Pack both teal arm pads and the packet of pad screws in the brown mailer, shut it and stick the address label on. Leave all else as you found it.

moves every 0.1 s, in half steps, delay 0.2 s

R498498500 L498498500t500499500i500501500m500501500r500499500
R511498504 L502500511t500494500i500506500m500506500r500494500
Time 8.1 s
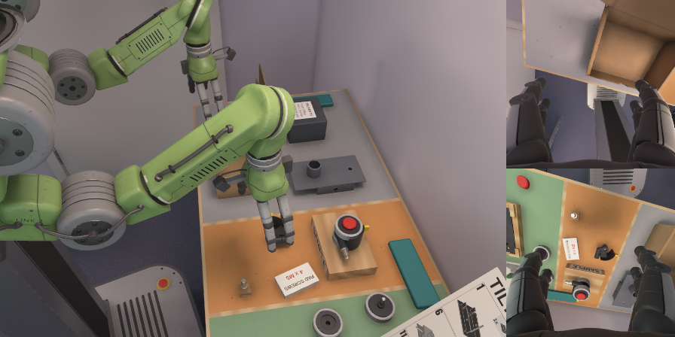C547 R500654370500600500461500592126t518426647i518574647m482574647r482426647e432619347 L463660466500600500539500408126t518574647i518426647m482426647r482574647e395619439

R531498510 L506502530t500488500i500512500m500512500r500488500
R559500520t500506500i500494500m500494500r500506500 L515504556500502500500t500489500i500512500m500512500r500488500
R582500528t500512500i500489500m500489500r500511500 L521504578t500491500i500511500m500511500r500489500
R578500528500490498500t500511500i500489500m500489500r500511500 L525506593500502500500t500494500i500504500m500504500r500496500
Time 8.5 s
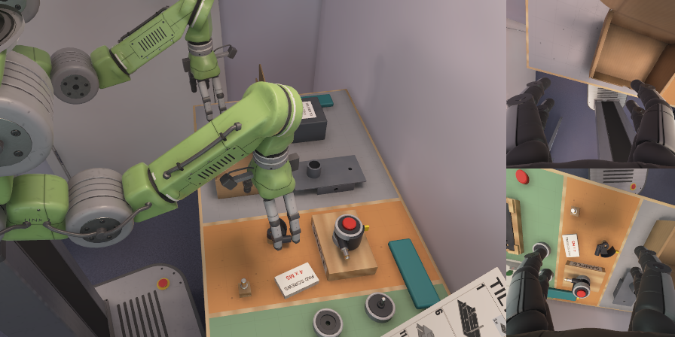C547 R506654372499600500461500592126t518427647i518572647m482572647r482428647e439619349 L465660472500600500538500408110t518563647i518437647m482437647r482563647e398619441

R553502519500476498500t500509499i500489499m500489499r500511499e548492516 L525506599502502500500t500495500i500504500m500504500r500496500
R533506507500466498500t500506500i500489500m500489500r500511500e525490507 L523506602502502500500t500501501i500508501m500508501r500492501e547482550
R526510501500462498500t500505500i500496500m500496500r500504500e520490504 L519504602502504498500t500489502i500528500m500528500r500472500
R526514501500462498500t500506500i500495500m500495500r500505500e520494504 L516506603t500499500i500500499m500500499r500500499
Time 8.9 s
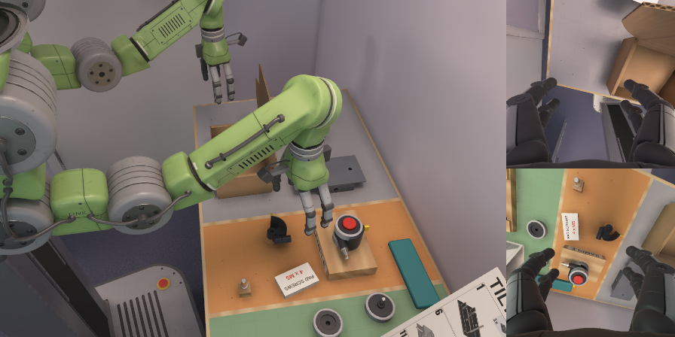C547 R519655377499600500448500586100t518441647i518557647m482557647r482443647e450617353 L471662493498600500537500407098t518557647i518444647m482444647r482556647e408616451

R526518501500462498500t500500501i500498500m500498500r500502500e520498504 L518508604t500492500i500507500m500507500r500493500
R522514500500460498500t500505501i500482500m500482500r500518500 L519506602500502498500t500504498i500486499m500486499r500514499
R516510499500460498500t500499500i500498500m500498500r500502500e508502502 L517506597e537468562
R510506500500462500500t500502499i500497500m500497500r500503500e510498502 L515504580503502496500
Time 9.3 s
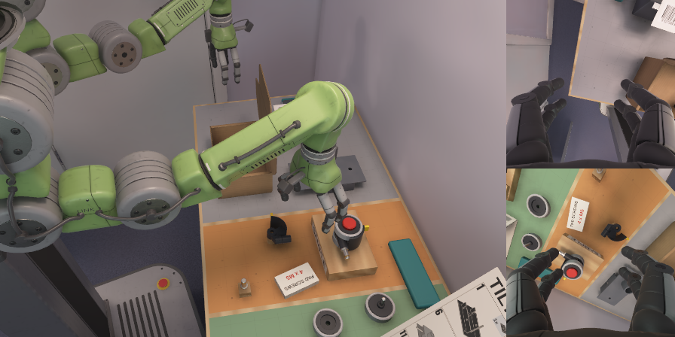C547 R525659377500600500427500568090t518445648i518551647m482551647r482449647e454616354 L474663514499600499535500406083t518551648i518453647m482453647r482547647e418613464

R506506499500462500500t500501499i500507500m500507500r500493500e510496502 L509502559503502496500
R505506497500462500500 L504502533502502498500
R507504497502464498500 L500498512
R508506500502470498500t500501500
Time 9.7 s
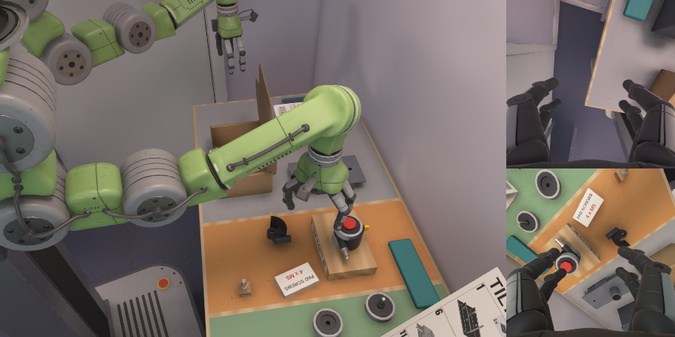C547 R527660377500600500411500545087t518447647i518551647m482551647r482449647e455615354 L477664528500600499534499406095t518555646i518444647m482444647r482556647e423608473

R508506500500476500500
R504504499500486500500
R500502500500494500500
hold
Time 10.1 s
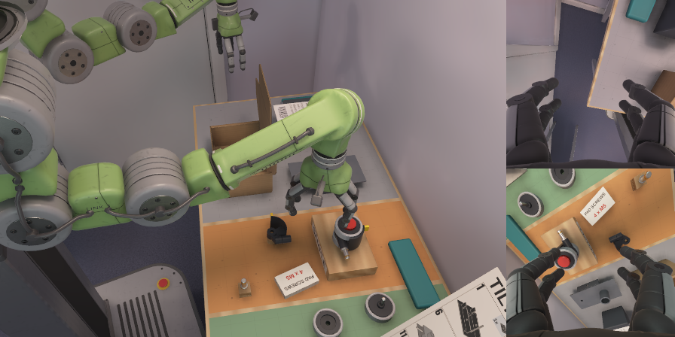C547 R529661377500600500404500528088t518448647i518552647m482552647r482448647e457615354 L477664528500600500534500406095t518556646i518444647m482444647r482556647e423608473

L498498498
R498498498
hold
hold
R498498498 L498498498
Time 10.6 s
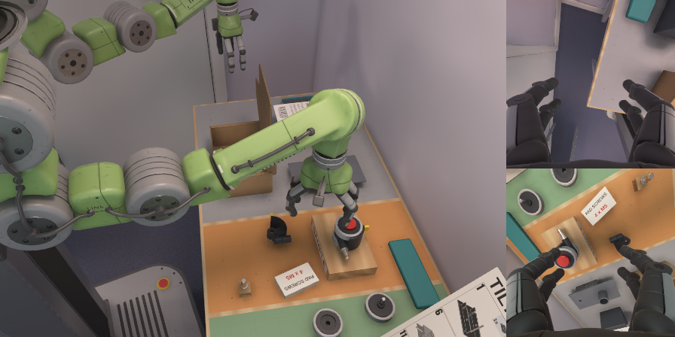C547 R529662377500600500404500528088t518448647i518552647m482552647r482448647e457615354 L477664528500600500534500406095t518556646i518444647m482444647r482556647e423608473

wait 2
R496498497
B504499496
R498498498 B514496486
L501498496 B526492474
B536488464
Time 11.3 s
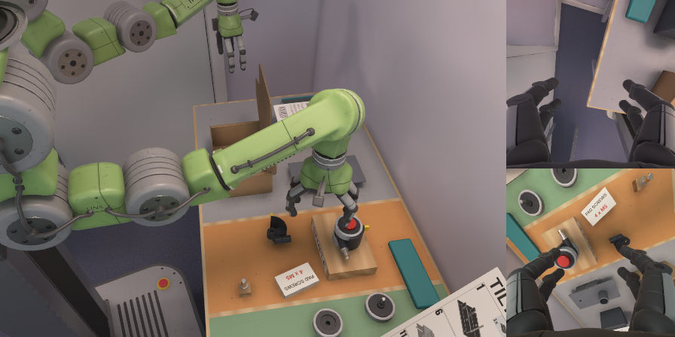C547 R529661376500600500404500528088t518448647i518552647m482552647r482448647e458615354 L478664527500600500533500406095t518556646i518444647m482444647r482556647e426609473

L511502496 B541486459
B541486459
B535489465
B524493476
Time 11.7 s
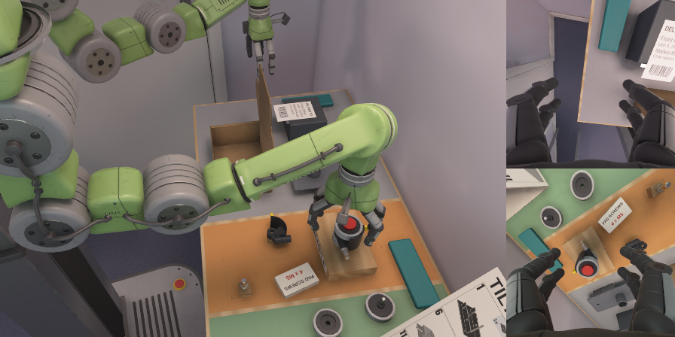C547 R544662362500600500408500538088t518448647i518552647m482552647r482448647e472615347 L510664518500600500523500403095t518556646i518444647m482444647r482556647e453608469

B510497489
hold
hold
hold
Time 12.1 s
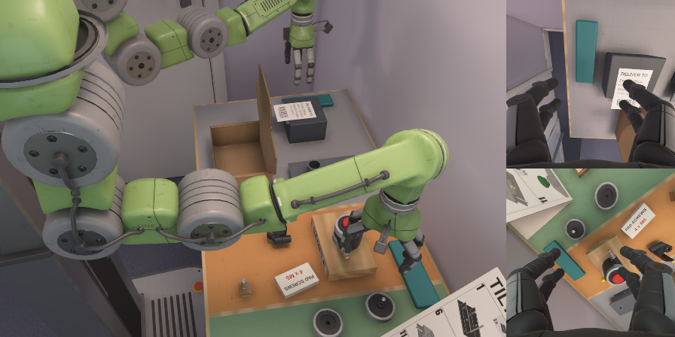C547 R552662353499600500410499544088t518448647i518552647m482552647r482448647e475615343 L527664510499600500517500402095t518556646i518444647m482444647r482556647e462609466

hold
hold
hold
hold
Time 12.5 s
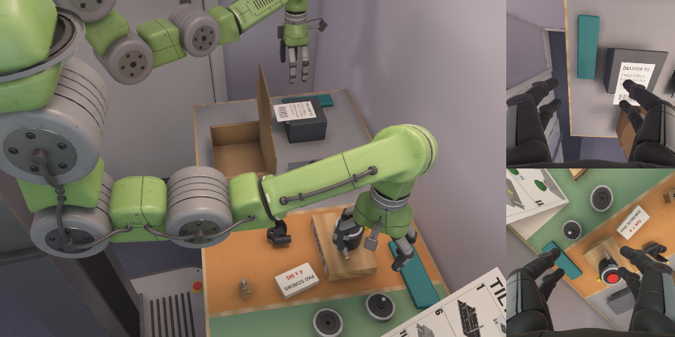C547 R551661354500600500410500544088t518448647i518552647m482552647r482448647e476615344 L525664511500600500518500402095t518556646i518444647m482444647r482556647e463608466

hold
hold
hold
R514502503500494500500 L504520509500502498500
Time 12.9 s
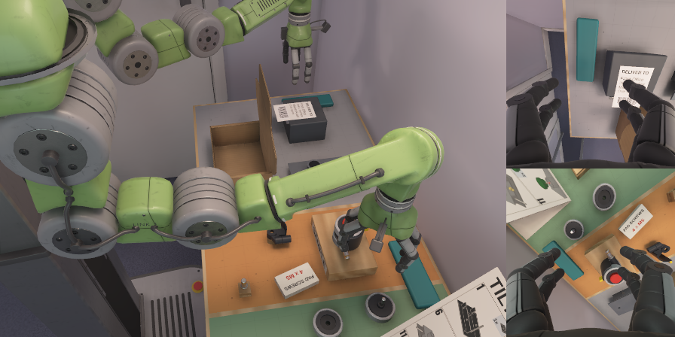C547 R551661354500600500410500544088t518448647i518552647m482552647r482448647e476615344 L525664511500600500518500402095t518556646i518444647m482444647r482556647e462609466

R532506504500486500500 L512542521
R549510508500478500500 L516566532500504498500
R561512510498470500500 L517578538500506500500
R567518509500466498500 L511574529500506500500
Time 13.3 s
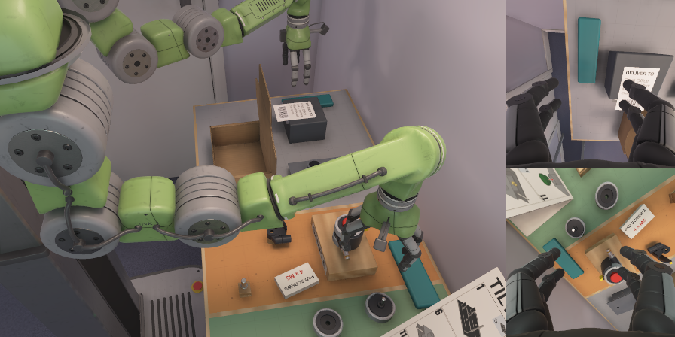C547 R555662355500600500407500538088t518448647i518552647m482552647r482448647e482614344 L527670514501600500516500401095t518556646i518444647m482444647r482556647e465610469

R570526506500464498500 L505554517
R567538501500464498500 L501528506502502498500
R561546502500466498500
R547558501502468498500
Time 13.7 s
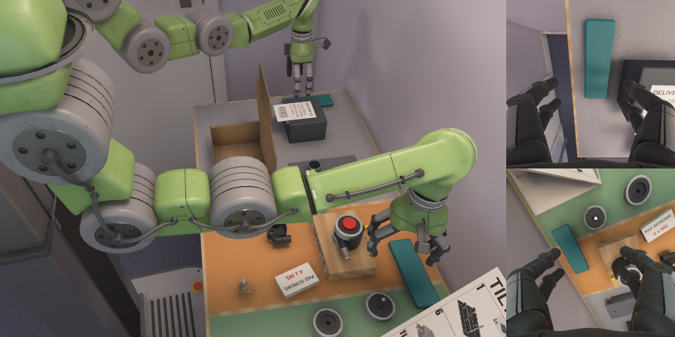C547 R570667357499600499401499514088t518448647i518552647m482552647r482448647e495610346 L529684520500600499513499401095t518556646i518444647m482444647r482556647e468612473

R533564500503468496500 L496498497
R516558499501474496500
R507544497501482496500
R500526498
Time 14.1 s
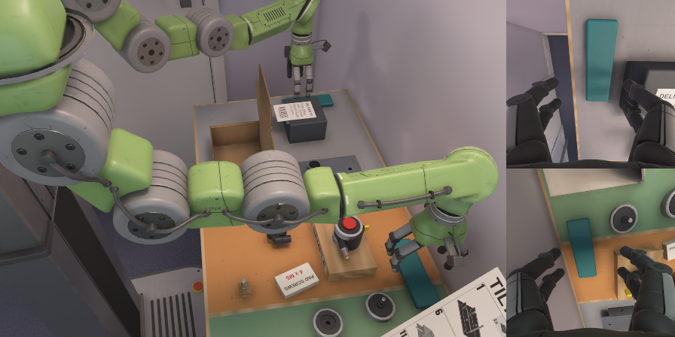C547 R579679357499600500400499491088t518448647i518552647m482552647r482448647e503611347 L530684520500600500513500401095t518556646i518444647m482444647r482556647e468612473

R498508498500498498500
hold
hold
R498520502 L498518498
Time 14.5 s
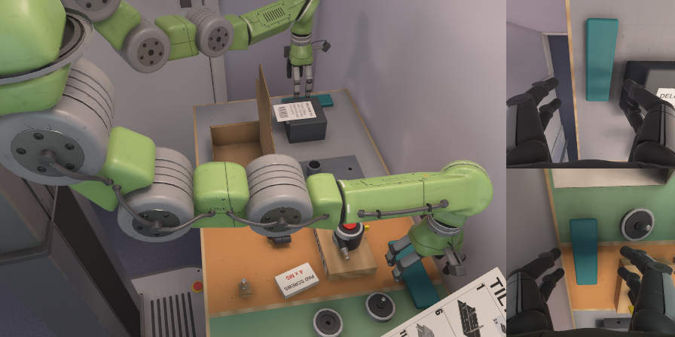C547 R580684357500600500401500486088t518448647i518552647m482552647r482448647e503612347 L529684520500600500513500401095t518556646i518444647m482444647r482556647e468612473

R500542502500498500500 L496540499
R500558502 L496556499
R500558500 L498556500500500500500
R500550500 L498548498
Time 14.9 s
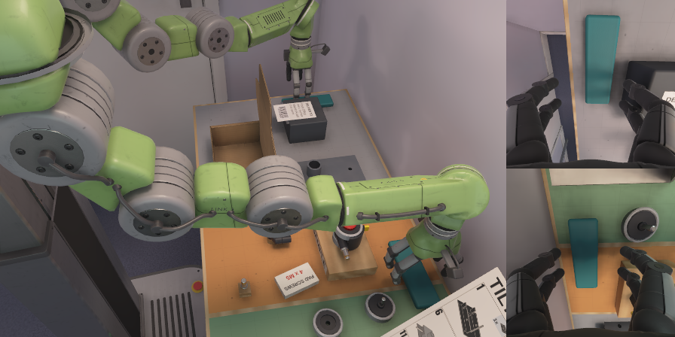C547 R580690357500600500401500485087t518449647i518552647m482552647r482448647e504614347 L529690520500600500513500401095t518556646i518444647m482444647r482556647e469614473

R500534498t500498500 L498532498
R500516500 L498516498
R498504498
hold
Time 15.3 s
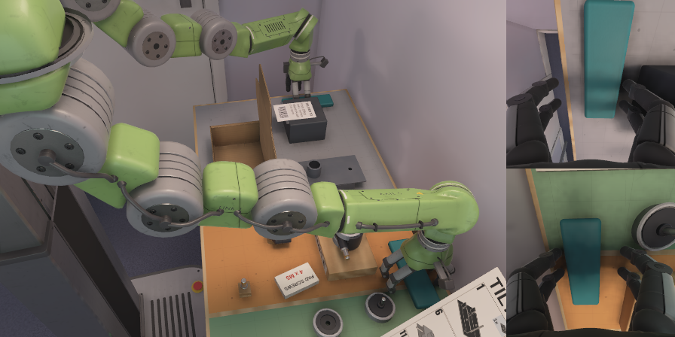C547 R580699358501600500401501485087t518449647i518552647m482552647r482448647e505615347 L529699519500600500513500401095t518556646i518444647m482444647r482556647e470615474

Rt500498499
Rt500498499
Ri500500499
Rt500497499m500500499
L500500498
hold
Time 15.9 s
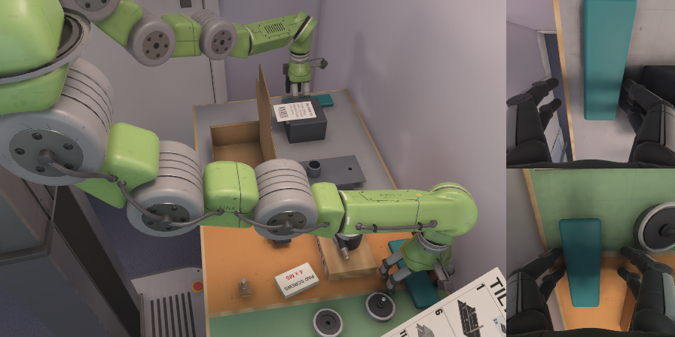C547 R580699358500600500401500485087t518448647i518552646m482552647r482448647e506615347 L529699520500600500513500401095t518556646i518444647m482444647r482556647e470615474

Rm500501500
Rr500500499
Ri500500501 L500500500500500500500
Rt500504500i500493501m500494501r500504500 Lt500493500i500505500m500505500r500495500
Rt500505500r500505500
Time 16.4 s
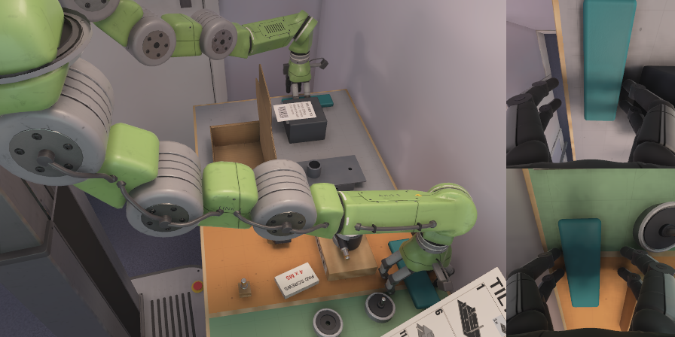C547 R580699358501600500401501485088t518448646i518552646m482552646r482448646e505616347 L529699520500600500512500401095t518556646i518444647m482444647r482556646e470615475

Ri500494500r500506500 L498498498i500505500m500505500
Rt500502500i500495500m500495500r500505500 Lt500503500i500505500m500505500r500494500
Rt500501500i500495500m500495500r500505500 Li500505500m500505500r500494500
Rt500501500i500495500r500501500 Li500505500m500505500r500494500
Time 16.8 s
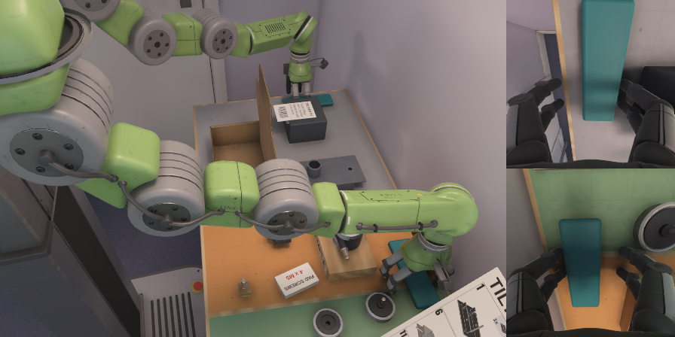C547 R580699358500600500401500485078t518453647i518548646m482550647r482453646e506615347 L529699520500600500513500401085t518550647i518450647m482450647r482553646e470615475

Rt500502500i500495500m500495500 Li500505500m500505500r500494500
Rt500503500i500494500m500495500r500499500 Li500505500m500505500r500494500
Rt500503500i500495500m500495500 Li500505500m500505500r500499501
Rt500505500i500495500m500495500 Li500505500m500505500
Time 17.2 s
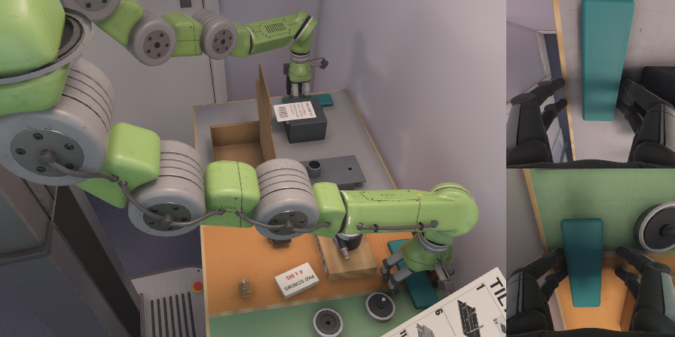C547 R580699358500600500401500485073t518455647i518545646m482546646r482455646e506615347 L529699520500600500513500401083t518554647i518455647m482456647r482548646e470615474

Ri500495500m500495500 Li500501500m500505500
Rt500505500i500495500m500495500 Lt500493500i500504500r500494500
Rt500499500i500495500m500495500 Lt500489500i500510499m500510499r500488499
Ri500495500m500495500 Lt500485500i500516498m500516498r500481499
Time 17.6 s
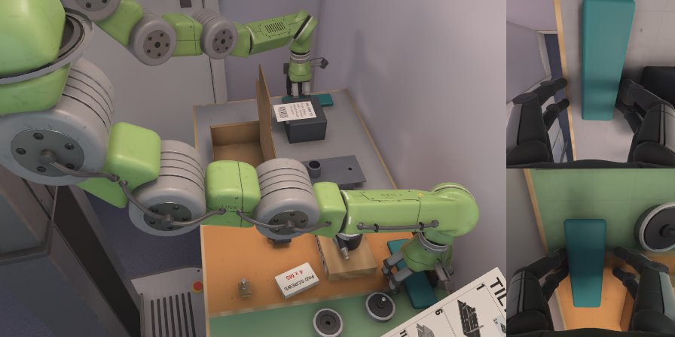C547 R580699358500600500401500485065t518460647i518541646m482542646r482455646e506615347 L529699520500600499513499401080t518553647i518457647m482458647r482548647e470615475

Rt500497500i500495500m500495500 Lt500488500i500518498m500518498r500482499
Ri500495500m500495500
Ri500495500m500495500
R498500498500500500500i500495500m500495500
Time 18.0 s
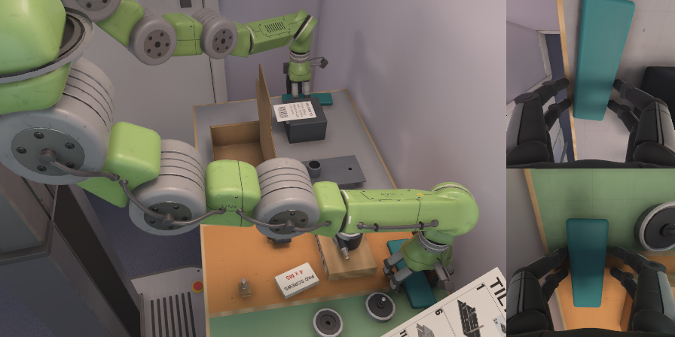C547 R580699358500600500401500485063t518458647i518537646m482539646r482454646e506615348 L529699521500600500513500401060t518538647i518462647m482462647r482532646e470615475

Ri500495500m500495500
Ri500495500m500495500 Lm500514497
Ri500495500m500495500
hold
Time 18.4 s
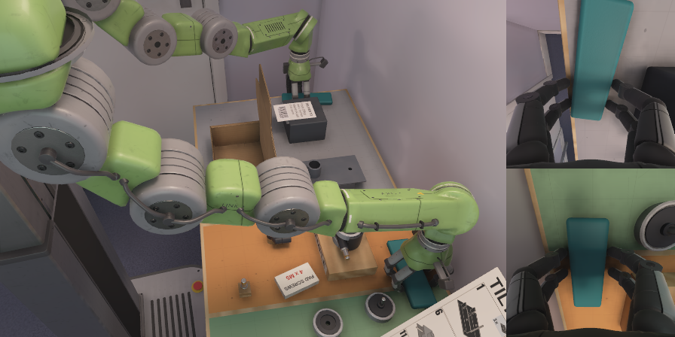C547 R580699358500600500401500485059t518458647i518532646m482535646r482454646e506615348 L529699521500600500513500401060t518537647i518462647m482462647r482531646e470615475

Ri500495500m500495500
Ri500501500m500495500
hold
Rm500495500
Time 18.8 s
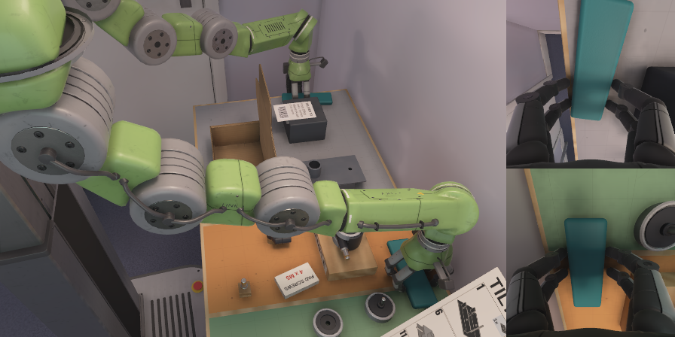C547 R580699358500600500401500485056t518458647i518529646m482532646r482454646e506615348 L529699521500600500513500401060t518537647i518462647m482462647r482531646e470615475

Rm500495500
Rm500495500
Rm500495500
Rm500495500
Rm500495500
Rm500495500
Rm500494500
hold
Rm500494500
Rm500493499
hold
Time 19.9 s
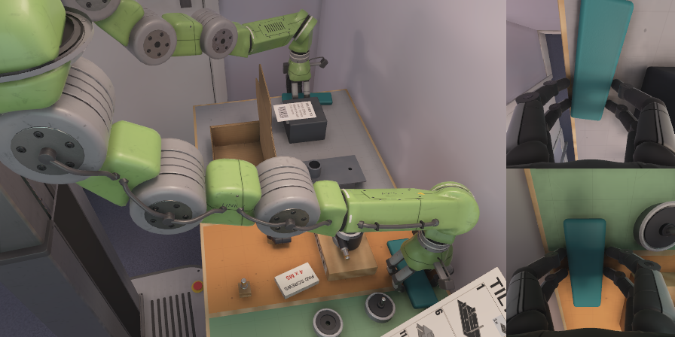C547 R580699358500600500401500485058t518457647i518531646m482527647r482454646e506615348 L529699521500600500513500401060t518537647i518462647m482462647r482531646e470615475

Rt500501500i500499500m500496499r500502500
Rt500506500i500492499m500491498r500509500
Rt500511499i500486497m500485495r500516499
Rt500513498i500483496m500481494r500518498
Ri500486496r500515498
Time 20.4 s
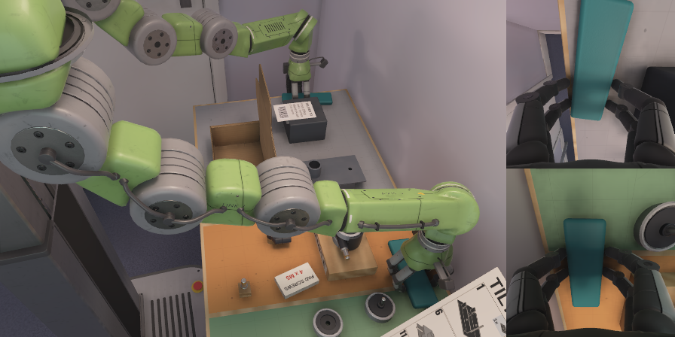C547 R580699358500600500401500485051t518460647i518527646m482525647r482458646e506615348 L529699521500600500513500401060t518537647i518462647m482462647r482531646e470615475

hold
Rm500483495
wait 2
R496478497 L500496488
R495452497 L500494488
R491420496m500482494 L500492488
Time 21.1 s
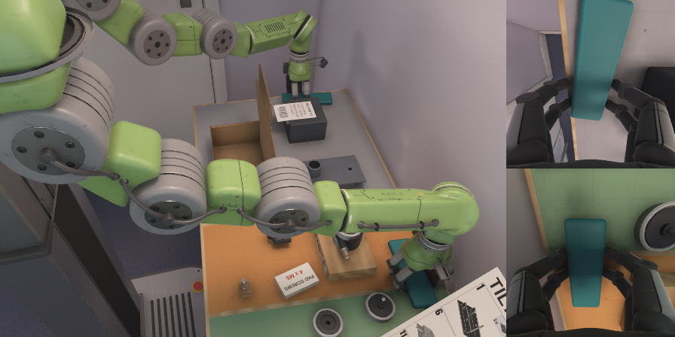C547 R580698358499600500401499485050t518460646i518526646m482524646r482458646e506615347 L529699521500600500513500401060t518537647i518462647m482462647r482531646e470615475

R481402494500498500500 L498490487
R465392493500494502500 L498488487
R447398491500492502500 L500486488
R424418493500490502500 L500484490i500516497m500511499r500495499
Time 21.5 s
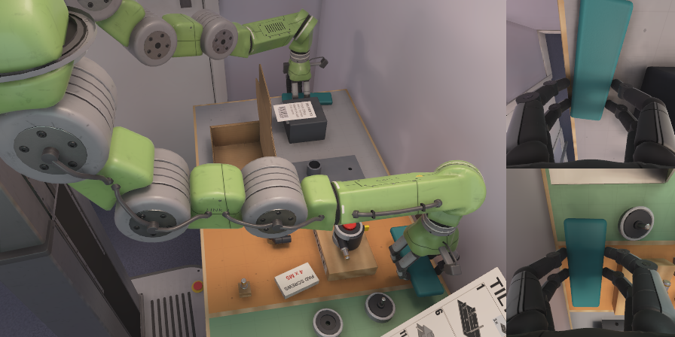C547 R576679358500600499401500483050t518460646i518526646m482524646r482458646e499613347 L529699521500600500513500401061t518537647i518460647m482464646r482532646e470615474

R405438497499490504500 L499480496i500506499m500509499
R393466505499488506500 L498472500i500502499m500507499r500492498
R387486512499486506500 L498460502
R386502520499486504500e407504496 L498448502e500496500
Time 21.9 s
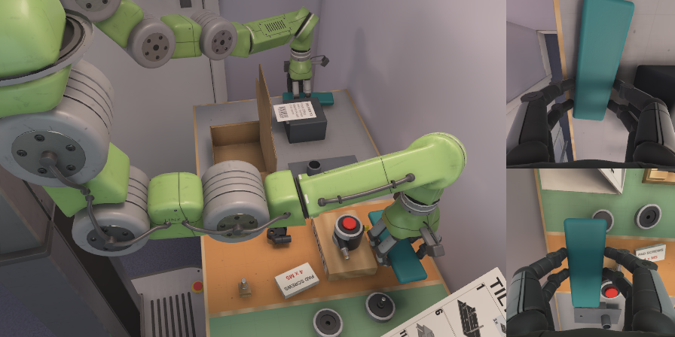C547 R558666357500600499403500476050t518460646i518526646m482524646r482458646e483614345 L529695519500600500512500401053t518539647i518471646m482466646r482534646e469615474

R387510527499486504500e409514496 L498438500r500493499
R389520533499486504500e417534496 L498434500i500503500
R393530538499486504500e424540495 L496434501
R397536545499486504500 L495434505
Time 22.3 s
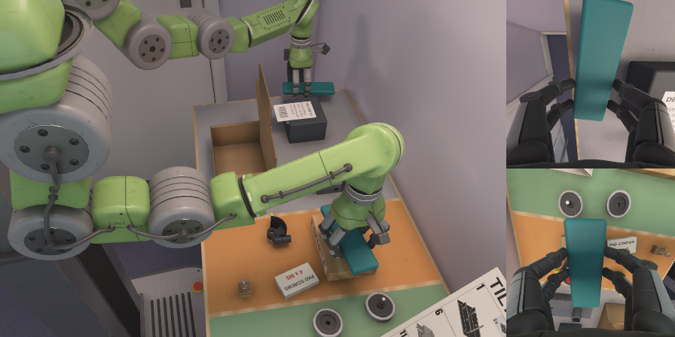C547 R536668363499600498406498466050t518460646i518526646m482524646r482458646e463618344 L529683520500600500513500401053t518539647i518470645m482466646r482533646e468613473

R402536552499488504500 L493434507
R403532558499488504500 L493446505
R406522563500488502500 L493458503
R409514570502490502500 L496474501t500497499
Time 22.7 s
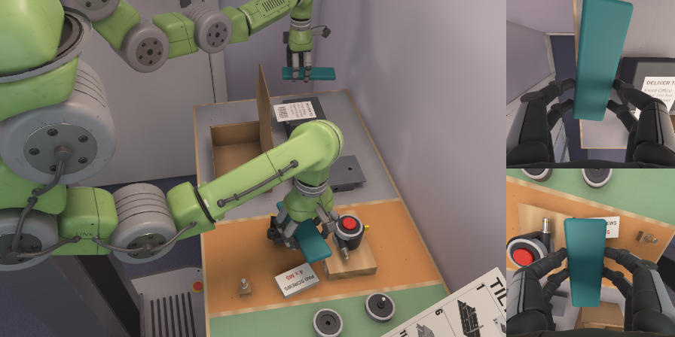C547 R515675374497600497409496458050t518460646i518526646m482524646r482458646e448624342 L528671521500600500513500401053t518539647i518470646m482466646r482533646e467609473

R410506574502494502500e476502489
R415502579e489500494
R419500582502502500500e500504502
R424500587502508500500e509510514
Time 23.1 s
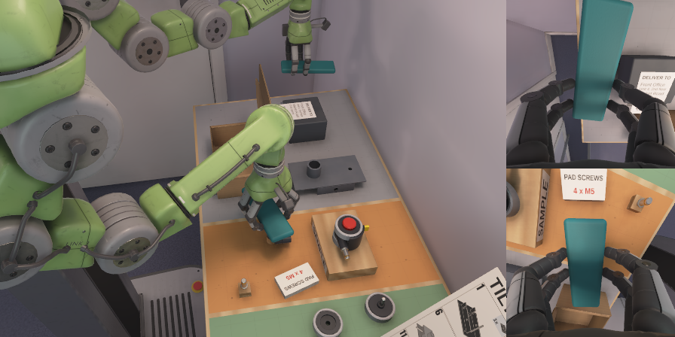C547 R497676389497600496412496454050t518460646i518526646m482524646r482458646e442625340 L528668522500600500513500401053t518539646i518470646m482466646r482533646e467607474

R429498592502514500500 Le502484500
R434498597502518500500 L498496498
R441496601504518501500
R455496603504520501500
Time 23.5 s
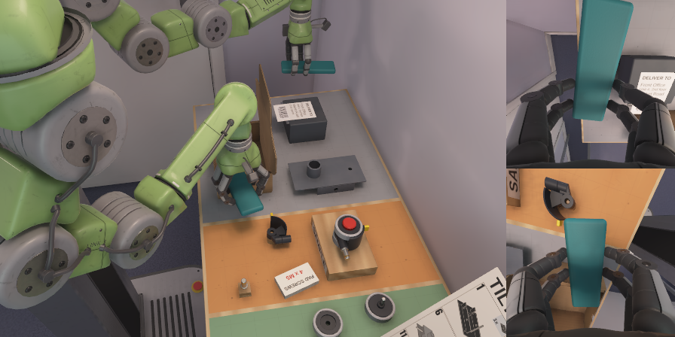C547 R482676408498600497408497461050t518460646i518526646m482524646r482458646e445626344 L528668522500600500513500401053t518539646i518470646m482466646r482533646e467606474

R472494609504522499500
R499494608503522496500
R521494600505522497500
R534494576505520497500
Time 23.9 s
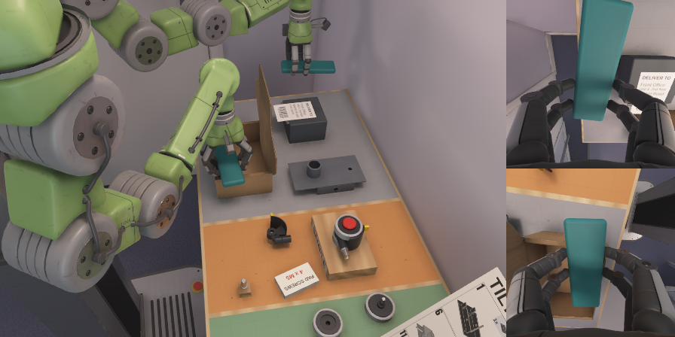C547 R477676430498600498403498475050t518460646i518526646m482524646r482458646e450627360 L528668522500600500513500401053t518539646i518470646m482466646r482533646e467606474

R533494547505516497500
R522496521
hold
hold
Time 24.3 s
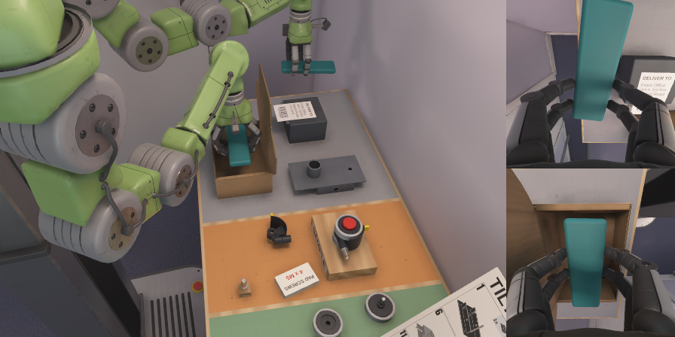C547 R483675442500600499401500486050t518460646i518526646m482524646r482458646e454625371 L528668522500600500513500401053t518539646i518470646m482466646r482533646e467606473

hold
hold
hold
R500498500
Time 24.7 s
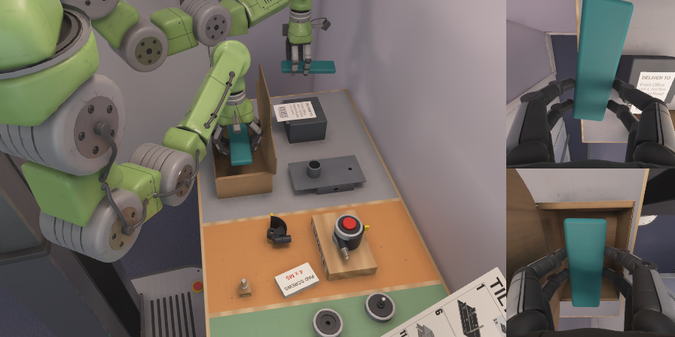C547 R483675441500600500401500486050t518460646i518526646m482524646r482458646e454625371 L528668522500600500513500401053t518539646i518470646m482466646r482533646e467606473

hold
hold
hold
R500518498
R502538498
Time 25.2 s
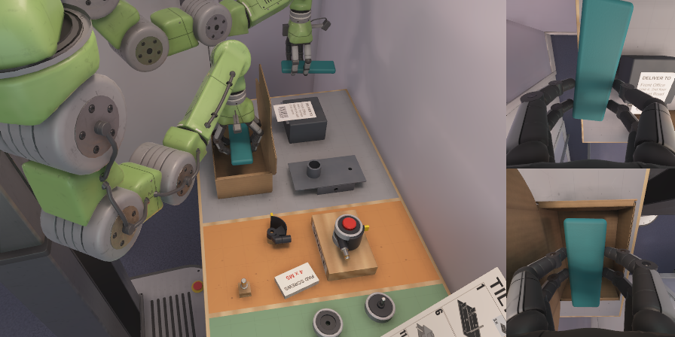C547 R483675442500600500401500485050t518460646i518526646m482524646r482458646e454625371 L528668522500600500513500401053t518539646i518470646m482466646r482533646e467606473

R504558499
R504568499
R501572496502502500500
R499564496
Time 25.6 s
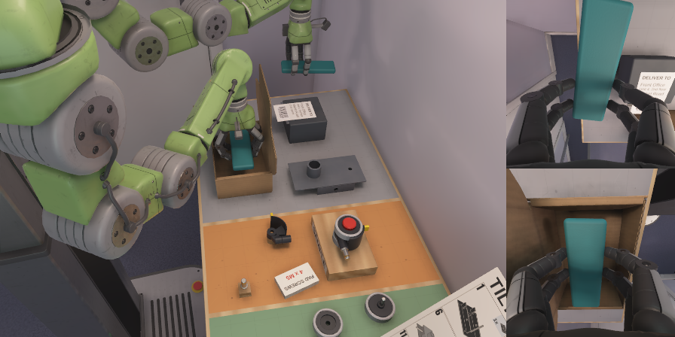C547 R484685442500600499401500485050t518460646i518526646m482524646r482458646e455629371 L528668522500600500513500401053t518539646i518470646m482466646r482533646e467606473

R498548498
R498532498t500508499i500491498m500487497r500511499
R498518498t500503500i500497499m500496499r500504500
Rt500499500i500501500m500501500r500499500
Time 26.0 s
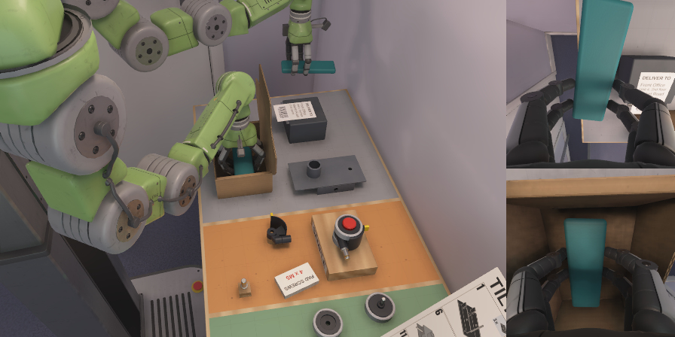C547 R484697442500600500401500486050t518460646i518526646m482524646r482458646e455633370 L528668522500600500513500401053t518539646i518470646m482466646r482533646e467606473

Rt500499500i500501500m500501500r500499500
Rt500498500i500502500m500502500r500498500
Rt500498500i500502500m500502500r500498500
Rt500497500i500503500m500504500r500497500
Rt500498500r500496500
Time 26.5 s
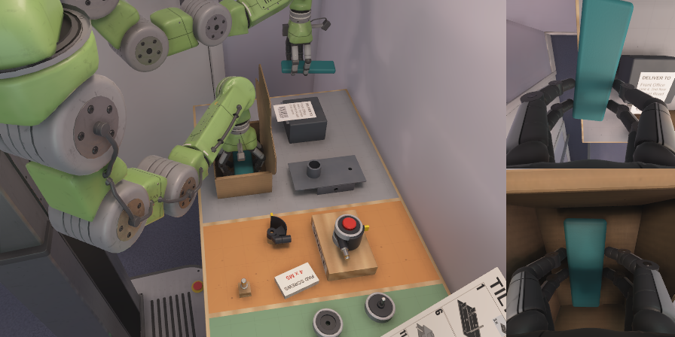C547 R484698442500600500401500486057t518457646i518529646m482527646r482456646e455633370 L528668522500600500513500401053t518539646i518470646m482466646r482533646e467606473

Rt500501500m500504500
Rt500503500r500497500
Rt500504500m500503501
Rr500498500
Rt500501500
Rr500501500
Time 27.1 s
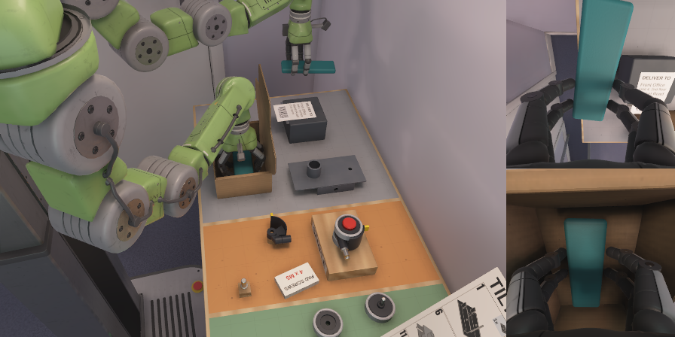C547 R484698442500600500401500486056t518459646i518531646m482530646r482453646e455633370 L528668522500600500513500401053t518539646i518470646m482466646r482533646e467606473

Rr500503500
Rr500504500
Rm500501500
R498496498i500501500
R498480498t500498500i500509500m500510500 L499494494500494500500
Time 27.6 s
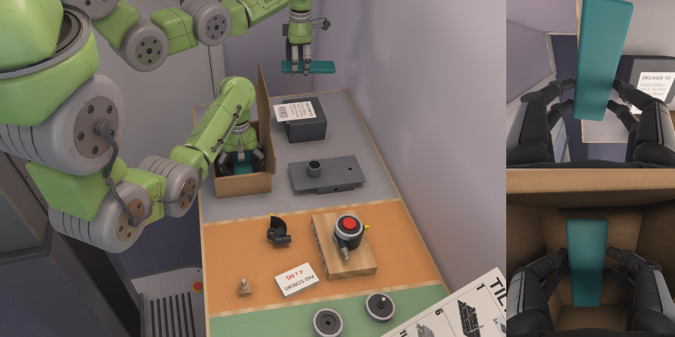C547 R484698442500600500401500486056t518459646i518531646m482530647r482455646e455633370 L528668522500600500513500401053t518539646i518470646m482466646r482533646e467606473

R497456495t500502500i500508500r500505500 L502490490500488500500
R491426492m500507500 L503486484500480500500r500492499
R483408484498502500500 L503484482500474500500
R471404472498508500500i500501501 L504482480500468500500
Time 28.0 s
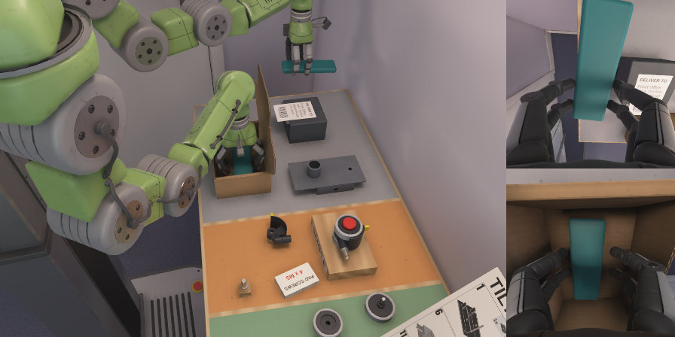C547 R484690441500600501401500486062t518460647i518538646m482539647r482459646e454631369 L528667520500600499520499402053t518539646i518470646m482466646r482533646e467606473

R459410459498514500500 L506480479502466498500
R450430441496522499500 L506482479500468498500
R447448428496532497500 L506484481500472500500
R459472420496536497500 L503484484500478500500
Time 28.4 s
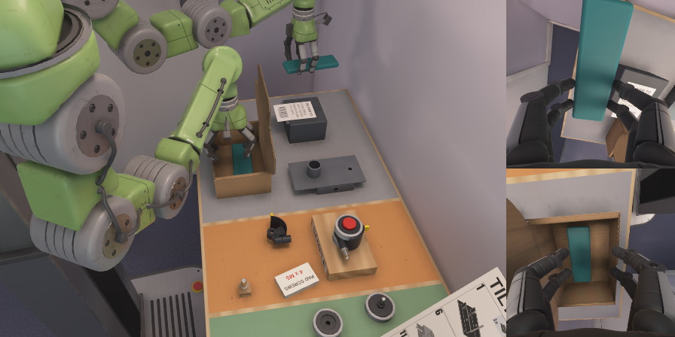C547 R476672434501600500400501496062t518461647i518539647m482539647r482460646e450627363 L530664517500600500542500409053t518539646i518470646m482466646r482533646e467606471

R477488420496538499500 L502488488500484500500
R510500420496538499500
R539502424498538500500
R567500432498536500500
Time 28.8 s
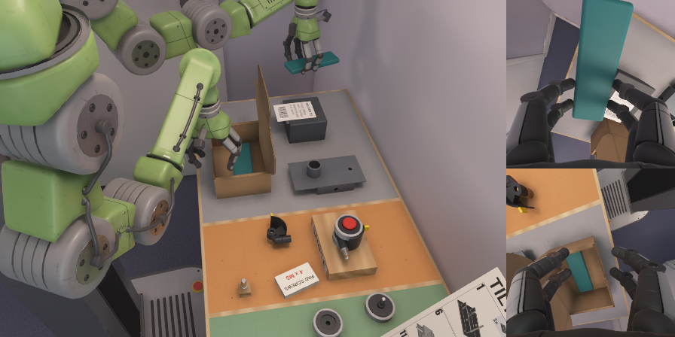C547 R472668418502600498402503522062t518461647i518539647m482539647r482460646e445628349 L531662515500600499553500415053t518539646i518470646m482466646r482533646e468606470

R584496437498532498500
R593496441498528498500
R597496444498526498500
R597494444500526498500
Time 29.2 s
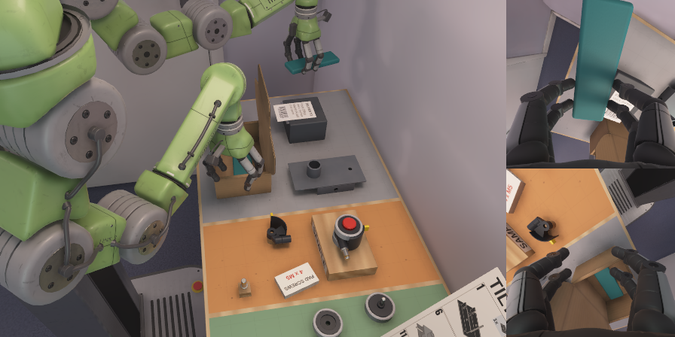C547 R488668405502600498410503544062t518461647i518539647m482539647r482460646e445628345 L531662515500600499553500415053t518539646i518470646m482466646r482533646e468606470

R594494439500528498500
R585496429500530498500
R577496419500530498500
R561500408500532498500
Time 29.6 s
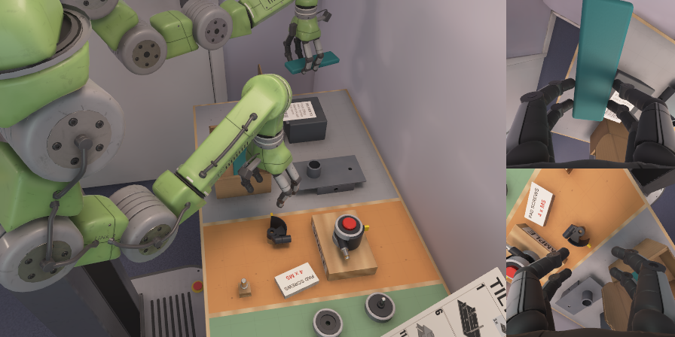C547 R507667392502600498421503561062t518461647i518539647m482539647r482460646e450627346 L531662515500600499553499415053t518539646i518470646m482466646r482533646e468606470

R544504399500536500500
R525516395502538500500
R512528396502538500500
R499550410500534500500e471522482
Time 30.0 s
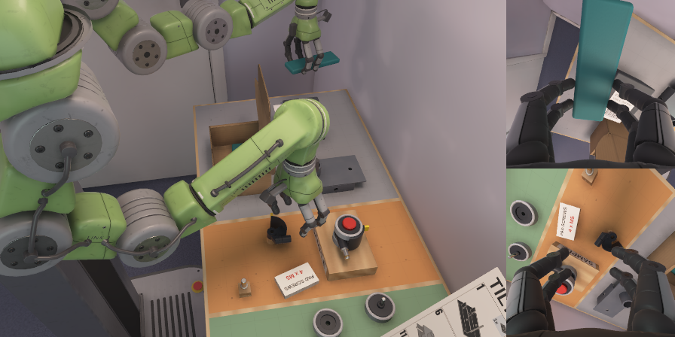C547 R517668373501600499438501579062t518461647i518539647m482539647r482460646e450628343 L531662515500600499553500415053t518539646i518470646m482466646r482533646e468606470

R496564430500528500500e470522486
R494564458500520500500e479526492 Le502502500
R496550481498512498500
R497526493
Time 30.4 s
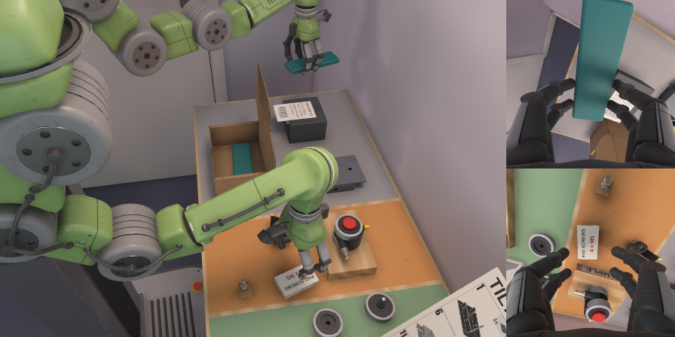C547 R517680358500600500455500590062t518461647i518539647m482539647r482460646e444633340 L531662515500600500553500415053t518539646i518470646m482466646r482533646e468607470

R498508498 L498496498
R498500498500500500500
hold
hold
hold
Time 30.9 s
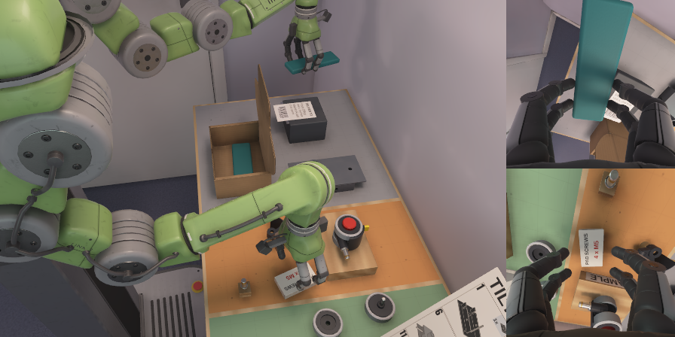C547 R517684358500600499457501590062t518461647i518539647m482539647r482460646e443635339 L531662515500600499553500415053t518539646i518470646m482466646r482533646e468607470

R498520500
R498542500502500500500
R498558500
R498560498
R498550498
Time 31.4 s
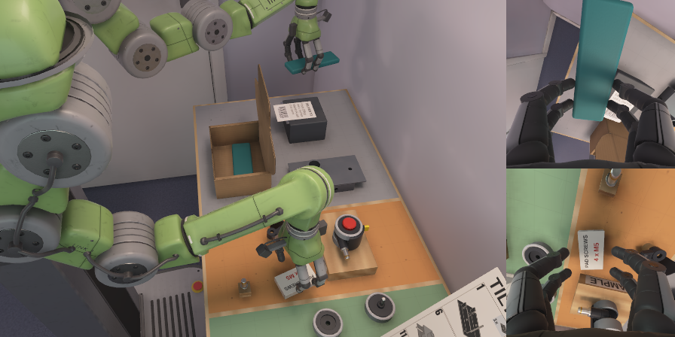C547 R517689358500600500457500590062t518461647i518539647m482539647r482460646e443638339 L531662515500600499553500415053t518539646i518470646m482466646r482533646e468607470

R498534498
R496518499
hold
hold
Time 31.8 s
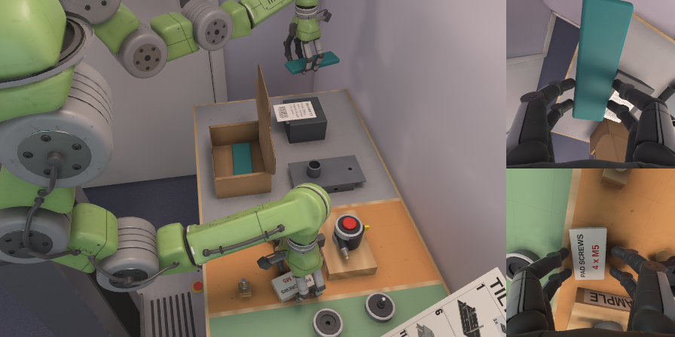C547 R517699358500600500457500590062t518461647i518539647m482539647r482460646e442640339 L531662515500600499553500415053t518539646i518470646m482466646r482533646e468607470

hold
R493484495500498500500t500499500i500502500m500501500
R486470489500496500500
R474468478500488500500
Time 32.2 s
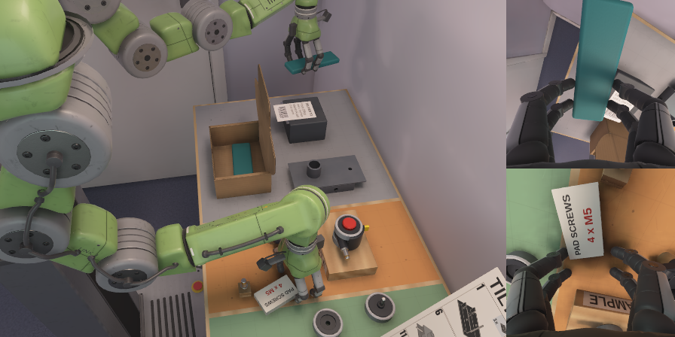C547 R517699358500600500457500590061t518461647i518538647m482539647r482460646e442640339 L531662515500600499553500415053t518539646i518470646m482466646r482533646e468607470

R463480470500482500500
R459500469500484500500
R467518473498490500500
R481528484
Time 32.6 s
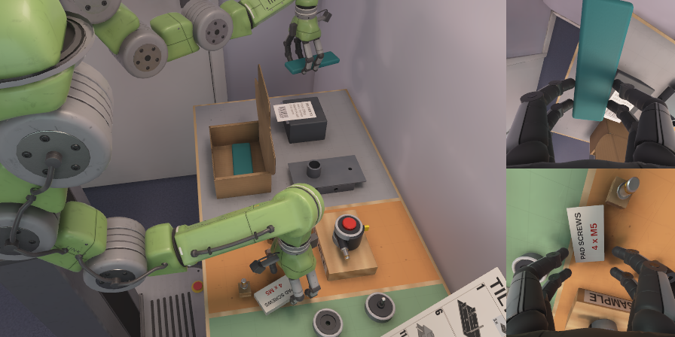C547 R511694353500600501449500586064t518460646i518540647m482539647r482460646e434638338 L531662515500600499553500415053t518539646i518470646m482466646r482533646e468607470

R491528492
R498516498
hold
hold
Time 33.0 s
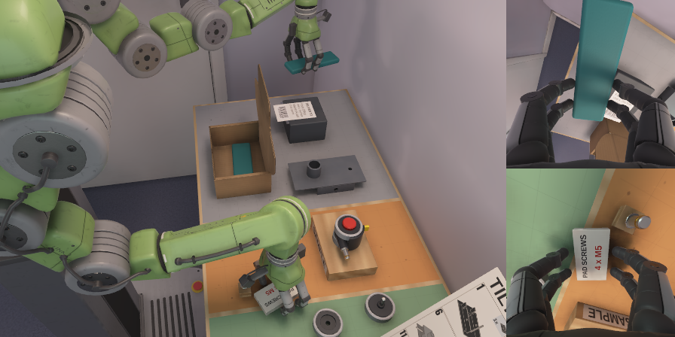C547 R508699351500600500447500585064t518460646i518540646m482539646r482460646e432639337 L531662515500600499553500415053t518539646i518470646m482466646r482533646e468607470

R498502500t500505500i500495500m500495500r500505500
hold
R500502498500500500500t500505500i500495500r500505500
Rt500505500i500495500m500495500r500505500
Rt500505500i500495500m500495500r500505500
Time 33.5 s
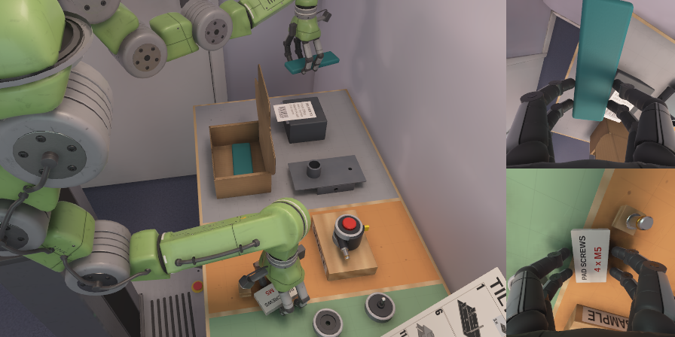C547 R508699351500600500447500585058t518464647i518539646m482538646r482464646e432639337 L531662515500600499553500415053t518539646i518470646m482466646r482533646e468607470

Rt500505500i500495500m500495500
R498502498t500505500i500495500m500495500r500505500
Rt500505500i500495500m500495500r500505500
Rt500501500i500499500m500495500r500505500
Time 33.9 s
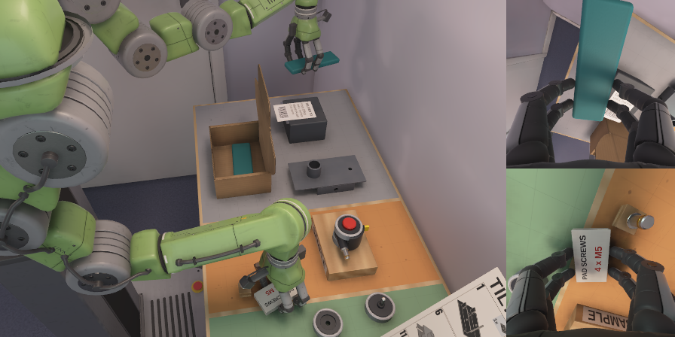C547 R508699351500600500447500585049t518470647i518535647m482535647r482467646e432639337 L531662515500600499553500415053t518539646i518470646m482466646r482533646e468607470

R498502498t500499500m500495500r500505500
Rm500499500r500505500
Rt500505499i500495499m500495499r500504499 Lr500492498
Rt500510498i500488498m500488498r500511498
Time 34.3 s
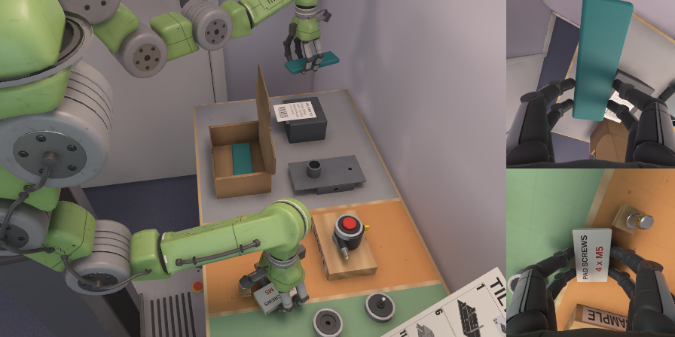C547 R508699351500600500447500585048t518470647i518535647m482534647r482470647e432639337 L531662515500600499553500415053t518539646i518470646m482466646r482533646e468607470

Rt500514496i500482496m500481496r500517495
Ri500481496 Lm500508499
Rt500511497
R500490498
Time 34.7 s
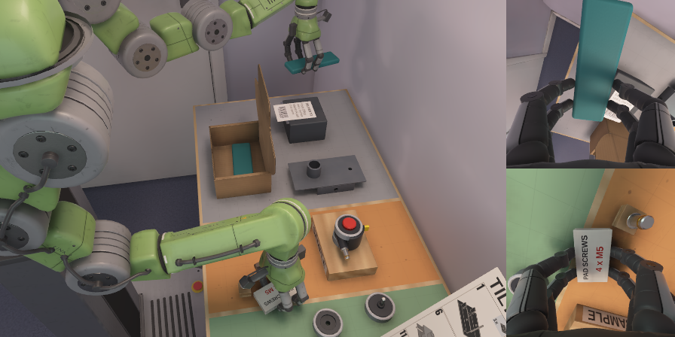C547 R508699351500600500447500585044t518473646i518534646m482533646r482472646e432639337 L531662515500600499553500415053t518538646i518470646m482466646r482533645e468607470

R502470498 Lr500493499
R512446502500496500500
R525430507500490500500
R545424509500480500500
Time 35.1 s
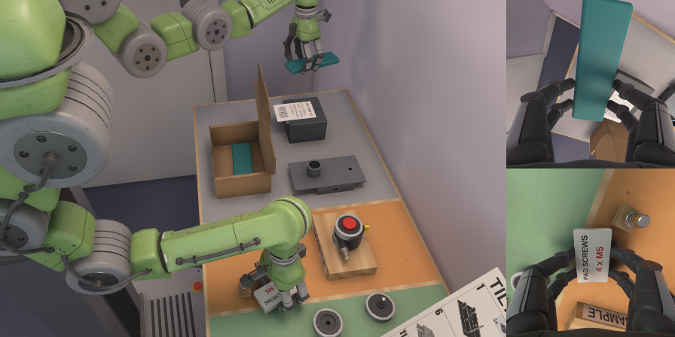C547 R508695351500600500447500585044t518473646i518533646m482533646r482473646e433637337 L531662514500600499553500415053t518538646i518470646m482466646r482533645e468607470

R563426510500470500500
R576434509500464500500
R580442508500464500500
R583450504500462500500
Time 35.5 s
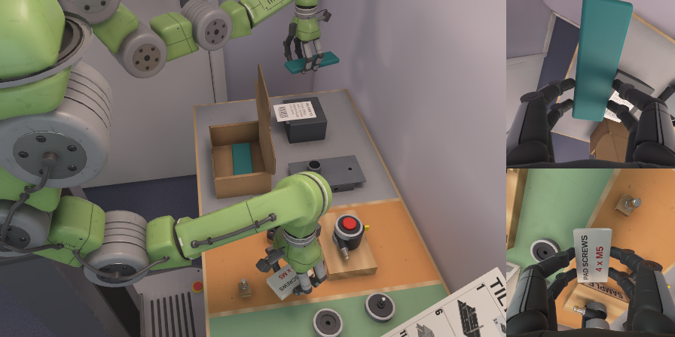C547 R519680353500600500433500575044t518473646i518533646m482533646r482473646e447632340 L531662515500600499553500415053t518538646i518470646m482466646r482533645e468607470

R581456504500462500500
R579464503500462500500
R575470503500464498500
R563478500500470498500
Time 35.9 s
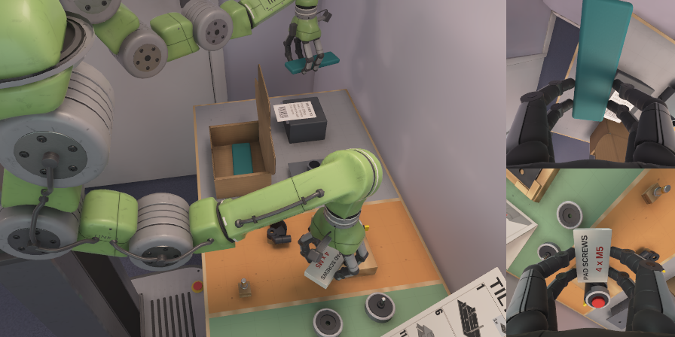C547 R536670354499600500416499554044t518473646i518533646m482533646r482473646e465625343 L531662515500600500553500415053t518538646i518470646m482466646r482533645e468607470

R547484499500478498500
R529490500500486498500
hold
R500498498500498498500
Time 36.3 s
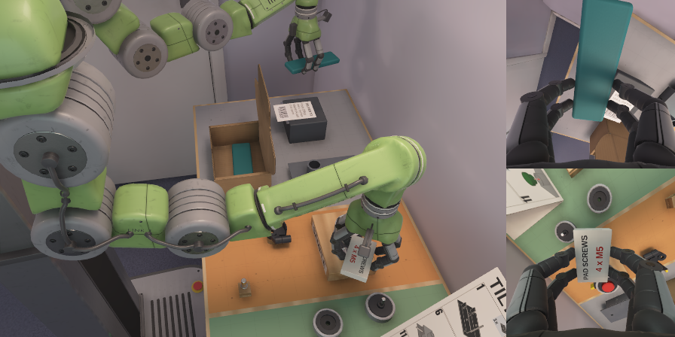C547 R549666355499600500407499536044t518473646i518533646m482533646r482473646e475620344 L531662515500600500553500415053t518538646i518470646m482466646r482533645e468607470

hold
hold
R498500500 B499502499
B494506498
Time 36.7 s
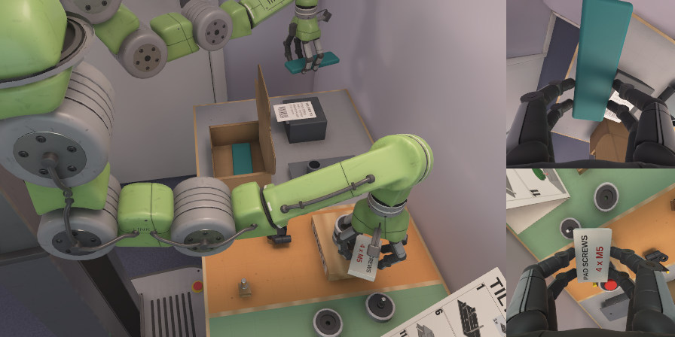C547 R550666355500600500406500534044t518473646i518533646m482533646r482473646e475621344 L531662515500600499553500415053t518538646i518470646m482466646r482533645e468607470

B486513495
B478521492
L489496502500498498500 B472529489
B466535488
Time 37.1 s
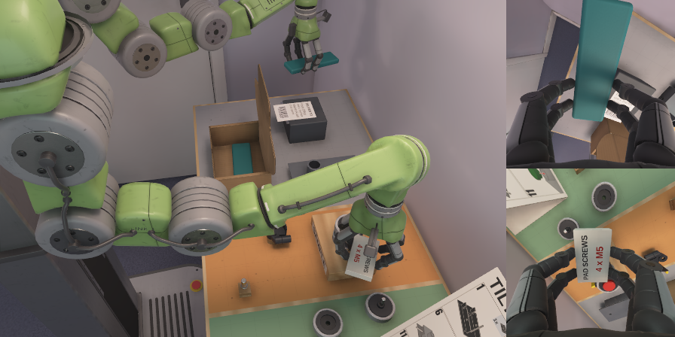C547 R546667356499600500406499535044t518473646i518533646m482533646r482473646e468621347 L529662515499600500552500415053t518538646i518470646m482466646r482533645e463607473

B461541486
B456545484
B454548483
B452549482
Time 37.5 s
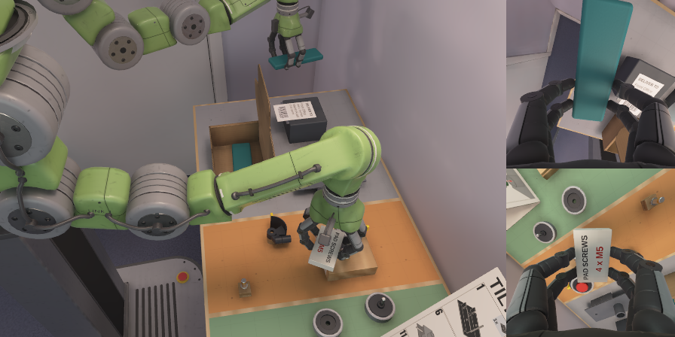C547 R526666363500600500408500539044t518473646i518533646m482533646r482473646e448621357 L515662523500600500550500413053t518538646i518470646m482466646r482533645e448607483

B451550482
B451550482
B452550482
B455547483
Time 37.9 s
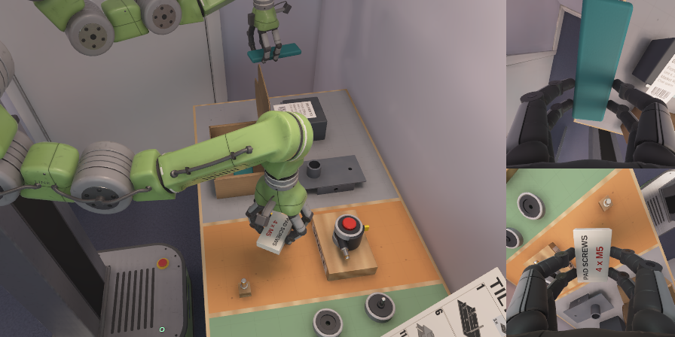C547 R501666372500600500410500544044t518473646i518533646m482533646r482473646e422621371 L498662533500600500545500411053t518538646i518470646m482466646r482533645e428607497

L500498500 B458543485
B462538486
B468533488
B474526490
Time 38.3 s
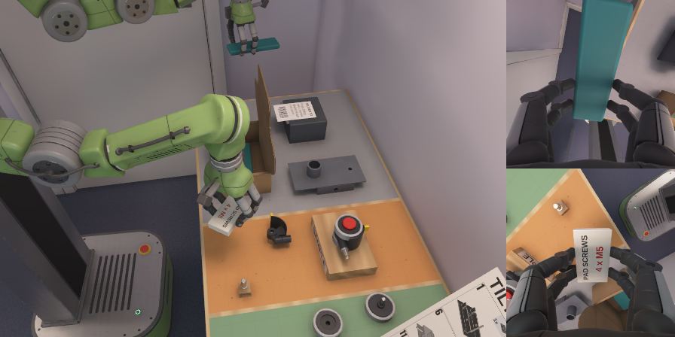C547 R478666383500600500412500548044t518473646i518533646m482533646r482473646e401621384 L482662544500600499541499409053t518538646i518470646m482466646r482533645e413607510

B481519493
Li500504499 B488512496
hold
hold
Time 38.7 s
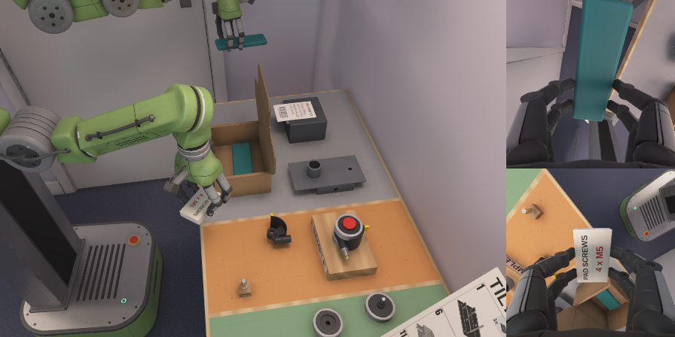C547 R466666389500600500414500550044t518473646i518533646m482533646r482473646e390621391 L475662549500600500538500408053t518538646i518470646m482466646r482533645e405607516

hold
hold
hold
hold
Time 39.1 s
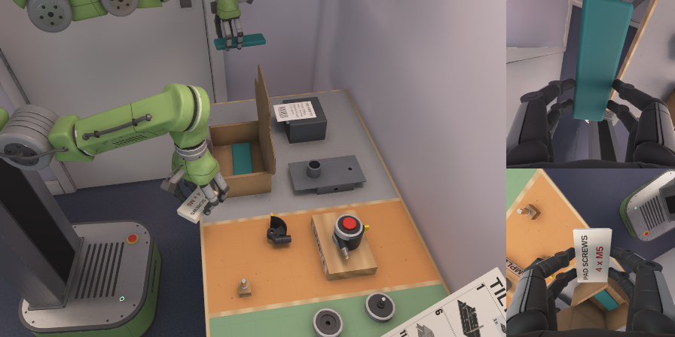C547 R466667389500600500414500550044t518473646i518533646m482533646r482473646e390621391 L475662549500600500538500408053t518538646i518470646m482466646r482533645e405607516

hold
hold
hold
hold
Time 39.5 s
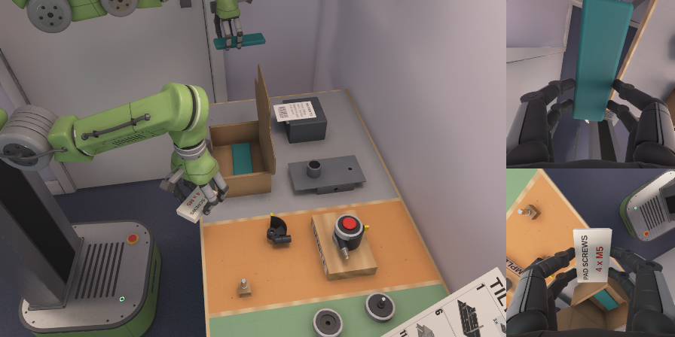C547 R465666389500600500414500550044t518473646i518533646m482533646r482473646e390621391 L474662550500600500538500408053t518538646i518470646m482466646r482533645e405607517

L497496493
L494496476500492500500
L493496452500482500500
L493494421500474500500
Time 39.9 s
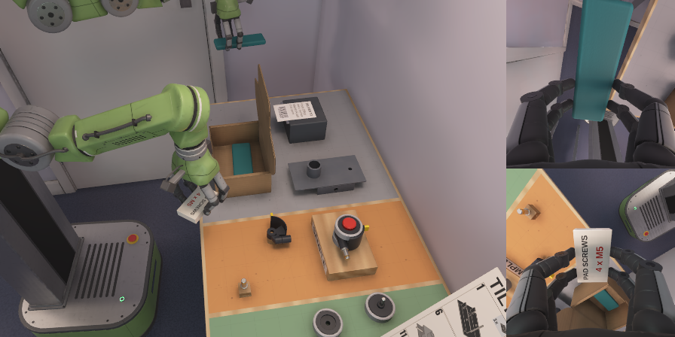C547 R466666389500600500414500550044t518473646i518533646m482533646r482473646e390621391 L474662549500600500539500408053t518538646i518470646m482466646r482533645e404607516

L495494401500466500500
L496494387500462500500
L497496383500460500500
L497496383500460500500
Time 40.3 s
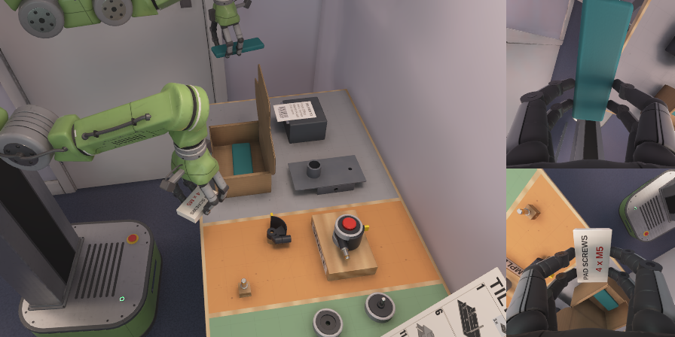C547 R465666389500600500414500550044t518473646i518533646m482533646r482473646e390621391 L474661532500600500557500418053t518538646i518470646m482466646r482533645e401612506

L496496385500460500500
L494494385500460500500
L494492385498460502500
L494492387498460502500
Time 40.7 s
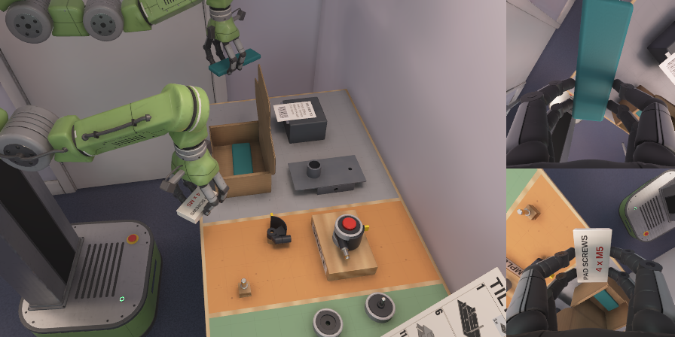C547 R465666389500600500414500550044t518473646i518533646m482533646r482473646e390621391 L473660508501600501578500438053t518538646i518470646m482466646r482533645e398616496

L495492389500460500500
L499496390500460500500
L506500387498460500500
L514508389498460500500
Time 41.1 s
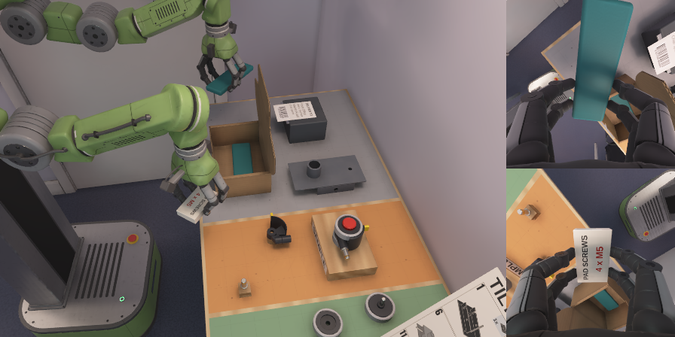C547 R465666389500600500414500550044t518473646i518533646m482533646r482473646e390621391 L473659484500600501593500462053t518538646i518470646m482466646r482533645e398617487

L520516390500462500500
Rm500482496r500514497 L527522393500462500500
L531528396498462498500
L532536402498462498500
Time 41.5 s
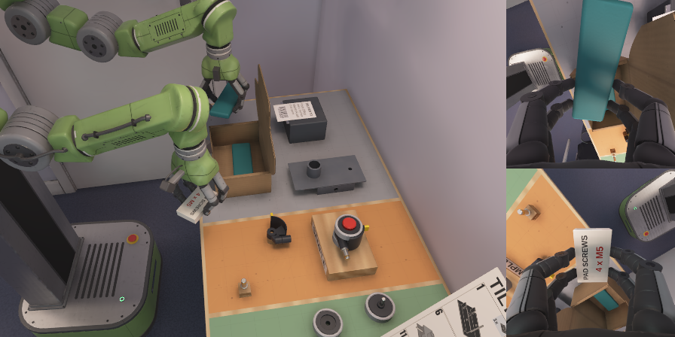C547 R465666389500600500414500550044t518473646i518533646m482533646r482473646e390621391 L476662461499600501599501490053t518538646i518470646m482466646r482533645e405618476

L530544412498466498500
L523544437498472498500
L513540466498480498500
L504524489498488498500
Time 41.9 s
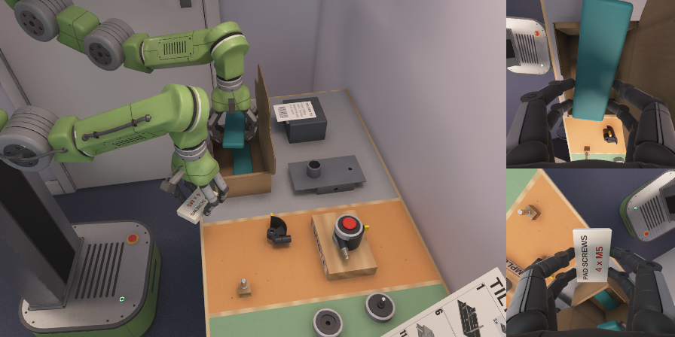C547 R466666389500600500414500550044t518473646i518533646m482532646r482472646e390621391 L483670441499600501599501515053t518538646i518470646m482466646r482533645e412616467

hold
hold
hold
hold
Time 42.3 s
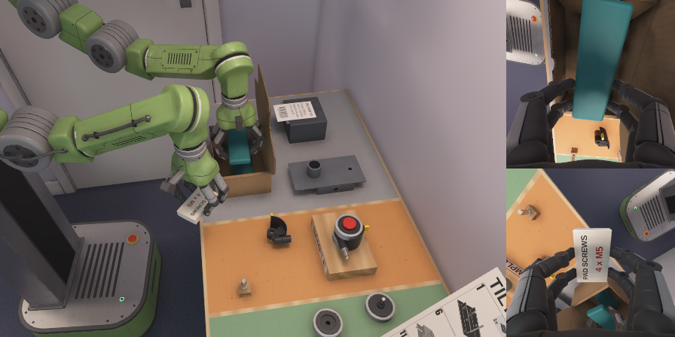C547 R465666389500600500414500550044t518473646i518533646m482532646r482472646e390621391 L484675438500600500597500523053t518538646i518470646m482466646r482533645e412617466

hold
L497498504
L497498505
hold
hold
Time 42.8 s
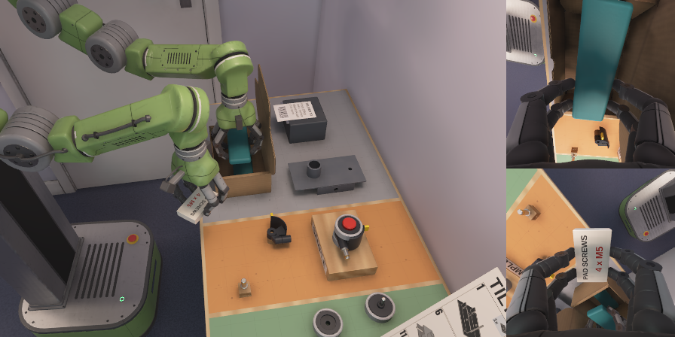C547 R466666389500600500414500550044t518473646i518533646m482532646r482472646e390621391 L484675438500600500597500523053t518538646i518470646m482466646r482533645e412617466

hold
L497514504
L497534504
L495552503
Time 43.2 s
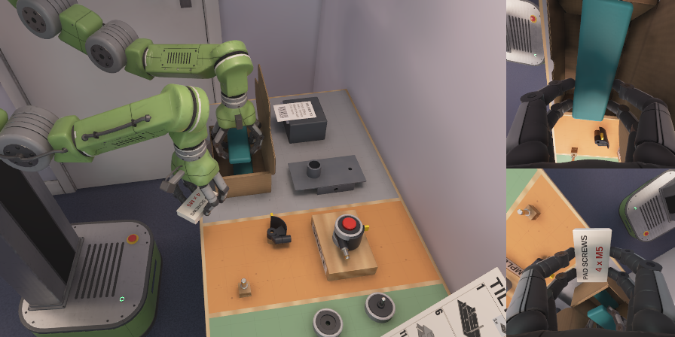C547 R465666389500600500414500550044t518473646i518533646m482532646r482472646e390621391 L484676439500600500597500523053t518538646i518470646m482466646r482533645e412617467

L498560502
L498558502
L496550501
L496536501
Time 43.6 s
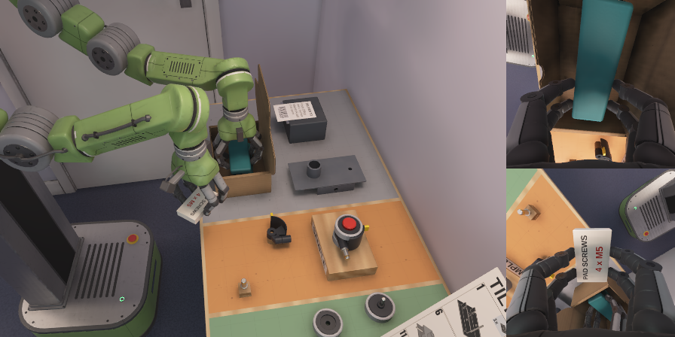C547 R466666389500600500414500550044t518473646i518533646m482532646r482472646e390621391 L484688439499600501597500523053t518538646i518470646m482466646r482533645e412619467

L496526501t500498500i500503499m500506499r500495499
L500512502t500499500i500501500m500502500r500498500
Lt500501500i500499500m500499500r500501500
Lt500502500i500499500m500499500r500501500
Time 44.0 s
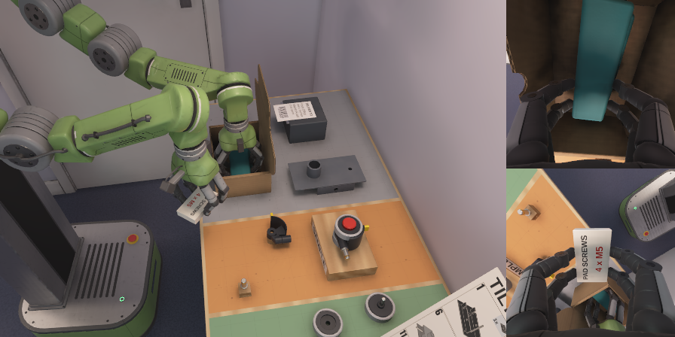C547 R465666389500600500414500550044t518473646i518533646m482532646r482472646e390621391 L484694439500600500597500523053t518539646i518470646m482465646r482533645e413619466

Lt500502500i500498500m500498500r500502500
Lt500503500i500497500m500498500r500503500
Lt500503500i500496500m500497500r500504500
L496498501t500501500i500495500m500496500r500506500
Lt500499500i500493501r500504501
Lr500503501
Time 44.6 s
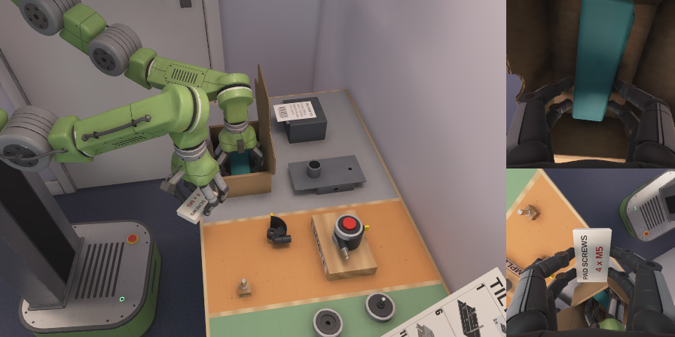C547 R466666389500600500414500550044t518473646i518533646m482532646r482472646e390621391 L484694439500600500597500523061t518542646i518466646m482462646r482537645e413619466

hold
Li500498500
hold
hold
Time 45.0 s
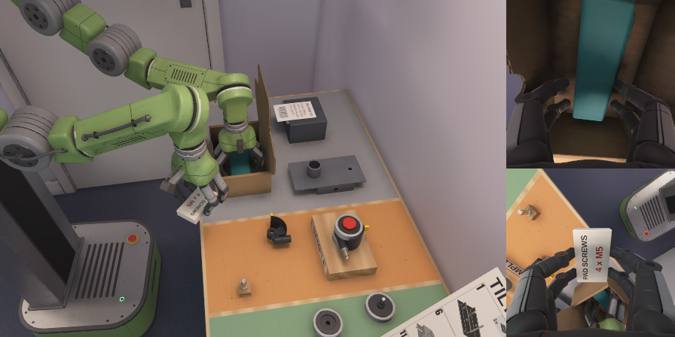C547 R465666389500600500414500550044t518473646i518533646m482532646r482472646e390621391 L484694439500600500597500523066t518541646i518459647m482460646r482541646e412619466

L497478504
R499498504 L495454507498502500500t500497500i500503500m500503500r500497500
R502496521500494500500 L488430520t500492500i500509500m500509500r500492500
R510494543500486500500 L479418533500502500500t500488500i500512500m500512500r500488500
R519492571500480500500 L474412550500502500500t500488500i500512500m500512500r500488500
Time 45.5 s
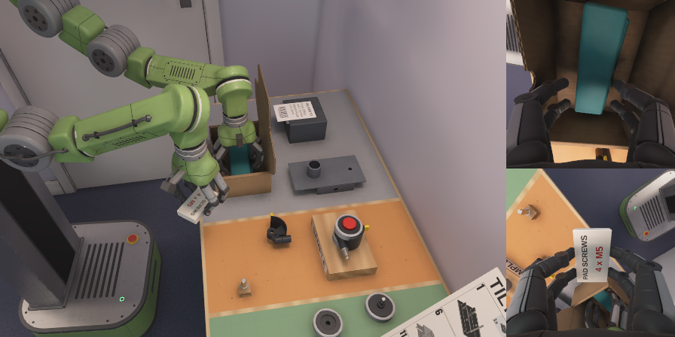C547 R466666390500600500413500549044t518473646i518533646m482532646r482472646e390620392 L483686440500600500598500522061t518538646i518462647m482462646r482539646e410621468

R525492591500474498500 L467416563500504502500t500488500i500512500m500512500r500488500
R527494601500472498500 L465426575t500495500i500504500m500504500r500495500
R528496605500470500500 L465436583t500496499i500507498m500506499r500494499
R528500605500470500500 L468444589502502500500t500499500i500502500m500501500r500498500
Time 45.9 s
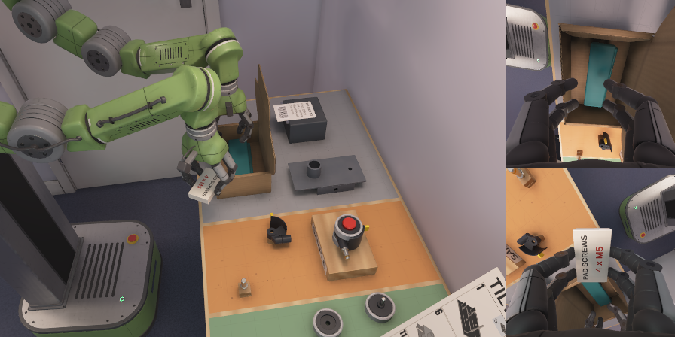C547 R471665407500600500406500533044t518473646i518533646m482532646r482472646e396619397 L477669452501600499598499520033t518524646i518475647m482475646r482525646e404624474

R526504605500468498500 L475452595502504500500t500496500i500505500m500504500r500496500
R526508605500468498500 L490464600502504502500t500500501i500500501m500501500r500499500
R527512603502468498500 L506474605502504502500t500496499i500507498m500508498r500492498
R526520597502468498500e523494527 L517482607502504502500t500499500i500501500m500501500r500499500e514464544
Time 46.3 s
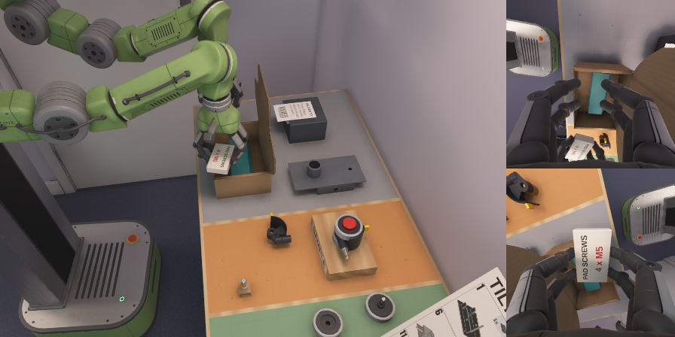C547 R477666429499600499401499511044t518473646i518533646m482532646r482472646e404616407 L473660471501600499598499518027t518522646i518479646m482478646r482522646e399622483

R523528588502468498500e536486546 L524484605502504502500t500497499i500504499m500503499r500497499
R516532564500474498500e528488534 L529486602500504500500t500494498i500508497m500507498r500493498
R509532536500482498500 L535488601t500500501i500501500m500500501r500500501
R502522513 L536488595t500497499i500505499m500505499r500495499
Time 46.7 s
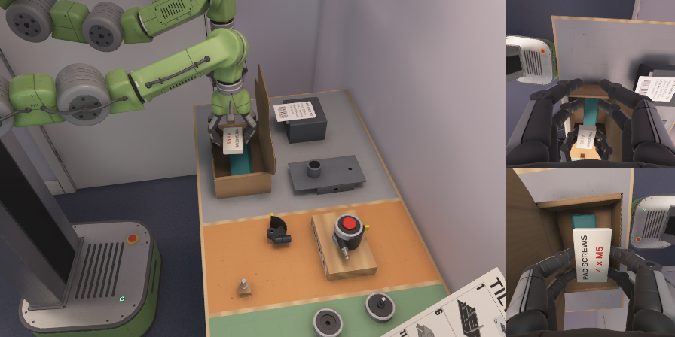C547 R482672447499600499401499490044t518473646i518533646m482532646r482472646e411613416 L478657493500600499599500515019t518518645i518483645m482483645r482518645e403615492

L536488587502502498500t500503501i500494502m500495502r500504502
L528492567t500502501
L521492547i500495502
L509494524
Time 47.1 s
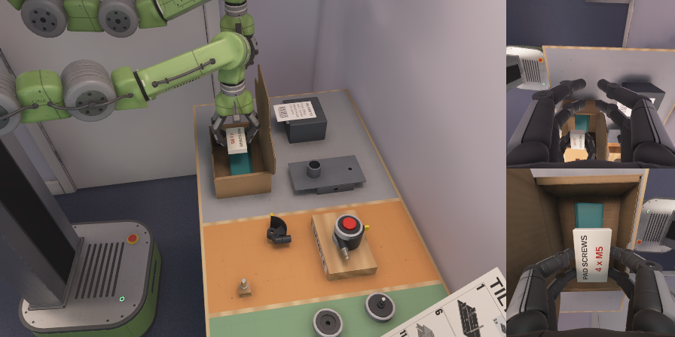C547 R483675449500600500401500486044t518473646i518533646m482532646r482472646e412613417 L486655511500600499599500514021t518519646i518482646m482482646r482518646e411610500

Lr500501500
hold
hold
hold
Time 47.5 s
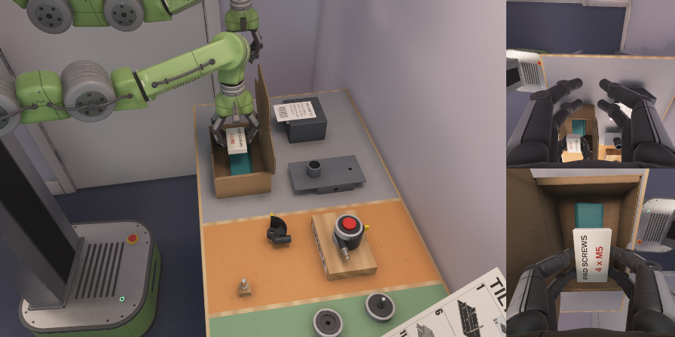C547 R483675449500600500401500486044t518473646i518533646m482532646r482472646e412613417 L487655514500600499599500514024t518520647i518480647m482480646r482519646e412609502

L498498498
R496498497 L497498493
hold
hold
hold
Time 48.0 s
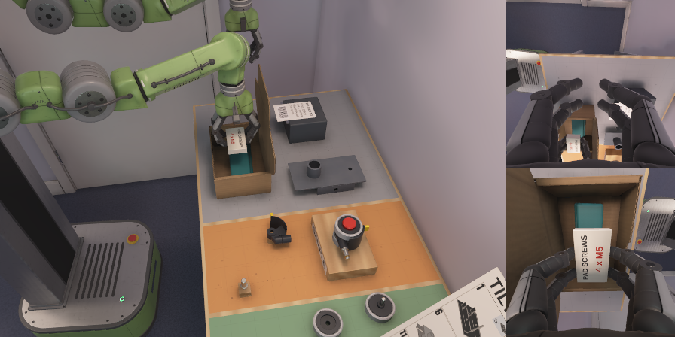C547 R482675449500600500401500486044t518473646i518533646m482532646r482472646e411614417 L487655514500600499599500514024t518520647i518480647m482480646r482520646e412610501

R498518498
R498542498
R498558498
R498558498
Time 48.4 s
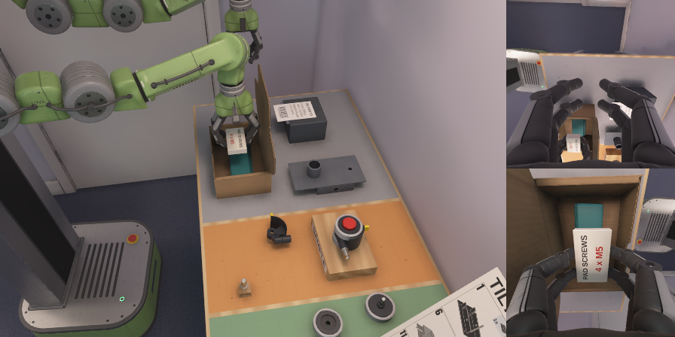C547 R482678449500600500401500486044t518473646i518533646m482532646r482472646e412615417 L487655514500600499599500514024t518520647i518480647m482480646r482520646e412610501

R498548498
R498534498t500509498i500487497m500487497r500511498
R496516497t500503499i500495499m500496499r500504499
R496504497t500499500i500501500m500501500r500499500
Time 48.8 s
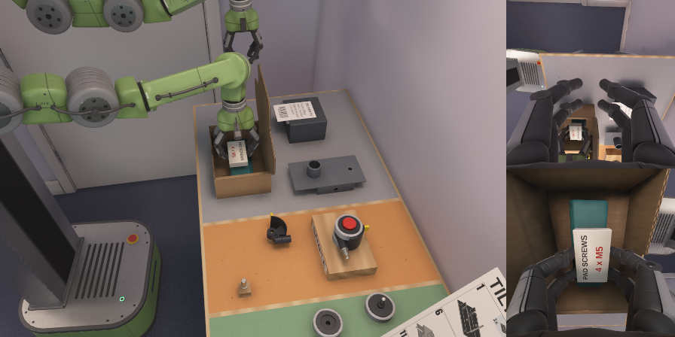C547 R483689449500600500401500486044t518473646i518533646m482532646r482472646e412618417 L487655514500600499599500514024t518520647i518480647m482480646r482520646e412610501

Rt500499500i500501500m500501500r500499500
Rt500499500i500502500m500501500r500498500
Rt500498500i500502500m500502500r500498500
Rt500493500i500505500m500505500r500493500
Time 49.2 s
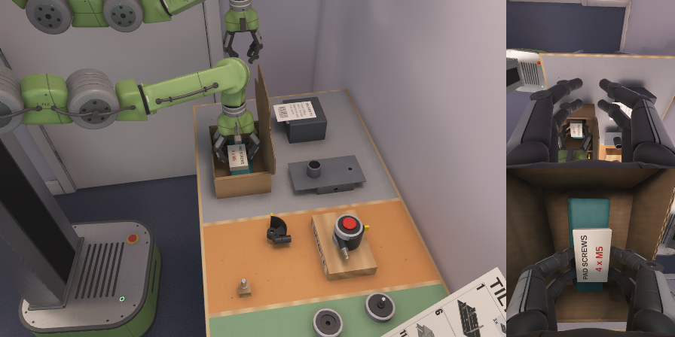C547 R483690449500600500401500486048t518471647i518535646m482534646r482470647e412618417 L487655514500600499599500514024t518520647i518480647m482480646r482520646e412610501

Rt500492500i500505500m500506500r500492500
Rt500494500i500503500m500504500
Ri500499500m500499500r500497500
hold
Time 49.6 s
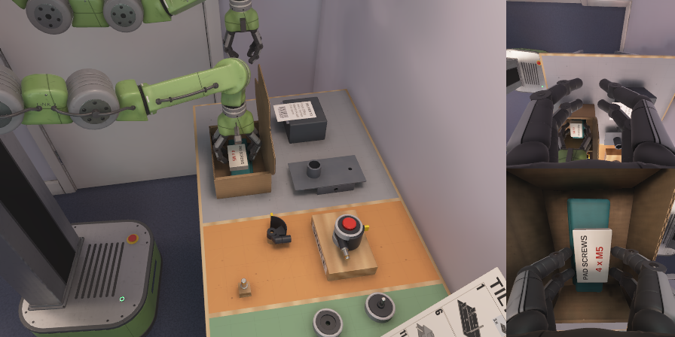C547 R483690448500600500401500486060t518463647i518540646m482539646r482463646e412618417 L487655514500600499599500514024t518520647i518480647m482480646r482520646e412610501

Ri500498500
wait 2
R497476495 L497484483
R496450489502500498500t500503500i500497500m500497500r500503500 L500468467
R493424474503500496500t500509500i500492500m500492500r500508500 L504448450
R487410455501502496500t500512500i500488500m500488500r500512500 L508438436
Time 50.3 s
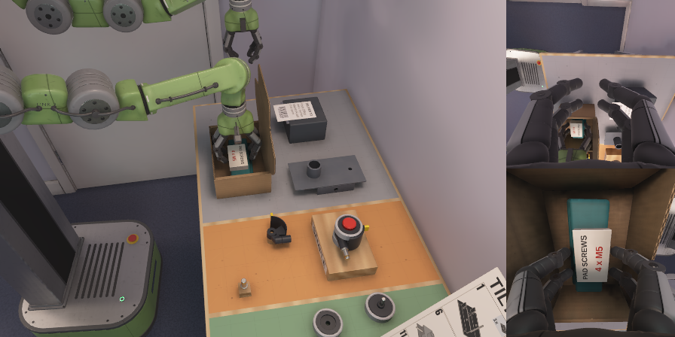C547 R483687448500600500401500486059t518463647i518538646m482537647r482462646e411618416 L487653512500600499599500514024t518520647i518480647m482480646r482520646e412608500

R486404438501502494500t500512500i500488500m500488500r500512500 L519444422
R486408428503502495500t500506500i500488500m500489500r500511500 L525464413
R489414420501502496500t500505500i500495500m500495500r500505500 L528486410
R496416418501502496500t500504500i500496500m500496500r500505500 L527504414502500500500
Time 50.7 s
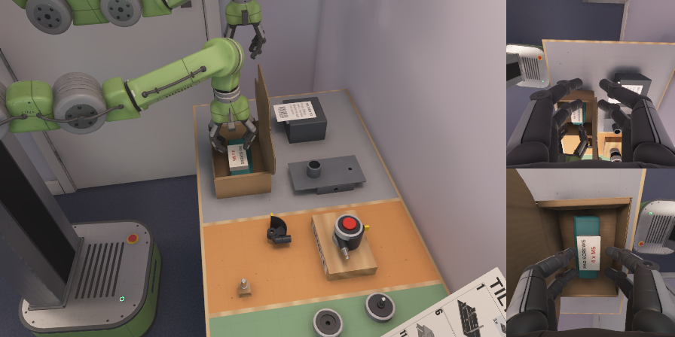C547 R481669439505600502401505487034t518476647i518526647m482526647r482474647e405617410 L490642498500600500599500514024t518520647i518480647m482480646r482520646e417601493

R506418418t500505499i500496499m500495499r500505499 L520512431
R518420420t500501500i500498500m500498500r500502500 L512512451500500500500
R540428432 L505508476
R561442451497498505500t500499500
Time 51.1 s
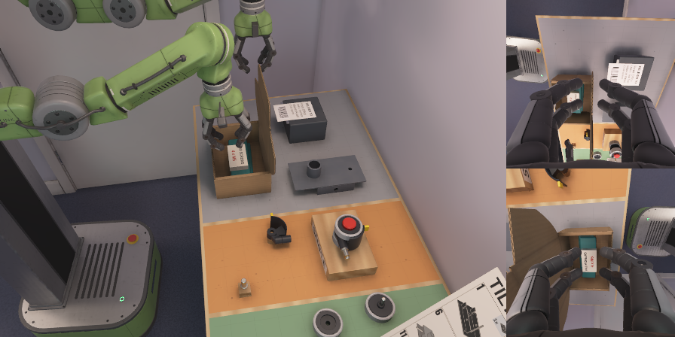C547 R481652422508600503401508488023t518481646i518520646m482520646r482480646e404610403 L496643482499600501599500514024t518520647i518480647m482480646r482520646e421600486

R582466479496498507500
R593486502496498509500
R581502514496498507500
R556508515497498504500
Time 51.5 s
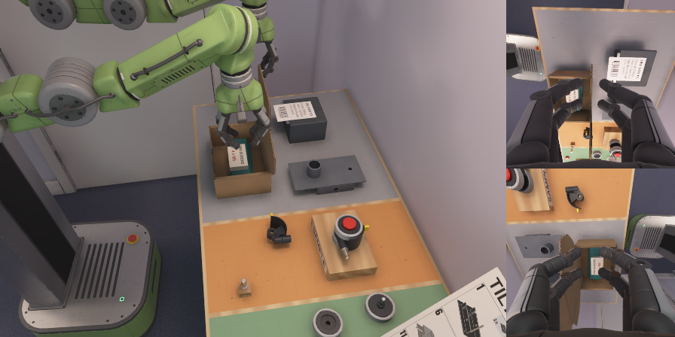C547 R495643414503600502401503487024t518480646i518520646m482520647r482480646e421596402 L496644480500600500599500514024t518520647i518480647m482480646r482520646e421600485

R524510511
R505502505
hold
hold
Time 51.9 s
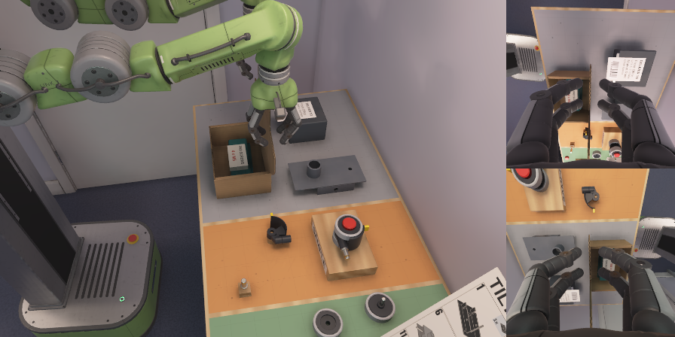C547 R506644416499600500401499486024t518480646i518520646m482520647r482480646e429591404 L497644480500600500599500514024t518520647i518480647m482480646r482520646e421600485

R498500500
hold
L498500502
L497500504
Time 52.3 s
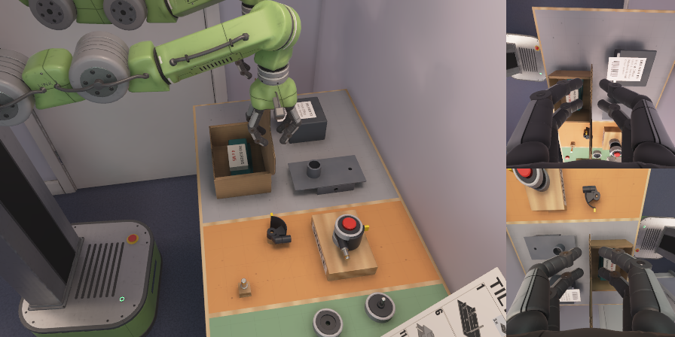C547 R505644416500600501401500486024t518480646i518520646m482520647r482480646e429591404 L496644480500600500599500514024t518520647i518480647m482480646r482520646e421600485

hold
hold
hold
hold
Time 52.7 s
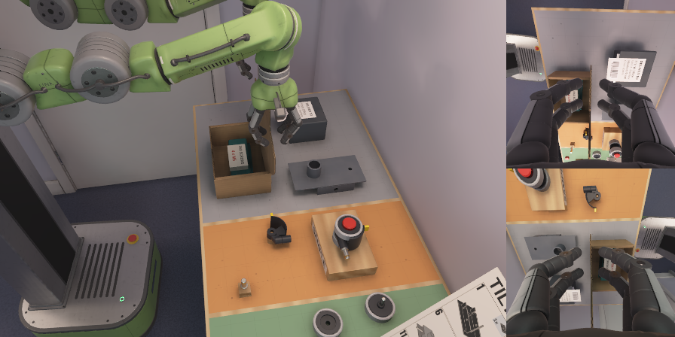C547 R506644416500600501401500486024t518480646i518520646m482520647r482480646e429591404 L497644481500600500599500514024t518520647i518480647m482480646r482520646e421600486

R496520501 L496518501
R496540501 L496540501
R496552501 L494550501
R498544502 L496544499498498498500
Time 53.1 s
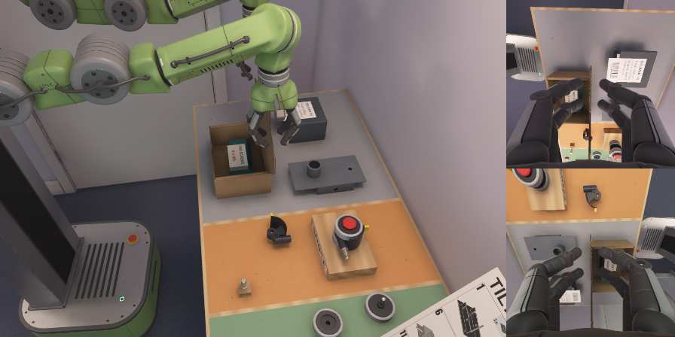C547 R505648416500600500401500486024t518480646i518520646m482520647r482480646e429594404 L496648481500600500599500514024t518520647i518480647m482480646r482520646e421602486

R496528501 L496526499
L496508501500500498500
hold
L496498499
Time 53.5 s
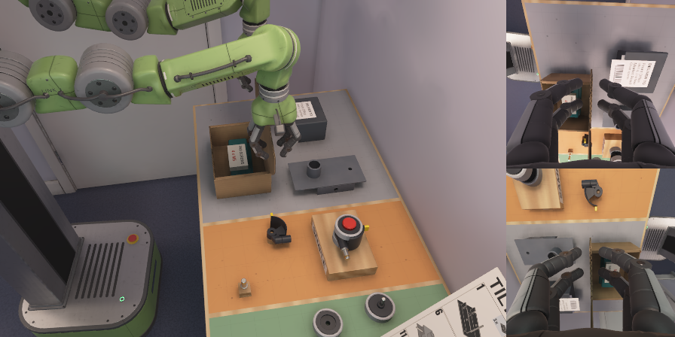C547 R506655417500600500401500486024t518480646i518520646m482520647r482480646e429597404 L497654481500600500599500514024t518520647i518480647m482480646r482520646e420607486

hold
hold
hold
L496496499
hold
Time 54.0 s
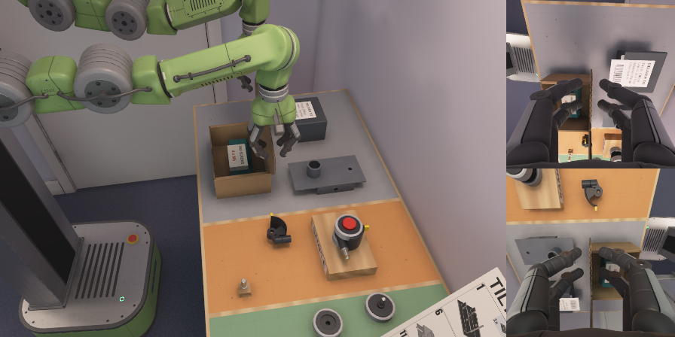C547 R506655417500600501401500486024t518480646i518520646m482520647r482480646e429597404 L497655481501600500599499514024t518520647i518480647m482480646r482520646e420607486

hold
hold
R494498499498506500500t500502500i500497500m500497500r500503500 L494500499500492500500t500497500i500503500m500502500r500498500
R492498498498516500500t500504500i500495500m500495500r500505500 L492500498500484500500t500495500i500506500m500505500r500495500
R488498500500526500500t500504500 L488500498500474502500t500495500
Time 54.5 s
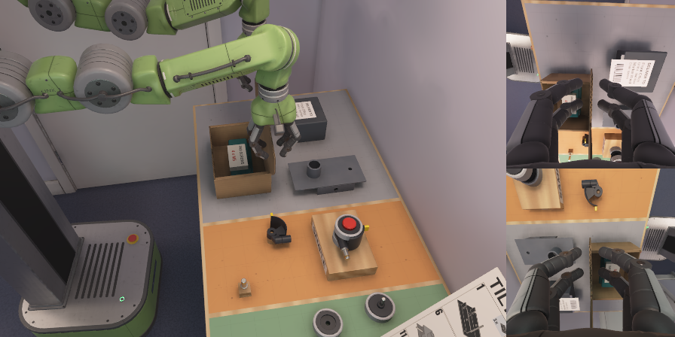C547 R505655417500600500401500487024t518480646i518520646m482520647r482480646e429597404 L496654480501600500599499514024t518520647i518480647m482480646r482520646e420607486

R485498501500534500500t500504500i500495500m500495500r500505500 L486498497500466500500t500495500i500506500m500505500r500495500
R484498501500538500500t500504500i500495500m500495500r500505500 L484498497500462500500t500495500i500506500m500505500r500495500
R484498501500538500500t500504500i500495500m500495500r500505500 L484498497500462500500t500499500i500506500m500505500r500495500
R484498501500538500500t500504500i500495500m500495500r500505500 L487498495500462500500i500506500m500505500r500495500
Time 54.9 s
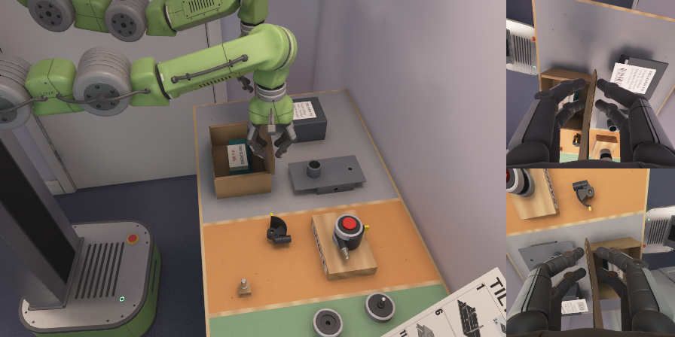C547 R504655417500600500400500507014t519485646i518515647m482514647r482486647e427600404 L495655480500600500594500534012t518514647i518487647m482485646r482514646e418609485

R485498503500538500500t500499500i500495500m500500499r500505500 L487498493500462502500i500506499m500502500r500495500
R485500505500540500500i500495500m500500499r500505500 L485498493500460502500i500505500m500499500r500495500
R485498505500540500500i500495500r500505500 L485498491500460500500r500495500
R485498505500540500500t500507498i500496498m500494498r500504498 L488498489500460500500t500494498i500503498m500506498r500497498
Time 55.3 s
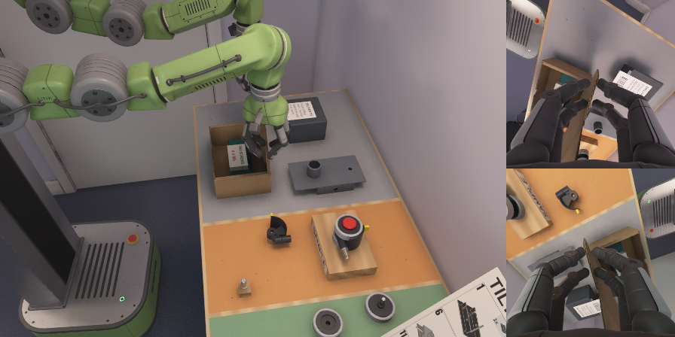C547 R501654417500600500406500534009t519484647i518509647m482513647r482491647e425603404 L492654479500600500581500559007t518516648i518493647m482488647r482509647e417611485

R486498507500538500500t500513496i500490495m500485495r500510495 L488498489500462500500t500489495i500510494m500515494r500491495
R486498509500538500500t500518493i500485491m500479491r500515491 L488498487500462500500t500483493i500516490m500522490r500485491
R486498509500540500500i500486492m500479490r500515491 L490498488500460500500t500484493i500515492m500521490r500484491
R486498509500540500500m500481491r500516491 L490496488500460500500m500518491r500483491
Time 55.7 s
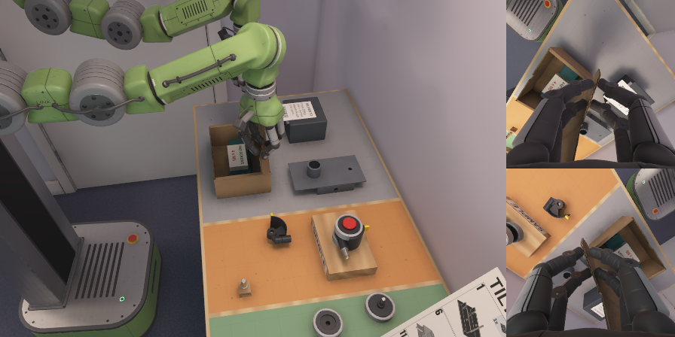C547 R499655418500600500419501559000t519486647i518502644m482511646r482496645e423606405 L490655477500600500561500579000t519514647i518499644m482490646r482505645e416613484

R488498510500538500500 L490498488500460500500
R488498510500538500500 L493498486500462500500t500487494r500484491
R489498512500540500500m500483492 L493498484500462500500m500517492
R491498515502540500500 L493496484498462500500
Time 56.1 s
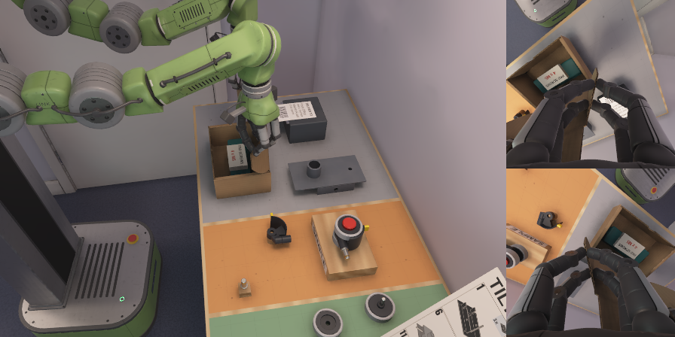C547 R497655420500600499439501579000t519488646i518502644m482509646r482496645e422608405 L489655475500600500536499593000t519513646i518499644m482491646r482505645e415615483

R491496515502538500500r500516492 L495496485498460500500
R491496515500538500500 L495496485500460500500
R491498515500538498500 L495496483500462500500
R487500514503538496500 L493498484499464496500
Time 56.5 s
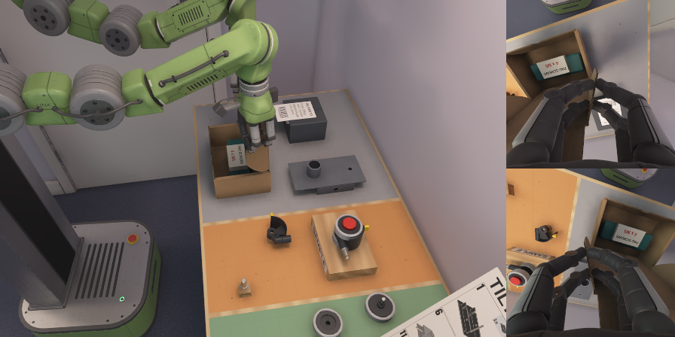C547 R496655422500600499464501593000t519488646i518502644m482509646r482495645e421609407 L488655473500600500508500600000t519513646i518499644m482493645r482506645e415616482

R484502511504534491500 L487502483500468490500m500514493
R472508507504520478500e450550494 L474506485500478478500
R461514500506508469500m500486493r500517491 L462514486502492468500
R454520497507502463500 L455520489505498462500
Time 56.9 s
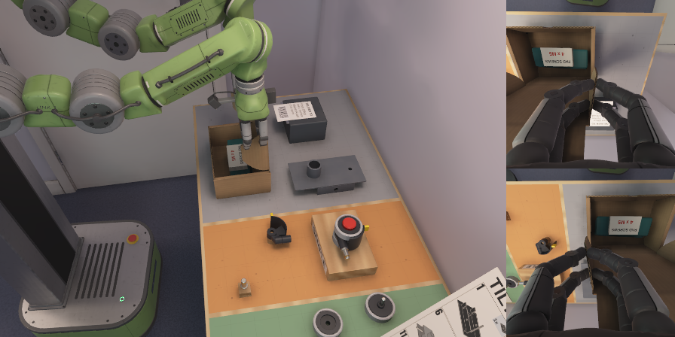C547 R494655424505600500489500599000t519488646i518502644m482508645r482494646e416616407 L487655470505600501483500598000t519513646i518499644m482494645r482507645e410622481

R456524495506498460500 L457522491505502462500
R460526496506498460500 L459526492505502462500
R462530497506498460500 L463528493506502460500t499487495m500513494r500481491
R464532497506498460500 L463532491506502460500
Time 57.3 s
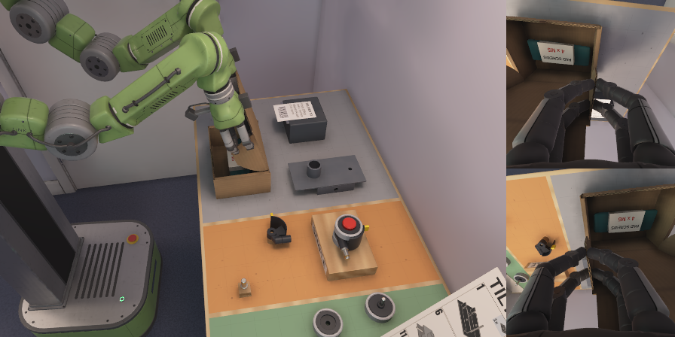C547 R486659423532595504491499600000t519488646i518502644m482508645r482494645e396633403 L480659469531595505481502598000t519513646i518499644m482494645r482507645e391638481

R466534497506498460500r500518490 L465534491506502460500
R468538498506498460500 L469538494505502462500
R472538497506498460500t499510495i500485492r500518491 L473540495506502460500
R474540497503498462500 L474540495506502460500
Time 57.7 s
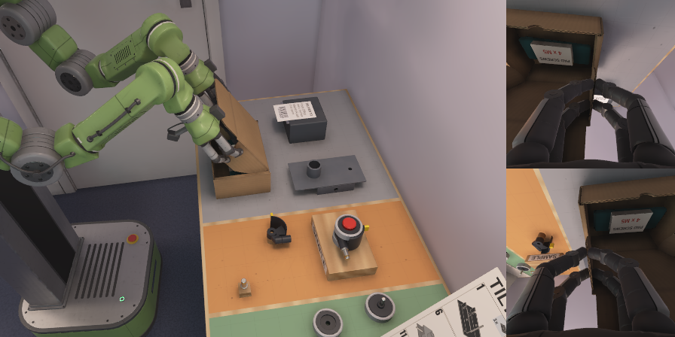C547 R480665422556582507491497600000t519489646i518503644m482508645r482494645e374645397 L474665468556582508481503598000t518512646i518498645m482494645r482508646e370648484

R478540498503498464500 L478540496505502464500
R484532499504498470500 L484534499506502471500t500490495i500516491r500480489
R488524498502498478500t500507497i500489494m500490495r500514493 L488524498504502478500t500492497i500512494m500510496r500485493
R492514498501498486500t500502499i500496498m500496498r500505498 L492516498502502488500t500497499i500505498m500503499r500495498
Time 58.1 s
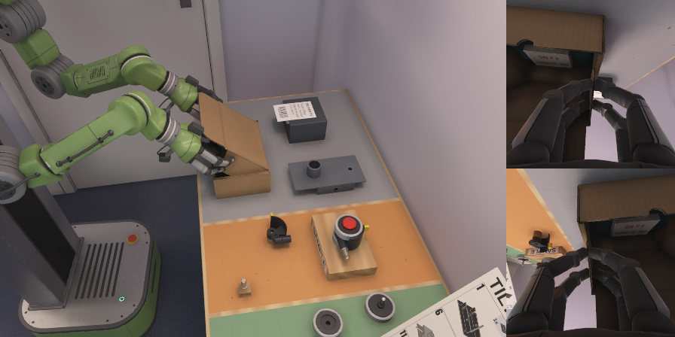C547 R476672422575565510490496599000t518490645i518504644m482508645r482494645e356649392 L470672467575565511482505598000t518511646i518497645m482494645r482507646e353652490

Rt500499500i500501500m500501500r500499500 Lt500501500i500499500m500499500r500501500
Rt500499500i500501500m500501500r500499500 Lt500501500i500499500m500499500r500501500
Rt500498500i500501500m500502500r500499500 L498502500t500502500i500498500m500498500r500502500
Rt500498500i500502500m500502500r500498500 Lt500502500i500498500m500498500r500502500
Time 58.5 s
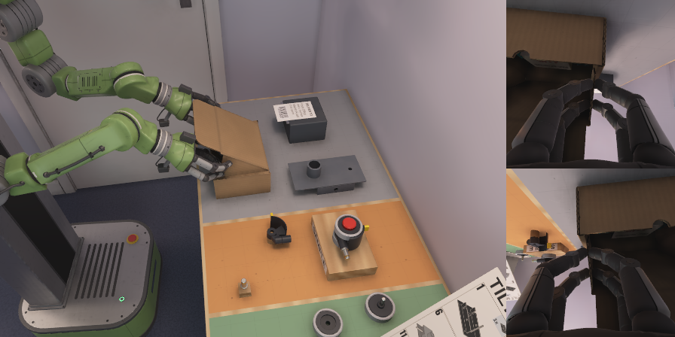C547 R475674422580559511489496599001t518489646i518505645m482509646r482492646e353650391 L469674467580559511482505598001t519512647i518496645m482492646r482509646e350652491

Rt500494500i500508500m500507500r500493500 Lt500506500i500492500m500493500r500506500
Rt500493500i500513501m500509500r500489500 Lt500507500i500487501m500490500r500509500
Rt500495501m500508501 Lt500504500i500488501
Ri500507502r500494501 Lt500502500i500491501m500494501r500505501
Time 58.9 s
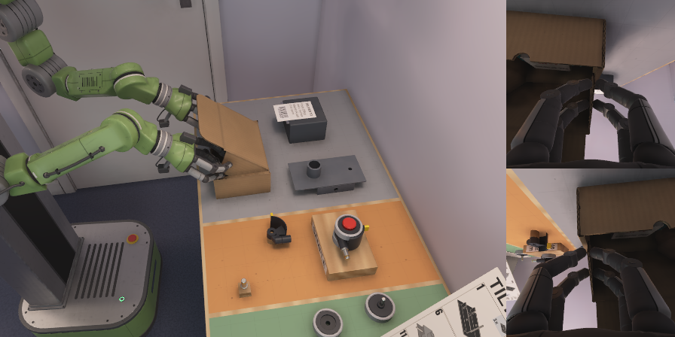C547 R475674422580559511489496599009t518484646i518510645m482513646r482488646e352650391 L469674467580559511483505598010t519517647i518491645m482488646r482513646e349652491

Rt500499501i500503501
hold
Ri500501500m500501500 Lm500499500
hold
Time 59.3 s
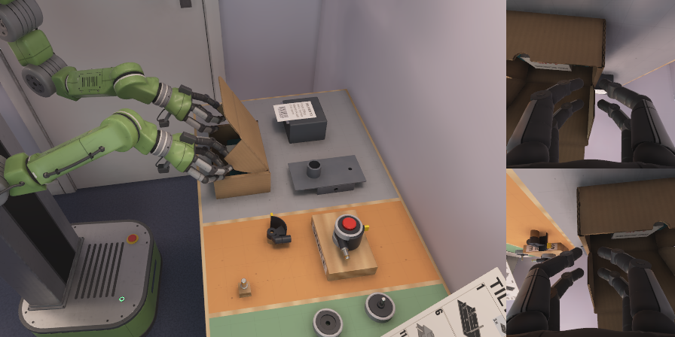C547 R475674422580559511489496599023t518480647i518520646m482520646r482480647e352650391 L469674467580559511483504598024t519520647i518480646m482481647r482520647e349652491

hold
hold
hold
R497500504
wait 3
R482484497 L480484496
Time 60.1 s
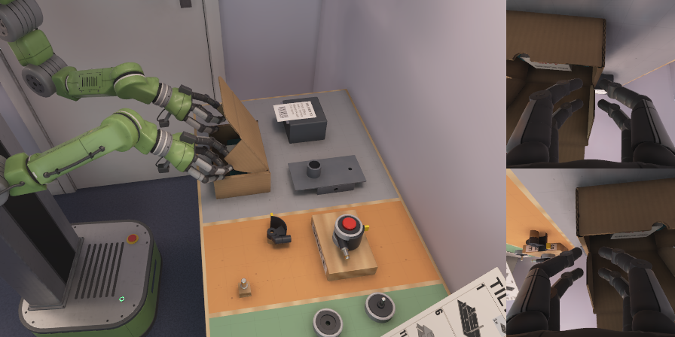C547 R475674422580559511489496599023t518480647i518520646m482520646r482480647e353650391 L469674467580559511483504598024t519520647i518480646m482480647r482520647e349652491

R464470495 L462472495
R460468494500498502500 L459468492504502501500
R468476496495496503500 L467474491507504504500t500503500i500497500m500497500r500503500
R482484497491490506500 L477476481515512507500t500504500i500496500m500496500r500504500
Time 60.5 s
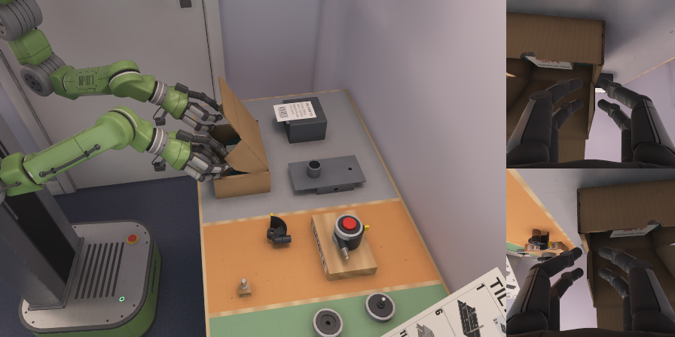C547 R471671421580559511489496599023t518480647i518520646m482520646r482480647e348649389 L464671466580559511483504598024t519520647i518480646m482480647r482520647e346652493

R495492497484484511500t500497500i500503500m500503500r500497500 L485476473522518511500m500496500
R501494494479480514500t500492500i500508500m500508500r500492500 L489472463526522513500
R502494488477476516500t500489500i500511500m500511500r500489500 L490468457527524516500
R503490484476472518500 L489466455527524516500
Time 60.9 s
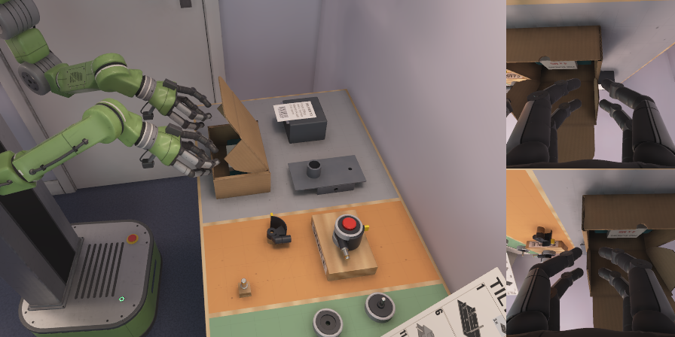C547 R467668421576564513480504598026t518479647i518521646m482521646r482479647e350648390 L459665462578562511493491599031t519524647i518477646m482477647r482523647e349651492

R502486480476472518500i500505500 L487464453527524516500
R503484474478470516500 L487460455527526516500
R504484470480470517500 L488458457527528516500
R507480465480468517500 L492456460526528515500
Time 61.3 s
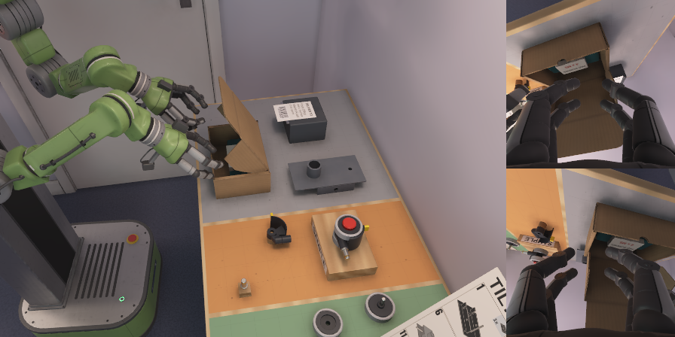C547 R468667417564575515461516590046t518469647i518531646m482531647r482469647e358647392 L457659452572568511512472595032t519524647i518476646m482476647r482524647e357650486

R510478461482468517500 L495452464526528515500
R513476456484466517500 L496450471526528515500
R518474451484466517500 L497448475526528515500
R522474449485466515500 L501446486524530515500
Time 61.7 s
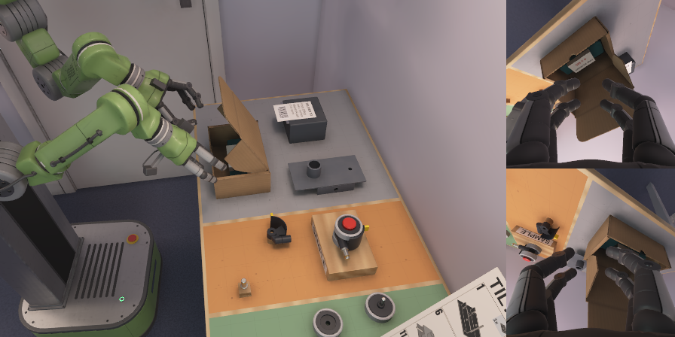C547 R470663410551584518439521576046t518469647i518531646m482531647r482469647e370643393 L456650444567574510534457584032t519524647i518476646m482476647r482524647e366646478

R527472454487464516500 L507442495522530514500
R535474466489464516500 L511444504522530514500
R545478480491464515500 L518448512522532514500
R546490503491462513500 L525456519522532514500
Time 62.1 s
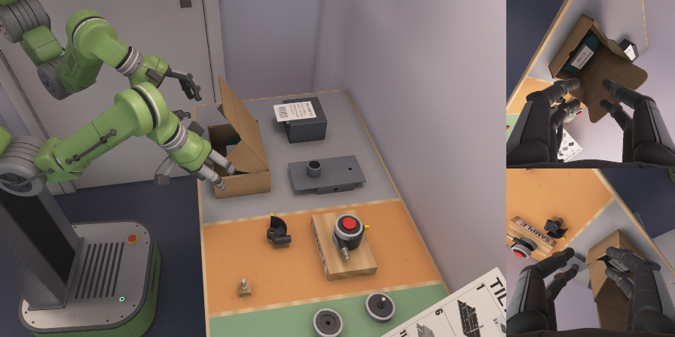C547 R475658399536591521420519556046t518469647i518531646m482531647r482469647e386635390 L456638441561579510555449567032t519524647i518476646m482476647r482524647e374638472

R542502525489462512500 L531466527522532514500
R527518540489462512500 L537478532520534514500
R510528541492462511500 L540486534518534512500
R495536538494462511500 L540494532516532511500
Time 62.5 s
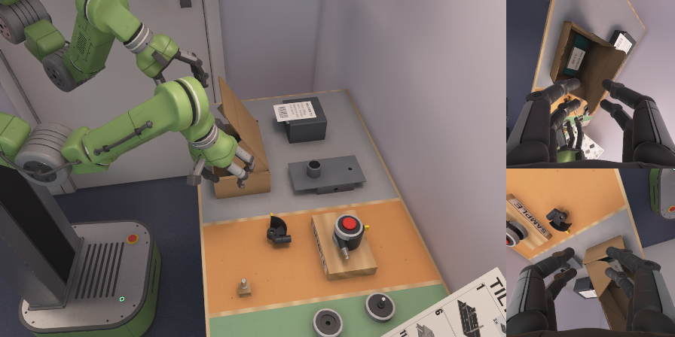C547 R484657401521595523406513532046t518469647i518531646m482531647r482469647e401627391 L462631445554584509573448544032t519524647i518476646m482476647r482524647e382630471

R486540532494464509500 L535502527516532511500
R480544527496464509500 L527506520513526509500
R482544521498466510500 L514506511509518506500
R487538514500472510500 L505504505505510503500
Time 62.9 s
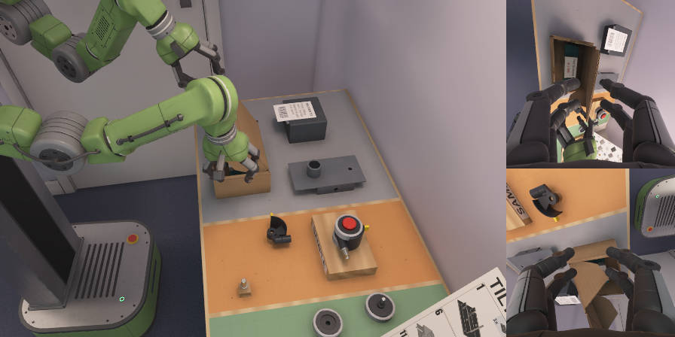C547 R483665408507597522400506505046t518469647i518531646m482531647r482469647e404625393 L471630451548587507585451519032t519524647i518476646m482476647r482524647e388626472

R493528507501480506500
R496514501502490502500
R496504501500496500500
hold
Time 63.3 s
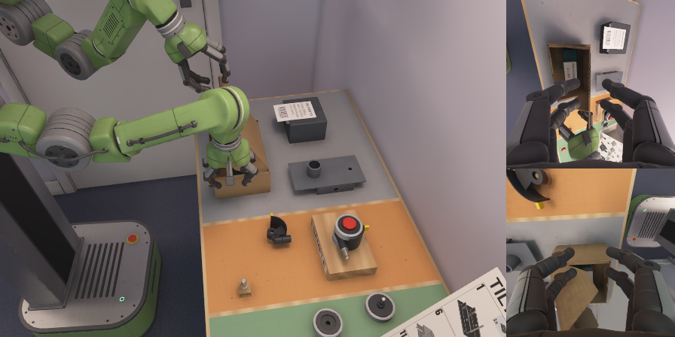C547 R480673411496597522401500486046t518469647i518531646m482531647r482469647e406625394 L472631452547588507587453512032t519524647i518476646m482476647r482524647e389626473

hold
R496514507 L502510502498498500500t500499500i500501500m500501500r500498499
R495530513 L507524504498496500500r500499500
R495536517 L513538505
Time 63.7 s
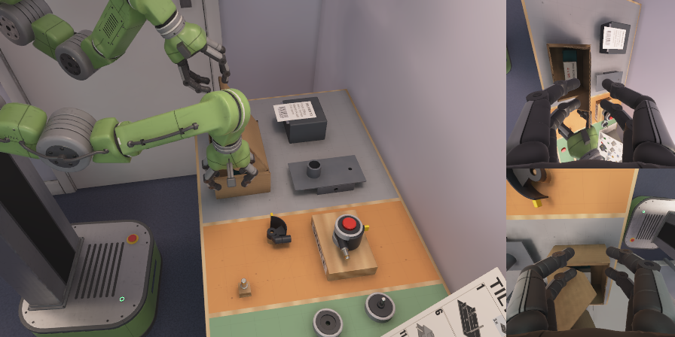C547 R480673411497597522401500485046t518469647i518531646m482531647r482469647e406625394 L472631452547588507587453512032t519524647i518476646m482476647r482524647e389626473

R495528515 L520542504
R495522513 L520538504
R496514507 L513528505
R495508505 L505516503
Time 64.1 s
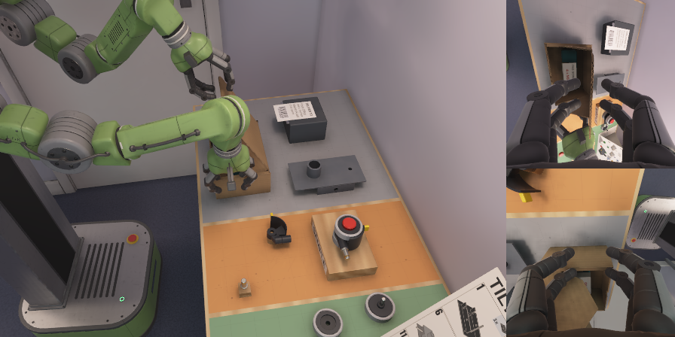C547 R480680414496597522401500485046t518469647i518531646m482531647r482469647e405628395 L476639452546588507587453514030t519523647i518477646m482477647r482523647e390630473

hold
hold
Lt500497500i500502500m500503500r500496500
Lt500495500i500504500m500505500r500494500
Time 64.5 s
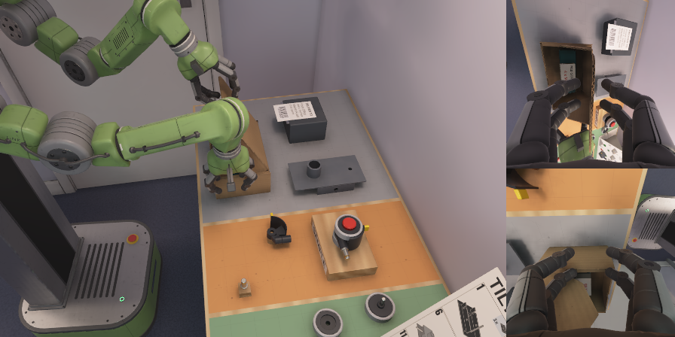C547 R480681414497597523401500486046t518469647i518531646m482531646r482469646e405628395 L477642453547588507587453514030t519523647i518477646m482477647r482523647e390631474

Lt500495500i500504500m500505500
Rm500499501 L498498502t500495500i500504500m500505500r500494499
Lt500495500i500504500m500505500r500494500
Lt500495500i500504500m500505500r500494500
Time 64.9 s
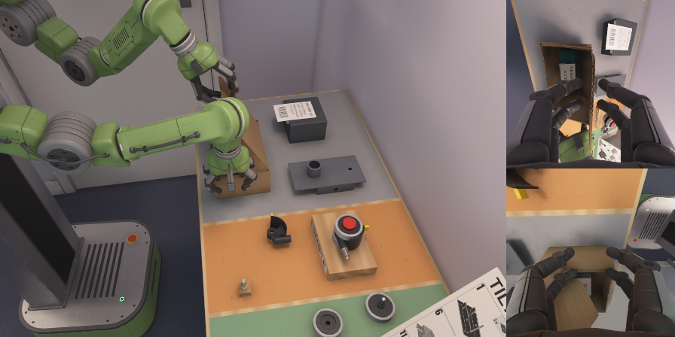C547 R480681414497597523401500486046t518469647i518531646m482531646r482469646e405628395 L477642453547588507587453514021t519517647i518481646m482482647r482517647e390631474

Rr500499501 Lt500495500i500504500m500505500r500495500
Lt500495500i500504500m500505500r500494500
Lt500495500i500504500m500505500r500494500
Rm500499501 Lt500495500i500504500m500505500r500494500
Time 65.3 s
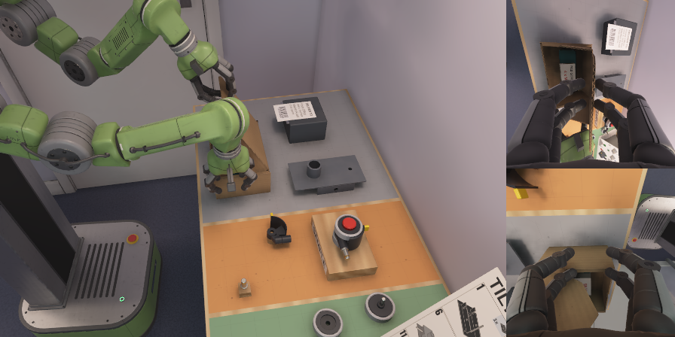C547 R480681414497597523401500485046t518469647i518531646m482531646r482469646e405628395 L477642453547588507587453514010t519511647i518486646m482488647r482511647e389631474

Lt500495500i500504500m500505500r500499499
R495508503 Lt500499500i500504500m500505500
Li500504500m500501499
Li500505500
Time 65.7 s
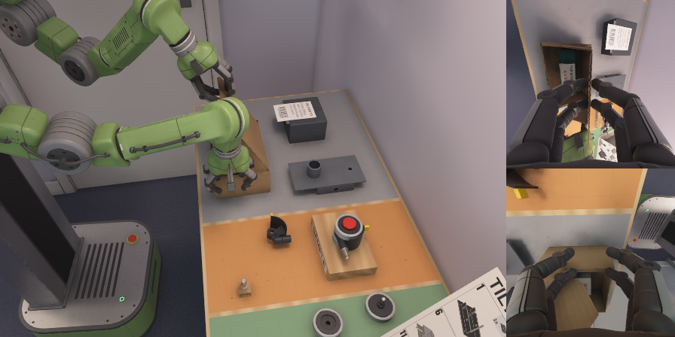C547 R480681414497597523401500485046t518469647i518531646m482531647r482469647e405628395 L477642453547588507587453514002t519508647i518490646m482491648r482508647e390631474

Li500505500m500500499
Lt500495498i500504498m500507498r500496498
Lt500490495i500510494m500514494r500488494
Rm500500501 Lt500485493i500517491m500520491r500481491
Lt500485493i500518491m500520490r500481491
hold
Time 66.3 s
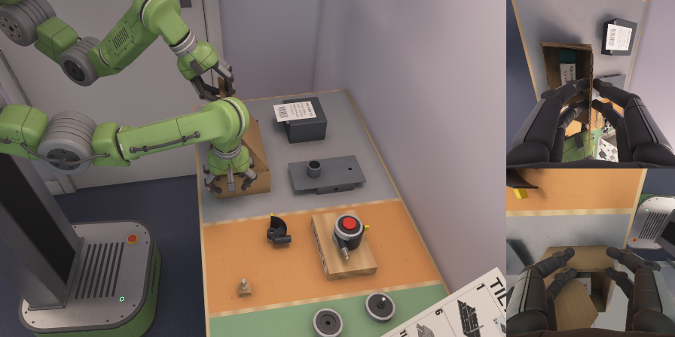C547 R480681414497597523401500485046t518469647i518531646m482531647r482469647e405628395 L477642453547588507587453514000t519507646i518493646m482493646r482507646e390631474

Li500518491
L496502501502500492500
Rr500498500 L492506500503500484500
L486510499503498474500
L484514501504498468500
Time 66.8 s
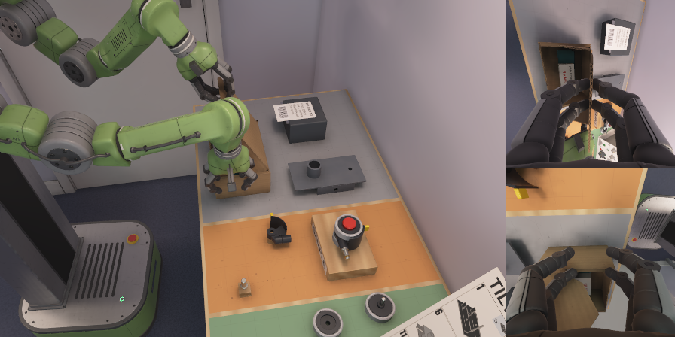C547 R480681414497597523401500485046t518469647i518531646m482531647r482469647e405628395 L477643453551585508584448513000t519507647i518493646m482493646r482507646e387633474

L484516501505500462500
L486518499506500460500
L486520499506500460500
L487522502506498460500
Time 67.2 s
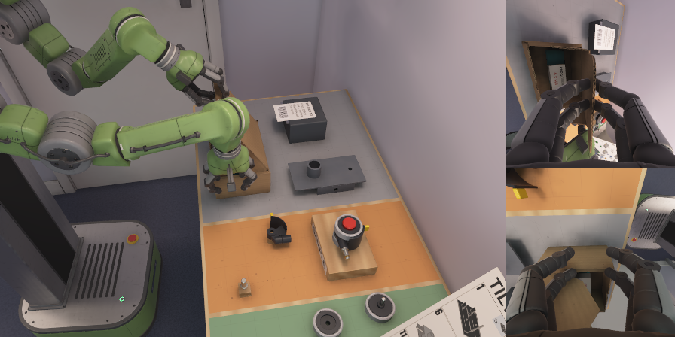C547 R479681414496597523401500485046t518469647i518531646m482530647r482468646e405627395 L474645452571570511569428511000t519507647i518494646m482494646r482507646e373642478

L489524502506498460500
Rr500500501 L490526500506500460500i500516492
Rm500502501 L491526502508500461500
R497508504498500500500 L493528503508500461500
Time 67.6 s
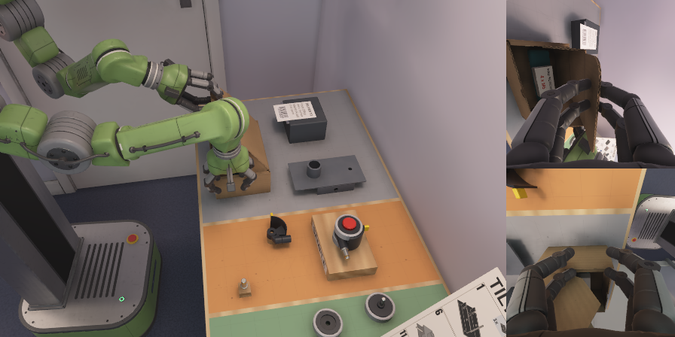C547 R479681414496597523401500485046t518469647i518531646m482530647r482468647e405627395 L472647452587547514546412508000t519508647i518495645m482494646r482508646e359648484

L497530504506498460500i500514493m500517492
Rm500502500r500501500 L497532504506498460500
Rm500503500 L499532504506500460500
L503532505506500460500
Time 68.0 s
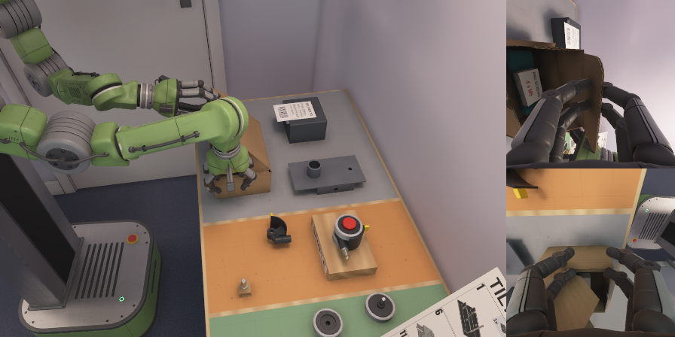C547 R479681414497597522401500485046t518469647i518531646m482530647r482468647e405628395 L470650452597520516519402504000t519508647i518495645m482495645r482509646e351651490

L509532506505498462500
Rm500503501 L515532507505498462500
L519532508506500460500
Rm500503501r500501500 L521530506508500461500
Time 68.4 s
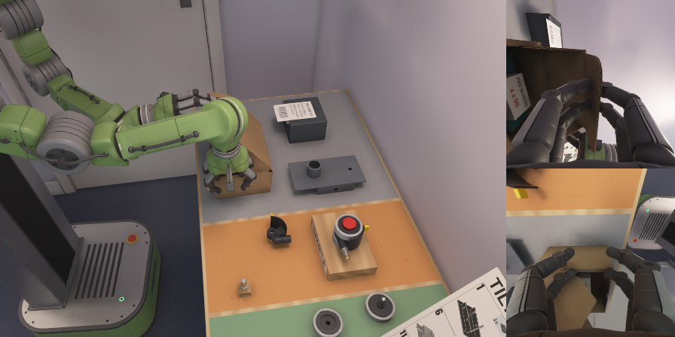C547 R479681414497597522401501486046t518469647i518531646m482530646r482468647e405628395 L470654452598492516492400499000t519508647i518495645m482495645r482508646e350652491

L519528506507498463500
R498508502r500501500 L517526505505498466500
L513522505503500472500
L509514504502500480500t500488494i500511495m500513494r500485493
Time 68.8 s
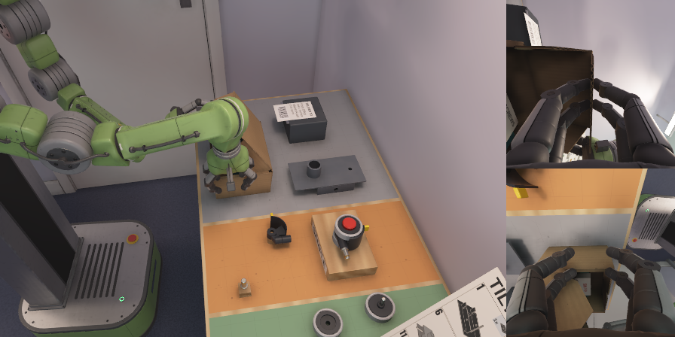C547 R480681414497597522401500485046t518469647i518531646m482531646r482469646e405628395 L474658452592465515465406494000t519508647i518494646m482494646r482508646e358652485

L504508503500500490500t500496498i500504498m500505498r500495498
Lt500501500i500500499m500500499r500501500
Rr500500501 L502504502500500500500t500501500i500499499m500499499r500502500
L502502502t500501500i500498500m500498500r500502500
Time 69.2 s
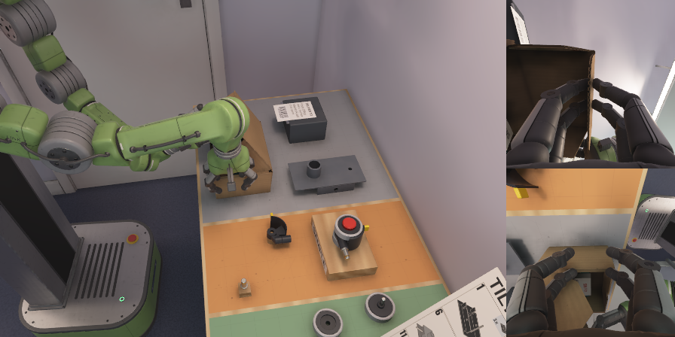C547 R480681414497597523401500485046t518469647i518531646m482532646r482470646e405628395 L475659452589456514456410494000t519509647i518493646m482493646r482509646e363651482

Lt500501499i500497500m500497500
Lt500505499i500494500m500494500r500504499
Rm500501502 Lt500510499i500488501m500488501r500511500
Lt500512498i500488501m500488500r500513499
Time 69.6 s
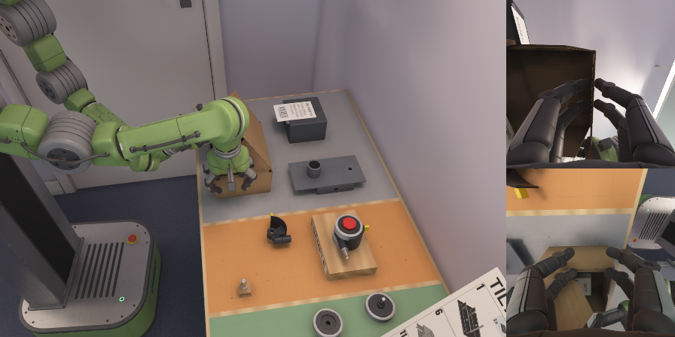C547 R480681414497597523401500485046t518469647i518531646m482532646r482470647e405628395 L475660452589456514456410493007t519514647i518490645m482491646r482514647e363651482

Lt500509498m500491501r500511499
Rm500501501r500499500 Lt500505498m500495500r500507499
Li500502500m500502500r500501500
Lt500492499i500511497m500510497r500489498
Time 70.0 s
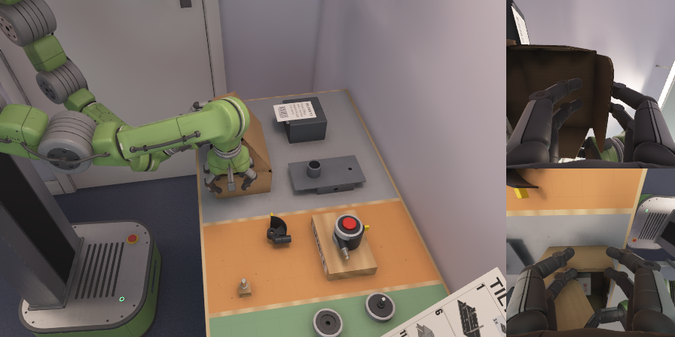C547 R480681414497597523401500485046t518469647i518531646m482531647r482470647e405627395 L475660452589456514457410493033t519528646i518479646m482479646r482528646e363651482

Lt500485497i500518494m500518494r500480495
Lt500483496i500518492m500518492r500477493
Li500513495m500513495r500482495
Lt500495500i500504500m500504500r500491499
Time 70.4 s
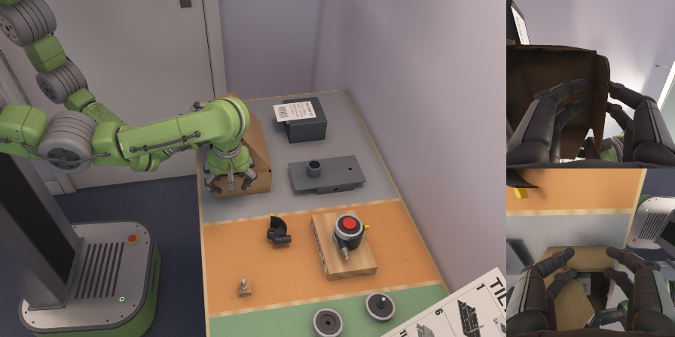C547 R480681414496597523401500485046t518469647i518531646m482531647r482469647e405627395 L475659452589456514456410494007t519517644i518494641m482494641r482516644e363651482

Lt500500502i500497503m500497503r500498501
Rr500499500 Lt500502502i500495503m500495503r500501501
Rm500502500 Lt500503501i500493503m500493503r500502501
L492506500t500504501i500493503m500493503r500504501
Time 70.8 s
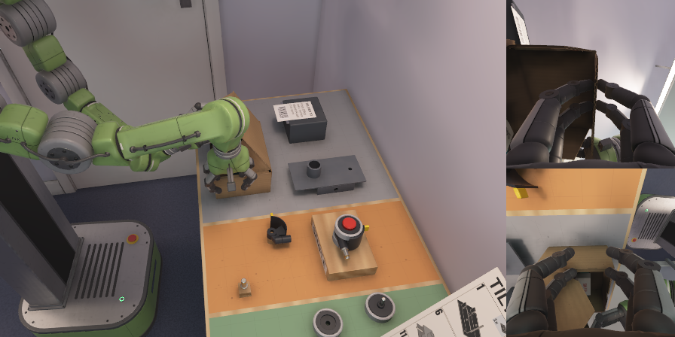C547 R480681414497597523401500485046t518469647i518531646m482531647r482469647e405627395 L475659452589456514456410494004t519515645i518495642m482495642r482514645e363651482

L474516499i500494502m500494502
L460522498502500502500t500501501i500496502r500501501
Rm500501501 L460520496501500504500i500497501m500497501r500501500
L468508496498500510500i500499500m500499500
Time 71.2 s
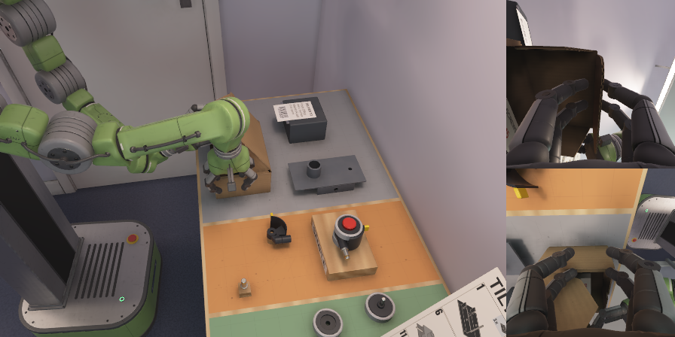C547 R480681414497597523401500485046t518469647i518531646m482532646r482469646e405628395 L470662452589457514457410493016t519520646i518488645m482488645r482520646e361652483

L475492491496500520500t500499499i500501499m500501499r500499499
Rm500501501r500499501 L476474487495500527500t500500499i500501499m500501499r500500499
L473462482493500533500t500502500i500499500m500499500r500501500
Rm500500501 L474456478493502537500t500503500i500498500m500498500r500502500
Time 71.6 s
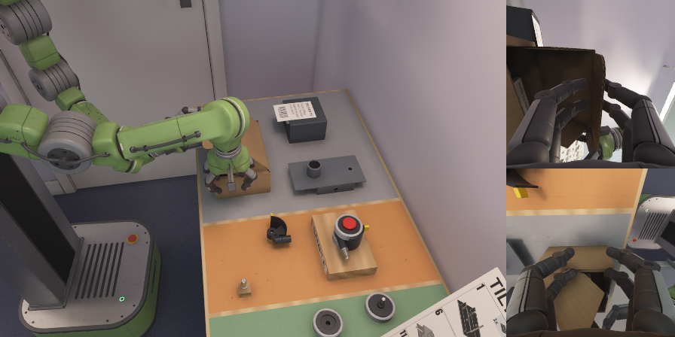C547 R480681414497597523401500485046t518469647i518531646m482532646r482469646e405628395 L465662450594469515469405495016t519520646i518488645m482488645r482520646e353653489

Rr500498501 L476452477492502539500t500506500i500490501m500490501r500506501
L480452478492500539500t500511500i500483501m500483501r500511500
L483450480492500539500t500512500i500482501m500482501r500513500
L487450481492500541500t500507500i500487501m500487501r500508500
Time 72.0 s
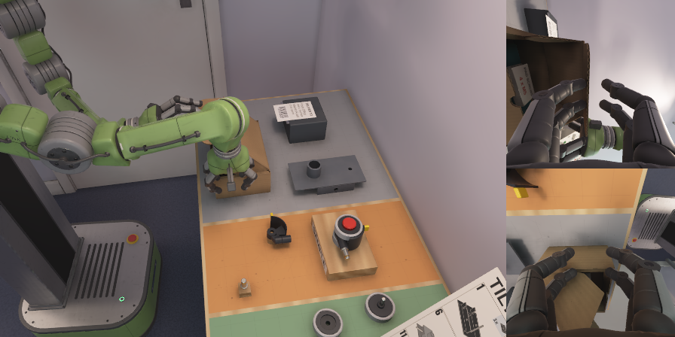C547 R480681414497597523401500485046t518469647i518531646m482531646r482469647e405628395 L460653445599496516496400501031t519527646i518480646m482480645r482525646e348652494

L493448482492500541500t500503500
L500446482492500539500i500496500m500496500
Rr500498501 L511446486494500540500i500498500m500498500
Rm500500501 L520446492494500542500r500501500
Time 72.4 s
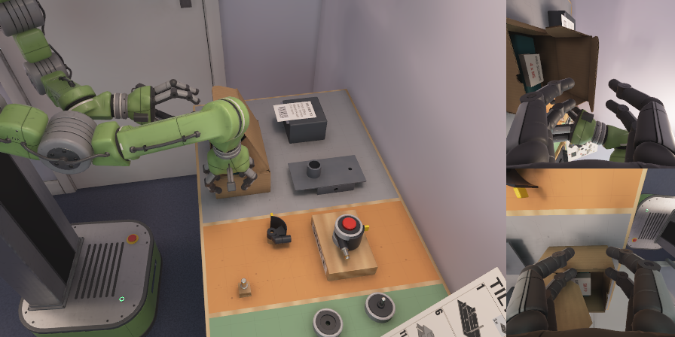C547 R480681414497597523401500485046t518469647i518531646m482531647r482469647e405628395 L458643441596525515524403507051t519534646i518467647m482467646r482533646e352650489

L531448498494500540500
L538456503494502540500
L545466511494502540500
L544478517496500540500
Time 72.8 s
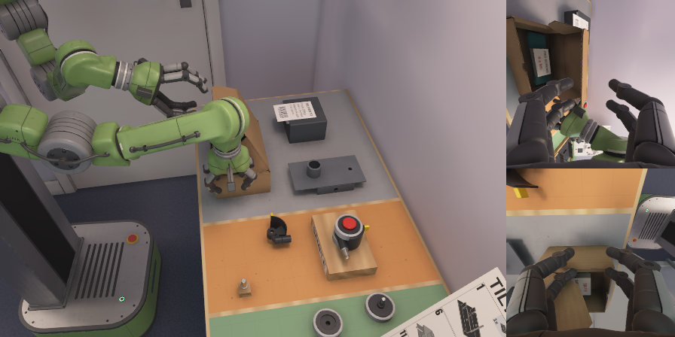C547 R480681414497597523401500485046t518469647i518531646m482531647r482469647e405628395 L464633440585552513551414511052t519534646i518466647m482466646r482534646e366645476

L540490522496500542500
L534500525496502542500
L528508526494502540500
L520512522494502540500
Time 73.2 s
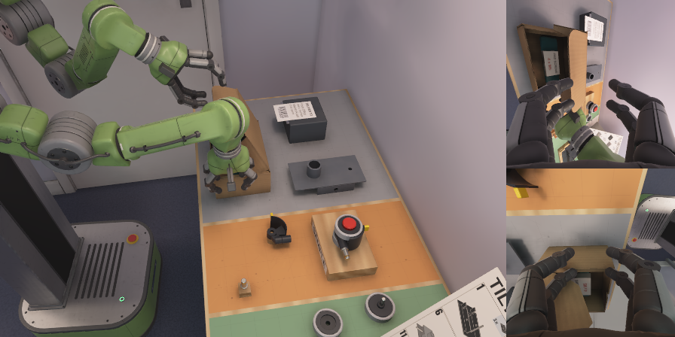C547 R480681414497597523401500485046t518469647i518531646m482531647r482469647e405628395 L472631444566574510573433513052t519534646i518466647m482466646r482534646e382635470

L517514520497500538500
Rr500497501 L511512514497500534500
L506508509497500526500
L501502504497500518500
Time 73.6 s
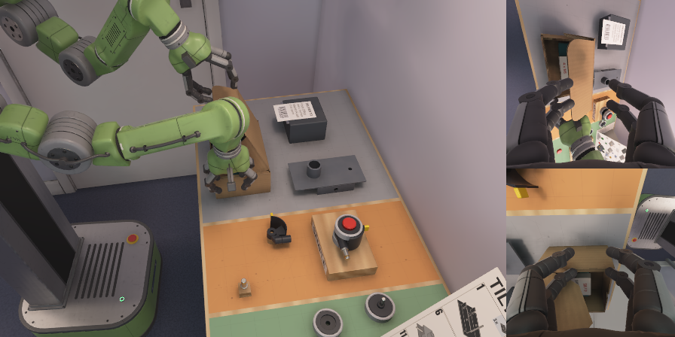C547 R480681414497597523401500485046t518469647i518531646m482531647r482469647e405628395 L476635448544590507589456514052t519534646i518466647m482466646r482534646e394626470

hold
hold
L498500502
hold
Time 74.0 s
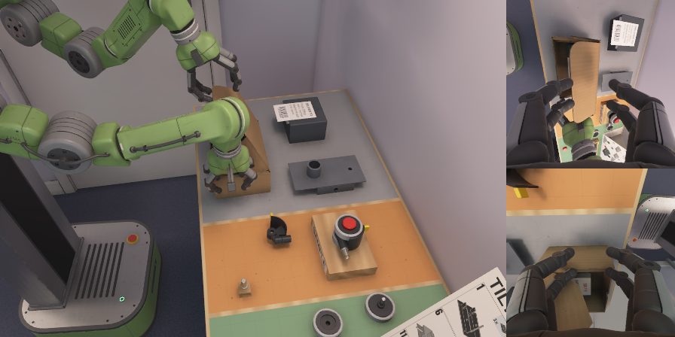C547 R480681414497597523401500485046t518469647i518531646m482531647r482469647e405628395 L476635448536593506592463514052t519534646i518466647m482466646r482534646e396623470

hold
Rr500497500
L501500504
hold
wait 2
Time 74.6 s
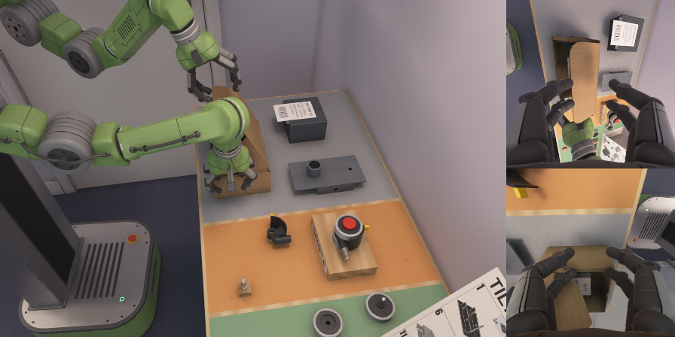C547 R480681414497597523401500485046t518469647i518531646m482531647r482469646e405628395 L476635448537593506592463514052t519534646i518466647m482466646r482534646e396623470

L518504503
L531512506498502498500
L527526505
Rr500498501 L510540502
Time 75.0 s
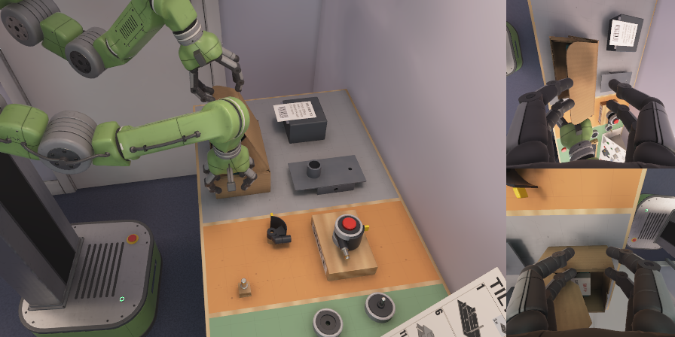C547 R479681414496597523401500485046t518469647i518531646m482531647r482468646e405628395 L479636449537593506592463514052t519534646i518466647m482466646r482534646e399623470

L490550500500500500500
Rm500499500 L478552500
L478556500
L484558499
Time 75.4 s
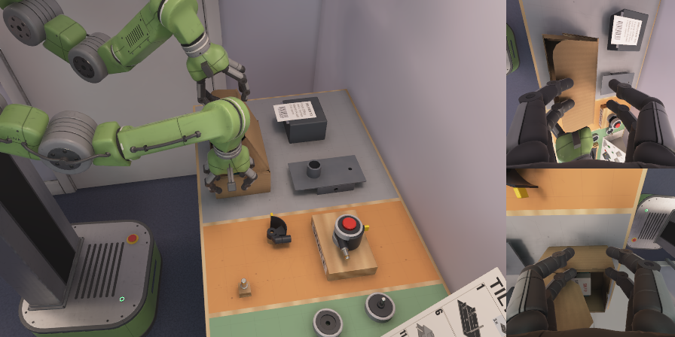C547 R480681414497597523401500485046t518469647i518531646m482531647r482469647e405628395 L479646449537593505592463514051t519534646i518467646m482467646r482534646e396629471

L492562500
L496562501i500497501m500499501
Rr500499501 L492580500i500497501r500500502
Rm500501500r500501500 L494586501t500499500i500502500m500502500
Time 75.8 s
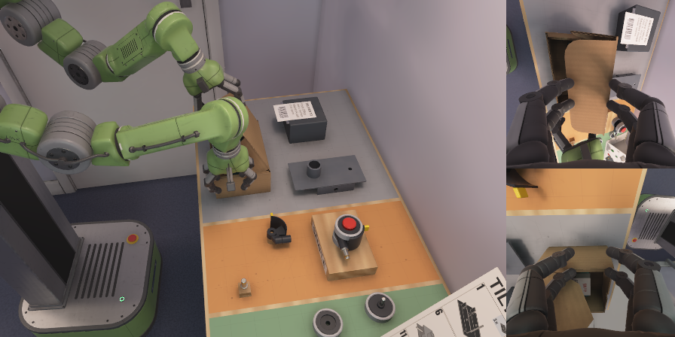C547 R479681414497597522401501485046t518469647i518531646m482530646r482467647e405628395 L477655448539592505591460514054t519536646i518466646m482466646r482535645e391634473

L494556501t500494499i500511498m500511498r500490499
Rr500500501 L488548500t500500501i500501500m500501500r500499500
Rm500498501r500499501 L488542500t500500501m500499500
L490538500
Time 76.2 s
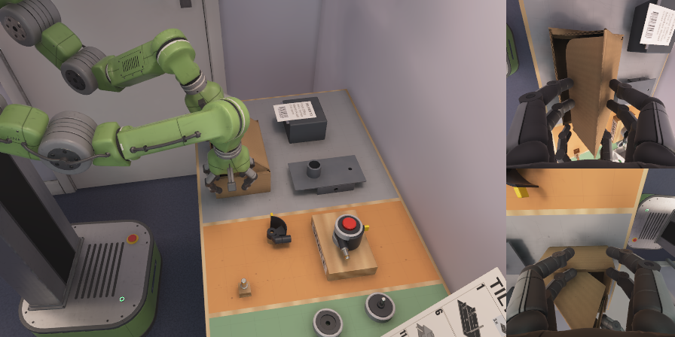C547 R480681414497597523401500485046t518469647i518531646m482532646r482469646e405628395 L475669448537593505592462514048t519533646i518468646m482468646r482532646e386639474

L492534500i500499500m500499500r500501500
L492532500m500501500
L496522501i500502499
Li500504500m500503500
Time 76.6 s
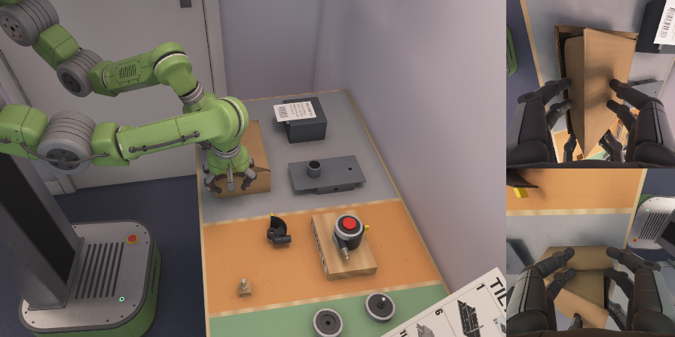C547 R479681414497597523401500485046t518469647i518531646m482531647r482468647e405628395 L473676448538593505591462514056t519535647i518463647m482463647r482535646e383641475

Rr500501500 Lm500504500
Li500505500m500505500r500499501
L498504502i500506499m500506499
Rm500499500 L488504500t499499500
L474506499i500506499m500506499r500498500
Rr500501500 L466512497
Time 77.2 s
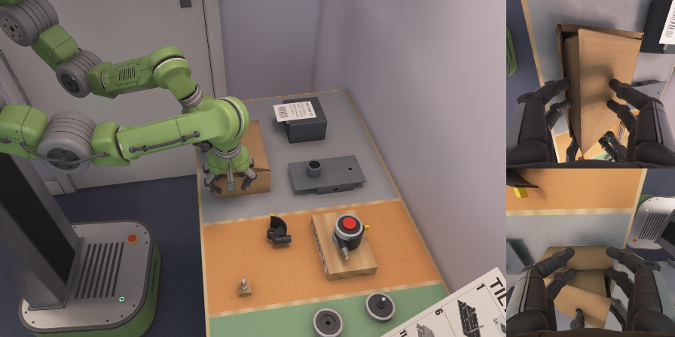C547 R479681414497597523401500485046t518469647i518531646m482531647r482468647e405628395 L472676448538592505591462514055t519535647i518464647m482464647r482536647e382642476

L466518495t500496499m500502500r500496499
Rm500497500 L476524497i500499500m500498500r500495499
L484528499t501496499i500497500
L490526500r500495499
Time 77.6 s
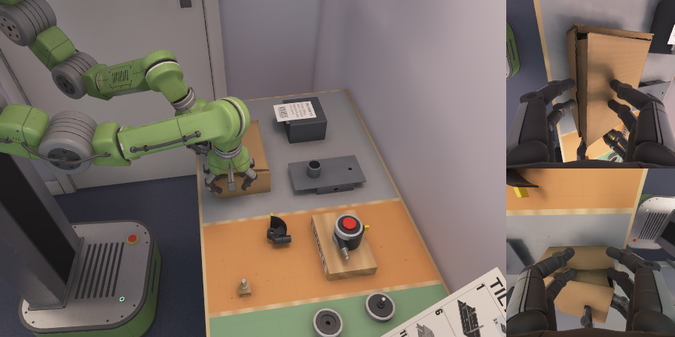C547 R480681414497597523401500485046t518469647i518531646m482532646r482469646e405628395 L467679447538592505591462514050t518535647i518469646m482469646r482536647e377644477

L494520499
Rm500497501 L498512500r500495500
Lt500501501r500495500
Lr500495500
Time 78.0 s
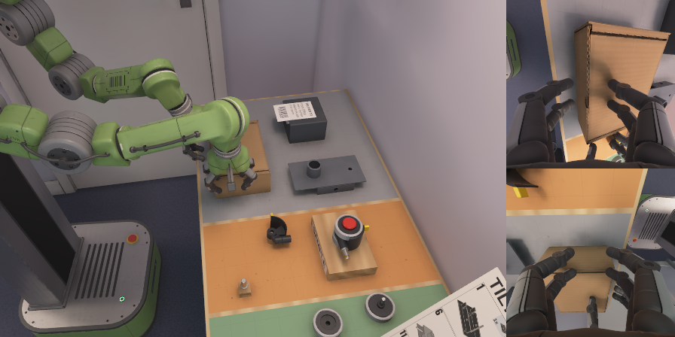C547 R480681414497597523401500485046t518469647i518531646m482532646r482469646e405628395 L465684447538593505592462514050t519532646i518466646m482467646r482535646e376645478

Rr500502500
R498506502498498500500 L500500502t500501500r500494500
R498490502498492498500 L500484502
R500470502497486495500t500503500i500498500m500495500r500503500 L501462504t500497500i500502501m500502501r500495500
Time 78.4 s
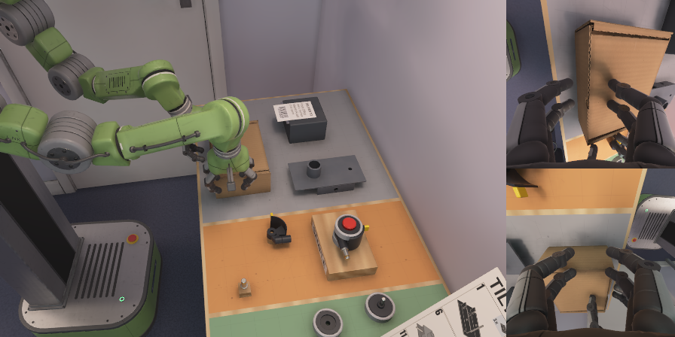C547 R479681414497597523401500485046t518469647i518531646m482531647r482468647e405627395 L465684447538592505591462514051t519533647i518466646m482467646r482535647e375645478

R506450501497478493500t500509500i500492500m500492499r500508500 L509432516t500492500i500508501m500508501r500494500
R512442500495470493500t500512500i500488500m500487499r500512500 L517418530501500496500t500495500i500511500m500510500r500495500
R520448502495466493500t500513500i500488500m500488500r500512500 L531426551502500488500t500494500i500505500m500505500r500495500
R524462503495464493500t500506500i500490500m500495500r500505500 L542444567504500480500t500498500i500502500r500498500
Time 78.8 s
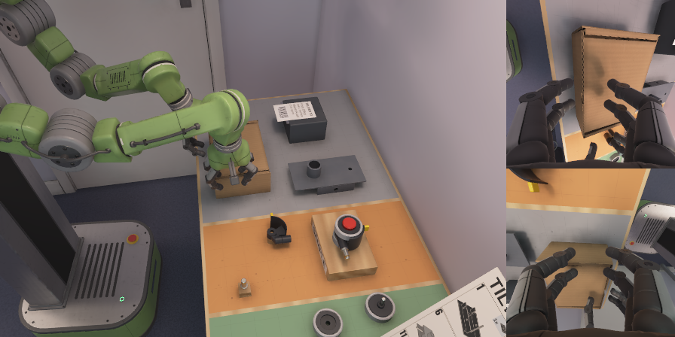C547 R481674414497598521404503473036t518474647i518527646m482525647r482474647e407624396 L467675449538593505592462514043t519528647i518470647m482471647r482529647e378643477

R524474501495464493500t500504500i500495500m500496500r500505500 L552466580505500474500t500488496i500515495m500515495r500485495
R522482500495464493500t500502499i500498499m500497499r500503499 L555484584504500470500t500497500i500502500m500503500r500498500
R516490501495464493500t500507498i500493497m500490497r500510497 L553494584504500470500t500492498i500511497m500511497r500490497
R510492502495462493500t500502499i500498499m500498499r500502499 L550492577503500472500t500504502i500495502m500495502r500505502
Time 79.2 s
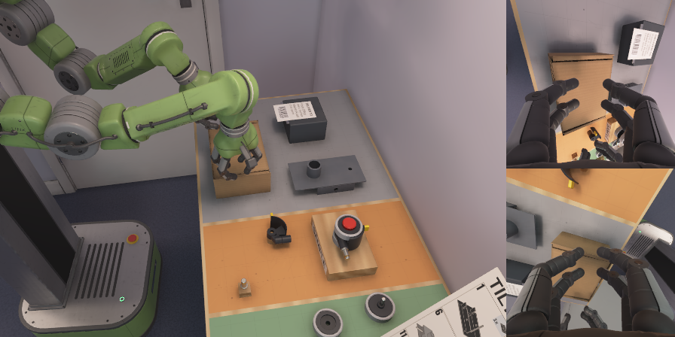C547 R486667414497599516414506449016t518484647i518516647m482516647r482483647e412618397 L477664463550586507585449512024t519521645i518481645m482480645r482519645e378643482

R506494501495462493500t500505498i500492498m500493498r500507498 L539494561504500478500t500503501
R506496499495464493500t500497501i500502502m500504502r500497502 L526496542503500484500
R506496499495464493500 L514498521502500490500
R506496501495464495500
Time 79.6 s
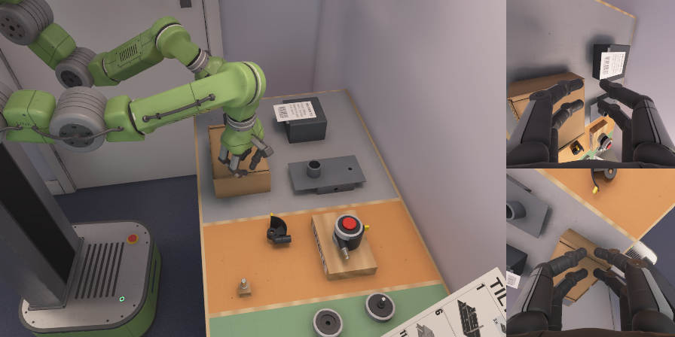C547 R488666415498599512431507428006t518489645i518511645m482510645r482489645e414615399 L487663477564576509576435511027t519522646i518479646m482479646r482521646e376645486

R508496502495464495500
R510496502497464495500m500501500
R512496502497464495500
R514494503495466497500
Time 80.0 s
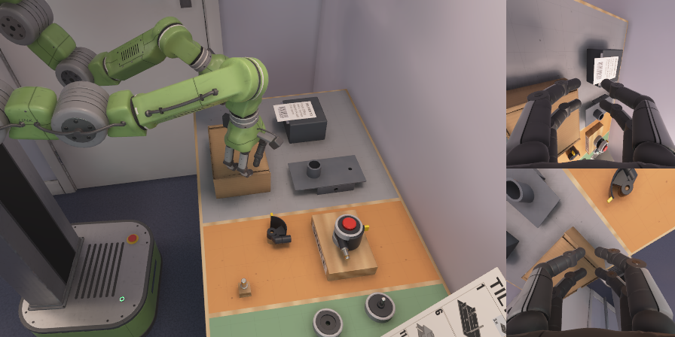C547 R491665415499600509453507412013t518485646i518514647m482514647r482485647e415613400 L488663479566574509574433511029t519523647i518478646m482478646r482523646e376645486

R512496502496474497500
R508496500498482498500
L498498502
hold
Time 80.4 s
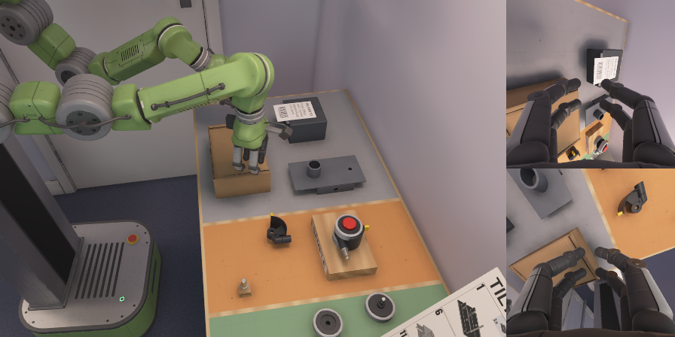C547 R494665415499600506473505404013t518485646i518514647m482515647r482485647e418610401 L488663479566574509574433510029t519523647i518478646m482478646r482523646e376645486

R498498500500500500500
hold
hold
L498498500
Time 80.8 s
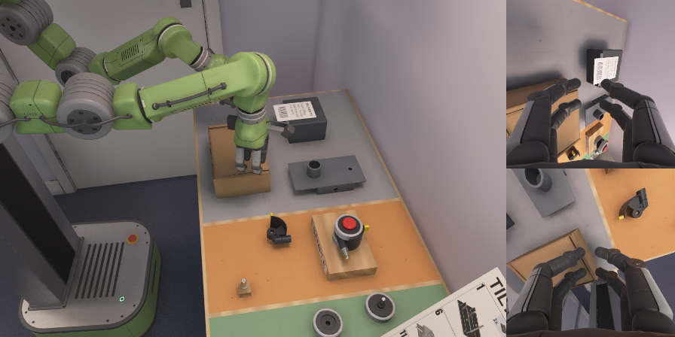C547 R494664415499600506475505403013t518485646i518514647m482515647r482485647e418609401 L488663479566574509574433510029t519523647i518478646m482478646r482523646e376645486

R496490501e502488500 L498488500e504494499
R496472501e502472500 L498472500e506480499
R498454500e502460500 L498456500e508468500
R496454499e504460501 L498456500e506464499
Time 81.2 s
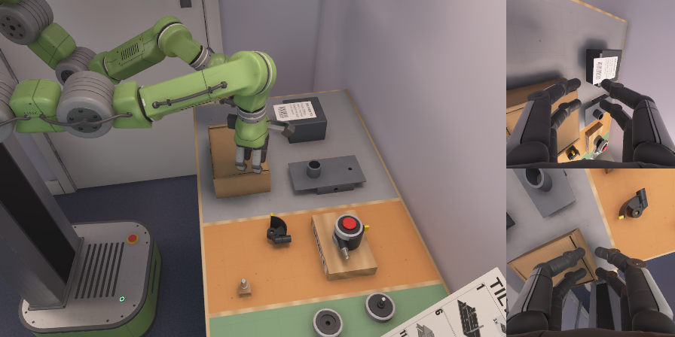C547 R494662415499600506475505403013t518485646i518514647m482515647r482485647e418607401 L488660479566574509574433510029t519523647i518477646m482478646r482523646e376644486

R496462499e504464501 L498462500e504466499
R498468500e504466501 L498466500e504466501
R498474500e504470501 L498474500e500468500
Re502478500 Le498476502
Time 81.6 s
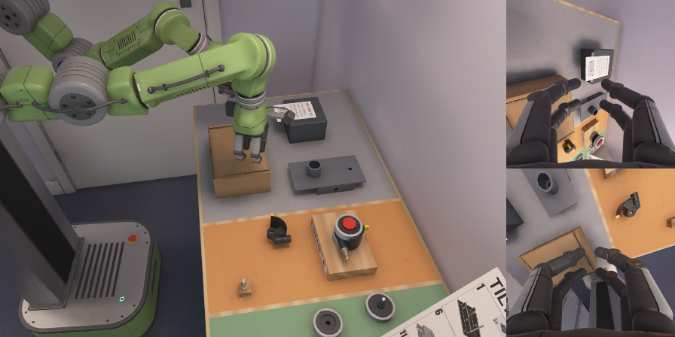C547 R494654415499600506475505403013t518485646i518514647m482515647r482485647e418600401 L488652479566574509574433510029t519523647i518477646m482478646r482523646e377637486

hold
hold
hold
hold
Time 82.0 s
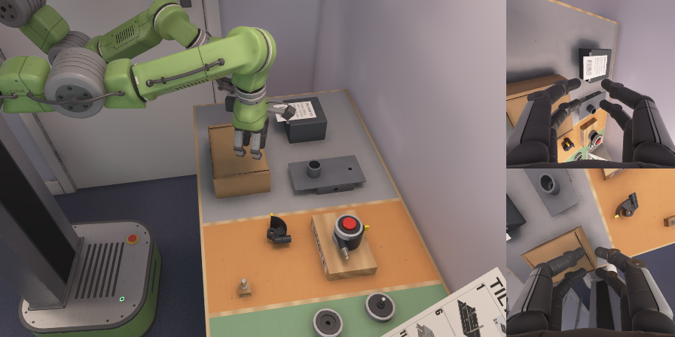C547 R494653415499600506475505403013t518485646i518514647m482515647r482485647e418597401 L488651479566574509574433510029t519523647i518477646m482478646r482523646e376634486

L509512506499500494500
L522530511500500488500
L533554519503500482500
L540570522504500478500
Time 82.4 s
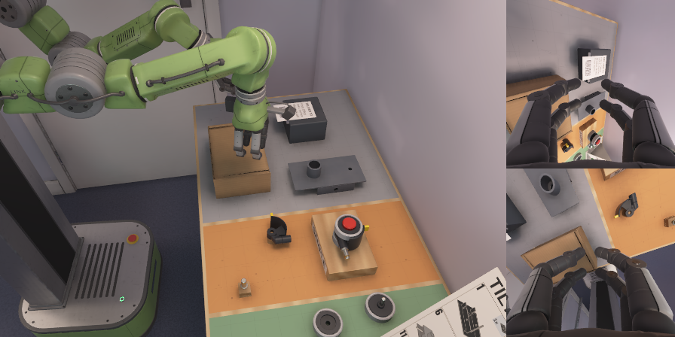C547 R494652415499600506475505403013t518485646i518514647m482515647r482485647e418597401 L491654480569572509571430510029t519523647i518477646m482478646r482523646e375634486

L539582520502500478500
L534584515502500478500
L522568511501500484500
L515550507502500490500
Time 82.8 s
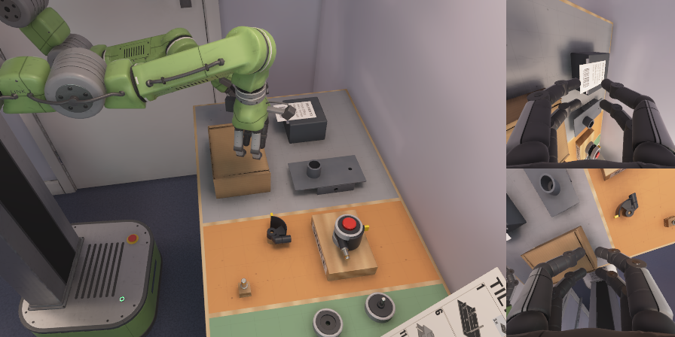C547 R494652415499600506475505403013t518485646i518514647m482515647r482485647e418597401 L500669484578561511561421509029t519523647i518477646m482477646r482523646e374637487

L507524504501500494500
hold
hold
hold
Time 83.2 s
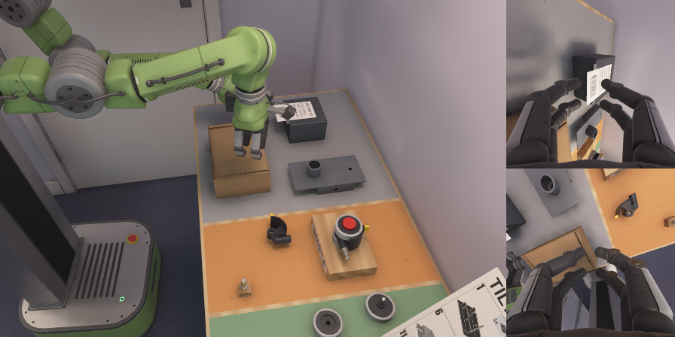C547 R494652415499600506475505403013t518485646i518514647m482515647r482485647e418597401 L502676485581557511557418508030t519523647i518477646m482477646r482523646e374637488

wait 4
L498496500
hold
L498498500
hold
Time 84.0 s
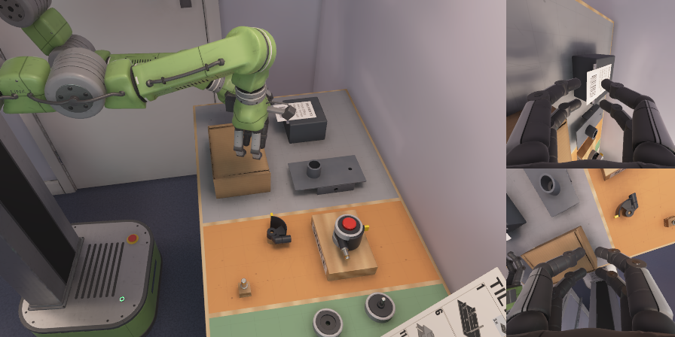C547 R494652415499600506475505403013t518485646i518514647m482515647r482485647e418597401 L502676485581557511557418508030t519523647i518477646m482477646r482523646e374637488

L506504501
L518514502
L530522504
L534524505
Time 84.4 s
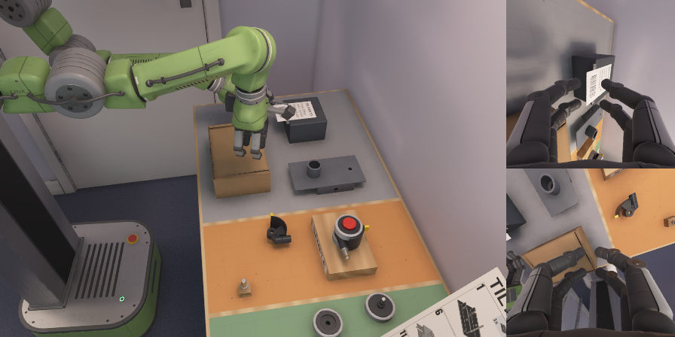C547 R494652415499600506475505403013t518485646i518514647m482515647r482485647e418597401 L504677485581557511557418508030t519523647i518477646m482477646r482523646e376636487

L529520506
L522516504
L512510502
hold
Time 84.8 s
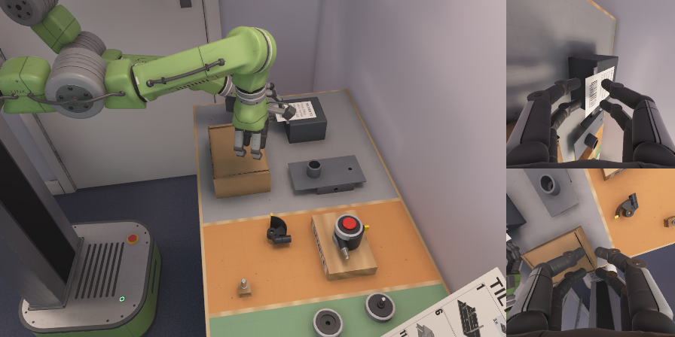C547 R494652415499600506475505403013t518485646i518514647m482515647r482485647e418597401 L510682486581557511557418508030t519523647i518477646m482477646r482523646e383634487

hold
L498498500
hold
Lt500495500i500505500m500505500r500496500
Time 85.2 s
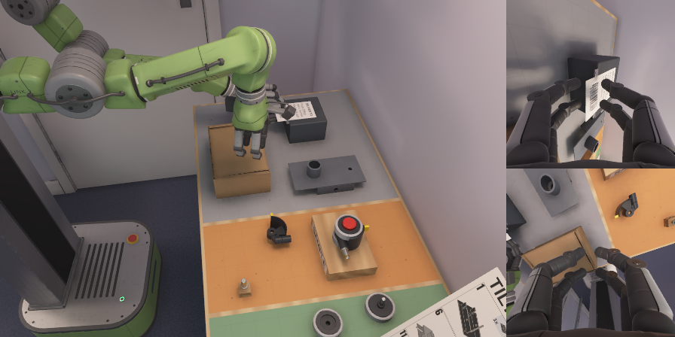C547 R494652415499600506475505403013t518485646i518514647m482515647r482485647e418597401 L511683486581557511557418508030t519523647i518477646m482477646r482523646e384634487

hold
Lt500495500r500496500
Lt500495500i500505500m500505500r500496500
Lt500495500i500505500m500505500r500496500
Lt500495500r500496500
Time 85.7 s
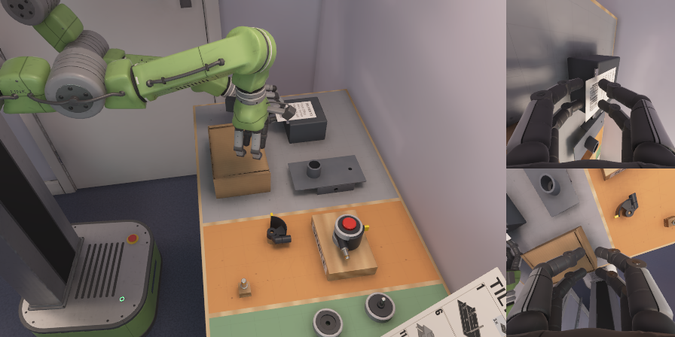C547 R494652415499600506475505403013t518485646i518514647m482515647r482485647e418597401 L511683486581557511557418508020t519518647i518482646m482482646r482519646e384634487

Lt500495500i500505500m500505500r500496500
Lt500495500i500505500m500505500r500496500
Lt500495500i500505500m500505500r500496500
Lt500495500i500505500m500505500r500496500
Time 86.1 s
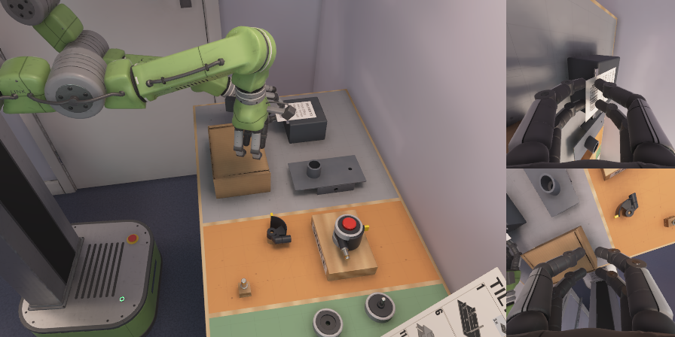C547 R494652415499600506475505403013t518485646i518514647m482515647r482485647e418597401 L511683486581557511557418508008t519511647i518487647m482487647r482514646e384634487

Lt500497500i500505500m500505500r500496500
Lt500501500i500502500m500505500r500496500
Li500500499m500501499r500496500
Lt500500499m500500499r500495500
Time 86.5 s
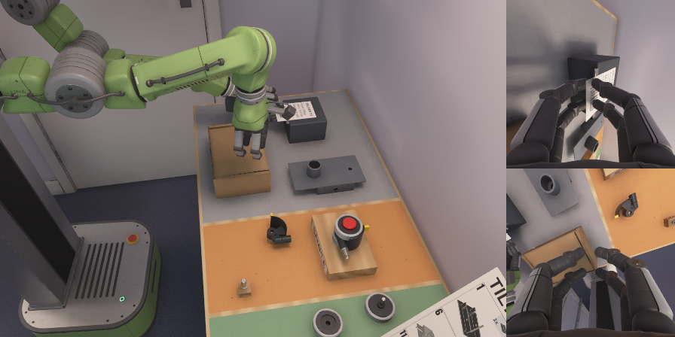C547 R494652415499600506475505403013t518485646i518514647m482515647r482485647e418597401 L511683486581557511557418508001t519508647i518491647m482491647r482510646e384634487

Lt500496499i500504499m500505498r500498499
Lt500493497i500510496m500511496r500494497
Li500512496m500513495
Li500510496m500510496r500493497
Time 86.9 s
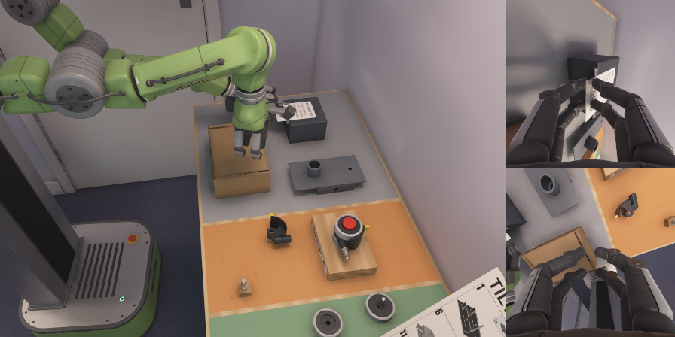C547 R494652415499600506475505403013t518485646i518514647m482515647r482485647e418597401 L511683486581557511557418508001t519508647i518491647m482492647r482508647e384634487

R502502502498496500500 L502490502i500507497
R505510505498488498500 L510470502m500508497r500492497
R509520508496478497500 L518446503t500493497
R512530511496470497500 L524428505
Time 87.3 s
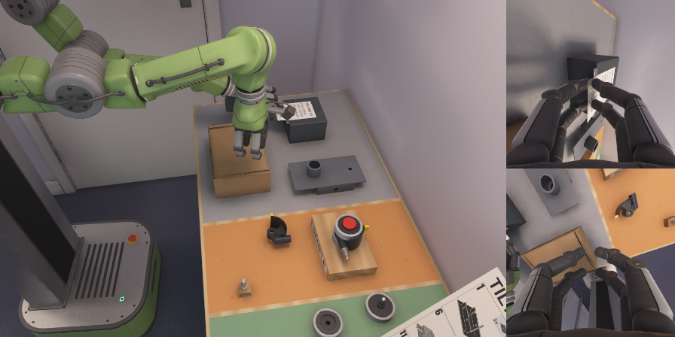C547 R494653415499600505477505403013t518485646i518514647m482515647r482485647e419597401 L511681486581557511557418508000t519508646i518494646m482495646r482508646e384633487

R516538513495466497500 L520422504
R514546513494464499500 L514422503
R510542512496468499500 L496422491t500494498m500505498r500492496
R505530507498474498500 L477420473
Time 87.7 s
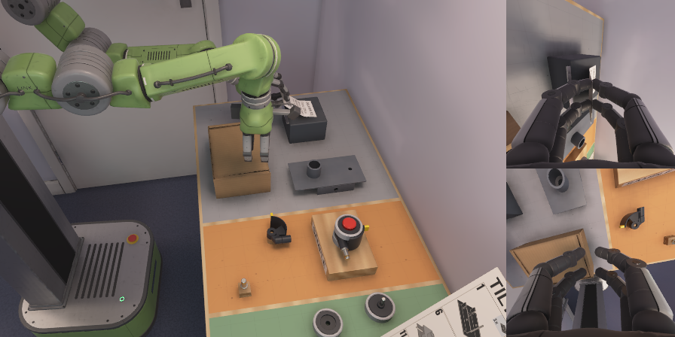C547 R498660417500600502499502400013t518485646i518514647m482515647r482485647e422596404 L516667487581557511557418508000t519507646i518495646m482496646r482508646e388631487

R500516502498484498500 L454428452
R498506500 L436442432
L424462422
R496498499500500498500 L421474417500500498500
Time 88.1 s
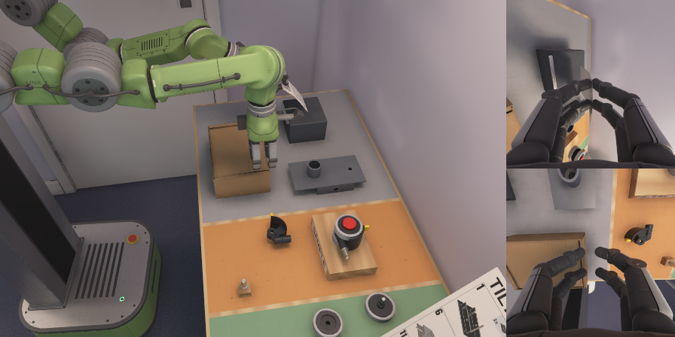C547 R499666419500600500515500401013t518485646i518514647m482515647r482485647e423596405 L510652480581557511557418508000t519507647i518495646m482496646r482508646e383632485

L421484417
L419496417
L420512421500498500500
L423532428500498502500i500505498r500491495
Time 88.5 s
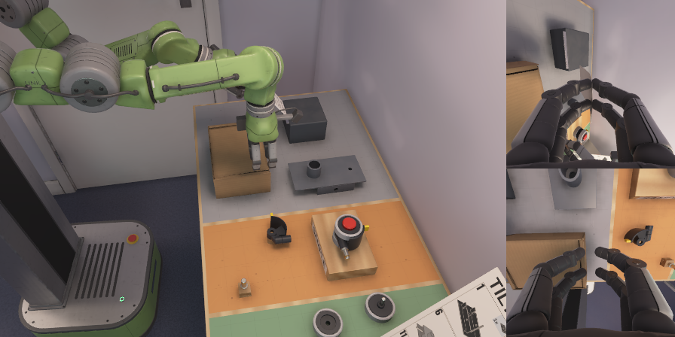C547 R499666419500600500515500401013t518485646i518514647m482515647r482485647e423597405 L494647463582556511556417508000t519507647i518495646m482496646r482508646e372635482

L438544443
L458548463
L477536481
L491516494
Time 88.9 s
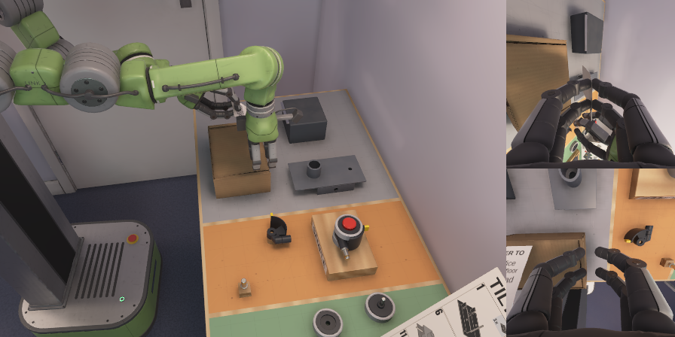C547 R499666419500600500515500401013t518485646i518514647m482515647r482485647e423597405 L480654450581557512556418509000t519507647i518494646m482495646r482508646e365637482

hold
hold
hold
L496516501
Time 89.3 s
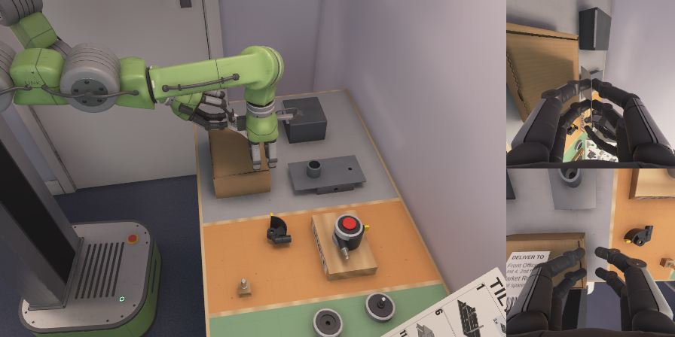C547 R499666419500600500515500401013t518485646i518514647m482515647r482485647e423597405 L478657449581557512557418509000t519507647i518494646m482495646r482508646e364637482

L494534501
L487546502
R497500504 L482544500
R490502520 L476546499
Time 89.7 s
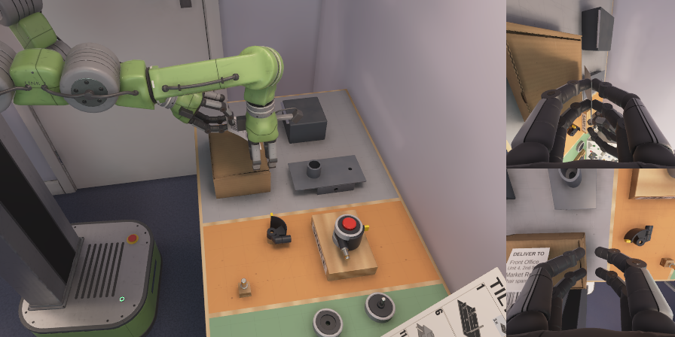C547 R499666419500600500515500401013t518485646i518514647m482515647r482485647e423597405 L478662449581557512557418509000t519507647i518494646m482495646r482508646e362638483

R481506543 L474542497
R473512564 L478538498
R470514578 L484530499
R470518582 L488526498
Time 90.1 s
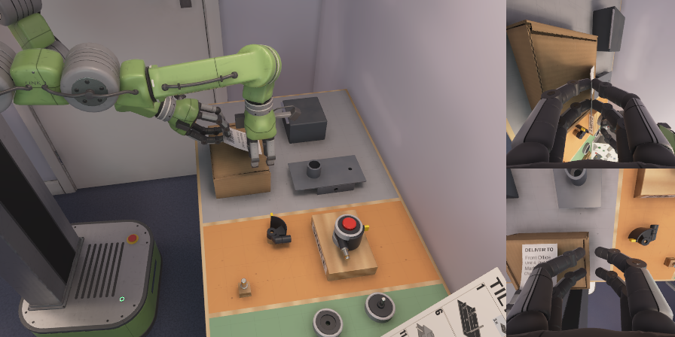C547 R497667424500600500515500401013t518485646i518514647m482515647r482485647e421598408 L473672448581557512557418509000t519507647i518494646m482495646r482508646e359639485

R470522582 L490524498t500496498i500504499m500504499r500493497
R469530575 L494514499t500499499i500501499m500501499r500498499
R471536564 L498502500t500501500i500499500m500499500r500501500
R478534540 L500498500t500501500i500499500m500499500
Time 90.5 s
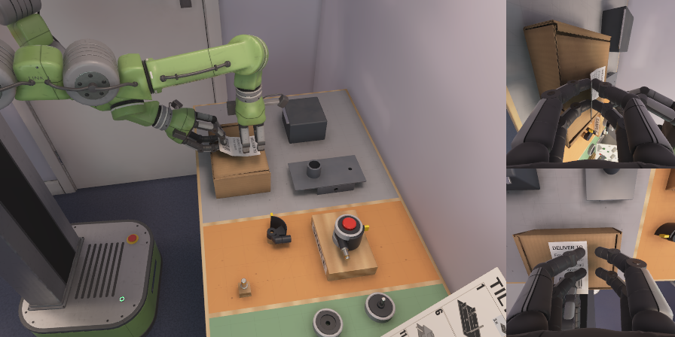C547 R491672441500600499515499401013t518485646i518514647m482515647r482485647e418601416 L471677448581557512557418509000t519507647i518494646m482495646r482508646e358639486

R486530518 Lt500502500i500498500m500498500r500502500
R491526504 L500496500502500500500t500502500i500497500m500497500r500503500
R494524499 L500496500t500502500i500498500
L500494500t500507500i500492500m500491499r500508500
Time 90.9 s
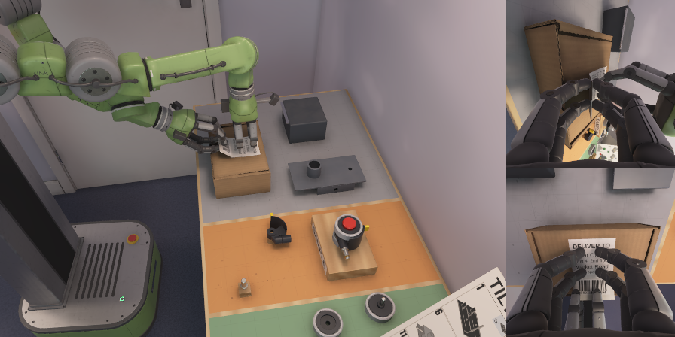C547 R488679449500600499515499401013t518485646i518514647m482515647r482485647e418602419 L472677448581557512557418509001t519509647i518492646m482493646r482509646e358639485

R495514497500500502500r500499500 L500494500t500503500i500497500m500496499r500503500
L500492500t500507500i500492500m500491498r500508500
Ri500501500 L498492500t500509500i500490501m500489498r500510501
Ri500501501 L490490498m500490498r500508501
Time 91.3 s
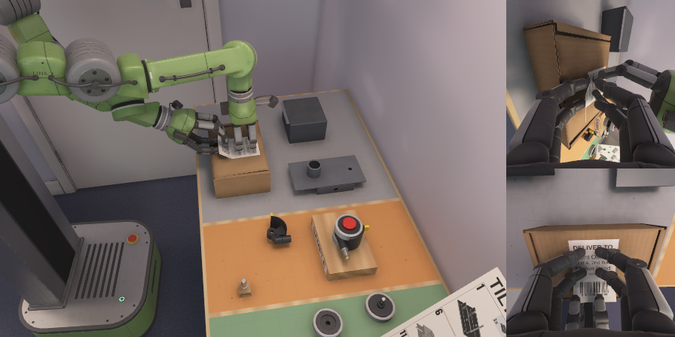C547 R488680449501600500515500401013t518485646i518514646m482515646r482486646e418602419 L472676448581557513557418508011t519514647i518487646m482483647r482515646e358639485

Rt500499501 L480488496m500492498
L473488495r500501500
Rm500501501r500498501 L469486494m500498497
Rt501497502i500503502 L469486494m500501497
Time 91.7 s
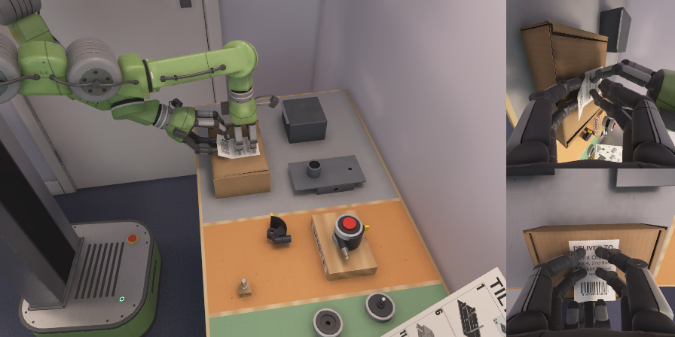C547 R488680449501600500515500401011t518487646i518514646m482514646r482486646e418602419 L471675448581557513556418508029t519523647i518478647m482473648r482523647e357639486

Rt501496502 L471486494m500504497
L478490496m500506497
Rt501495502i500504502m500502501 Lm500508497
Lm500509497
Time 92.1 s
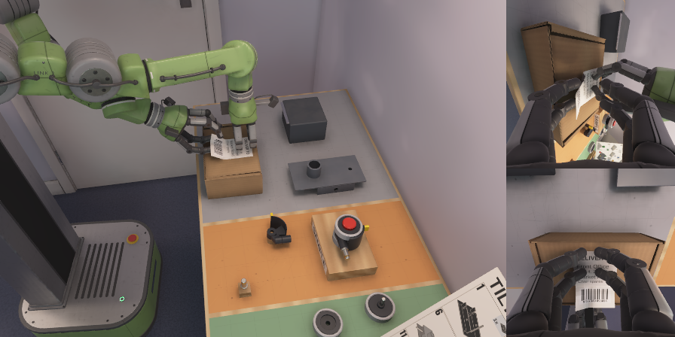C547 R488680449501600500515500401010t518487646i518514646m482514646r482485646e418602419 L467673448581557513556418508030t519523647i518477647m482469647r482523647e355639487

Rt501495502i500504502 Lm500509497
Rt501494502m500503501r500498501 Lm500509497
L493496496m500509497
Ri500505502 L491496496m500508498
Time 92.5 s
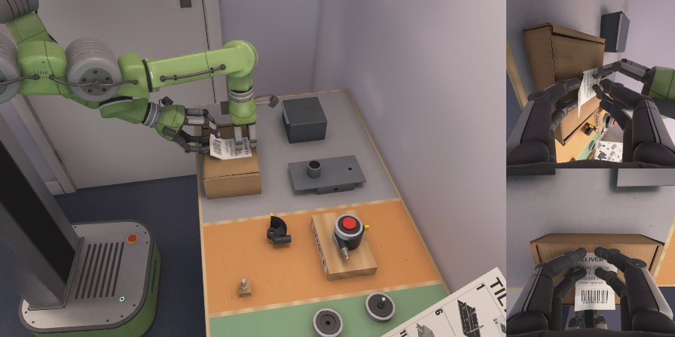C547 R488680449501600500515500401011t519487646i518514646m482514646r482485646e418602419 L466673447581557513556418508030t519523647i518477647m482474647r482523647e355639487

Rt500494503 L490500498m500500501
R495514495i500506502 L492500498m500497502
Rt500493503m500503501 L492502498m500496502
Ri500506502 L492502498
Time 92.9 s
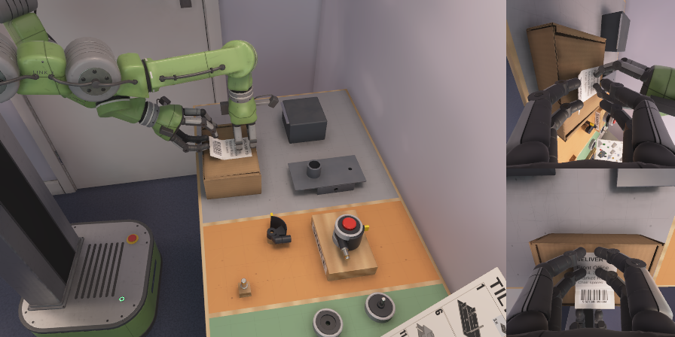C547 R488680449501600500515500401011t519486646i518514646m482515647r482485647e418602419 L464672447581557513557418508030t519523647i518477647m482480645r482523647e354639488

hold
Ri500506502
Rt501492502
hold
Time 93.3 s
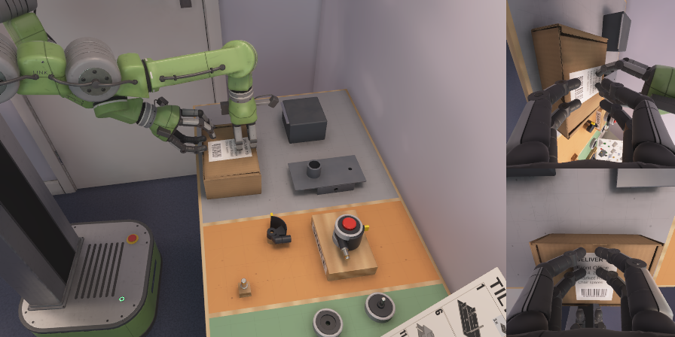C547 R488680449501600500515500401012t518486646i518514647m482516647r482485647e418602419 L463673447581557512557418508030t519523647i518477647m482477646r482523647e353639488

Rm500501501
hold
Rt500494502i500507502
Rr500499500
hold
L500500500
Rt500495502
Rm500501500
R490514490r500501500 L490498500t500505500i500495500m500495500r500505500
R483510480 L471494502
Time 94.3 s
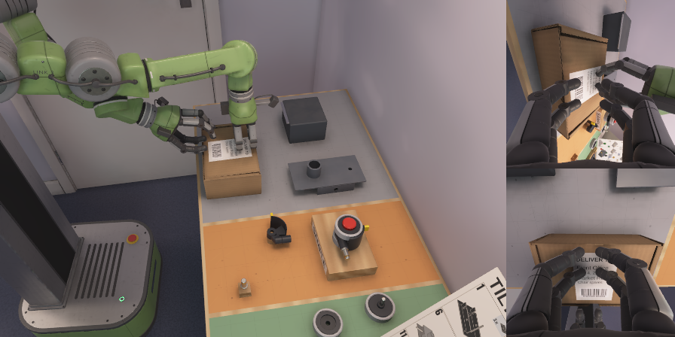C547 R488680449501600500515500401015t519484647i518515647m482515647r482484647e418602419 L463673447581557512557418508030t519523647i518477647m482477646r482523647e353639488

R471510474t499496502 L451486511
R457510479t499499501m500499500 L437478520
R450510486t498502500i500503501 L432472533500500500500i500499500
R449510492t498503500i500501501 L436466544
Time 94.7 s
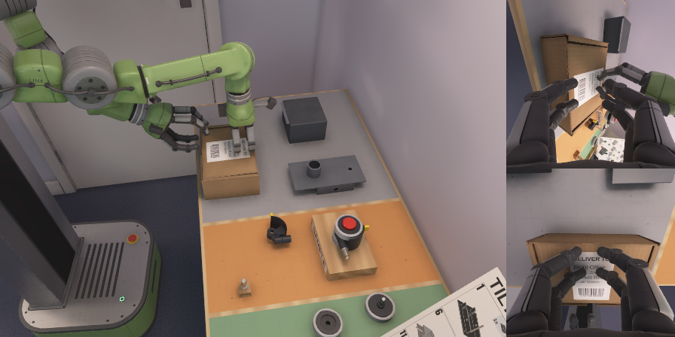C547 R485679446502600501515500401023t519480648i518518648m482516647r482485647e413607416 L455670449581557512557418508039t519528647i518473647m482473647r482528647e347639494

R450510494t498503499 L450466547
R452512497t499503499i500499500 L463472542
R454512495t499504499i500498500 L478482528
R456510495t500504499i500497499 L491492513
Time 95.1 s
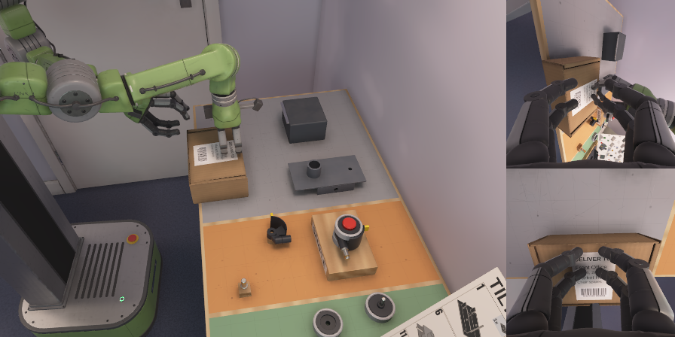C547 R476679446502600500515500401021t518482648i518520648m482515647r482485647e405612414 L444664458581558512557418508039t519528647i518472647m482472647r482528647e337637503

R464510497i500496499 L498498502
Rt500503499i500495499
Rt500503499i500494499
Rt500503499i500494499
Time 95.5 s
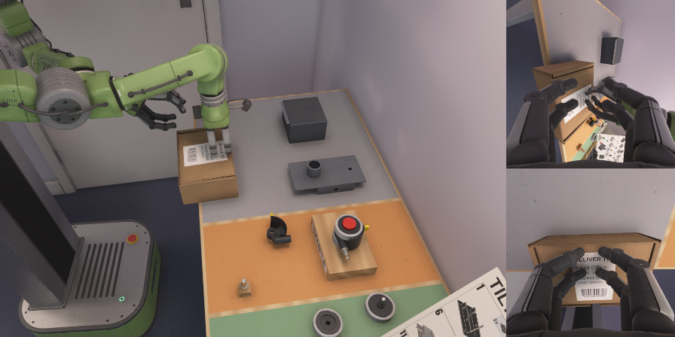C547 R471679445502600500515499401019t518484647i518519647m482515647r482485647e400614413 L443663460581557512557418508039t519528647i518472647m482472647r482528647e336636504

R490510498t500502499i500493499
Rt500501499i500493499
Ri500492499
Rt500499500 L496500501
Ri500492499
Rt500498501i500492498
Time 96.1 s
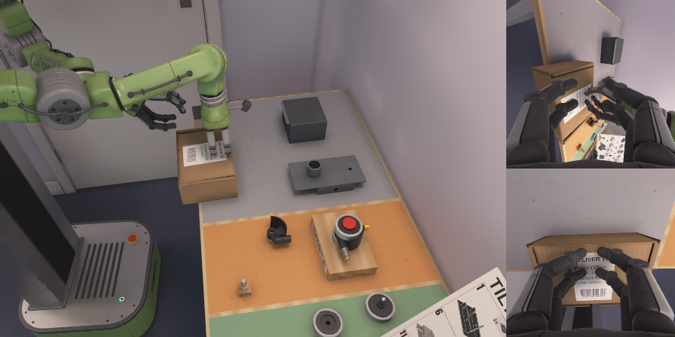C547 R471679445502600499515499401015t518487646i518518647m482515647r482485647e400614413 L443663460581557512557418508039t519528647i518472647m482472647r482528647e336636504

Ri500491498
hold
R490506500t500497500i500494498m500503500r500497500
R489492502t500490500i500500498m500508500r500492500
R490474498t500483500i500509499m500513500r500486500
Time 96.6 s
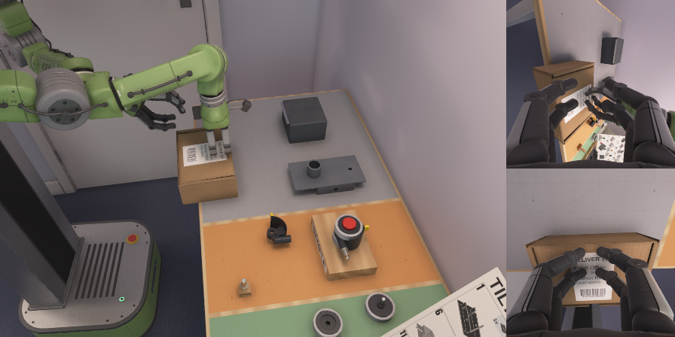C547 R471680445501600499515499401014t518485646i518515647m482515647r482485647e400614413 L442663460581557512557418508039t519528647i518472647m482472647r482528647e336636505

R496460487i500513500 L498498500
R500458471t500495500i500512501r500493500
R499456451t500501500r500498500
R499454434
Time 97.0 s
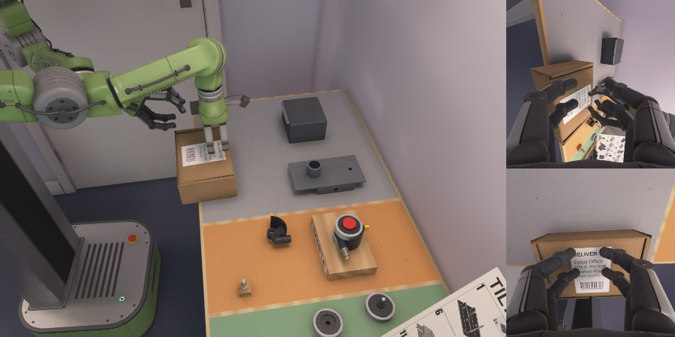C547 R470673443500600500515500401039t518469647i518525646m482527647r482472647e399613411 L442663460581557512557418508039t519528647i518472647m482472647r482528647e336636505

R497456420
R499460414
R499466412
R498472418
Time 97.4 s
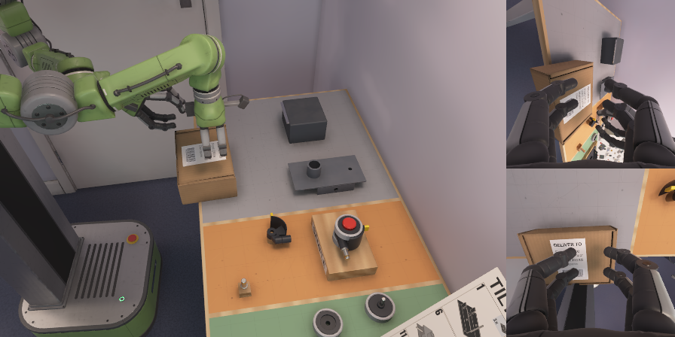C547 R470664427500600500515500401040t518471647i518528646m482528647r482472647e397611405 L443663460581557512557418508039t519528647i518472647m482472647r482528647e336636505

R497478434
R497484453
R499492475
hold
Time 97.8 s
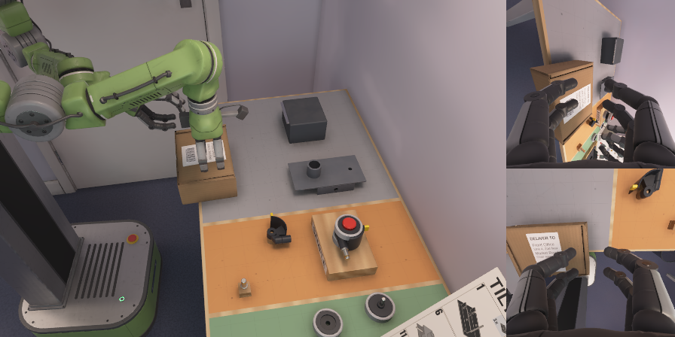C547 R470660413500600500515500401040t518472647i518528646m482528647r482472647e395610399 L443663460581557512557418508039t519528647i518472647m482472647r482528647e336636505

hold
hold
Rt500503500i500498500m500497500r500503500 L482508486500500498500t500497500i500503500m500503500r500497500
Rt500509500i500492500m500491500r500509500 L465518469501498496500t500491500i500509500m500508500r500491500
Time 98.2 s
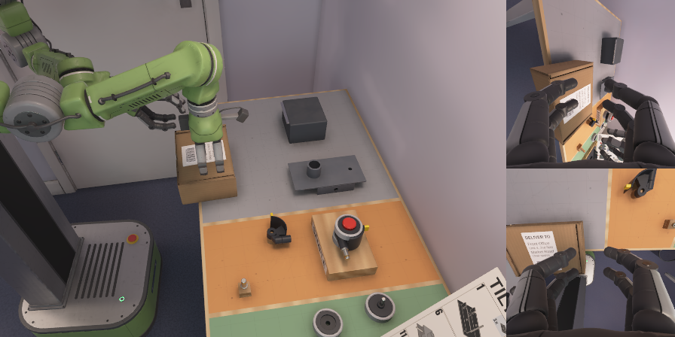C547 R470659412500600500515500401040t518472647i518528646m482528647r482472647e395609399 L443663460581557512557418508039t519528647i518472647m482472647r482528647e336636505

Rt500512500i500489500m500487500r500512500 L450532451499498494500t500488500i500512500m500512500r500488500
Rt500505500i500495500m500495500r500505500 L446542442499496494500t500497499i500504499m500503499r500496499
Rt500505499i500493499m500492498r500507498 L451558439501498496500t500494498i500509497m500509497r500491497
Rt500502500i500498500m500497500r500502500 L465570440501498496500t500497500i500503500m500503500r500496500
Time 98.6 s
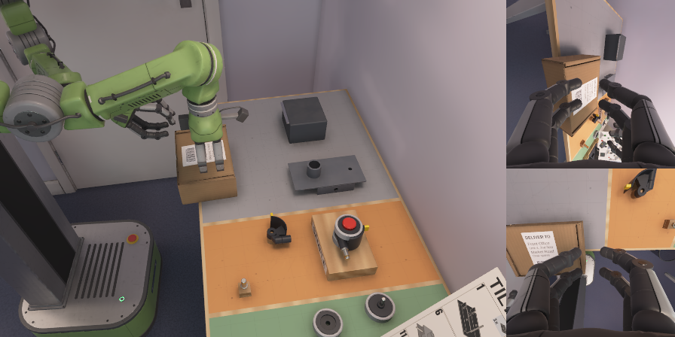C547 R470659412500600500515500401021t518482647i518519646m482518647r482481647e395609399 L434669451583554514554416509020t519518647i518482647m482481646r482519647e340637507

Rt500502499m500497499r500503499 L482582446t500497500i500504500m500503500r500497500
Rt500506498i500491497m500491497r500509497 L499582453t500496499i500506499m500505499r500495499
Rt500501500i500499500m500499500r500501500 L514572468t500501500i500499500m500498500r500501500
R499500504t500504499i500493498m500493498r500506498 L524554482t500498499i500503499m500503499r500497499
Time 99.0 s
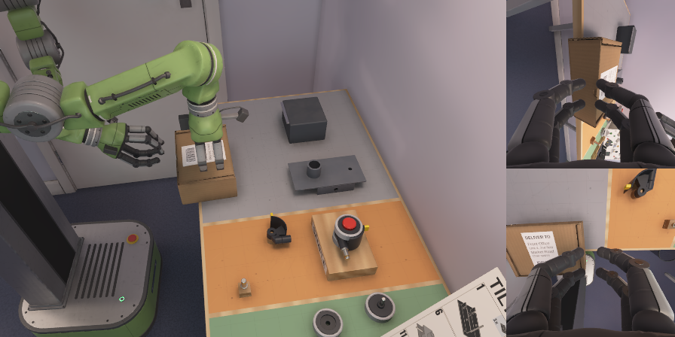C547 R470659412500600500515500401015t518485646i518516646m482514646r482485645e395609399 L430685440584552515551415509013t519515646i518486646m482485645r482514646e347639500

R505502517t500498502i500502502m500504502r500497502 L525530495t500501501i500497501m500499501r500502501
R514506533t500502499i500496499m500497499r500503499 L524512501i500502500m500501500r500499500
R520510545t500498501i500503502m500505502r500497502 L524504505t500497499i500506498m500505498r500494498
R524510552i500502501m500503501 L525500507t500496498i500507497m500506498
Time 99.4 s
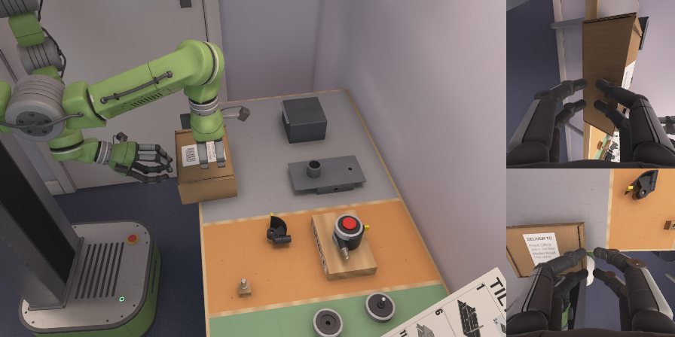C547 R472660415500600500515500401011t518486646i518513646m482512645r482488645e397609401 L435693438584553515552415509012t519515646i518486646m482486645r482514646e349640495

R524512554500502498500 L531500508500502500500t500501501i500497502m500498502r500503502
R524514554 L537498507i500494503
R524518552r500499500 L543498509500502500500t500507503
R526518552 L543498509t500505502
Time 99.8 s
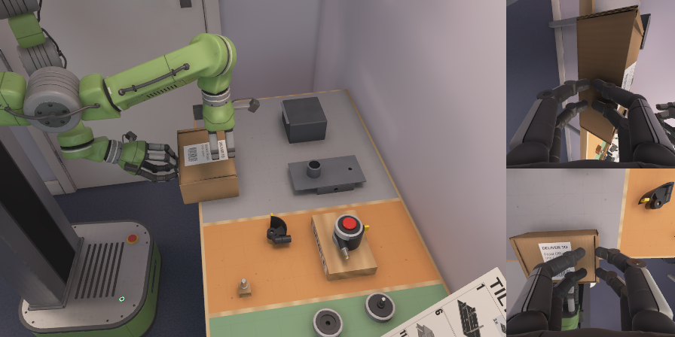C547 R477663426500600499514499401013t518485646i518514647m482514646r482486647e403608406 L442693439584553514552415509008t519512645i518488646m482487646r482512646e349640493

R527520550 L543500509500502500500t500505502i500499500
R524520552 L543500509
R525522550 L545498511500502500500
R523524547 L543498510
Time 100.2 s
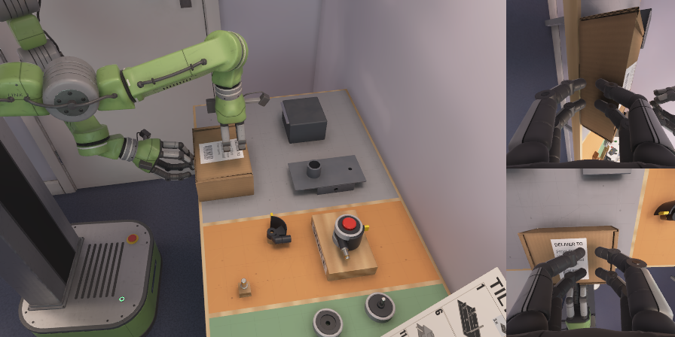C547 R483668437500600499514499401013t518485646i518514647m482514646r482485646e410606411 L451693441584553513553415508014t519515647i518485647m482485647r482515647e351640490

R520522541 L539498508500502500500
R516518534 L535498507t499503501r500501500
R509510518 L522498504500502498500
Lt500502501
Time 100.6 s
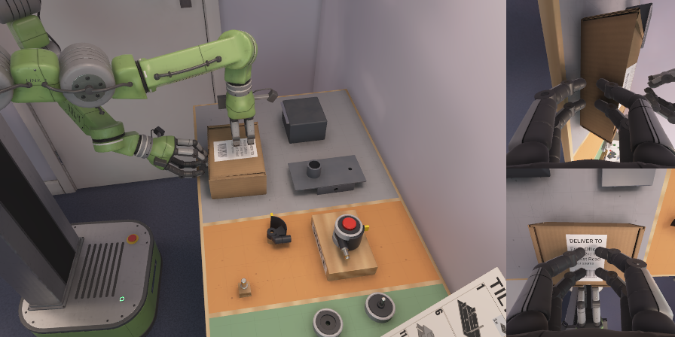C547 R488672446500600499514499401013t518485646i518514647m482514646r482485646e416602417 L460693443584553512553415508014t518516647i518485647m482485647r482514647e354640487

R498498500
Lt500502500
hold
R498502500 Lt500501500
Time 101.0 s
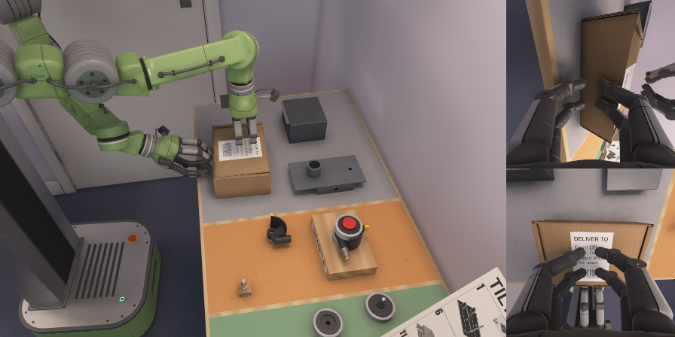C547 R488673447500600500514500401013t518485646i518514647m482514646r482485646e417602417 L461693443584553512552415507015t518516647i518485647m482485647r482515647e354640487

R499512496502504500500
R502522492502508500500 Lt500499500
R502526490500508500500
R500524492500504500500
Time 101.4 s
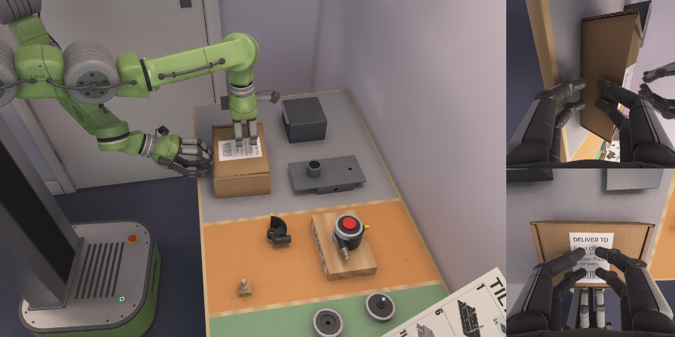C547 R488675446500600500511500401013t518485646i518514647m482514646r482485646e417603417 L461693443584553512552415507016t518517647i518485647m482485647r482515647e354640487

R499520496 Lt500499500
R496518497
R486512499
R473510501
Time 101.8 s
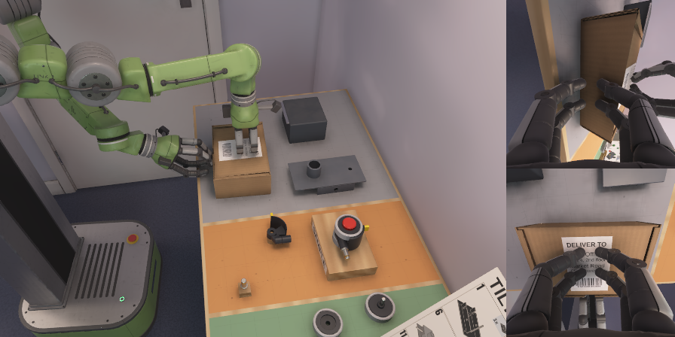C547 R489680445500600500509500400013t518485646i518514646m482514646r482485646e418603417 L461693443584553512552415507014t518516647i518485647m482485647r482515647e354640487

R465508499
R462508499t500499501i500502501
R461508500i500503501
R461508500t500498501
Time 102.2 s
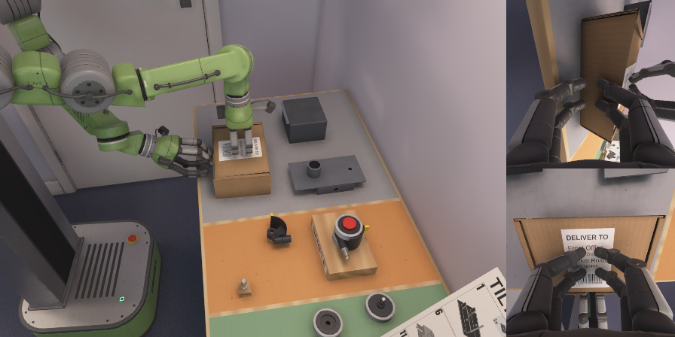C547 R484680445501600501509501400011t518486646i518513646m482514646r482485646e413608415 L461693443584553512552415507014t518515647i518485647m482485647r482515647e354640487

R463506501m500501500
R465506501t500497501i500503501
R475506501t500497501i500503501
Rt500497501i500503502
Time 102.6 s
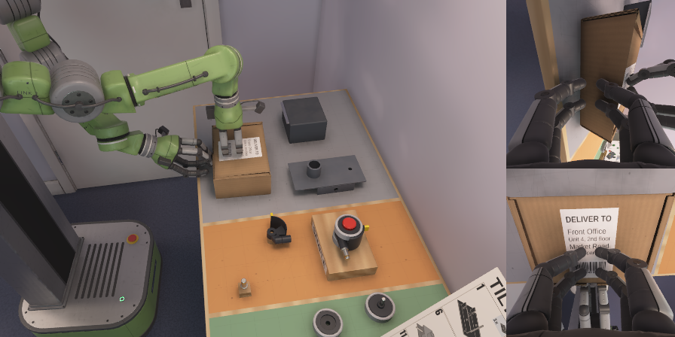C547 R478680446501600501509501400012t519486646i518515646m482515646r482485646e407612414 L461693443584553512552415507014t518515647i518485647m482485647r482515647e354640487

hold
hold
R494488499t499490501i500510501m500506500r500494500 L482494498t500505500i500495500m500495500r500505500
R495470497t499483501i500517501m500511500r500488500 L467486500t500510500i500489500m500490500r500510500
R499456484t500487500i500516500m500512500r500488500 L460476508t500512500i500487500m500488500r500512500
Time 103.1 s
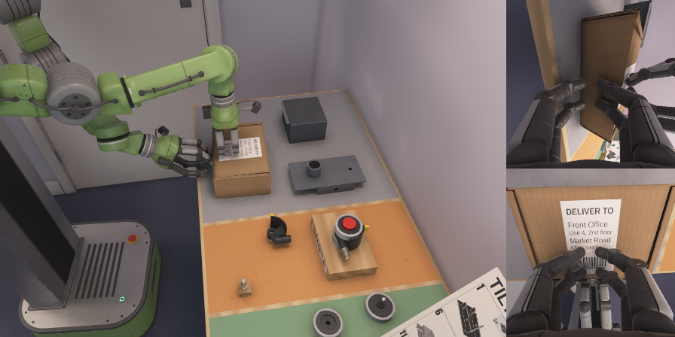C547 R477680446501600501509500400014t519484647i518515646m482515646r482485646e406612414 L461693443584553512552415507014t518515647i518485647m482485647r482515647e354640488

R499456465t500495499i500507499 L459464522
R497454442i500500499 L454452536
R499452424 L454442546
R500454408t500501500r500499500 L459438555
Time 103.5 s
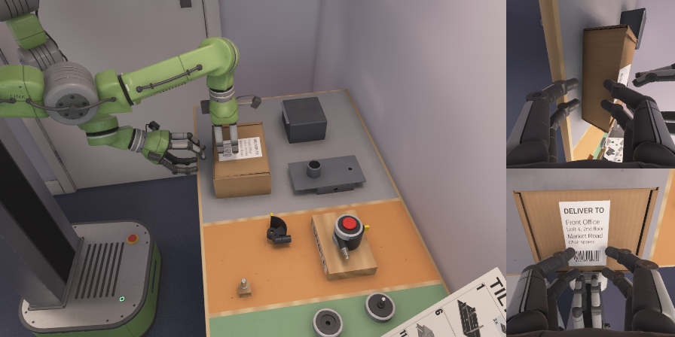C547 R477672441500600501509501400043t518471647i518530647m482527646r482473646e404611411 L452687446584553512552415507039t518528647i518473647m482473647r482527647e347640495

R501458402 L466440557500500500500
R503464403 L474452548
R502472409 L483466533
R500480427 L490482518
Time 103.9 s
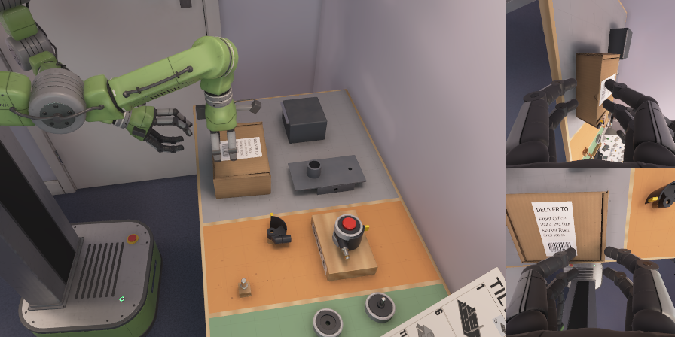C547 R477663422500600501509501400040t518472647i518528646m482528646r482472647e402609402 L444675457584553511553415507041t518528647i518472647m482472647r482528647e336637505

R500484447
R500490471
hold
hold
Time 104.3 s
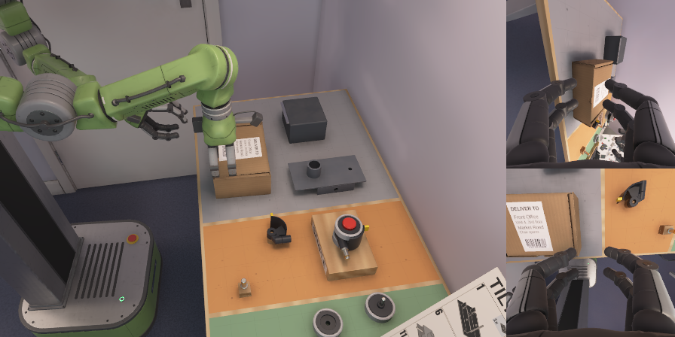C547 R478659408500600501510501400040t518472647i518528646m482528646r482472647e402608398 L443672460584553511553415507041t518528647i518472647m482472647r482528647e335636506

hold
hold
hold
hold
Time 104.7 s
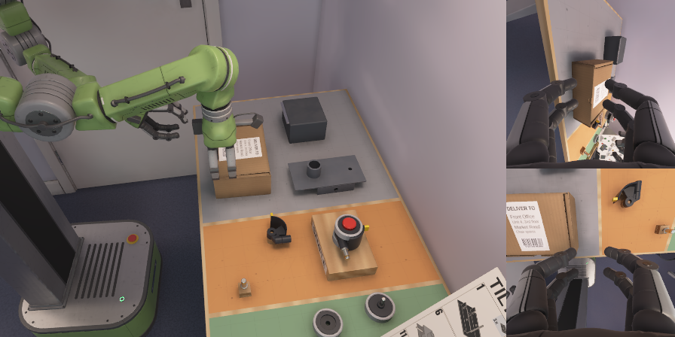C547 R477659408500600501510501400040t518472647i518528646m482528646r482472647e402608398 L443672460584553512553415507041t518528647i518472647m482472647r482528647e335636506

hold
hold
hold
hold
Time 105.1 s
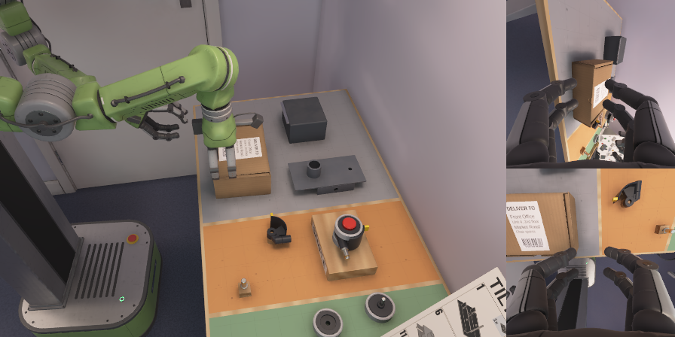C547 R477659408500600500510500400040t518472647i518528646m482528646r482472647e402608398 L443672460584553512553415507041t518528647i518472647m482472647r482528647e335636506

hold
hold
hold
hold
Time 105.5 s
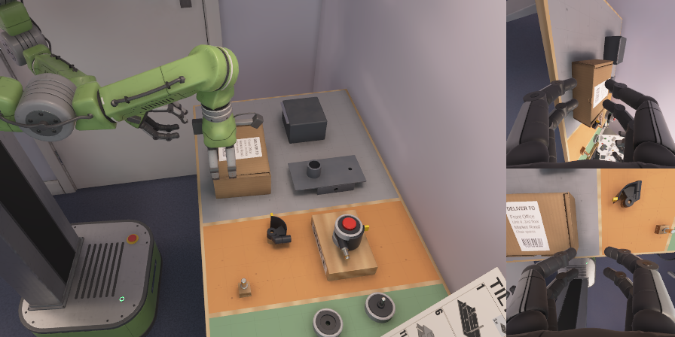C547 R477659408500600500509500400040t518472647i518528646m482528646r482472647e402608398 L443672460584553512553415507041t518528647i518472647m482472647r482528647e335636506

done
